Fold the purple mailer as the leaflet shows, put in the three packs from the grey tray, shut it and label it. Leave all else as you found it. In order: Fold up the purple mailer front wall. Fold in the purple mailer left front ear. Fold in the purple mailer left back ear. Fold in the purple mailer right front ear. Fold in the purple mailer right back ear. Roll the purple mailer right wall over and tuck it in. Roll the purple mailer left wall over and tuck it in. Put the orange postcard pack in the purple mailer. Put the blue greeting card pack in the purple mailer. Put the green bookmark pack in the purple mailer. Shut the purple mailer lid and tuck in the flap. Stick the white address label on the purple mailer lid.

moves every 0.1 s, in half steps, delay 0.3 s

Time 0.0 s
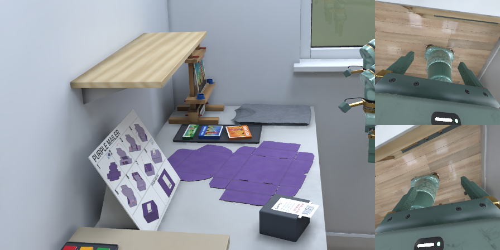C519 R654657707500600500530500595110e715603668 L626653611500600501530499595110e684603567

hold
B501500500
B503499499
R500500500 B507497499
B511496498
B514495498
B517494497
B520493496
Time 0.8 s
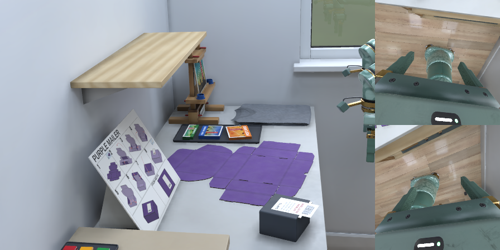C519 R654657708500600500531500595110e714603669 L625653612500600501531499595110e683603568

B522493496
B525492496
B527491495
B529490494
B530489494
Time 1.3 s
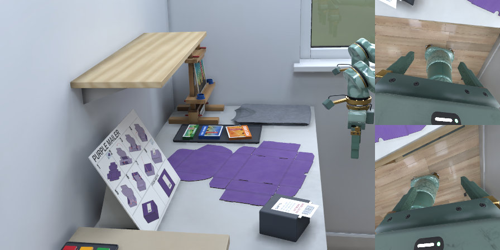C519 R646657716500600500532500595110e707603675 L616653621500600501532499595110e674603575

B531489495
B531489495
B531489494
B531490494
B531490495
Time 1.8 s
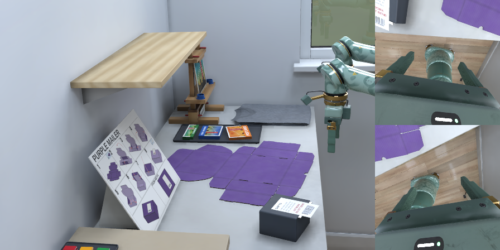C519 R634657728500600500534500594110e695603686 L602653634500600501534499594110e660603586

B530490495
B528490495
B526491495
L502498498 B524491495
B522492496
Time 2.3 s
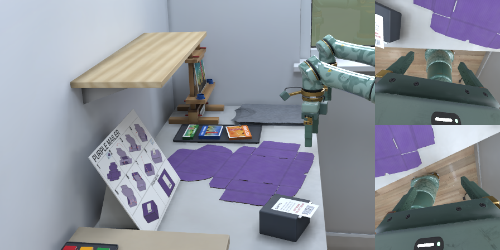C519 R623657741500600500536500593110e682603697 L589654647500600501536499593110e645603598

B520493497
B517495497
B513496497
B509497498
B506498499
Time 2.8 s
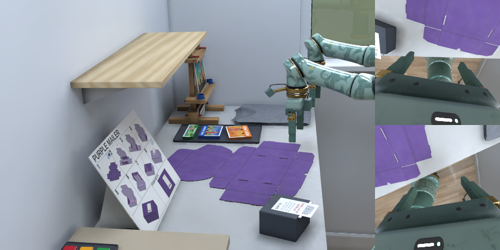C519 R614657750500600500537500593110e673603706 L579653657500600501537499593110e635603608

hold
hold
hold
L500498500
L496494510502502500500
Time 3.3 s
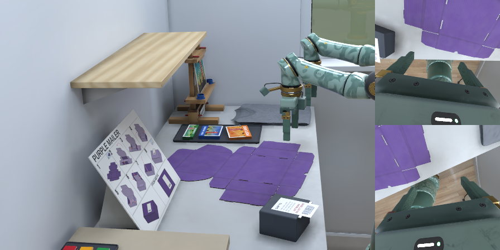C519 R612657753500600500538500593110e670603710 L576653660500600501538499593110e631603611

L490482527506504503500e483494503
L484466548510508504500e469488505
L479452566514512504500e456482511
L477438581517516507500e443476513
L477426592519518507500e433466515
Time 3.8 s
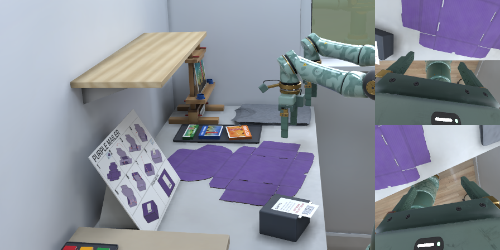C519 R612657753500600500538500593110e670603709 L575651664499600503540497592110e629602612

L483416592517520505500e424456518
L488412589515522505500e418444517
L493410580512522504500e414434517
L495410566508520503500e415422515
L496414550502518502500e417412513
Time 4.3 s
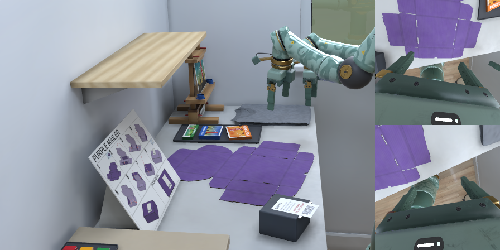C519 R612657753500600500538500593110e670603709 L569632687495598519555487583110e613594616

L493420531496514499500e421402510
L488426512492508499500e428394505
L479430495488500498500e437388500
L471432481486492498500e448386498
L462434470486486498500e457386491
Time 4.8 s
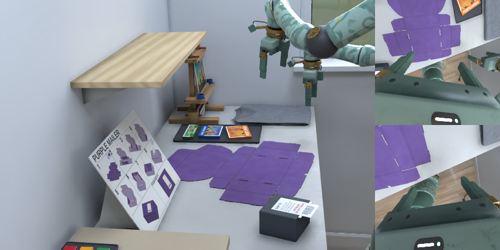C519 R612657753500600500538500593110e670603709 L568609701496598521568487573110e591572620

L457434463488482498500e467394489
L456432458490478498500e476396486
L456434458492476501500e484406485
Re500500500 L460438461494476501500e492418487
L467444466496476499500e498428488
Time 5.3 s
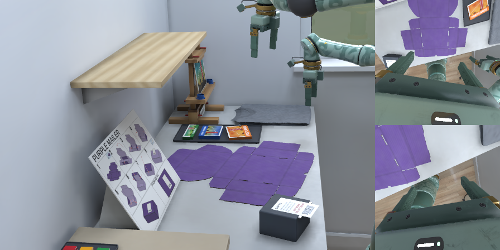C519 R612657753500600500538500593110e670603709 L558591694495599509559496580110e577543619

Re500500500 L472452471496480499500e500444488
L478462476498484500500e502458490
L486472486500490500500
L495490491
hold
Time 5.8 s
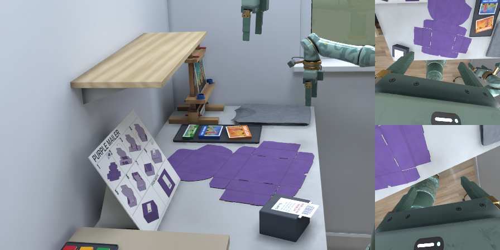C519 R612657753500600500538500593110e670603710 L549576685494600503541500591110e575522614

hold
hold
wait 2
R500498502502498500500
R494494509506494503500
R485486520512490504500
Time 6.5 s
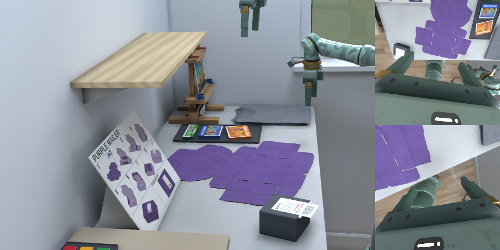C519 R612657753500600500538500593110e670603709 L547574683494600503538500592110e575518613

R475478528519484507500e502500512
R466468537525476510500e507500517 L500498500
R456458544532470513500e505500517
R446446548538464516500e505500517
R434432546544458517500e507500521
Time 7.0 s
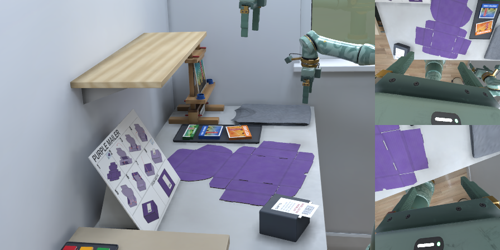C519 R608653758496599510529491595110e670602711 L547574683494600503539500592110e575518613

R423416540550452518500e506500525
R410402528555448521500e508498526
R403388511561442524500e512498528
R397376487565436527500e513498532
R396366457566434529500e515498535
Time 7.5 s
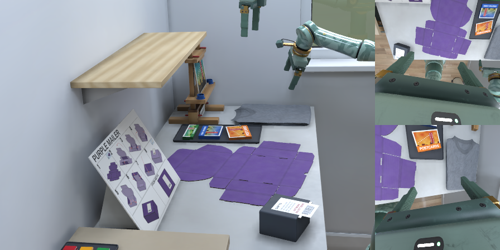C519 R590635770471586542496455589110e671602717 L547574683494600503539500592110e575518613

R400356431570432532500e514494541
R408346418573434536500e510488550
R420336418574438542500e502478565
R435326425574442544500e491464580
R450320435574448546500e485448593
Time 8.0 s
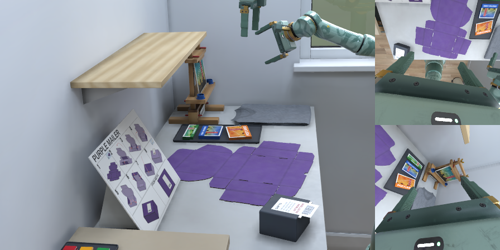C519 R563600760424541550475410534110e673601726 L547574683494600503539500592110e575518613

R467324442574450546500e481432602
R486344439575448540500e487420603
R506374436576446533500e494412598
R524408441575446524500e505406592
R536442453575448512500e515402583
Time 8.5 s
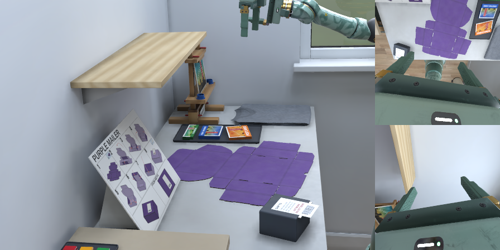C519 R548554742403480512515408463110e670590748 L547574683494600503539500592110e575518613

R545476473573454500500e524398575
R556502495572458493500
R563524514571464487500
R563546526576468484500
R557568521585466487500e520430526
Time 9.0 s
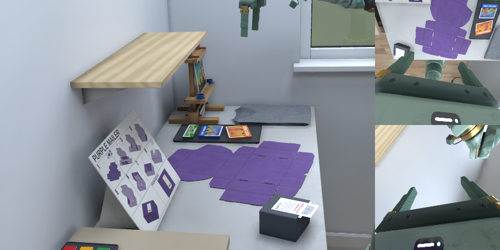C519 R556537729415481451551452429110e672564771 L547574684494600503539500592110e575518613

R544590503597454500500e492440513
R531608485607438513500e462452500
R522612477608424521500e441466488
R521602485600418522500e436466484
R522588502590418519500e436468480
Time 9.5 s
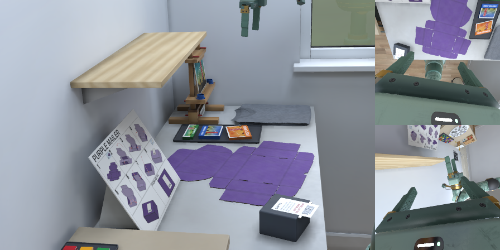C519 R571556732438536431576507436110e678544780 L547574684494600503539500592110e575518613

R523572520583418513500e445466479
R521558534574422508500e447466477
R519542544566428503500e455468479
R514526549559434499500e461466479
R512516549549440496500e470466483
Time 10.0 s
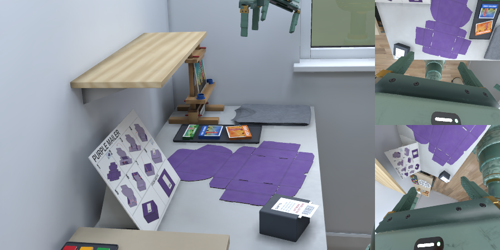C519 R577580733475583451585543530110e663536776 L547574684494600503539500592110e575518613

R511508546541450495500e474470486
R509500542535460494500
R504494535527468494500
R504496525519476493500
R504496515513486496500
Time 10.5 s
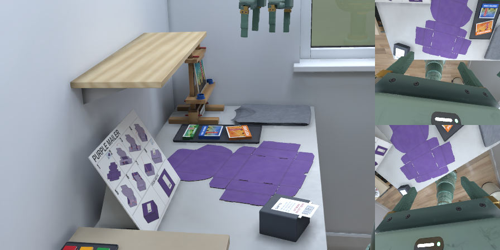C519 R580586746495599487552513585110e653527771 L547574683494600503539500592110e575519613

R501498506
hold
hold
hold
R502502500 L502502498
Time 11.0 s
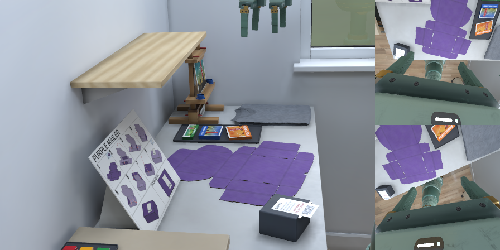C519 R580585751500600500538500593110e651525769 L547574684494600503539500592110e575518613

R502506500 L502506498
R500514498e498512500 L500514500e500514502
R500520498e498520498 L500520500e498526502
R500526500e498530500 L500526500e498532500
R500532500e500536502 L500532500e498534500
R502540498e500544502 L502540498e498542500
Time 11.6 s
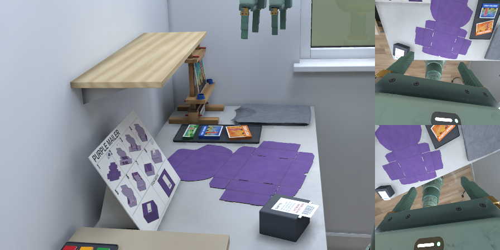C519 R580588751500600500538500592110e651526769 L547577683494600503539500592110e575520613

R502544500e500546502 L502544498e496546499
R500550500e498550502 L500550500e496550499
R500550498e498548502 L500550500e496548501
R500546498e499544504 L500546500e496546501
R502544500e497546504 L500544498e496546499
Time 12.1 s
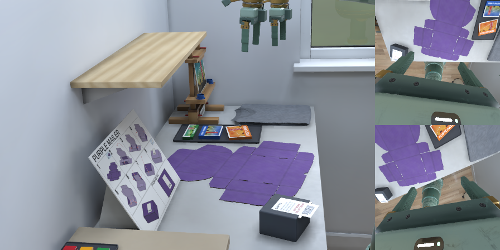C519 R580599751500600500538500592110e651537770 L547587684494600503539500592110e575530613

R502544500e497548504 L500544498e494546499
R500542500e497546504 L502542498e494544499
R500542500e497546504 L502542500e494544499
R500540500e497542504 L500540500e496542501
R502534498e497534504 L500534500e496536501
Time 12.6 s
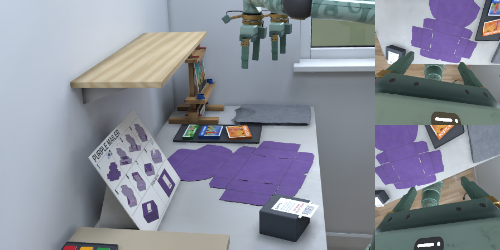C519 R580612751500600500538500592110e650550770 L547601683494600503539500592110e573543613

R502534498e497534504 L502532500e496534501
R502532498e497534504 L502532498e494532499
R500530500e497534504 L500532498e494532499
R500530500500500498500e497534504 L500532500e494532501
R500538500e497538504 L500538500e492538499
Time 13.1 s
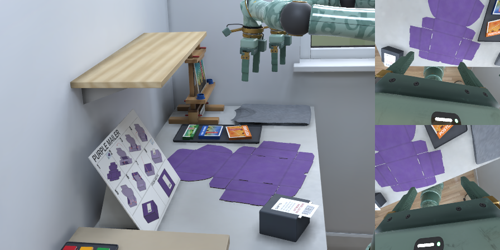C519 R580622751500600500538500592110e650561771 L547611684494600503539500592110e572554612

R502542500e497542506 L502540498e492542499
R502540500e499542506 L500538500e492540499
R500534498e499536506 L500534500e494536501
R500532498e499534506 L502532498e494532501
R502530500e499532506 L502530498e492530501
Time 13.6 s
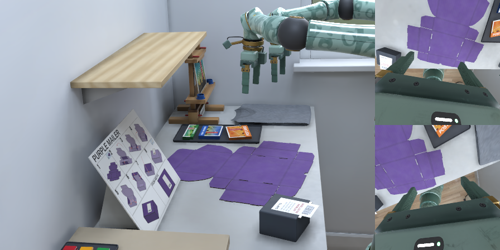C519 R580632751501600500538500592110e649571773 L547621684494600503539500592110e570564612

R502534500e499536508 L500536500e492536501
R500542500e497542508 L500542500e490542500
R500546500e497546508 L500544500e490544500
R500538498e497540508 L500538500e490538500
R502538498e497540508 L502538498e490538500
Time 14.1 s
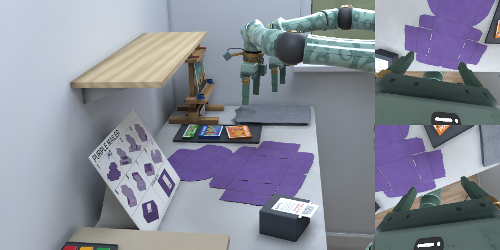C519 R580642751501600500538500592110e649580774 L547631684494600503538500592110e568573611

R502536500e497538508 L502536498498498498500e490536498
R500540500e496540510 L500540500e490538500
R500544500e496544510 L500544500500500500500e488542498
R500542500e496544510 L502542498e486542496
R500542498e496544510 L502542498e486542498
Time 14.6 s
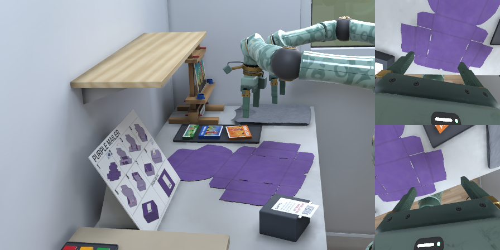C519 R580653751500600500538500592110e648592776 L547642684494600502538500593110e565584611

R502542498e496544510 L502542500e488540500
R502538500e496540510 L500538500e488536500
R500536500e496540510 L500536500e488536498
R502538498e496540510 L500538498e486536498
R500538498e496540510 L500538498e486536498
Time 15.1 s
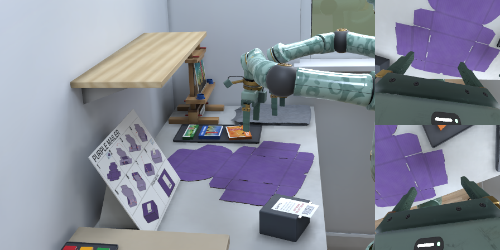C519 R580665751501600500538500592110e647604779 L547654684494600503538500592110e562595610

R500538498e496540510 L502538498e486536500
R500536500e496538510 L502536500e488534500
R502534500e496536510 L502534500e488530500
R502530500e496534512 L502530500e488528500
R502526498e496534512 L502526498e486528498
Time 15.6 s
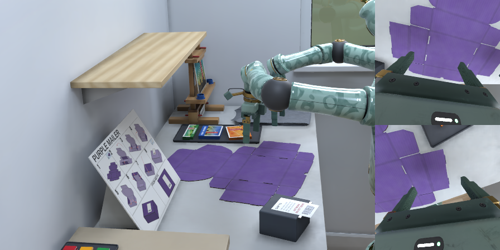C519 R580675751501600500538500592110e646615781 L547664684494600502538500592110e558605610

R500518498e496526510 L502518498e490520498
R500510500 L502510498
R502504500 L502504500
R504502499
hold
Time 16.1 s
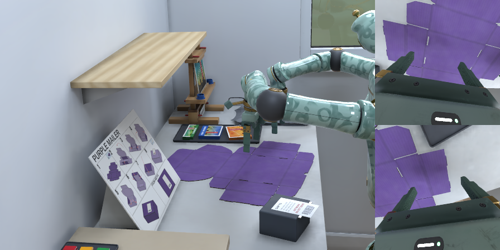C519 R580682751500600500538500592110e644624784 L547671684494600503538500593110e555612609

L500502498
R500500500500500502500 L502500498500500502500
hold
R502520500500500500475 L494522509500500498475
R506556499 L482566523499500494500
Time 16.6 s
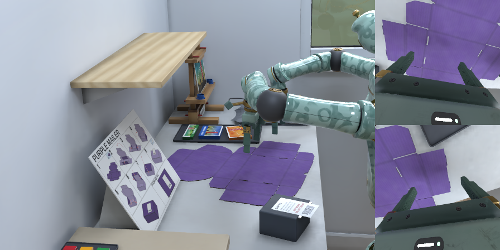C519 R580683751500600500538500592110e645624784 L547671683494600502538500593110e555613609

R506574499500498500500 L477598529497500493500
R504562501500498502500 L484610522
R504542499 L492594511500502498500
R504528499 L497562504
R502524498 L500538500
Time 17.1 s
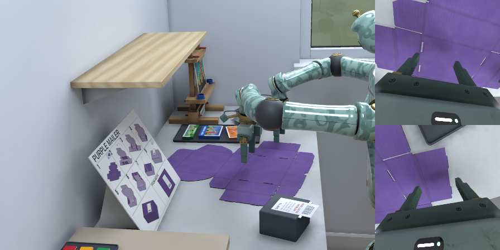C519 R581694751500600500537500593085e645629785 L544686688497600501538500593085e555621615

R500522500 L502530500
R500516500 L500522500
R500514500
hold
hold
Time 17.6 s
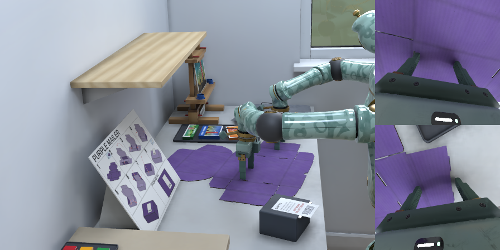C519 R581701751499600500537501593084e645634784 L543700689498600501539499592085e555631618

R500510500498500500500 L500520500
R500506498494500501500 L500524500
R497506493496500501500
R496506489
R494506485
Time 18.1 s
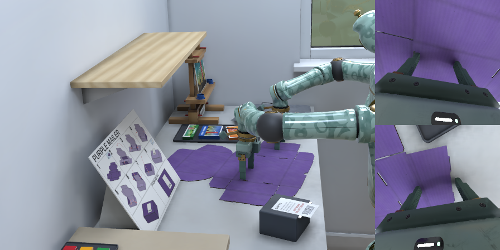C519 R581701751498600497537504593085e646634785 L543700689498600502539499592085e555632618

R493506481
R492502485492500501500
R494496489491500503500
R495488493491502505500
R495478493491500503500
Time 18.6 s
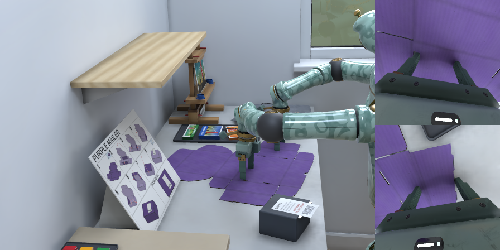C519 R581701749498600497537503593087e645634784 L543700689498600501539499592085e555632618

R494466487491500503500
R491458482
R488458474
R485460467
R484466463
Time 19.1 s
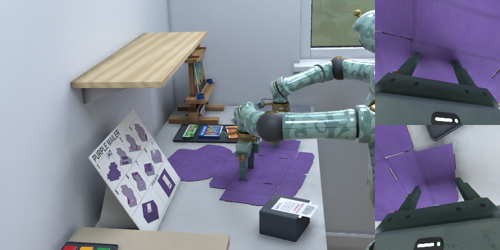C519 R581695748496600492538509592088e646633785 L543700689498600501539499592085e555632618

R486472461493496503507
R506478475485486506500
R528482488480472509500
R546492489491460507500
R551500476506450503500 L500524498
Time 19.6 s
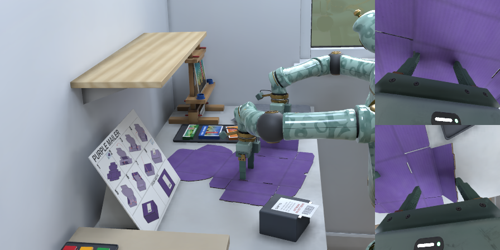C519 R578685741495600492536509593087e642627783 L543700689498600501539499592085e555632618

R543508462512446502500
R532510454512446502500
R517512442512446502500
R505514432510446504500
R499514429510446504500
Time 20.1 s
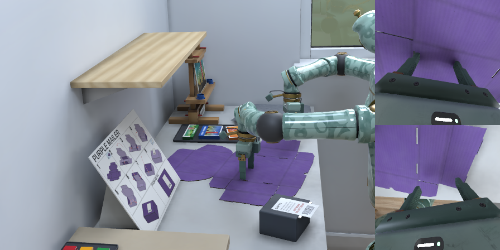C519 R590684734496599489494511599085e649629786 L543700689498600501539499592085e555632618

R497514429510446504500
R496514426510446504500
R496514426508446503500
R496514426508446503500
R496514426510446504500
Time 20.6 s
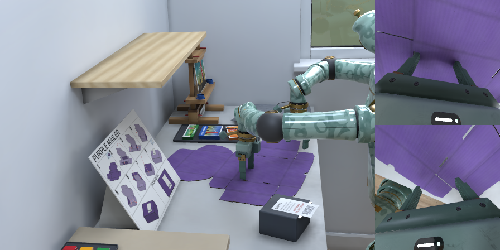C519 R592688716496600497445500584085e636631779 L543700689498600501539499592085e555632618

R494514426510446504500
R495512430508450503500
R497508457504470503500
hold
hold
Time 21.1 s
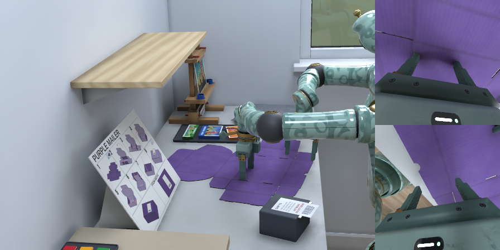C519 R591691695493600503411492546085e619634764 L543700689498600501539499592085e555632618

hold
R498500500500500500500
hold
R496510501
R494530501498500498500e502532500
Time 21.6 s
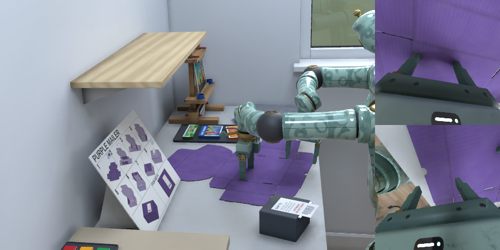C519 R591692692491600503408491538085e615635760 L543700689498600501539499592085e555632618

R492542501497500495500e504544499
R490544500497500495500
R488534502
R487518504500500498500
R483510505
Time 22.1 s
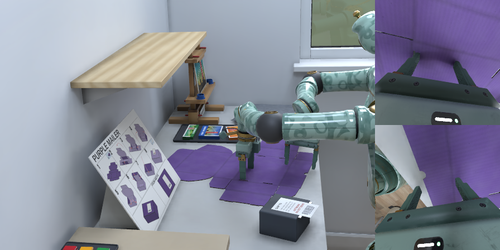C519 R590698691493600502408493538085e615640760 L543700689498600501539499592085e555632618

R478508509
R480506509501502506500
R485502506503502509500
R487494506
R487484504503502509500
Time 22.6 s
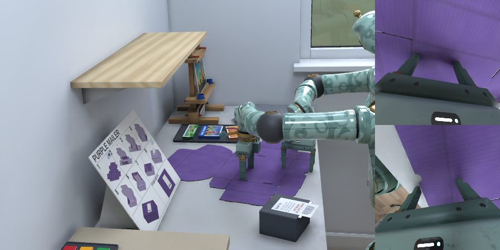C519 R588701692497600501407497537087e616643759 L543700689498600502539499592085e555632618

R485472506502502511500
R483462507503500509500 L502526498498500500500
R478458513503502507500
R474458520
R492468515503500509500
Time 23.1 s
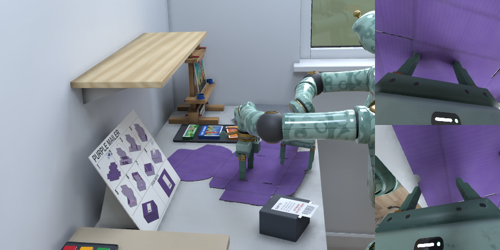C519 R587697693492600503408492538087e615640759 L543700689498600502538499592085e555632618

R515480496505500517500
R525500484508500515500
R519524481503500507500e490518486
R512542486500500498500e496538489
R507550493499500496500
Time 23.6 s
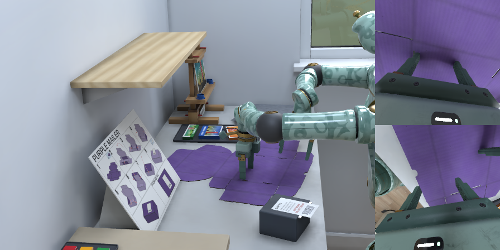C519 R586688694483598506409481538085e615633761 L543700689498600501538499592085e555632618

R498540500
R487522506498500498500
R482494509504500511500
R485466508515500535500
R484450510519500546500
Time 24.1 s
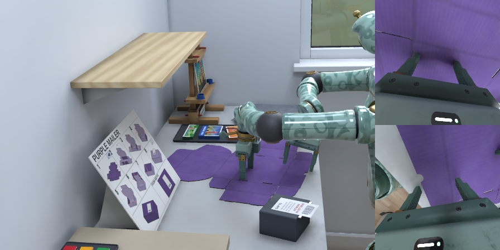C519 R588698692483598507409482537085e614640758 L543700689498600501538499592085e555632618

R484448514516500541500
R480458525
R476472535499500496500
R473484540492500476500e530506539
R472492538487500468500
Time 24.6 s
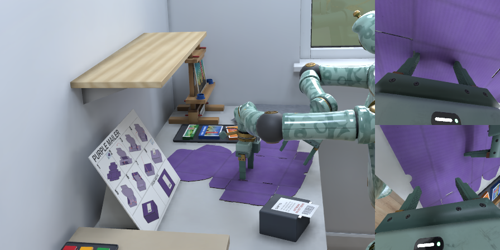C519 R584688695455588518419452533085e612631757 L543700689498600502538499592085e555632618

R477498529488500472500
R488500514492500487500
hold
R500500502500500500500
hold
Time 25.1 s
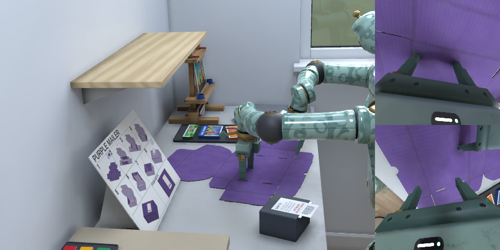C519 R578685703474596511411472537085e618631765 L543700689498600501538499592085e555632618

hold
hold
hold
R496504501
hold
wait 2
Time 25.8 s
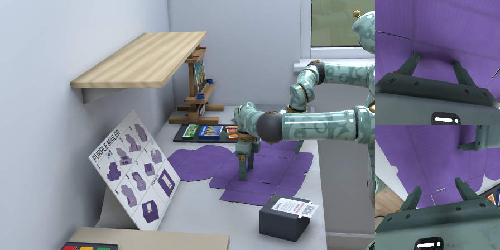C519 R578685704474596510411472537085e619631766 L543700689498600501538499592085e555632618

R514488490
R530478477499498496500 L502524498498498500500
R536494467496498487500
R534518463493500481500
R532534463491500478500
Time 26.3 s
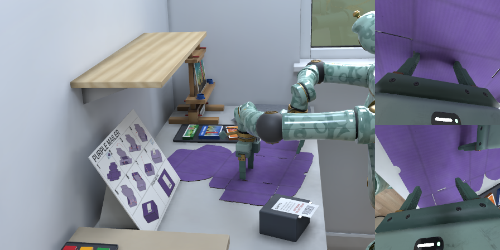C519 R580683702474596510411472536085e619630765 L543700689498600501538499592085e555632618

R529542468491500478500
R518550479493500483500
R506556489496500489500e501552494
R499558496
R496554501498500498500
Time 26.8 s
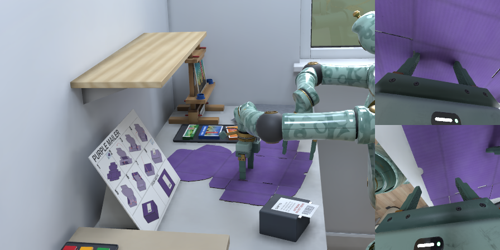C519 R589690693491600504408490537085e615631761 L543700689498600501538499592085e555632618

R491534505
R487512508
R480510509
R476508512
R478504511503500507500
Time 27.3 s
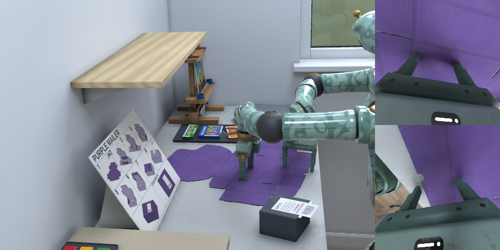C519 R589701692496600501407496537086e616642759 L543700689498600501538499592085e555632618

R485500508503500509500
R487490506504500511500
R487480508504500511500
R482466509502500511500
R478458511503502509500 L502526498
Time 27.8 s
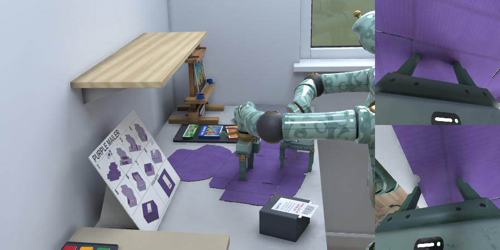C519 R587700693496600502407495537088e616642759 L543700689498600502538499592085e555632618

R475456518503502507507
R476462522503502507500
R492472513506500515500 L502526498498500500500
R518486491507500519500
R523510481506500513500e492506489
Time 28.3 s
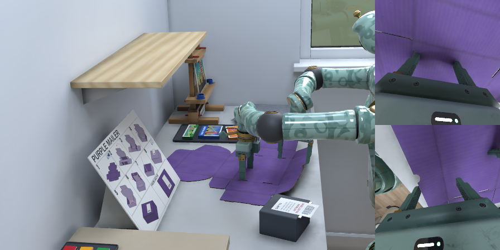C519 R584691695491600503408491537087e615636760 L543700689498600502537499593085e555632618

R517534482502500502500
R512548490499500496500
R505548497
R493530503498500498500
R483508507500500502500
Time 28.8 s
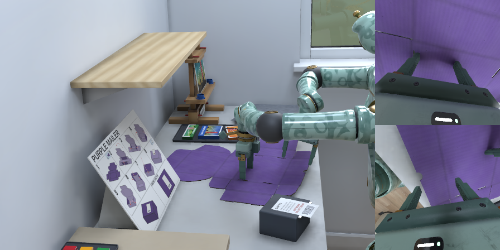C519 R588693692482598507409481537085e615635760 L543700689498600502537499593085e555632618

R480480509510500524500
R485458508517500543500
R482448513519500546500
R476450522515500535500
R470462534504500511500e515480523
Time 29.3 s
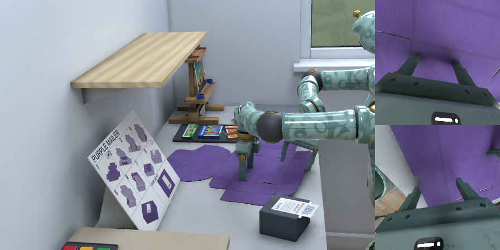C519 R586696693472595511411470536087e615638759 L543700689498600502537499593085e555632618

R467474541496502487500e528498539
R467488543490500472500
R467494539487500469500
R479496527491500480500
R490498513497500493500
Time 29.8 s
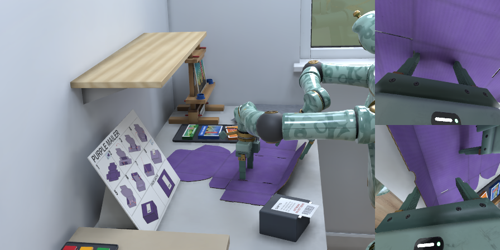C519 R581686700462591515415459534086e616630762 L543700689498600502537499593084e555632618

hold
hold
R488518512494498485500
R478536521487498468500
R474550522484498461500
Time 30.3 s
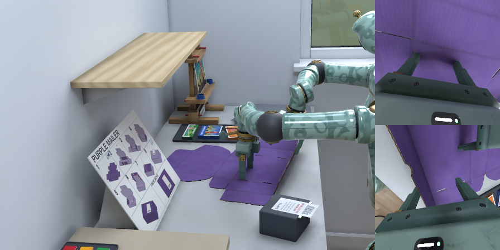C519 R578685704474596510411472536086e619631766 L543700689498600502537499593084e555632618

R477556515486498463500
R485552508491500478500
R493542505497500493500
R498538502
R498536502
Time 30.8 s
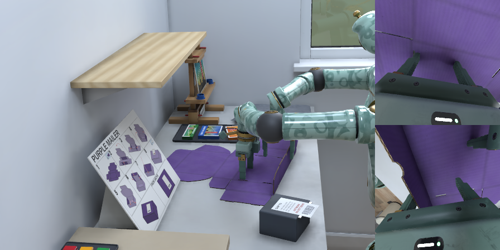C519 R573696708502600499407502536086e619638764 L543700689498600502537499593084e555632618

R496528501
hold
hold
R498526502 L513482470
L522440441497500495500
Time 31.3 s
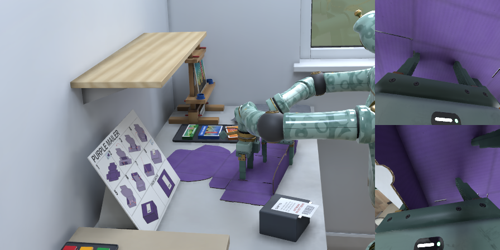C519 R573700708500600499407500536086e619642764 L543700689497600502537499593084e555632618

L522406429
L524406425498498498500
L532424412
L541448399
L546472392499500496500
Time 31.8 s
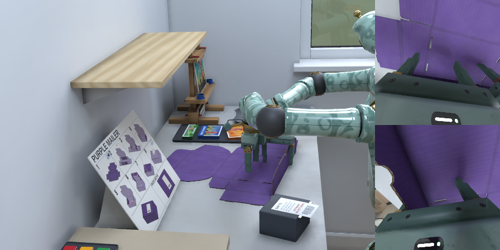C519 R573701708499600500407499536086e619642764 L548686677498600501537500593085e553624607

L548492388
L550512391
L546534404
L528572442
L507600481
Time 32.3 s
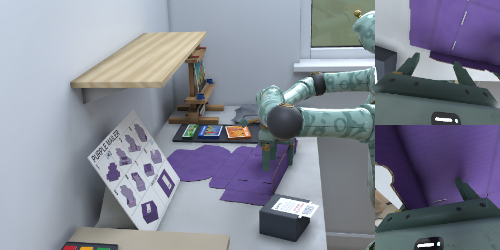C519 R573701708499600500407499536086e619642764 L560676649498600501537499593085e557615579

L475572504
L449526512
L441504525
L448502536
L460502548
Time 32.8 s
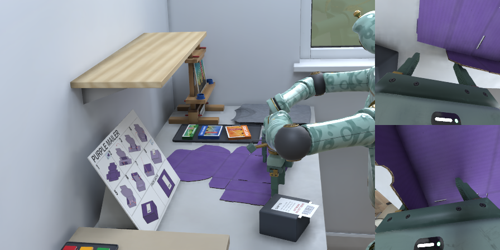C519 R573701708499600500407499536086e619642764 L561693640499600500537500593085e561625568

L474500559
L490500563
L504502561
L522502554
L537502548
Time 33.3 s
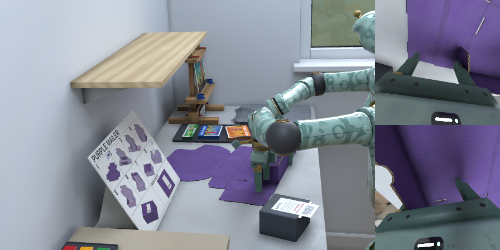C519 R573701708499600500407499536086e619642764 L552693652499600500537500593085e557625579

L547502536
L549502522
L533502511
L508502503
L472502485
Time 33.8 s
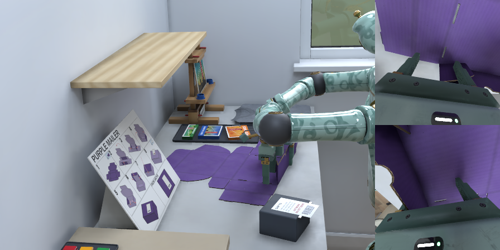C519 R573701708499600500407499536086e619642764 L561693664499600500536500593085e554624592

L437502465
L423500447502502498500
L430496444504500499500
L424488482510500502500
L415482525514502500500
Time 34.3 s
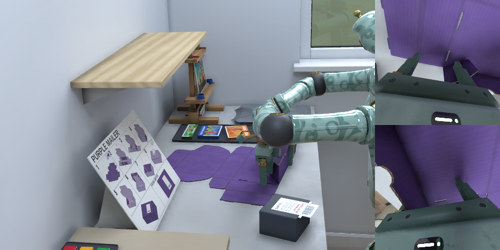C519 R573701708498600500407498536086e619642764 L555693660499600501536499593085e554624589

L409480546516502501500
L409482550518500501500
L412492555514500500500
L422506554510500502500
L452508537
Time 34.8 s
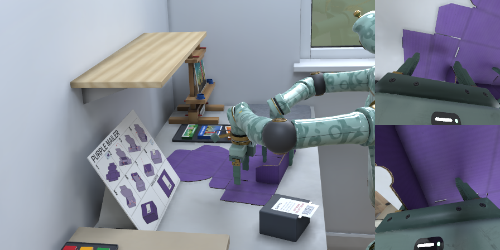C519 R573701708498600500407498536086e619642764 L533688661500599513537488592085e555626584

L481506515
hold
hold
L496502501
hold
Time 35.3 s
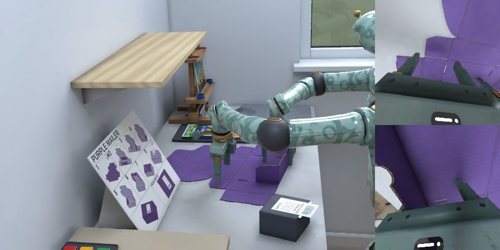C519 R573701708498600500407498536086e619642764 L521688669499598519537483591085e554629594

L495516503496500499500
L493540507490500498500
L492556509484500497500
L492560509480498497500
L496548512484498497500
L500524514
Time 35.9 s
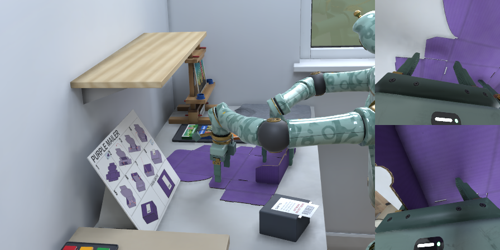C519 R573701708498600500407498536086e619642764 L520691670499599515537486592085e553631597

L502508514
L501506516
L503504517
L500500512505500497500
L502492511509502497500
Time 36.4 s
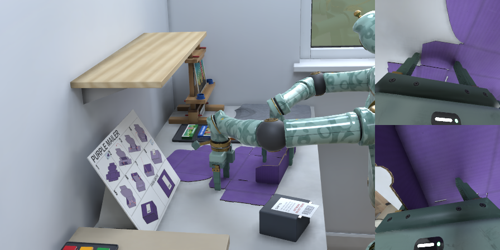C519 R573701708498600500407498536086e619642764 L520700672501600504536496593087e554634607

L502482511509502497500
L504472513508500499500
L505464517510500502500
L508460524510500504500
L512462528507500505500
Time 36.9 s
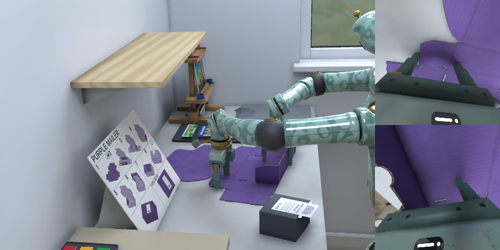C519 R573701708498600500407498536086e619642764 L520698673501600507536493593088e553633607

L507470519512500502500
L498482498521502493500
L491504480520502489500
L488528474508500491500
L491544482497498493500
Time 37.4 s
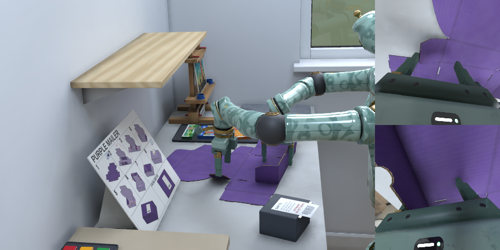C519 R573701708498600500407498536086e619642764 L522688676496599512537490592087e553628604

L493552491493500493500
L498542502495500493500
L502522514
L503496519511500496500
L504470515534500489500
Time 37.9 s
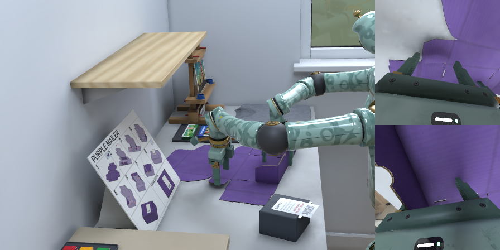C519 R573701708498600500407498536086e619642764 L520695672504598518536482591085e553634599

L504454515547502487500
L505450519544502491500
L506458525527500498500e502496474
L507470534501500506500
L507482542480498511500
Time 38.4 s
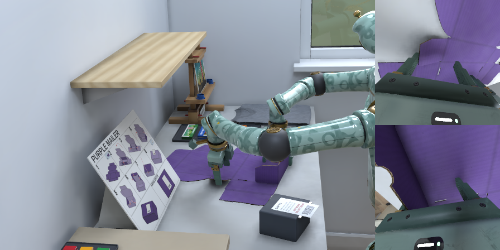C519 R573701708498600500407498536086e619642764 L521691675511592537535462586086e554637594

L505492543468498513500
L501496535470498511500
hold
hold
L496502499500500500500
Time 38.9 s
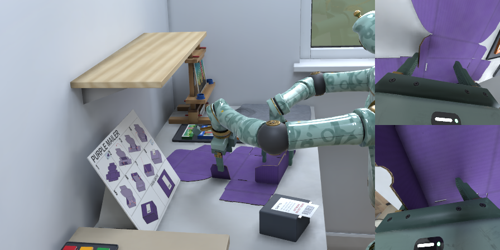C519 R573701708498600500407498536086e619642764 L524683684506594535537466586085e553631600

hold
L500506514498500500500
L501512533496500501500
L503518545496500501500
L506522548496500501500
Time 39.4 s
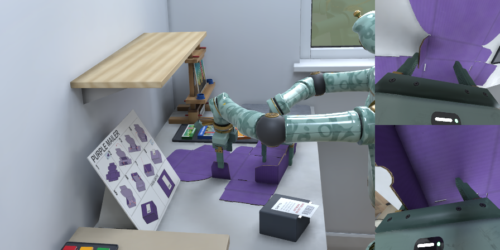C519 R573701708498600500407498536086e619642764 L524683686503596528537473589085e553629605

L509526544498500500500
L510530540499500496500
L508538536497500491500
L507544530497500491500
L503536519497500493500
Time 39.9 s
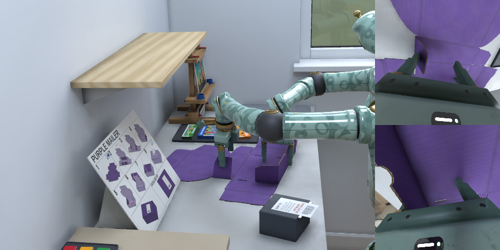C519 R573701708498600500407498536086e619642764 L526687696502597525537476590085e555631616

L499520508499500496500
L493486493497502504500
L484446471493504515500
L477430452491520519500
L473442443490550515500
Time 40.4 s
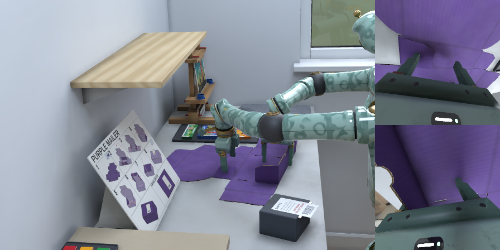C519 R573701708498600500407498536086e619642764 L528695702508597522536476590085e558636626

L470458445488574510500
L472468449491582507500e495484483
L475476455491584507500
L481486467491582509500
L487498478492582513500
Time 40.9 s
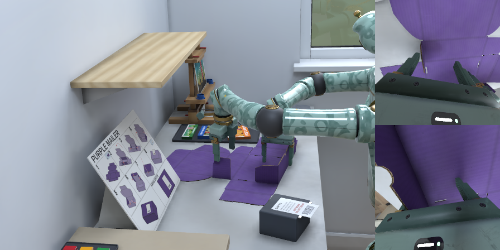C519 R573701708498600500407498536086e619642764 L523681690500599514566489574085e555627617

L492506487492582515500
L495510493491580517500
L498512498491580517500
L498510498492562513500
L496506499495530507500
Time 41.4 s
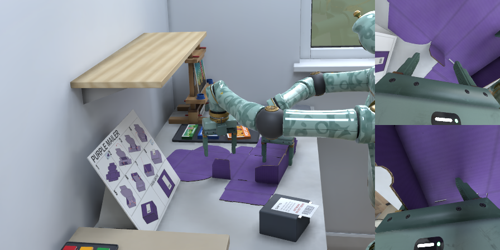C519 R573701708498600500407498536086e619642764 L519677682497600506600502507085e554628614

hold
L498504502
hold
L498518502
L498544502
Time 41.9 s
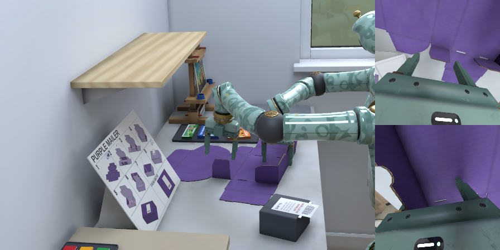C519 R573701708498600500407498536086e619642764 L519678681489599504592511463085e554630613

L498562502
L498566502
L504546499500500498500
L519512493501500496500
L526486488499500494500
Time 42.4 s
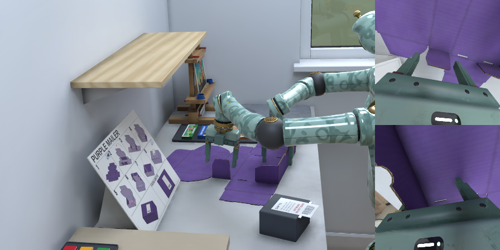C519 R573701708498600500407498536086e619642764 L520688681489599504593511464085e554635613

L526472488497500491500
L530472489496500489500
L534476489494502489500
L539482486494500489500
L541486484496500487500
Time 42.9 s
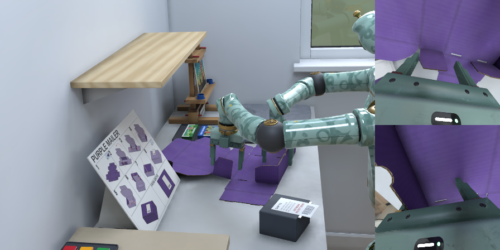C519 R573701708498600500407498536086e619642764 L525687679493600503593507464088e554636609

L543492483496500487500
L545500483494500487500
L545506483494500487500
L545514483
L541522484497500491500
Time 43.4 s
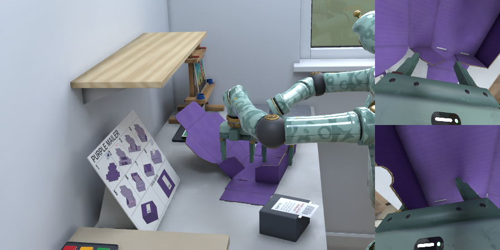C519 R573701708498600500407498536086e619642764 L534681675499600501593501464087e553631605

L539528484
L531530487
L517526493498500498500
L507524497500500502500
L504524499502500502500
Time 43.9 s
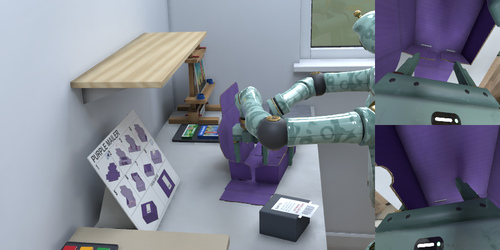C519 R573701708498600500407498536086e619642764 L547682671503600499593497464085e553630600

L507526497
L507526497500502500500
L504526499
L502526498498500500500
hold
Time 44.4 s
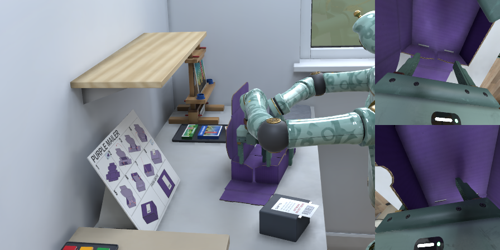C519 R573701708498600500407498536086e619642764 L548683670500600501593500464083e553631597

hold
R514494514497500493500
R529466531499500496500
R537456557501500504500
R539470575504498511500
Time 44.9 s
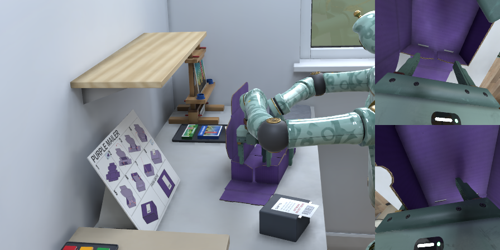C519 R573701708498600500407498536086e619642764 L548683670501600501593499464083e553631597

R537488585
R529496584501500504500e573504548
R490494563505500509500e541508525
R452492537508500515500
R430492507509500520500
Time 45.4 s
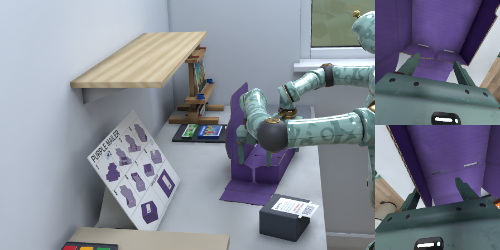C519 R583694726493600502407493535085e633638777 L548683670501600500593499464083e553631597

R429492489509500520500
R438494468506500515500
R449496453503500509500
R467500440500500500500
R487504433497500493500
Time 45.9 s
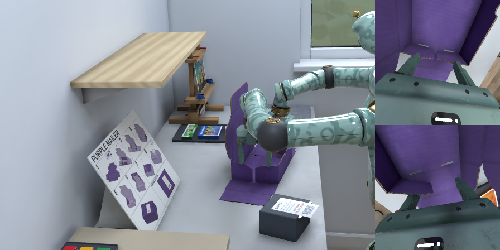C519 R569692731478597508409477534085e634640778 L548683670501600500593499464083e553631597

R509506433494500487500
R524508439494502485500
R520506463496502489500
R505502495498500498500
R487498542502500511500
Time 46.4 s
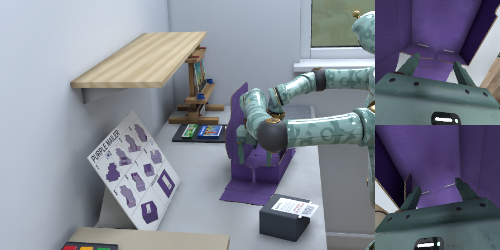C519 R565692715483598506408482535085e622639768 L548683670501600500593499464083e553630597

R478492584505502519500
R502492600500510512500
R534496593488522500500
R546498576469542489500
R543494562457560481500
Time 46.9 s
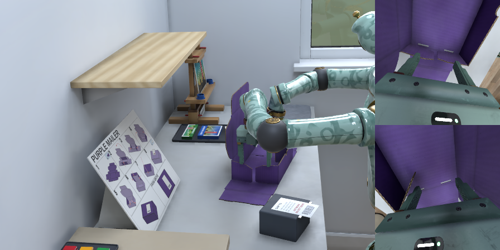C519 R565692720479597507409478535085e625639771 L548683670501600500593499463083e553631597

R531494558455570479500
R514494561458574481500
R485498568474578486500
R458500574488584486500
R439502575496586487500
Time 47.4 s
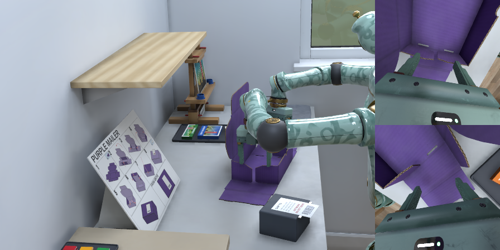C519 R575690742488598484438505578085e644638784 L548683670501600500593499463083e553631597

R429502574498584488500
R415502561496574487500
R408502544495560491500
R440502523499534496500
R479500507502512498500
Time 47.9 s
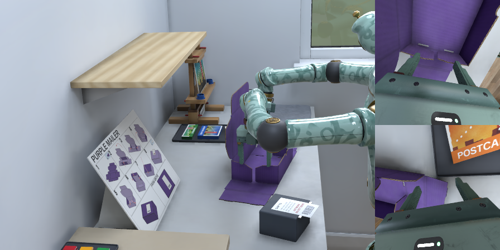C519 R561690762486598483512519597085e642636783 L548683670501600500593499463083e553631597

R496500501
hold
hold
hold
hold
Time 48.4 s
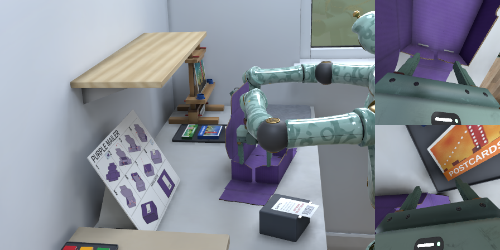C519 R551690767486598484534520592085e631635776 L548683670501600500593500463083e553631597

R510504477499502504500
R521508457499504508500
R534508463502502514500
R544506477507500519500
R549506475509500522500
R542506466511500520500
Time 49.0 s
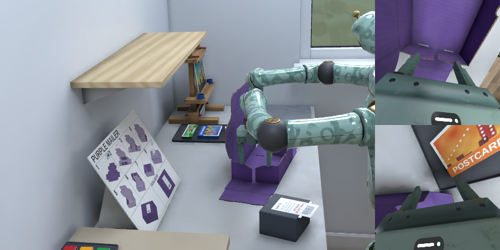C519 R554691762483597484534521592085e635636779 L548683670501600500593499463083e553631597

R534508455512502512500
R525510447512502504500
R511512443511502494500
R501512443512504488500
R491508444514506488500
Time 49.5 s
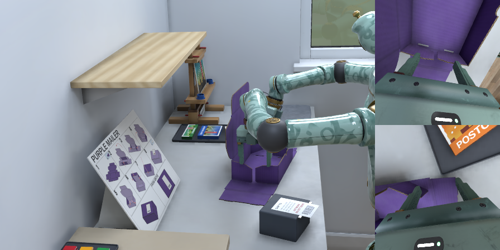C519 R565692753466594494532518593085e650637786 L548683670501600500593499463083e553631597

R483510445516506490500
R468510448513504496500
R459504455510502502500
R449500467509500509500
R445500479508500515500
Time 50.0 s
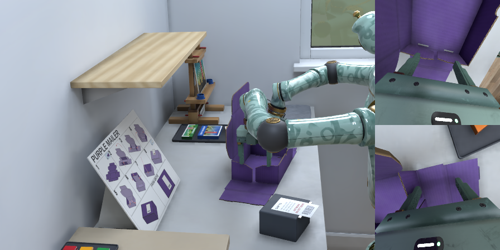C519 R565694738473596506537504593085e637636780 L548683670501600500593499464083e553631597

R463500488504500513500
R492498499501500504500
R532494517496500489500
R565492535489500478500
R566490555486498475500
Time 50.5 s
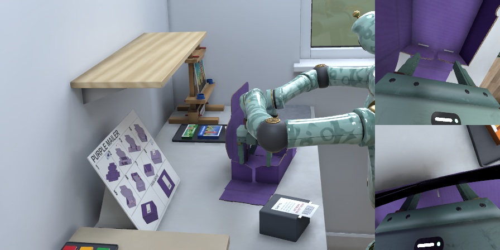C519 R554695730465593514537500593085e626637772 L548683670501600500593499464083e553630597

R551488571485498477500
R551486573485500479500
R560482568485500479500
R567480563485500479500
R564480557487500480500
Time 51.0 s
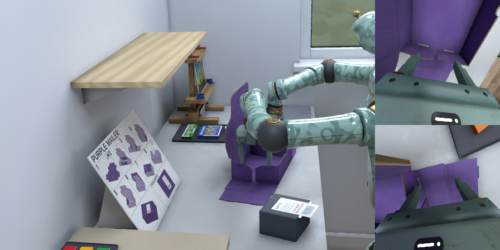C519 R566692741480598505537503593085e637634780 L548683670501600500593499464083e553631597

R541488535492500487500
hold
hold
hold
R498524498496498501465
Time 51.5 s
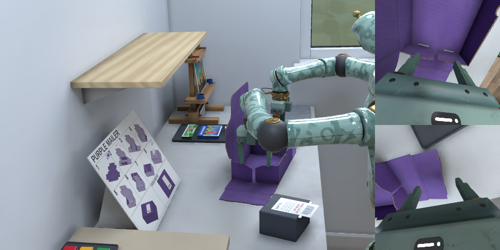C519 R582688756496600493537508592085e651631787 L548683670501600500593499464083e553631597

R495546495489498504500
R495554495487498506500
R493548493489498504500
R492530487493500503500
R491510480493500503500
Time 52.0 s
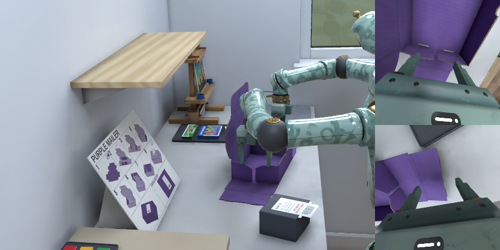C519 R582692756495599489536512592085e652633787 L548683670501600500593499464083e553631597

R493484483476500508500
R494466487459500516500
R493458483457500517500
R489456478465500515500
R486462471487500506500
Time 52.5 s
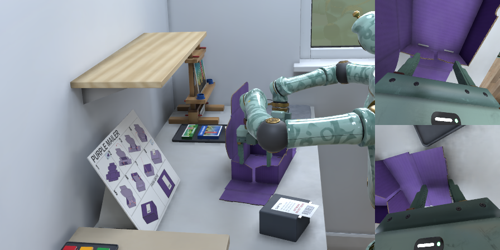C519 R580698753491597477535525590051e654638787 L548683670501600500593499464083e553630597

R485474465511500496500
R484484461528500488500
R486490463535500485500
R489494478524500490500
hold
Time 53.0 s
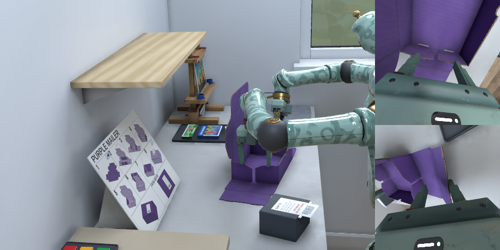C519 R577687746483589459532545583051e656637788 L548683670501600500593499464083e553631597

hold
hold
R500508500515500494460
R502514502528500488460
R499516504535500485460
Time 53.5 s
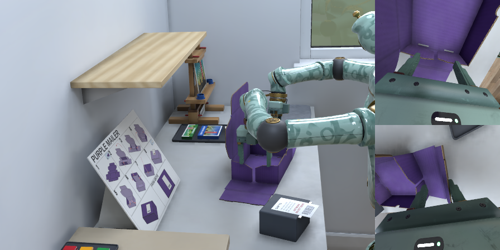C519 R576686741489596474535528589050e647634786 L548683670501600500593499464083e553631597

R499514506532500487478
R498508502521500493500
R500504500509500497500
R498502498
R498498498
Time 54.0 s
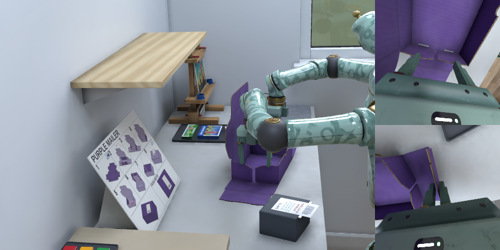C519 R576689742498600496536504593010e639630782 L548683670501600500593499464083e553631597

R497482493
R496464489
R493456481
R490456476
R487462469
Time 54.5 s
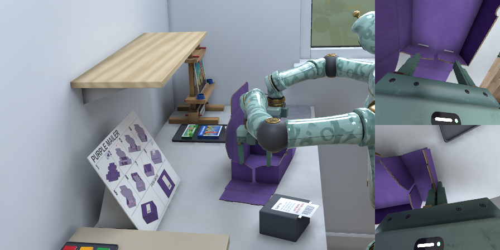C519 R576687742499600500536500593002e637628781 L548683670501600500593499464083e553631597

R485466467
R484474463
R482478459
R481484454
R481488456
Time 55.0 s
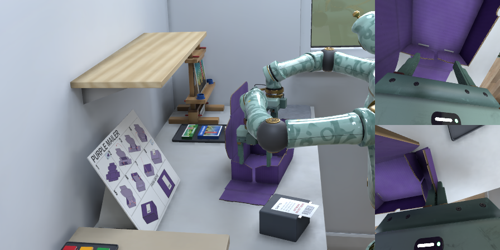C519 R574677736500600500536500593002e633621778 L548683670500600500593500463083e553631597

R488494474
R495498491
hold
hold
R508482524483500507540
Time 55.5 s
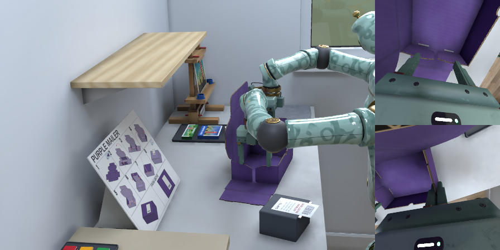C519 R570673726500600501536499593002e626617771 L548683670501600500593500463083e553630597

R520466550467500515540
R528472567461500516540
R527488569461500514513
R523504569466500513500
R525518571469500513500
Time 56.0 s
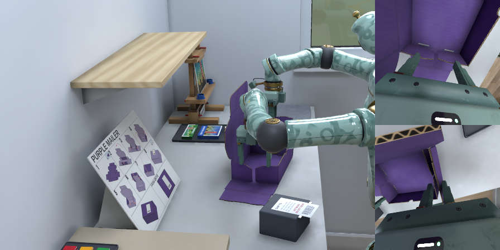C519 R572669730495599488536513592037e634620778 L548683670501600500593500463083e553630597

R526532567472500512500
R523542560474500510500
R514556541476498508500
R505566519483500507500
R489552478491500503500
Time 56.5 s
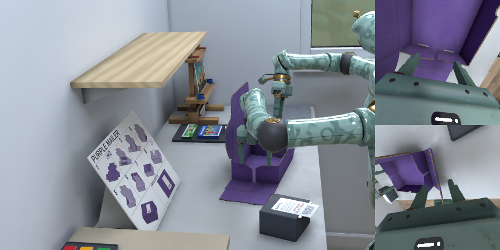C519 R579671749483589458532545583050e659630789 L548683670501600500593500463083e553631597

R475526441
R472500435500500500500
R478484446
R481478452
R479480452
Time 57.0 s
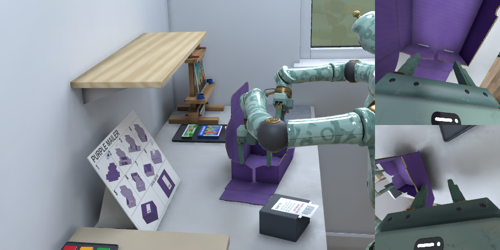C519 R579683749479582446529558576050e662638790 L548683670501600500593499463083e553631597

R478486448
R478492448
R480504450e467498489
R479516452
R481524454504500499500
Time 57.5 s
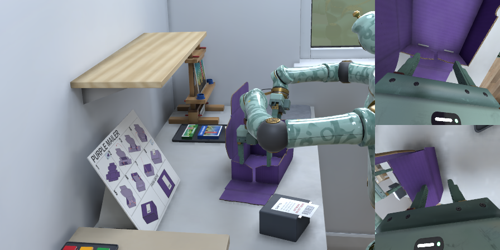C519 R573679735479582447529558576050e654638787 L548683670501600500593499463083e553631597

R484530459509500495500
R488530472522500491500
R492530485532500487500
R495530493539500484500
R496530499541500484500
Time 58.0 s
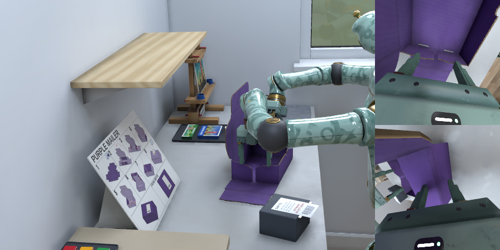C519 R569683723479584449530555578050e644638784 L548683670501600500593499463083e553631597

R491530503540502490500
R485528506539502498500
R472522510537502510500
R463516514533502522500
R463512516530504529500
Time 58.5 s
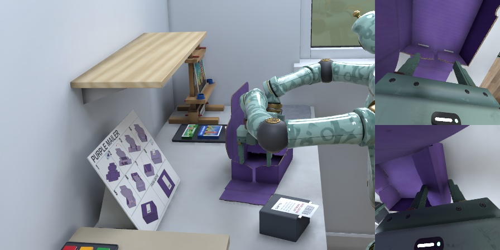C519 R567690720490597480535523591050e630632776 L548683670501600501593499463083e553631597

R465510519527504531500
R469510517525504532500
R475512514523504530500
R485508508515502521500
hold
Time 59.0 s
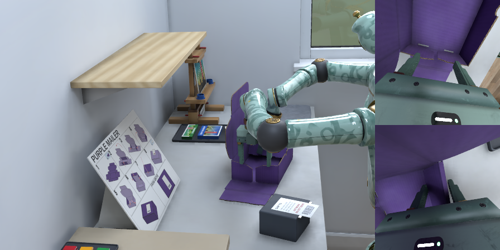C519 R559694724471595509536502593050e624631771 L548683670501600501593499464083e553631597

hold
hold
R503506509500500500460 L502526498500500502507
R506512515500500500460
R505514517500500498462
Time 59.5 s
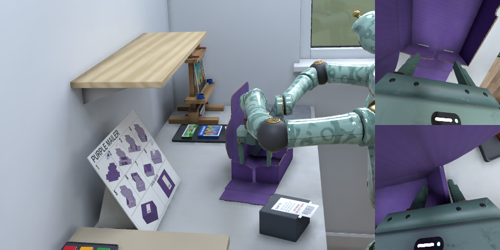C519 R555696726457588520538498593050e624633770 L548683670501600500593499464083e553631597

R504516511
R503522507
R501524506
R501530506
R501534506
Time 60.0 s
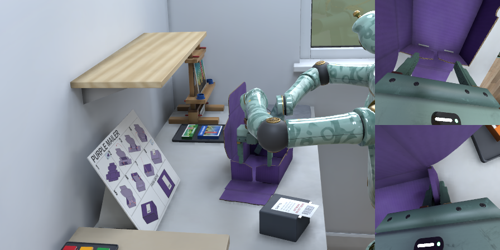C519 R557697729456588519537499593011e626634772 L548683670500600501593500464088e553630597

hold
hold
hold
hold
hold
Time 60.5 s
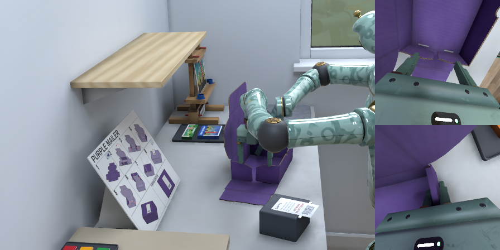C519 R557699729458589519538498592011e626635772 L549683670501600501593500464088e553631597

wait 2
R497528506503500505515
R497530506
hold
R497530506
hold
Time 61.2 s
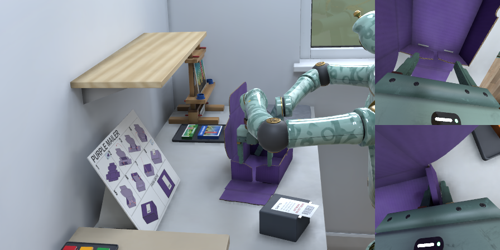C519 R557699729458589519538498592026e626635772 L549683670501600501593500464087e553631597

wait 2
R497526506
R497512504
R496498501
R496496499
hold
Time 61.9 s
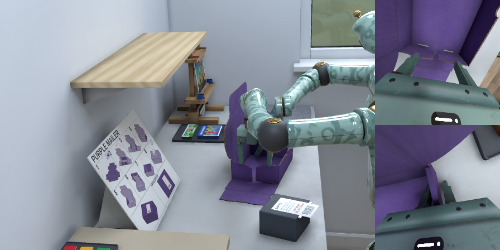C519 R557699729459589519538498593026e626635772 L549683670501600501593500464087e553631597

hold
hold
R500502500 L495494483498490500464
R500504502 L487464469498476498500
R500510502 L480460460500462498500
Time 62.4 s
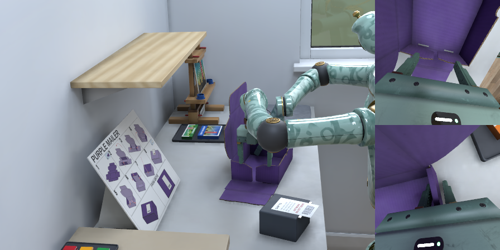C519 R557698729457588520538497592026e626635772 L549683670501600501593500464087e553630597

R500518500 L479480456500452498500
R500526500 L477498456501446496500
R502532500 L476502460501444496500
R502532502 L478506462499444496500
L479508464499446496500
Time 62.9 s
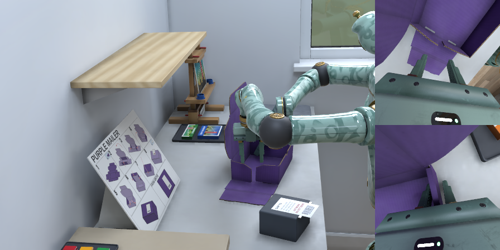C519 R557698729457588520538498592026e626635772 L544677661503600501600497494051e554625590

L481512465500446498500
L483516469500444498500
L484520471500444498500
L486522473500446500500
R499524504 L486524473500446500500
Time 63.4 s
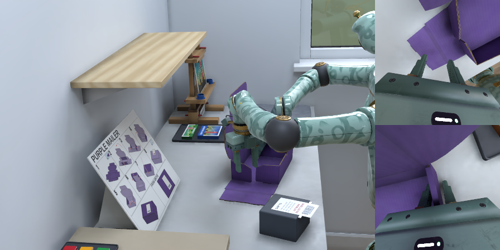C519 R557699729459589519538498593026e626635772 L539679650505600504589494545051e556623579

R497518504 L488524474500446500500
R497514504 L488524474500446500500
R497512504 L490522476500450500500
R499512504 L492514485500468500500
R499512504 L497506495
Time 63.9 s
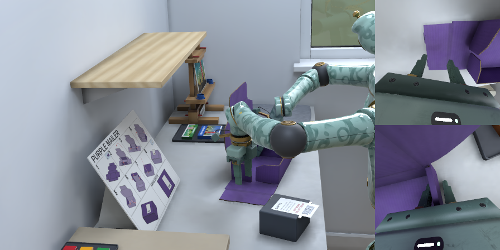C519 R557699729459589519538498593026e626635772 L536685642503600506554493584051e559624572

hold
hold
hold
hold
L500502502
hold
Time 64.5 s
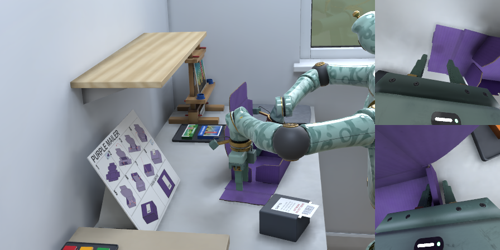C519 R557699729458589520538497592026e626635772 L534687640502600507537493592051e560625569

hold
L498500502
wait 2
R500514502502500502481 L502528500498500500500
L502554500
L502562500498500502500
L502556502498500502500
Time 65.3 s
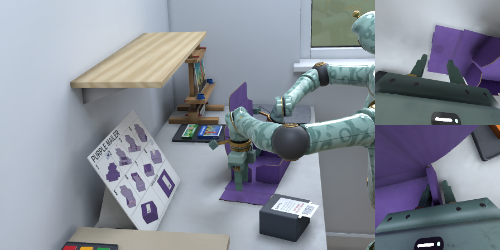C519 R557699729458589520538497592026e626635772 L534687640502600507537493592051e560625569

L503536507
L505514509
L506506513
L506506515
L504502511502500498500
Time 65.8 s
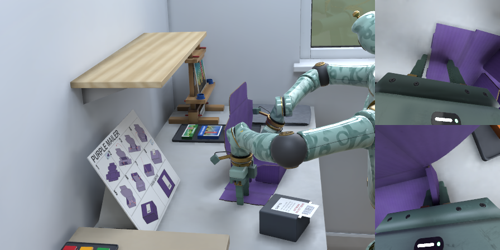C519 R557699729458589519538498593010e626635772 L535700640501600505537495593051e559631571

L503498509
L503488509504500499500
L505478509507500497500
L506466513507500497500
L507458519
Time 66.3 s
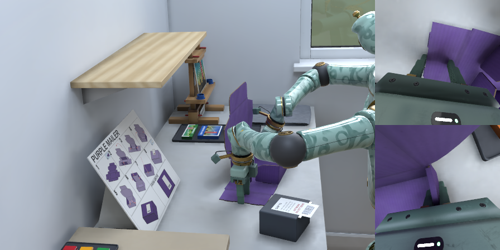C519 R557699729458589519538498593010e626635772 L536700642502600506537494593053e559631572

L510458526504500499500
L513460531
L515466535
L515472535507502497500
L504486511515502494500
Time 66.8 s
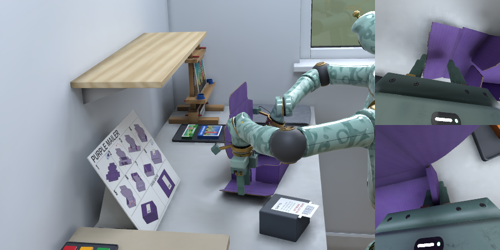C519 R557699729458589519538498593009e627635773 L536691644502600508537492593054e559627572

L493504481522500491500
L485526465515500492500
L485542465505500497500
L488554474498500500500
L494556485496500501500
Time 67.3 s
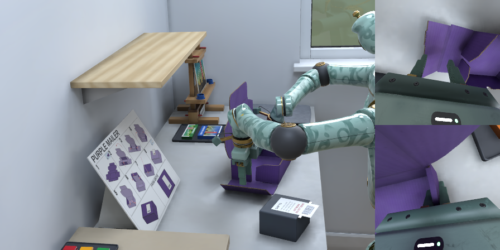C519 R557699729458589518537499593009e627635773 L538686647505599516537483591051e560626570

L502536502
L505510517504500501500
L505486519522500491500
L506468513541500484500
L507456517545500483500
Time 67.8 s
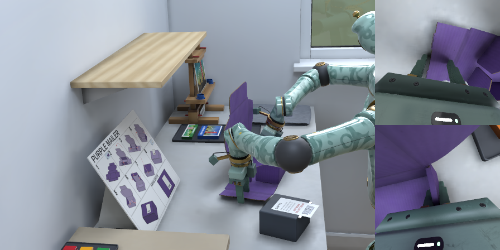C519 R557699729458589518537498593009e627635773 L535698641506598516537482591051e561632567

L508454524535500485500
L509462530511500494500
L512472536489500504500
L516482539472500512500e469464552
L514488537468500513500
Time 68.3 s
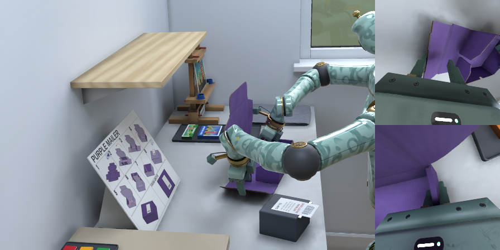C519 R557699729458589518537499593009e627635773 L537690646517588544533453582051e565634560

L506494523476500508500
L501500508
hold
hold
L498508500487502506460
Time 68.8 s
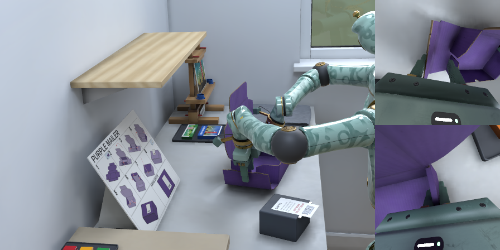C519 R557699729458589518537498593009e627635773 L541685654510596526536472589051e559627571

L496514499472502512460
L496514499465502515460
L496514499467500515486
L496508499478500509500
hold
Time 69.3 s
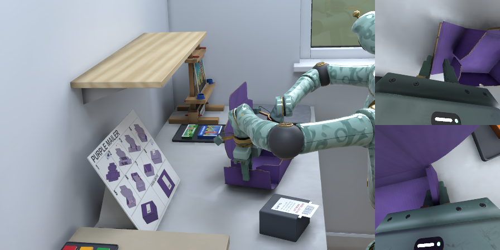C519 R557699729458589518537498593009e627635773 L540686654506599516538483591014e558625576

hold
L500498502
L503482507
L504464513
L507456519
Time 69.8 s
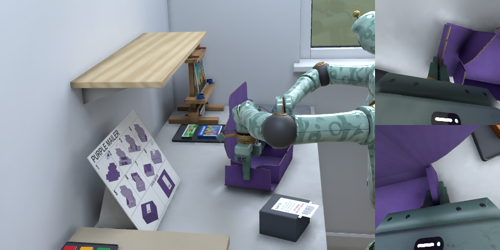C519 R557699729458589519538498593009e627635773 L540688654499600500538500592003e555622583

L508456524
L512460528
L513464532
L514470539
L516476541
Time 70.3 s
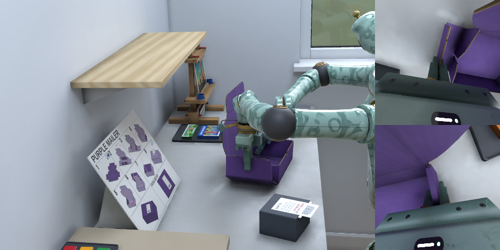C519 R557699729458589519538498593009e627635773 L541679657500600500538500592003e555617586

L517482543
L516488541
L510492526
L504496511
hold
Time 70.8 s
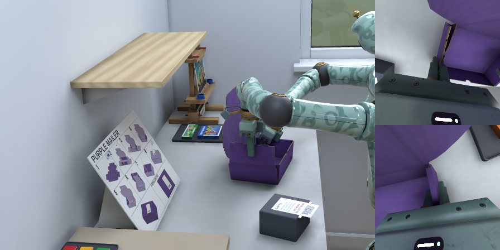C519 R557699729458589518537499593009e627635773 L546672667500600499538501593003e555612596

hold
L492480476519500495540
L482466450534500487540
L474470433541500484540
L472490433539500486516
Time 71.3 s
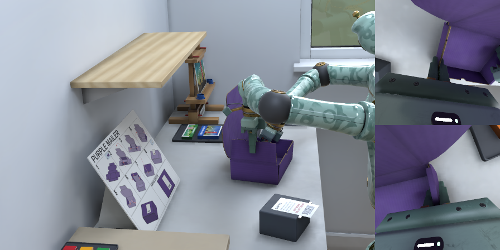C519 R557699729458589518537499593009e627635773 L547672670500600499538501593003e555611599

L470506434534500487500
L472518433531500487500
L474530435529500486500
L475542441526500488500
L482556459522500491500
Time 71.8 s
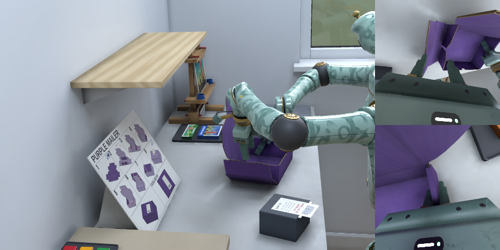C519 R557699729458589519538498593009e627635773 L541667654512594532536466587051e561621569

L492564485515500492500
L508552526509500495500
L523528558
L526500563
L522482554
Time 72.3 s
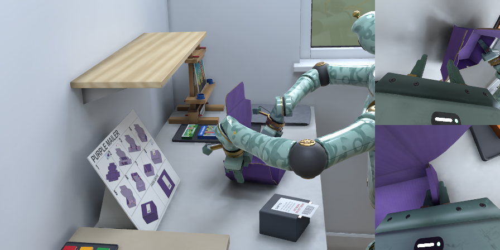C519 R557699729458589519538498593009e627635773 L535677642520583551532445577051e568632555

L519478548
L519480548
L520486550e483488532
L520492552
L520504550
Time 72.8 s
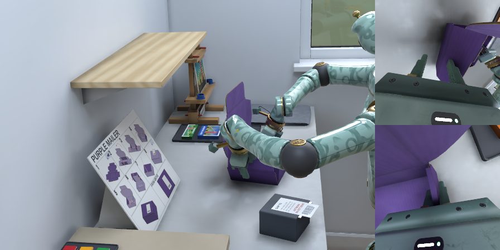C519 R557699729458589519538498593009e627635773 L541680656521582553531443576050e564633562

L519516548500500500500
L517526545496500501500
L516528541491500505500
L509528530480500509500
L505528517468502513500
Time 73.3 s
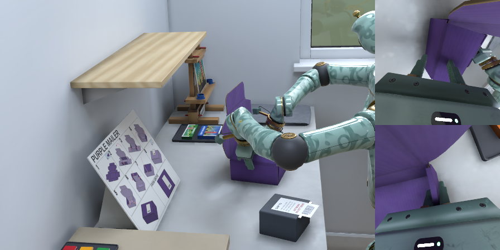C519 R557699729458589519538498593009e627635773 L547679669521582553531443576051e559632571

L501528506461500516500
L499530504461500518500
L491530503464500521500
L483528505470498525500
L472520510480496533500
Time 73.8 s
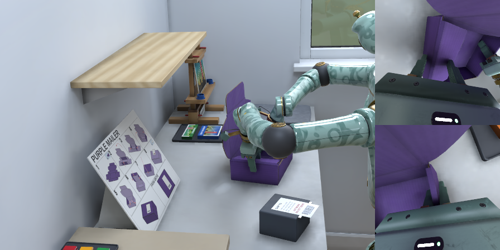C519 R557699729458589519538498593009e627635772 L549686676513593535535463586051e555628586

L463516514492496539500
L461512514500498540500
L464512512502498541500
L466510509503496543500
L473510506504496539500e500498514
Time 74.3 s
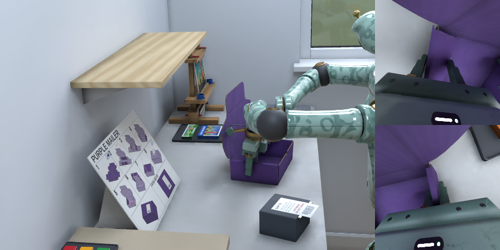C519 R557699729458589519538498593009e627635772 L544692678487598513538493592051e553623600

L483506503502498525500
hold
hold
L497506493500500500460
L494512487500500500460
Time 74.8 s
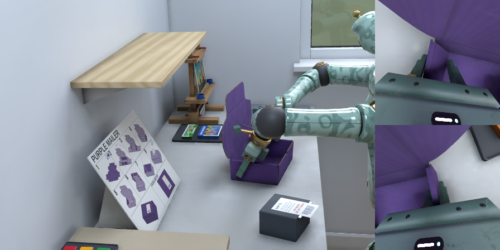C519 R557699729458589519538498593009e626635773 L537695680455588515536503593051e553623604

L493514483500500500471
L496520487
L497526491
L499528496
L500526498
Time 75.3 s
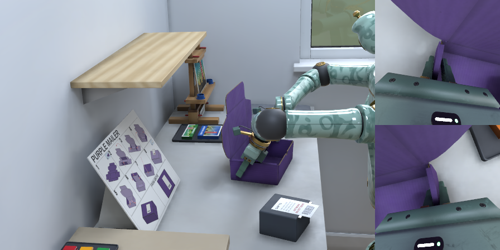C519 R557699729458589519538498593009e627635773 L535695678454587517537502593017e553624601

L500528498
L498528498
hold
hold
hold
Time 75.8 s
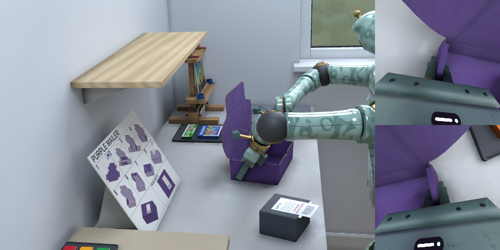C519 R557699729458589519538498593009e627635773 L535698677455588516537502593011e553626600

hold
hold
hold
L496528499499498504515
L496530499
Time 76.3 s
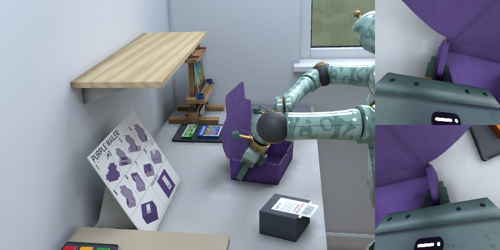C519 R557699729458589519538498593009e627635773 L536698677456589515537502593011e553626600

L496530499
hold
hold
hold
hold
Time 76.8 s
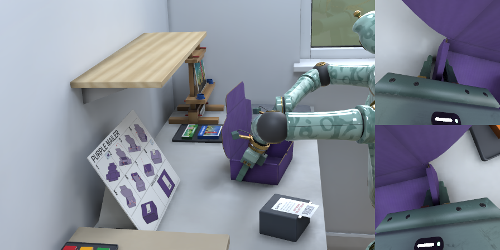C519 R557699729458589519538498593009e627635773 L536698677457589515537502593026e553626600

L494526499
L496512501
L496498501
L495494503
L497496504501500506500
hold
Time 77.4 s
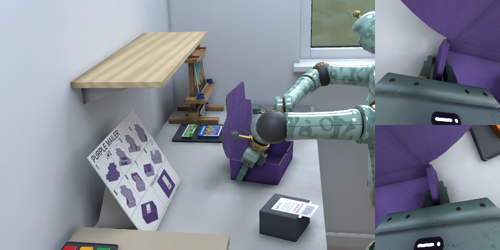C519 R557699729458589519538498593009e627635773 L536698677458589514537502593026e553625600

hold
hold
hold
L498502498
hold
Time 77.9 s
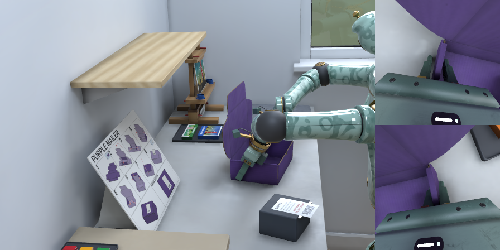C519 R557699729458589519538498593009e627635773 L535697677455588515537503593026e553625601

hold
hold
R498506500504500503540 L500502500500500500474
R498500500504500503540
R498500500504500503540
R502494498502500500540
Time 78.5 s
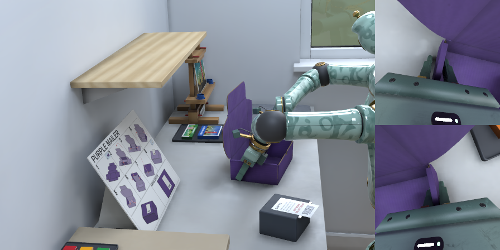C519 R557699729458589519538498593009e627635773 L535697677455588515536503593022e553625600

R525460494494500489540e507464509
R548422490485496477528e519436519
R558406493482486473500
R555414501484474471500
R544438513490460476500
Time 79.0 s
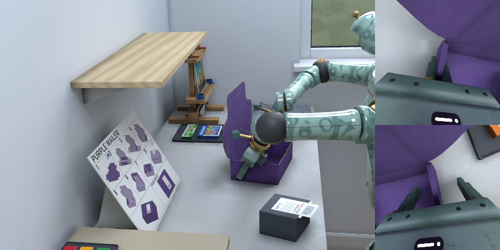C519 R560693729462591516537499593106e627632773 L535697677455588517537501593010e553625599

R533458522493450481500
R528472527497446483500
R524480528498446486500
R522486530500446488500
R519488531502444488500
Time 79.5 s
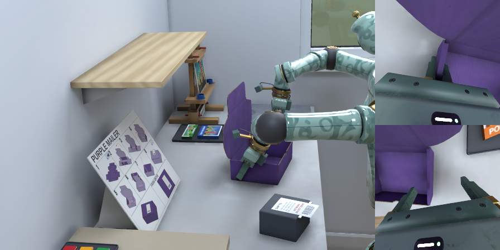C519 R572675732481598498505503600109e637621780 L535697677455588517537501593010e553625599

R519490531502444490500
R517494533503444492500
R515498535507444495500
R515502535507444497500
R513504534506444499500
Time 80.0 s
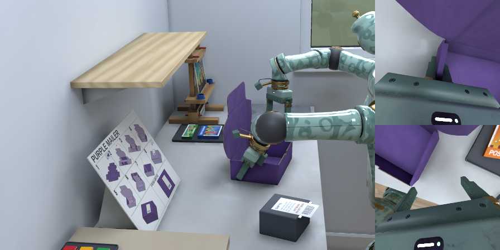C519 R578672740494600492455505589109e642622783 L535697677455588517537501593010e553625599

R512506536508444499500
R510506536510446500500
R511506532508450499500
R507504519504468501500
R503502507502488500500
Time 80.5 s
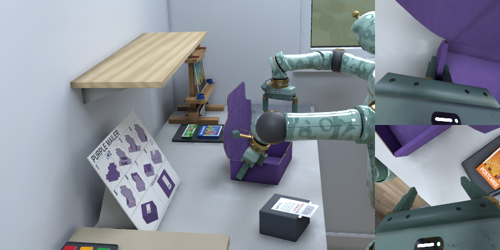C519 R581672750499600497416501554109e645625785 L535697677455588517537501593010e553625599

R500500500
hold
hold
hold
R502498498
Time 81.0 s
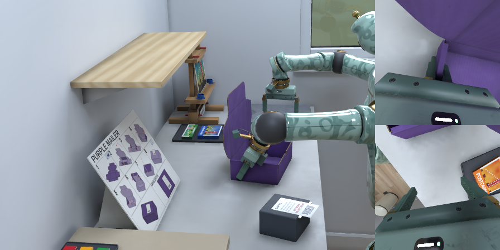C519 R582673753500600500407500536109e647627786 L535697677455588517537501593010e553625599

hold
R502498498
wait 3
B500497505
B499491514
B498484525
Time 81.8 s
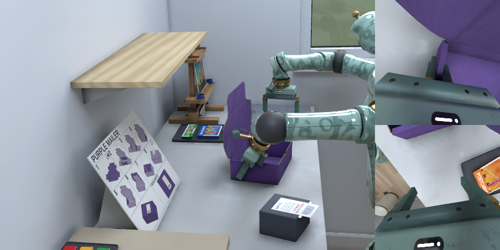C519 R583673753500600500407500536109e647626786 L535697677455588517537501593010e553625599

B498478535
B498473544
B498468553
L498502498 B498463560
B497458567
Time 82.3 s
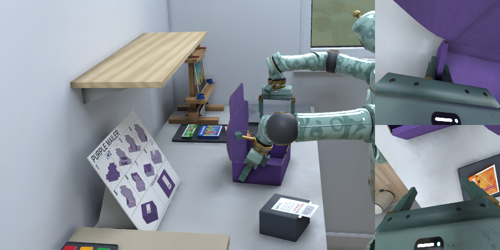C519 R577673751500600500404500528109e641626789 L537697672454588513529501596010e560625597

B497455572
B498453576
B498452578
B497451580
B497450580
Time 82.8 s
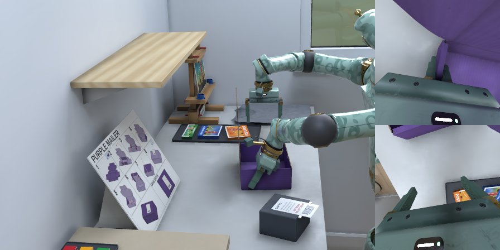C519 R564673744500600500400500504109e617626795 L544697657453588501504501600010e583625589

B498451578
B498453575
B497456571
B497459566
B498463559
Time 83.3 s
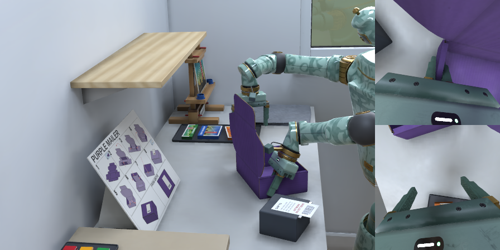C519 R550673730500600500403500474109e585626795 L556697641454588487475501597010e614625589

B498468552
B498473543
B498479534
B498485524
B499492514
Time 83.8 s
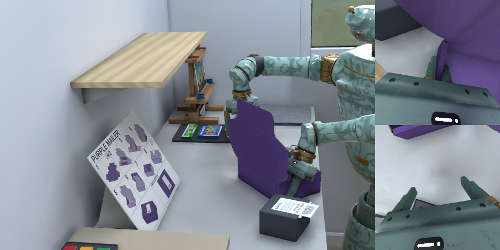C519 R542673718500600500412500453109e561626789 L569697633458588477454501589010e637625595

hold
hold
hold
hold
R501500547500508500497 L486500496500500500500
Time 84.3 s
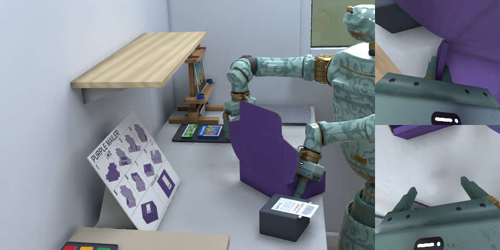C519 R541673714500600500415500448109e553626785 L573697630460588474448501585010e645625598

R501500593500518500500 L471500491
R502498612500522500500 L465500490
R502498612500520500500 L465500488498500500500
R503500610500520498500 L468500487
R502500612500522498500 L468500487498500500500
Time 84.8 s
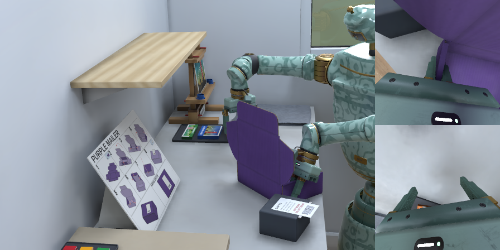C519 R541673727499600499411499455106e557626794 L569697629460588475449501586010e644626598

R502500612502522498500 L466500486
R502500612502520500500 L466500486498500500500
R502498612502520500500 L468500487
R503498610502520500500 L469500489
R501502609500522498500 L481498493
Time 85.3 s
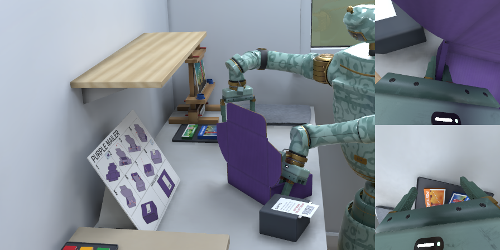C519 R541673756500600499404500474106e572627819 L559697626460588476450501586010e641628601

R501510606500520498500
R501538581502516500500 L500500498
R502564553502510500500
R500548526
R501516508
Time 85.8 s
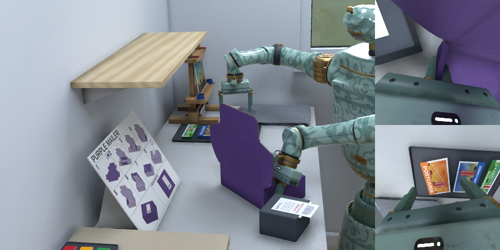C519 R541675785500600499400500492106e592626834 L554697624460588476450501587010e638629603

hold
hold
hold
hold
L500498500
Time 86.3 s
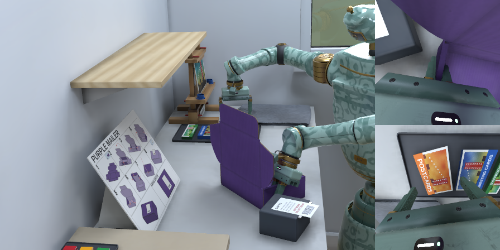C519 R541683790500600500400500495106e597626837 L554697624460588476450501586009e638629603

L502498500
hold
hold
hold
L500498500498500502531
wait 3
R502512498 L513480506505500495500
R505534495e500512502 L534442518513500484500
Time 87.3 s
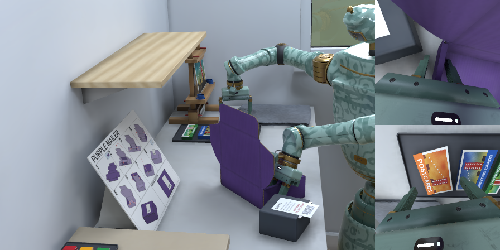C519 R541683790500600500400500495106e597626837 L554697624459588475449501586040e638629603

R507550493e500508500 L549414524520504477500
R505554493e492504497 L553406525522508475500
R505548495500502500500 L549410508518518479500
R502532498 L538418490514536486500
R502522500 L530428475511546492500
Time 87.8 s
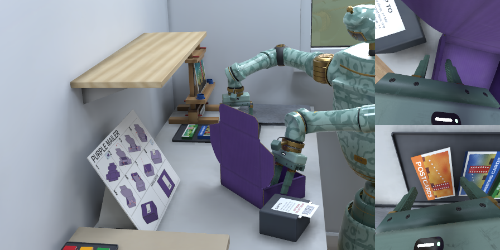C519 R542691789500600500400500495106e596628837 L562684628470594485451498587040e641622601

R500518500 L526436466509550495500
R500514502 L524440463509552497500
R502506500 L522440463509552497500
R502500500 L524440463506552499500
L524442463506552499500
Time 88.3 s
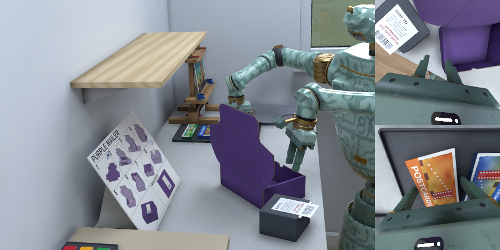C519 R542699789500600500400500496106e595628836 L571664623477597504486492599040e651614595

L519456473506540499500
L508478487
L503494496500504500500
hold
hold
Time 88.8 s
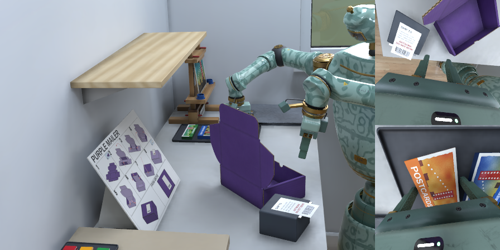C519 R542700789500600500400500496106e595628836 L576651614483597519527486595040e656613593

R500498500500500500484
hold
hold
hold
R502472500500500500495
R502422500
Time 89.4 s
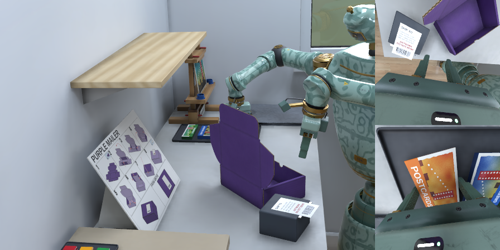C519 R542700789500600500400500496094e595628836 L576650614483597519528486595040e656613593

R500390488500498500500
R495386469500494500500
R486412439500488500500 L500500500
R476448409500482500500
R471476388500480498500
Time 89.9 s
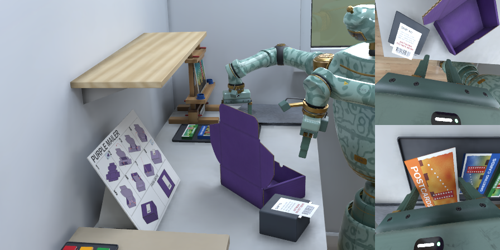C519 R542683787500600500400500495094e596627836 L577650614483597519528486595040e656613593

R471490380500480500500
R471496380500478502500e415498422
R472500382498478502500e424494417
R472498382498478502500
R472500382500478500500
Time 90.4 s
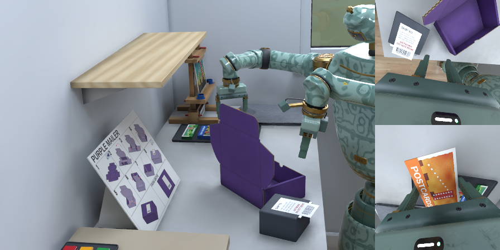C519 R535673760500600500402500478094e576627823 L576651614483597519528486595040e656613593

R471498380500480500500
R473500380498480502500
R481500379498480502500
R495500380500482502500
R513502381500488502500
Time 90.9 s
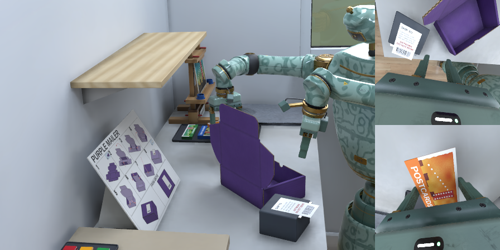C519 R527673728501600501409501459094e557626797 L576651614483597519528486595040e656613593

R533502384498492502500
R546504390
R556504394
R560504392
R560504392
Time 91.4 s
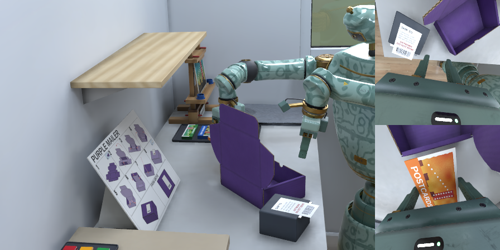C519 R530673696500600501414501448094e551626767 L576651614483597519528486595040e656613593

R560504394
R560502394
R548502419
R522500461
R503498492
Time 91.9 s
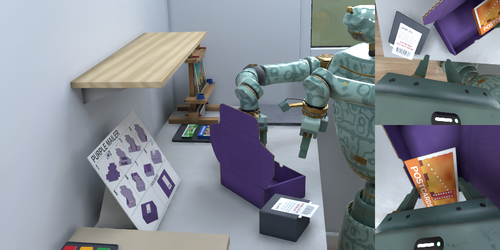C519 R546675667500600501414501448094e555626741 L576651614483597519528486595040e656613593

hold
hold
R505534493
R510570485
R508588489
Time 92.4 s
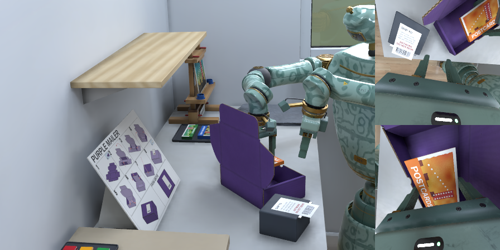C519 R551675659500600500414500448094e559625731 L576651614483597519528486595040e656613593

R503584496
R502560500
R502534502
R502522502
R500520502
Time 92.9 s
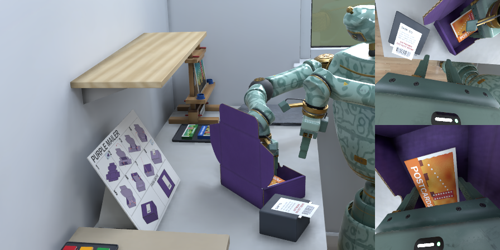C519 R552694656500600500414500448094e561636729 L576651614483597519528486595040e656613593

hold
R502500500
hold
hold
R500498500
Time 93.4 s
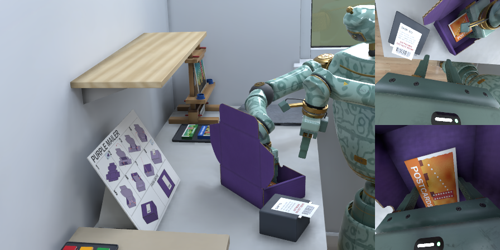C519 R552700656500600500414500448094e561640729 L576651614483597519528486595040e656613593

hold
R502498500500500500511
hold
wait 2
R500472500
R500426500
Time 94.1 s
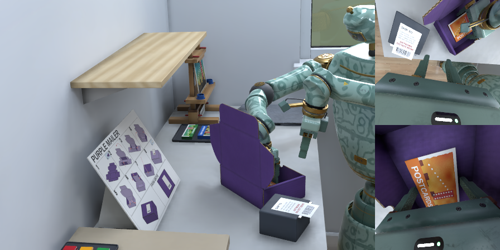C519 R552700656500600500414500449105e561640729 L576651614483597519528486595040e656613593

R497396508
R490392523
R476416547
R459454576
R448482599
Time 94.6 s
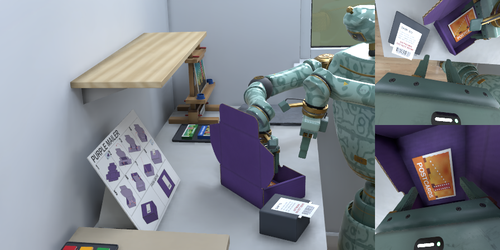C519 R552686657500600500414500448105e560633729 L576651614483597519528486595040e656613593

R442494606
R443496604
R445496605
R445496605
R447496605502502500500
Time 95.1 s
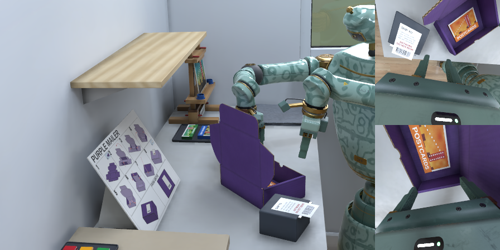C519 R540674677500600499414499448105e553626749 L576651614483597519528486595040e656613593

R452496608502506500500
R460496609500512500500
R468496612500520500500
R476498614502526500500
R481498615502530500500
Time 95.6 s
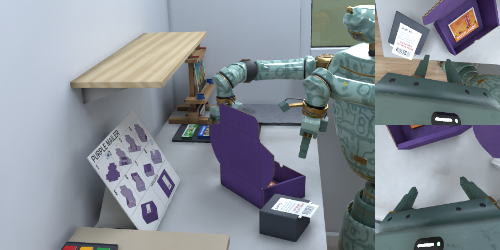C519 R526673705500600500413500450105e551627773 L576651614483597519528486595040e656613593

R483498615500532500500
R485498617500532500500
R485500617500530498500
R485500615502530498500
R483498615502532500500
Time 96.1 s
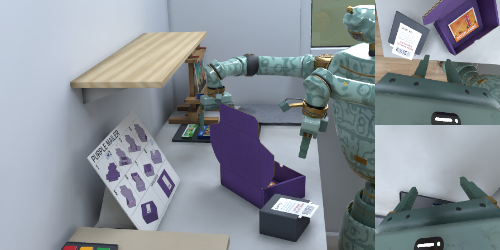C519 R519673736499600499404499473105e558627797 L576651614483597519528486595040e656613593

R483500615500532500500
R485502615500532500500
R488522601502528500500
R490556573502520500500
R493560541500512500500
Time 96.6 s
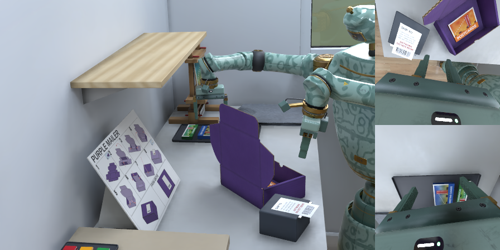C519 R514673768500600499400500502105e569627815 L576651614483597519528486595040e656613593

R497530518
R501506504
hold
hold
hold
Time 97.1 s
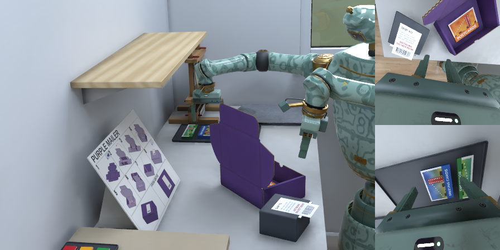C519 R511683785500600499402500518105e574629821 L576651614483597519528486595040e656613593

hold
R502496498
hold
R500498498
hold
hold
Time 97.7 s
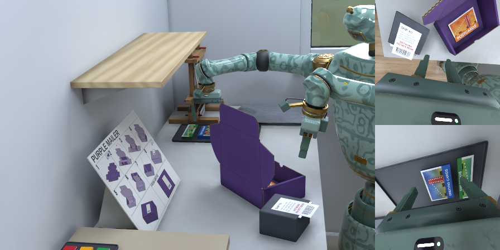C519 R512683784500600500402500518105e575629821 L576651614483597519528486595040e656613593

R502522500500500500497
R504546501
R502558500
R502554500
R502540500
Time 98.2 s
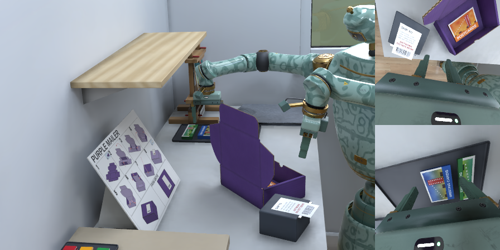C519 R512686784500600500402500518102e574630821 L576650614483597519528486595040e656613593

R502526500
R500520500
R500516500
R502510502
hold
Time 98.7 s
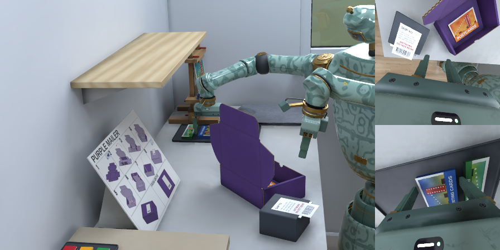C519 R512698784500600500402500518102e574632821 L576650614483597519528486595040e656613593

hold
R500498500
R500498500500500500483
hold
hold
hold
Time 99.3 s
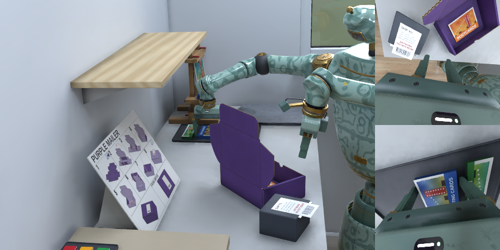C519 R512700784500600500402500518102e574633821 L576651614483597519528486595040e656613593

R502490500
R502448500500500500495
R501402496
R504384478500494500500e493472495
R507394455502486500500
R513426421502478500500
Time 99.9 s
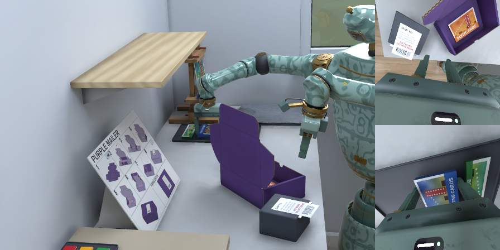C519 R512695784500600500402500518089e574632821 L576651614483597519528486595040e656613593

R515462395500472498500
R517484381500468498500
R518494377500466500500
R520498378498466502500
R519498380498466500500
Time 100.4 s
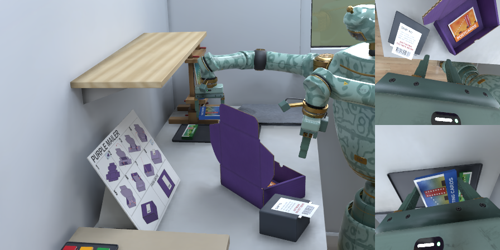C519 R514673769500600500400500503089e569627815 L576651614483597519528486595040e656613593

R517498379500468500500
R517498379500468500500
R521500380498468500500
R525500382498472502500
R531500383500478502500
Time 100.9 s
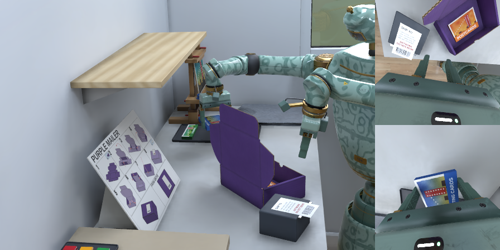C519 R519673736500600500404500472089e557627796 L576650614483597519528486595040e656613593

R539500385500484500500
R548502388500490500500
R556502394
R559502396
R560502394
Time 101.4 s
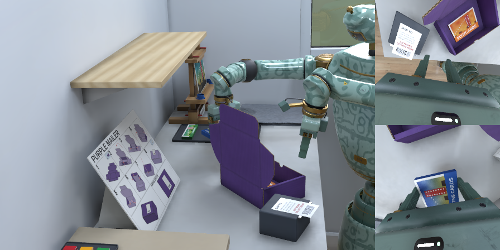C519 R527673703501600501413501450089e551627771 L576651614483597519528486595040e656613593

R560502394
R560502394
R560502394
R556502402
R536502439498500502500
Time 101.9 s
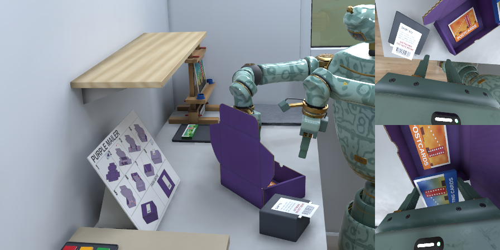C519 R542675674500600501414501449089e554626745 L576651614483597519528486595040e656613593

hold
R500498502
hold
hold
hold
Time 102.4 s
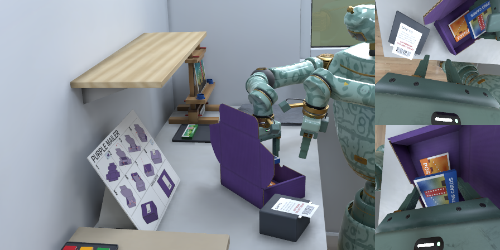C519 R554675654500600500414500449089e561626727 L576651614483597519528486595040e656613593

R505528493
R508558485
R508574489
R503570496
R502552502
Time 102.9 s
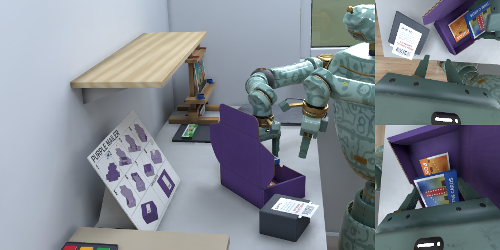C519 R554678654500600500414500448089e562627726 L576650614483597519528486595040e656613593

R502530502
R500522500
R500518500
R502510500
R502502502
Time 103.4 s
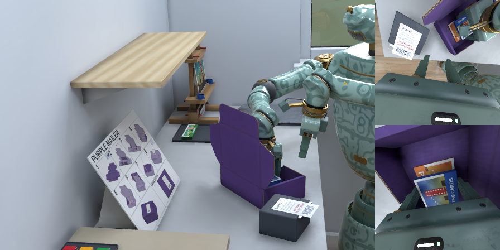C519 R555694652500600500414500448089e563637725 L576651614483597519528486595040e656613593

hold
hold
hold
hold
hold
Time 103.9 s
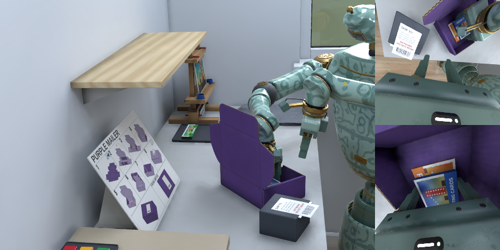C519 R555697652500600500414500449089e563639725 L576651614483597519528486595040e656613593

hold
hold
R502498502500500500511
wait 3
R500472500
R500426500
R494400513
R484404536
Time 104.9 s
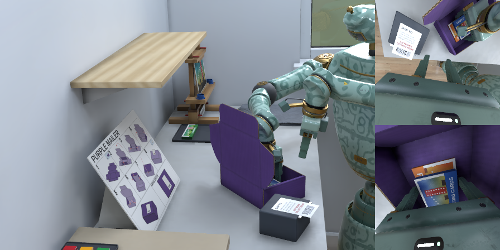C519 R555697653500600500414500449100e563639725 L576651614483597519528486595040e656613593

R468432562
R452466585
R446488599
R445496605
R445496605
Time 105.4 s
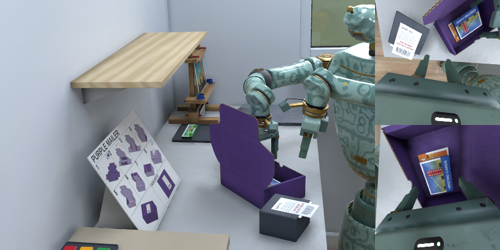C519 R551676660500600500414499449100e559627732 L576651614483597519528486595040e656613593

R445496605
R443496604
R445496605
R447496605502504500500
R449496605502510500500
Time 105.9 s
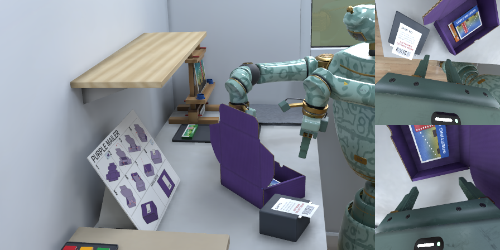C519 R535674686500600499414499448100e551627757 L576651614483597519528486595040e656613593

R451498603500516500500
R454498606500520500500
R456498608502524500500
R456498606502528500500
R456500606500528500500
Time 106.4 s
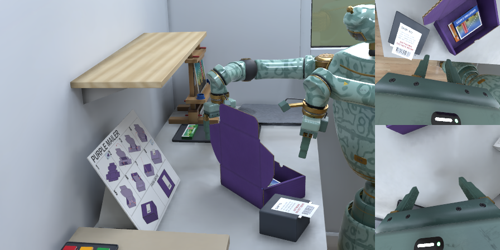C519 R521673715500600499411500454100e552628780 L576651614483597519528486595040e656613593

R456500608500528500500
R458498609502528500500
R458498607502528500500
R456498606500528500500
R456498606500528500500
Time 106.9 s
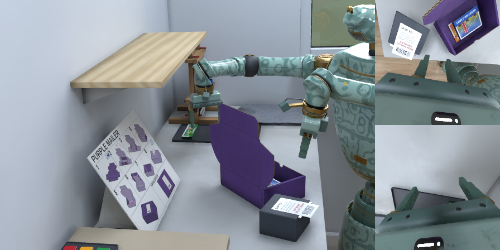C519 R508673744500600499402500478100e557628797 L576651614483597519528486595040e656613593

R456500606502528502500
R456502608502528502500
R463522593500524500500
R473556567500518500500
R484560538502510502500
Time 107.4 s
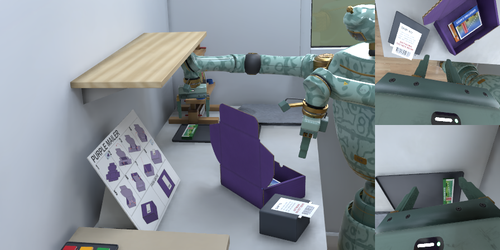C519 R496673773500600500400500504100e561628804 L576651614483597519528486595040e656613593

R493532515
hold
hold
hold
hold
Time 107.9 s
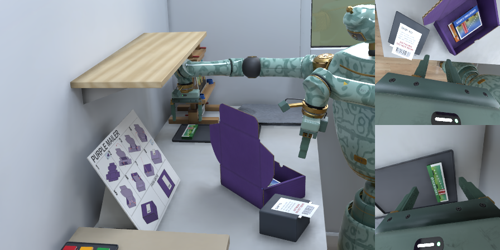C519 R490683789500600500402500518100e561631803 L576651614483597519528486595040e656613593

hold
R500500498
hold
hold
hold
R502522500500500500460e502500502
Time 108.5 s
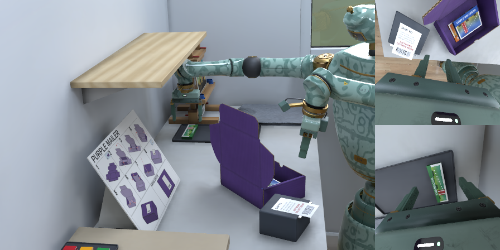C519 R490683788500600500402500518100e561631803 L576651614483597519528486595040e656613593

R504546499500500500460
R502554500500500500460
R502552500
R502538500
R502524500
R500518500
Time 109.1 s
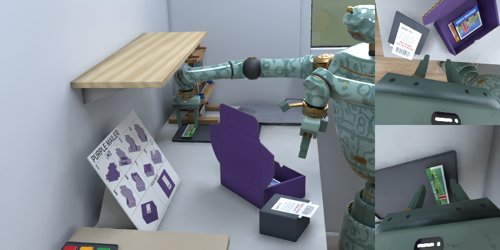C519 R490691788500600500402500518060e561633803 L576651614483597519528486595040e656613593

R500518500
hold
R502502500
hold
hold
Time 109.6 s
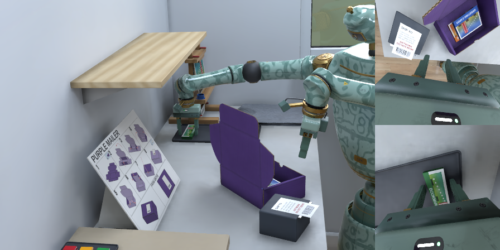C519 R490699788500600500402500518059e561637803 L576650614483597519528486595040e656613593

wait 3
R500498502
hold
hold
R502498500
hold
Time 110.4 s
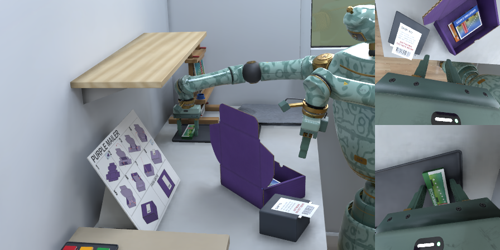C519 R490699788500600500402500518059e561637803 L576651614483597519528486595040e656613593

R502498500500500500481
hold
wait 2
R500472500
R500424500500500500495
R506392491500498500500
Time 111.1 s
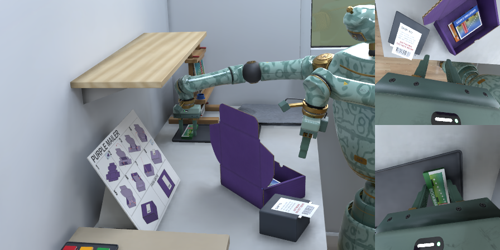C519 R490699788500600500402500518044e561637803 L576651614483597519528486595040e656613593

R514386474500494500500
R525410445500486500500
R536446415500478498500
R543476396500472498500
R546492388500470498500e492492485
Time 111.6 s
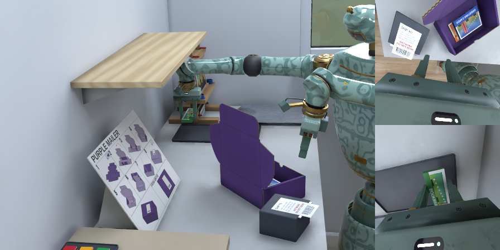C519 R492677784499600500401499515044e561630805 L576650614483597519528486595040e656613593

R549498386498470498500
R549500384498470498500
R549502386500470500500
R547502386500470500500
R547500386498470498500
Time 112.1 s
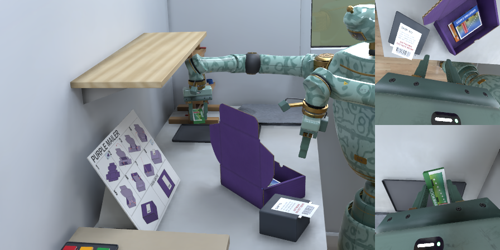C519 R503672756500600500401500489044e560627802 L576650614483597519528486595040e656613593

R548500388498470498500
R548500388500472500500
R548500388500476500500
R550500391498480500500
R552500393498484500500
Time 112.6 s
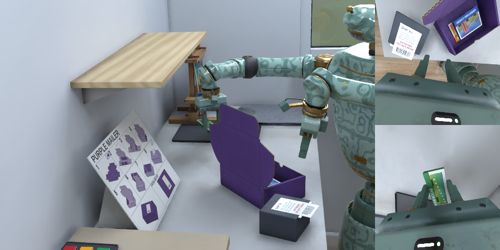C519 R516673726500600500407500462044e555628789 L576651614483597519528486595040e656613593

R556502394500490500500
R558502394
R559502396498498502500
R559502396
R559502396
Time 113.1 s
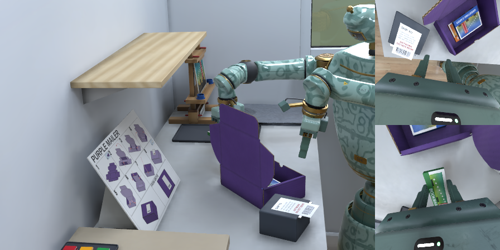C519 R530673696501600501414501449044e551627767 L576651614483597519528486595040e656613593

R559502396500500500500
R559504396
R559504396
R545502420
R522500463
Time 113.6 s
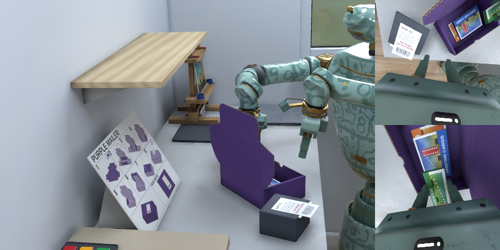C519 R546675668500600501414501448044e555626742 L576651614483597519528486595040e656613593

hold
hold
hold
hold
R506520491
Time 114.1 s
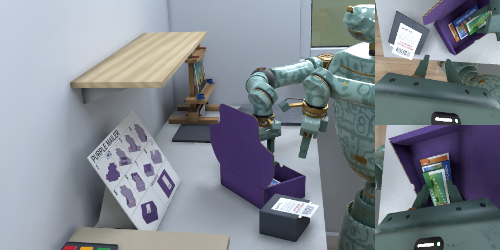C519 R554675654500600500414500448044e562626726 L576651614483597519528486595040e656613593

R509544483
R507556485
R503554494
R502542500
R500528502
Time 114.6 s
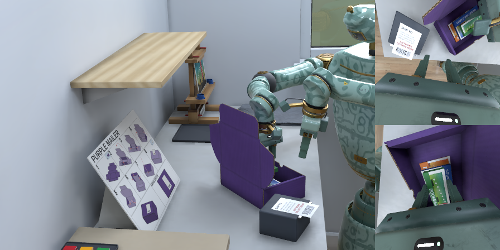C519 R555682652500600500414500448044e563629724 L576651614483597519528486595040e656613593

R500522502
R502518502
R502512500
hold
hold
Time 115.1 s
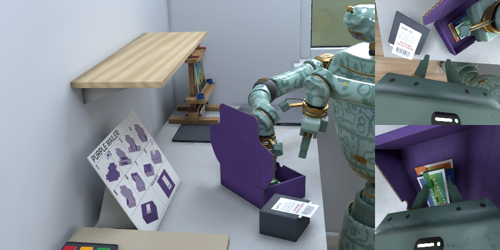C519 R555692652500600500414500448044e564635724 L576651614483597519528486595040e656613593

hold
R502500500500500500512 L502498500500500500496
hold
hold
R500498502
R500470502 L500500502
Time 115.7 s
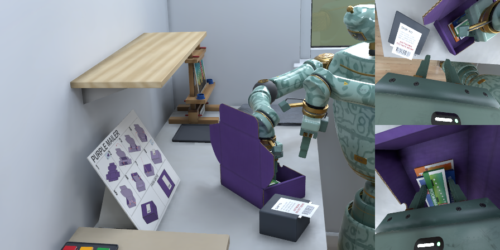C519 R555693652500600500414500448056e564636724 L576650614483597519528486595036e656613593

R502422502
R501388508498500502500 L498494500497510504500
R495378515497500504500 L490486496494530511500
R490380523497500506500 L485484495491542517500
R488382524497500508500 L483484495489546518500
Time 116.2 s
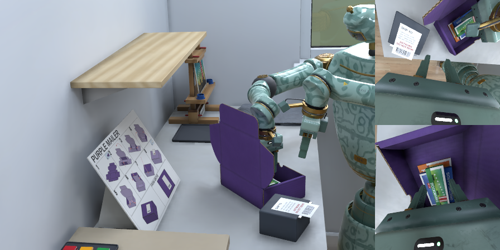C519 R555682652500600500414500448056e563632724 L576651614483597519529487595036e656613593

R486382526494502509500 L483482495489546518500
R485382528494500509500 L480480497491546519500
R485382528497500508500 L474482496491546521500
R484382526497500508500 L468482495489548520500
R469392517494500511500 L449484490491540517500
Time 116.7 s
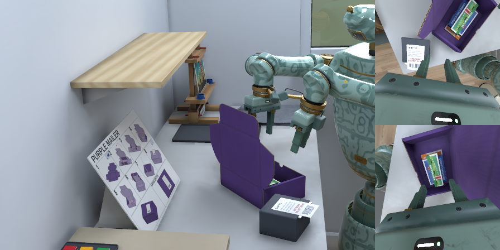C519 R552650658493600495414491449056e561613730 L572646612476595519564501577036e654615593

R441410503492500515500 L421488487494526511500
R414442480489500516500 L425496490497512506500
R395478461489500518500 L462500496498504502500
R415502462492500515500 L492498499
R461504479496500510500
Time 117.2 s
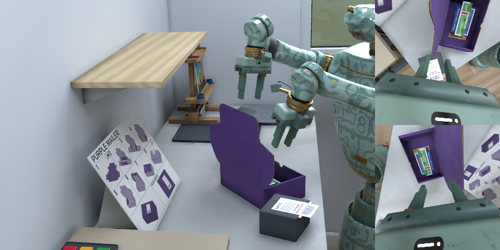C519 R541622661482598489416479450056e565597733 L557642610469593522585516550036e644617599

R490502496 L502496502
hold
hold
hold
hold
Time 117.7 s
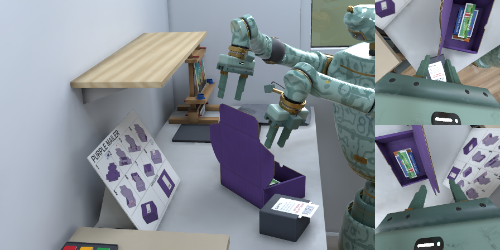C519 R527621656475596485418470450056e570598723 L555642610469593521585517549036e640617603

L502498500
R500500500 L502498500
hold
hold
hold
R502526500500502500479 L497514506506500491500
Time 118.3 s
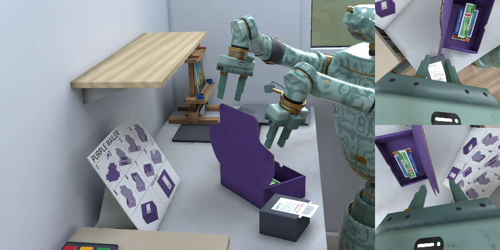C519 R527621655474595485418470451056e570599723 L555642609469593521585517549036e640617603

R501554496 L493532507511500482500
R497566495 L487542508512500478500
R498560498500500498500 L489538508511500480500
R502536498 L497520508506500489500
hold
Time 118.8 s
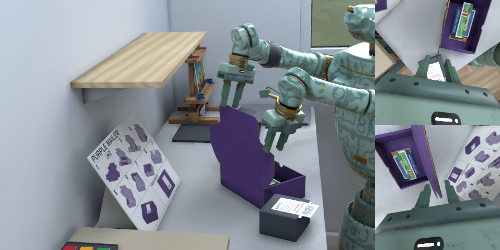C519 R527629655474595485418470451035e567602725 L553647610477594527586507550036e636617607

L504498499500500500500
hold
hold
R502498502
hold
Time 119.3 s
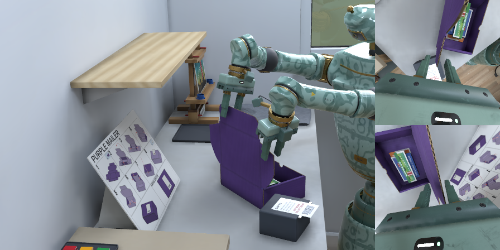C519 R527636654475596485418471451035e565607727 L553651611484594531587498550036e629617615

R502498500500500500464 L500498502500500500464
hold
hold
L502498500
R504498503494502511500e485498530
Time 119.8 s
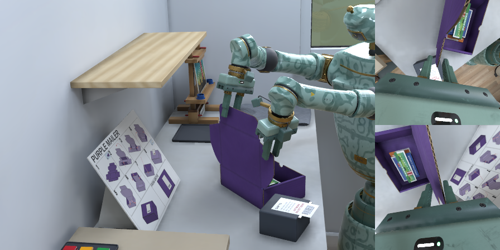C519 R527636654475596485418471451014e565607727 L552651611485594531587498550011e628617615

R513502508484502526500
R518506515478502537500
R518508513475502545500
R515510510472502548500
R513512508472500550500
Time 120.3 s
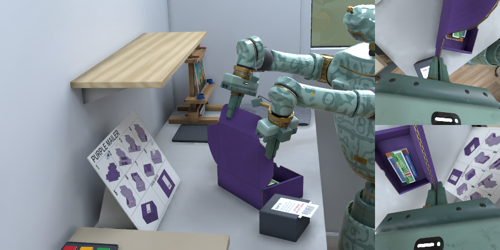C519 R528636655464591479422459453002e561607733 L552651611484594530587498550003e628617615

R509514508472500550500
R507514507472500548500
R505516505472500548500
R503516505472500550500
R503518505472500550500
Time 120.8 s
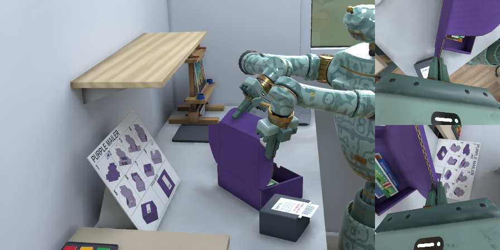C519 R532639657429556458451417472002e554614750 L552651611484594530587499550003e628617615

R503518505474502548500
R503516505474502546500e501552492
R501508504491502517500e501514496
R498496502516502478500
R496490501527502456500
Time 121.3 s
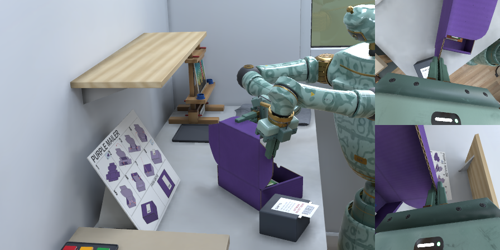C519 R533642658414504449496400498002e552629753 L552651611484594531587499550003e628617615

R496490501528502454500
R494490501526502454500e505448495
R494490499526502454500
R494490499528502454500
R494490499525500455500
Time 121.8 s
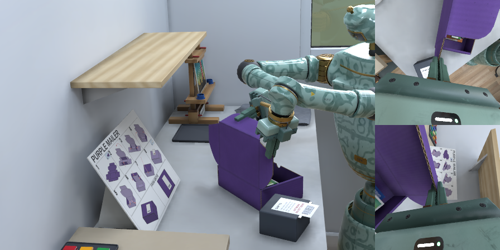C519 R533640658419533452472406483002e552624753 L552651611484594530587499550003e628617615

R496494499517500468500
hold
hold
R499502504500500498534
hold
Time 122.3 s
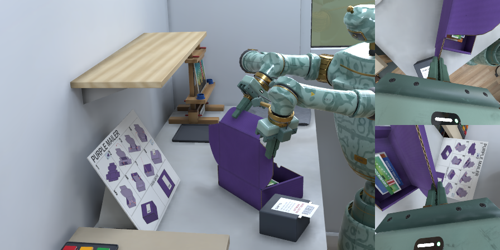C519 R532638657437568463442426465002e554613748 L552651611484594531587499550003e628617615

hold
hold
R504496501
R515484508
R529466519
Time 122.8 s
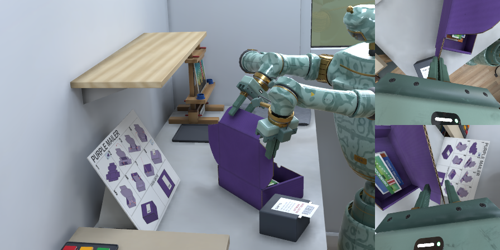C519 R531638657437568463441427465036e554613749 L552651611484594531587498550002e628617615

R538458526
R538458528500500498500
R522468538501498492500
R506482550501494484500 L502500502500500500500
R495492554501492482500 L507500505495500507500
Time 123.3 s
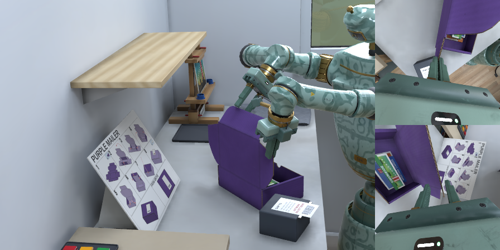C519 R538631661437568462441427465036e555608751 L552651611484594531587498550002e628617615

R489496555501494480500 L516502511490500515500
R488500551502494478500 L526504512489500518500e569522426
R483504552502492478500 L528506515489502520500e567518438
R478514551502492476500 L528506515489502520500
R471524542501492472500 L526506514489502520500
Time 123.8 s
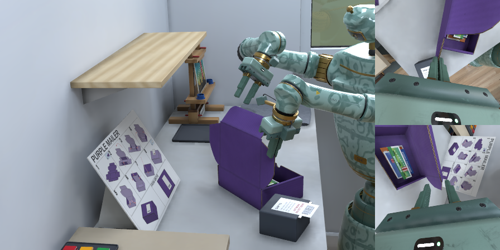C519 R538628675450577460433437462036e554606764 L554651612477594525586508550002e635619607

R467532529501492472500 L521506509492502515500
R467538517500494474500
R466542509500494474500
R465544506500496476500
R467546501500496478500
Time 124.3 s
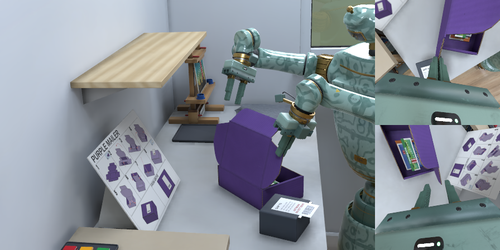C519 R530634685474587458423455455036e553613775 L560652616461590516583528548002e650624595

R474548496501496482500 L502500500
R484552487500498488500
R491554480
R497538483
R501516492
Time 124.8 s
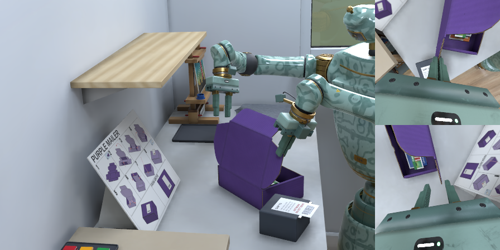C519 R522647685494590457417472452036e552621772 L560652616461591516583527548002e650624594

hold
hold
hold
hold
hold
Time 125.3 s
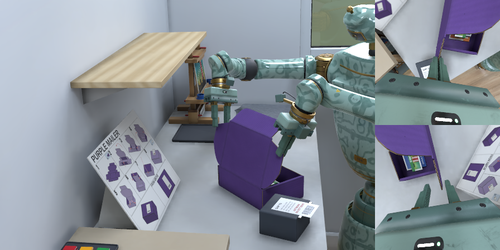C519 R521654683495590457417473452036e551625770 L560652616461591516583527548002e650624594

R500496500
hold
hold
R502498500500500500464
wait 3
L502500500500500500500
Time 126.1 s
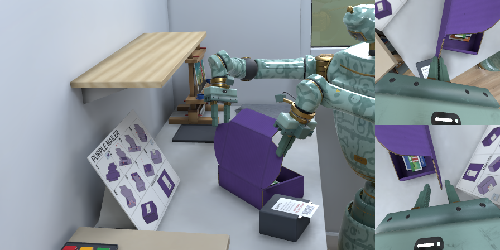C519 R521653682495590457417473452035e551625770 L560652616461591516583527548002e650624594

R508502503498512500500 L505502505504486503500
R515504505493532495500 L511504510509466506500
R521506505489544492500 L516506515511454506500
R524508504489548492500 L517506519513452506500
R526508502489550492500 L515506521513452506500
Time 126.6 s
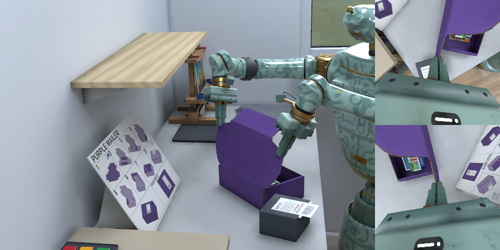C519 R521653683493590456415472456002e551625771 L560652616459590516581528551002e651624594

R524506500487550492500 L513506520513450506500
R525506498487548492500 L511506522513450506500
R523506496487548492500 L508506524513452506500
R523506494487548492500 L506506523513452506500
R523506494487548492500 L506506525513452506500
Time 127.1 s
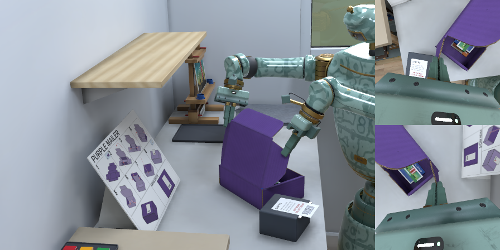C519 R527655684478585453403475500002e552625779 L564654620448585504548525584002e658624590

R524506492487548492500 L504506525513452508500
R522506489487548494500 L502506527513452508500
R522508489485548495500 L501508529512452512500
R524510490482548497500 L503510529510454514500
R526512490480546501500 L503512529509456518500
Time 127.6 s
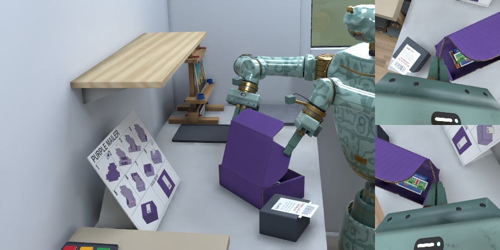C519 R533656683462581456413484546002e552623779 L566655626443581488502516599002e657621591

R526516492477542504500 L505516529509456522500
R527524494474536510500e499502469 L507522530504462527500
R528530501473530518500e499516471 L514530529497470532500
R527538506473520526500e497538479 L519538523490482537500
R525544510475508532500e498556488 L519544517482494538500
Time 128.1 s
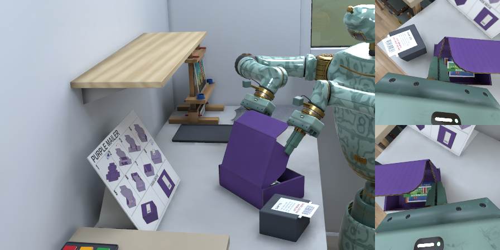C519 R540659680443573462441496581002e551622771 L567658633439573469458503591002e649618596

R520546511478502537500e501566492 L520546515478500537500
R519546509478500537500e506574491 L518548513478502537500e490588511
R515534507483498528500e507556493 L515536510485502528500e499584508
L509518506494500513500
R504500501
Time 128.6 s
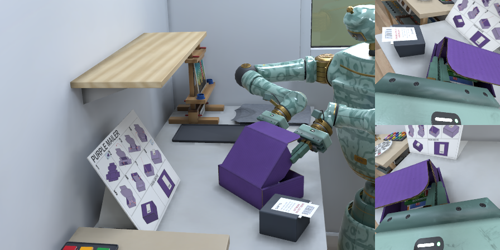C519 R546669682421544457454505589002e551633766 L572668638424544452445496583003e643628599

hold
R500498500500500500520
hold
R500498500
hold
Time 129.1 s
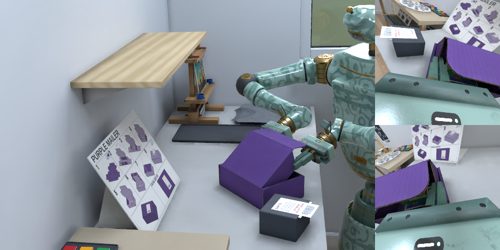C519 R548674683417531454453506588002e552640765 L574673639419531450446494584002e643639600

hold
R515496510506498499500
R536492526515492494500
R526494539521492481500e499468532
R495502544526496464500e499440555
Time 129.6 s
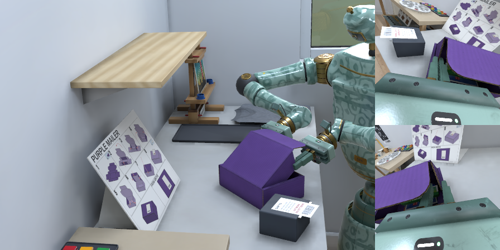C519 R548674683417531454453505588022e552640765 L574673639419531450446494584002e643639600

R479498541529494456500
R480486533527484456500
R489470518525472459500
R495456503520462467500
R499448496517456470500
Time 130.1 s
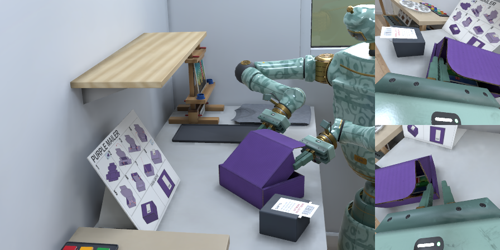C519 R550673693433561458446499584022e552630777 L574673639419531450446494584002e643639600

R501448494517452472500
R506452489518452475500
R509458481522450479500
R511466471523448485500
R514474464524448492500
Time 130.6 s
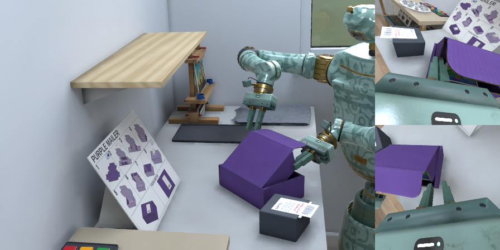C519 R549661693472584454420505559022e556619791 L574673639419531450446494584002e643639600

R515484456524448500500
R517492448524450504500
R517496444523450506500
R517496444523450508500
R517496444523448510500
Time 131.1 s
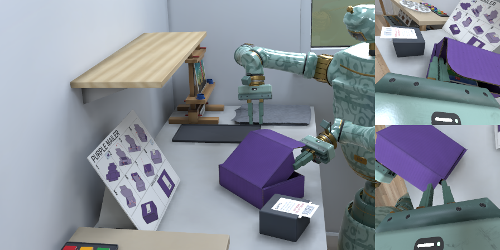C519 R552653684499595468401504516022e553613776 L574673639419531450446495584002e643639601

R517494444523448510500
R515494444523450508500
R513494443523450508500
R511496459515464507500
R505498483505484505500
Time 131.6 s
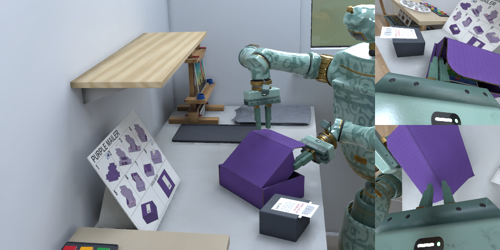C519 R556652668502599490405499469022e555608749 L574673639419531450446495584002e643639601

R500500498
hold
hold
hold
hold
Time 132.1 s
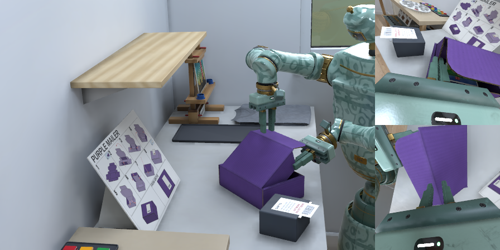C519 R558652661500600500414500449022e561607733 L574673639419531450446494584002e643639600

R500500502
hold
R500500500
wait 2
R500508502500500500540
R500518502500498500540
R500522502500498500540
R500522502500500500540
R502522502500500500534
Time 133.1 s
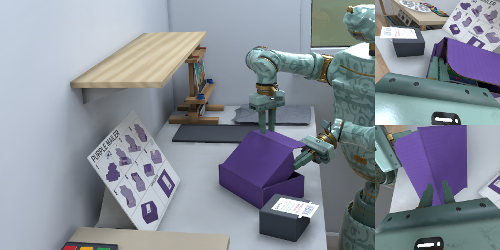C519 R558653661500600500414500449038e561608734 L574673639419531450446495584002e643639601

R500522502500498500500
R500520500
R500520500
hold
R500504502
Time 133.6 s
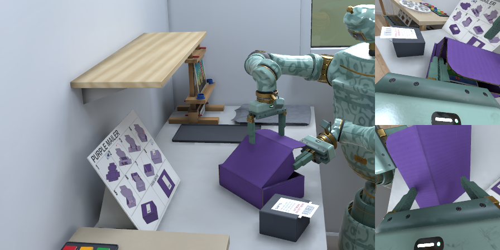C519 R558659662500600500415500448109e559612734 L574673639419531450446494584002e643639600

hold
hold
L500500500500500500520
hold
hold
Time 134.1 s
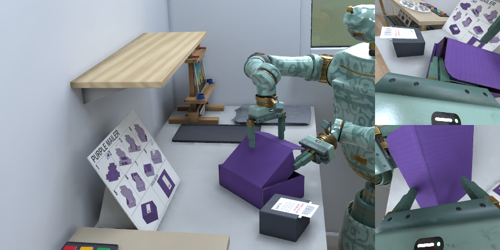C519 R557662662500600500415500448109e559613734 L574673639419531450446495584002e643639601

L500498502
L503496505500500498500
L524494514500504490500e511522496
L542492519501506480500e518526491
L542496493512504465500
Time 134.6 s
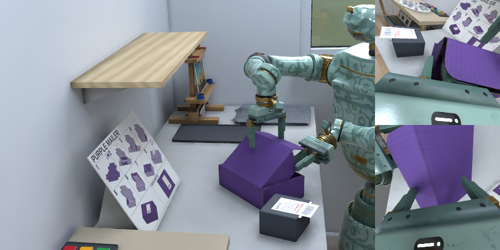C519 R557662662500600500415500448110e559613734 L574673639419531450446495584022e642639601

L532502465523502455500
R502500500 L518502448534504453500
L505498446540508454500
L491490446543512458500
L478488450545514463500
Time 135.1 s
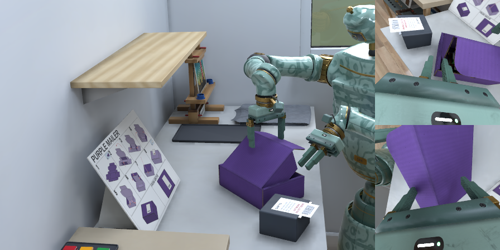C519 R557662662500600500415500448109e559613734 L582673636430558458449500586022e650637595

L464494460546514465500
L454504472547510463500
L445518491545508461500
L442526505540506464500
L462520508526502478500
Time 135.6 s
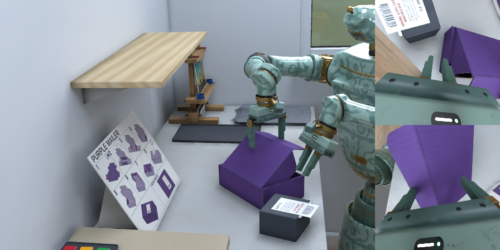C519 R558662662500600500415500448109e559613734 L576671623456590496455482587022e664630588

hold
L502500500
L502498498498500500500
L500500500
hold
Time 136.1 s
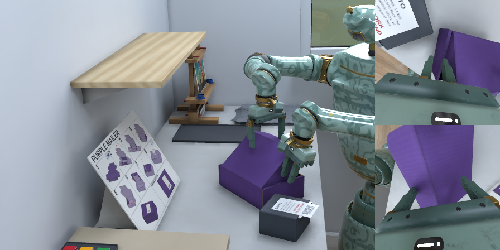C519 R557662662500600500415500448109e559613734 L567675624476595520453470583022e650631594

hold
hold
L502498500500500500478
hold
hold
hold
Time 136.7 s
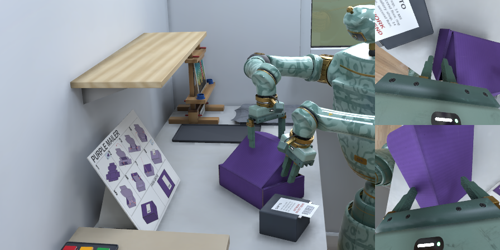C519 R558662662500600500415500448110e559613734 L567675624476595520453471583022e650631594

L497504506
L491510517
L488516522
L489522520
R496506497497500504500 L492526515
R487518492494500511500 L497530508
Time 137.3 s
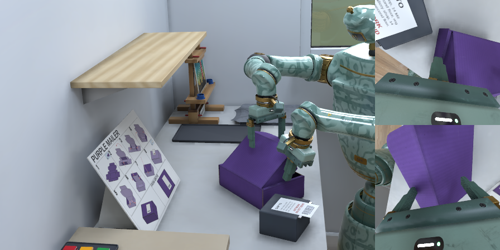C519 R558662662500600500415500448109e559613734 L566676625477595520453471583000e649631595

R480526487491500517500 L499524504
R476528486489500518500
R476530486489500516500 L502514500
R482532489492500511500
R491532494497500504500
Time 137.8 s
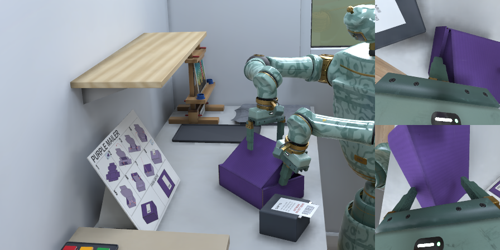C519 R555665660494600496415493448110e558616735 L564682628476595520453471583000e647634597

R500536500503500496500
R506538503506500491500
R507538505508500489500
R507530505508500491500
R511520506505500495500
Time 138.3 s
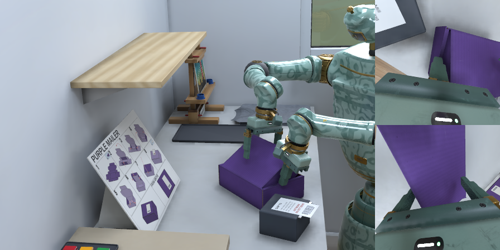C519 R552673659488599492415486449110e557622735 L564682628476595520453470583000e647634597

R515522508503500494500
R518522511504500490500
R517522509506500489500
R511520506506500491500
R508518503505500493500
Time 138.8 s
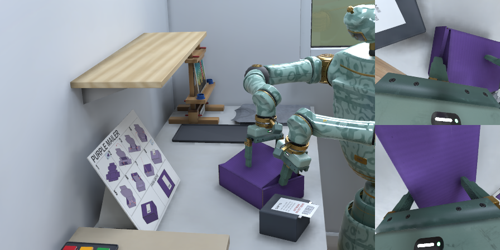C519 R554679660494600496415493448110e557625735 L564682628476595520453470583000e647634597

hold
hold
hold
R488468500500500498460 L521478481496498514530
R464434498498500502460 L541448460496496528500
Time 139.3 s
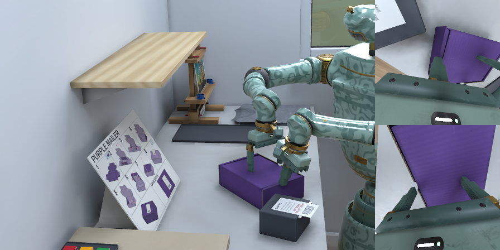C519 R556683661498600499415498448110e557627734 L564682628476595520453470583000e647634597

R432432493494500511460 L546448441511490534500
R408456491491500517464 L541476432531484531500
R390472488489500520500 L533496424542482529500
R394478489489500520500 L529500422544484527500
R436484496492500513500 L531498422544484527500
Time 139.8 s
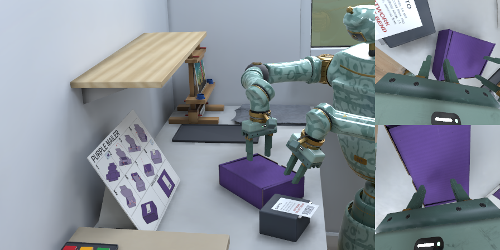C519 R551674661496600497415495448062e558622735 L569675623463591519455464582030e662635589

R478492500 L533498422542482529500
L533500420542482529500
L531498418544482527500
L530496418544482529500
L529496424540484527500e523550518
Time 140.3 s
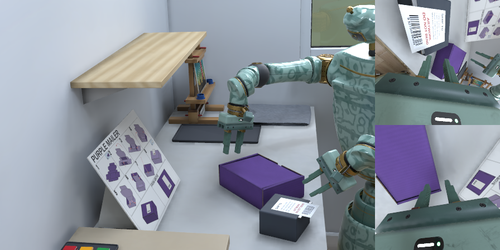C519 R528668658483598489416480449036e558622734 L579673600434562543460423550030e687644585

L520498455524490516500e510540516
L506502487509496506500e503518507
hold
hold
hold
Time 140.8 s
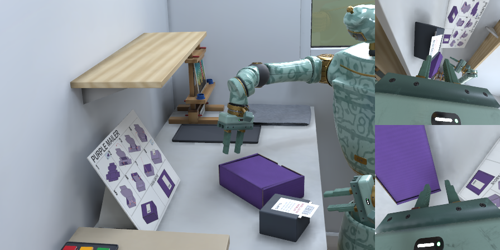C519 R528668658482598489416479449036e558622734 L587673579417528548475404514030e696654588

hold
L499498504
R502500500 L499500506
L499500504
R502498500
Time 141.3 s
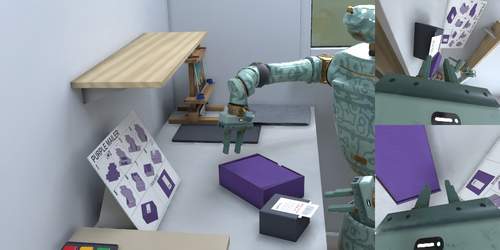C519 R528668658482598489416479449036e558622734 L586673580416528548476404513030e696655588

hold
hold
L496512501503500509500
L490524500508500515500e485548520
L488532502511500518500e475562528
L485530504511500518500e473560530
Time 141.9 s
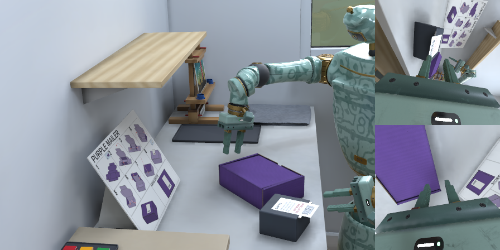C519 R528668658482598489416479449036e558622734 L586673580417528548476404513030e696655588

L478520511508498515500e469548527
L471512516505498509500e468538523
L469504517503500507500e466530521
L469502519e469526519
L480500511
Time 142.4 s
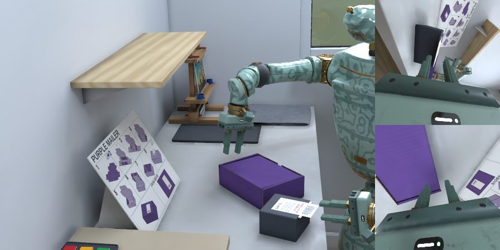C519 R528668658482598489416479449036e558622734 L582680581414511549491401505030e690668594

hold
hold
hold
hold
hold
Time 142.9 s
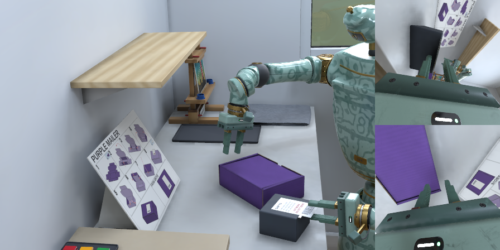C519 R528668658482598489416479449036e558622734 L576681584413508549493400504030e684673598

hold
hold
hold
L500498498500500502470
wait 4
L502500502
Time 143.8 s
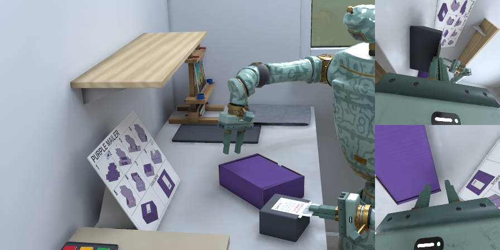C519 R528668658482598489416479449036e558622734 L576681584413507549494400504000e683674598

hold
L502498502500500500500e505490493
Le508482487
L504494501
L509486497
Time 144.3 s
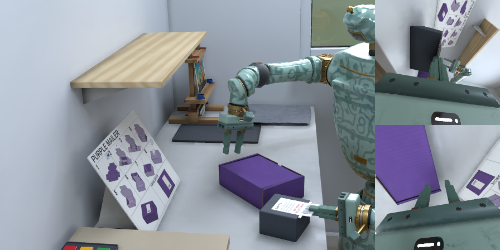C519 R528668658482598489416479449036e558622734 L576681584413507549494400504000e684674598

L513480494
L515476492
L516464499500496500500
L520438513500488500500
L516434537500478502500
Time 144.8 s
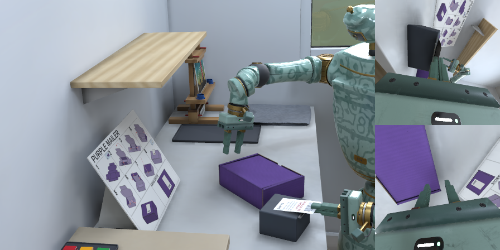C519 R528668658482598489416479449036e558622734 L578678583413507549494400504000e686670596

L501458569500466502500
L488484585500462502500
L490492571501470504500
L494492548501478504500
L494492539501482504500
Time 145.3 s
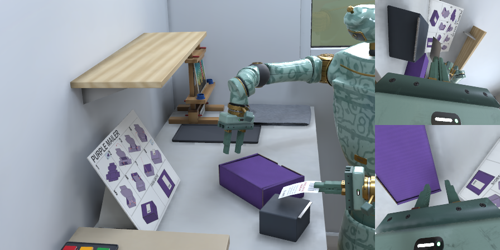C519 R528668658482598489416479449036e558622734 L580667593405507530493400503000e701666594

L494492538499484504500e485430469
L497494532500484502500e481444477
L496498536502480500500
L492496560502470502500e456504495
L488494587500460502500e429556513
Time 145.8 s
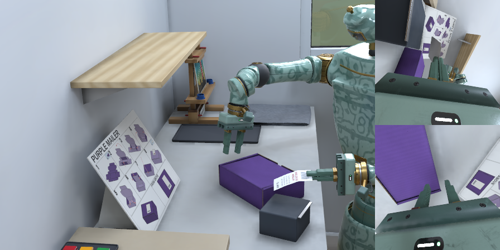C519 R528668658482598489416479449036e558622734 L578665606401503512497400502000e704653588

L487494603498454502500e400608543
L487494607498450502500e374632575
L484494609500450502500
L478494610501454504500
L461502605501464504500
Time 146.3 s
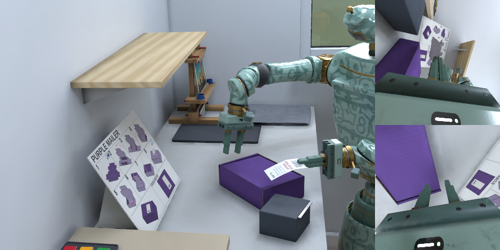C519 R528668658482598489416479449036e558622734 L575663627402501479498400501000e688660590

L443510600500476502500
L428516594500488502500e415520614
L421520587e424498591
L444514556e453492555
L478504521
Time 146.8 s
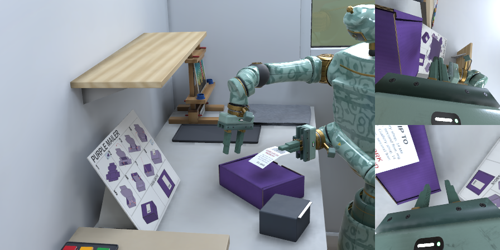C519 R528668658482598489416479449036e558622734 L564664655414500449500400500000e655686624

hold
hold
hold
hold
hold
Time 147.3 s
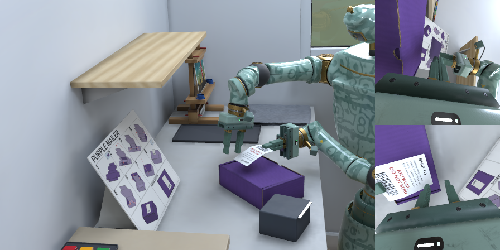C519 R528668658482598489416479449036e558622734 L555667664414500448500400500000e644686637

L500500498
hold
hold
hold
L504510499503496494500
R502500498 L509522497506494491500
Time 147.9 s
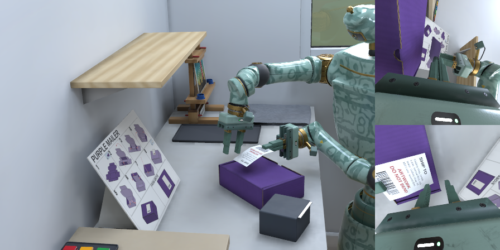C519 R528668658482598489416479449036e558622734 L555667664414500448500400500000e644686636

R508506489 L508528499508496489500
R514514478 L506528499508498487500
R517518472 L504528499508500485500
R517518472500498500500 L504528501508500487500
R514522474 L504516503506500491500
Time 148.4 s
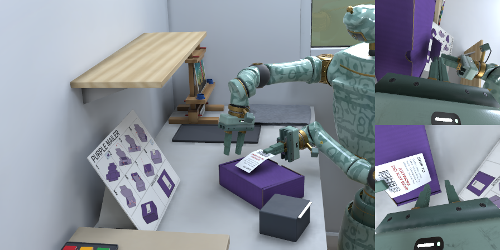C519 R529669657482598489416479449036e558623733 L556672664416508446493400496000e645687638

R512524478 L502504502503500496500
R510528485
R508532491
R505536497
R500532498
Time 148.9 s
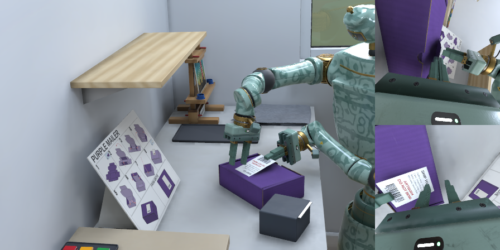C519 R533675650483598489417480448036e562626726 L556676664417518447485402491000e646688639

R500520500
hold
hold
L502498502500500500514
hold
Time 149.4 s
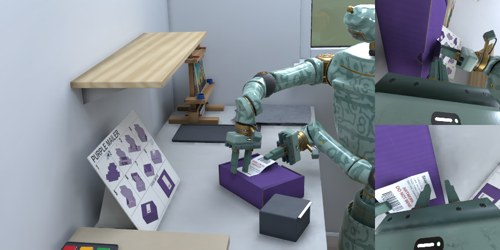C519 R533681649483598489417480448035e562630725 L556677664417518447485402490000e646688639

hold
L500500500
L502500500
L511498506
L522496514e505506505
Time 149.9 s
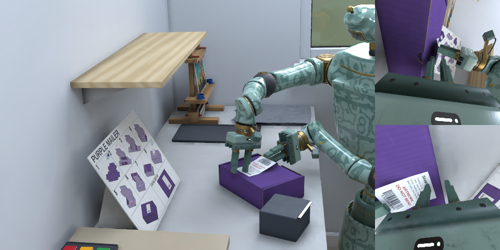C519 R533681649483598489417480448035e563630725 L556676664417518447485402490014e646688639

L527494519
R498510500 L532492513
R502496502500500498500 L550480490
R505484505503500496500 L569468463
R516480511505500493500 L579460448
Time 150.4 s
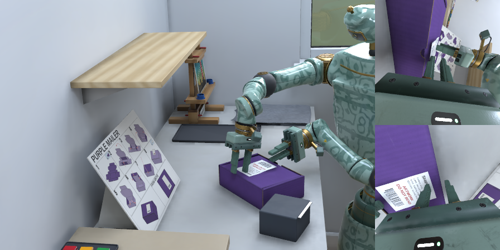C519 R533681649483598489417480448035e563630725 L561675667417518447485402490014e647690640

R528486517506500491500 L577458452498500502500e549508459
R531496521506500491500 L548474469
R533502522506500491500
R535504522508500489500e494492513
R535504522508500489500 L502500500500500500500
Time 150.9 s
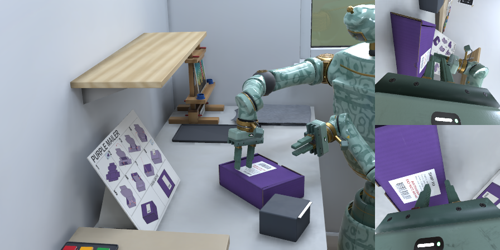C519 R538678652489599493416487448036e562628725 L579667657416517448486401491014e659694634

R533504520506498491500 L502498500
R531508519506500491500
R518520513
R507528505
R502520500
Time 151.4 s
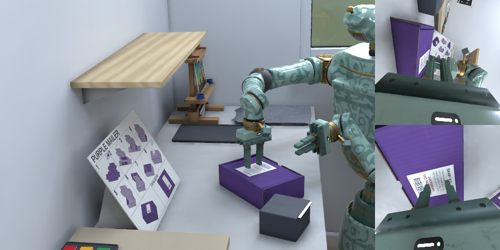C519 R546680657498600499415497447036e560627729 L580667657417517448486401491014e660694633

R502510500500500498500
R504496503
R507482505
R518480511
R528490517
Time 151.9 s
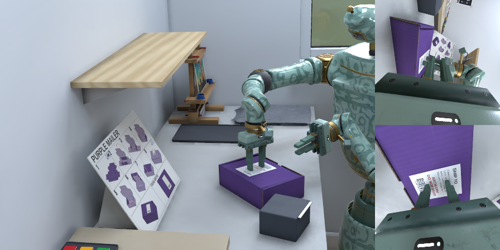C519 R548683658499600499415499447036e559629731 L580667657417517448486401491014e660694633

R522514514
R511530508
R504522503
R502512500
hold
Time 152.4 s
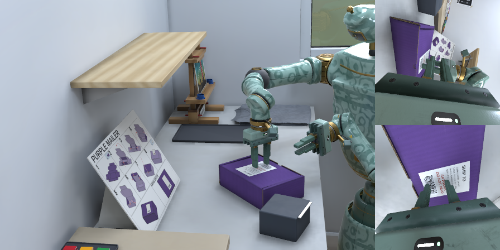C519 R553682661500600500415500447036e558627734 L580667657417517448486401491014e660694633

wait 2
R499468506502498498514 L500500500500500500536
R495428517
R487418544498500500500
R478438573498502502500
R470456588497500504500
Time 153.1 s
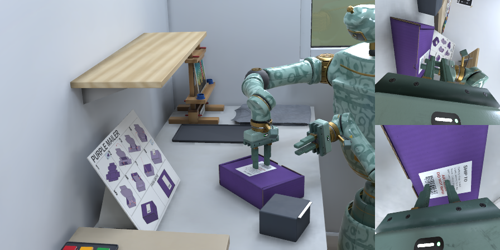C519 R553681662499600500415499447049e557627734 L580667657417517448485401491016e660694633

R467462592497500504500 L500500500
R469464594497500504500
R469464594499500506500
R466466596499500506500
R470468588497500504500
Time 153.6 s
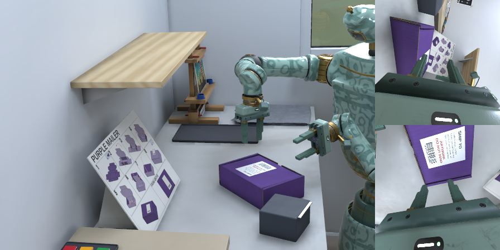C519 R546665680497600497415496447050e553618754 L580667657417517448486401491050e660694633

R483480556
R493492521
R498498502502500500500
hold
hold
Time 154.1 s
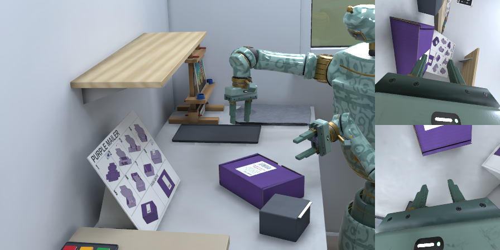C519 R539657702493600495416491447050e553615776 L580667657416517448486401491050e660694633

hold
hold
hold
hold
hold
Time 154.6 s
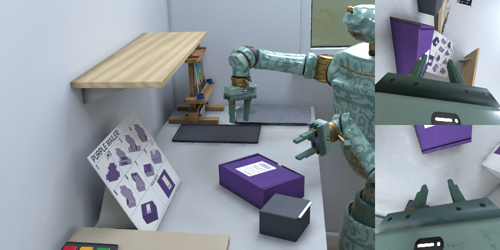C519 R538656703493600495416491447050e553615776 L580667657417517448486401491050e660694633

hold
hold
hold
hold
hold
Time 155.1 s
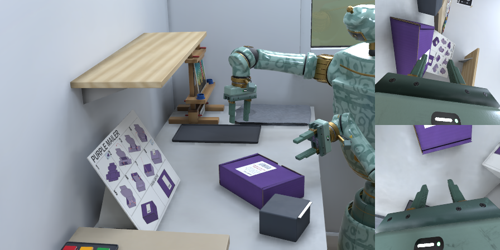C519 R538657703493600495416491447050e553615776 L580667657417517448486401491050e660694633

done
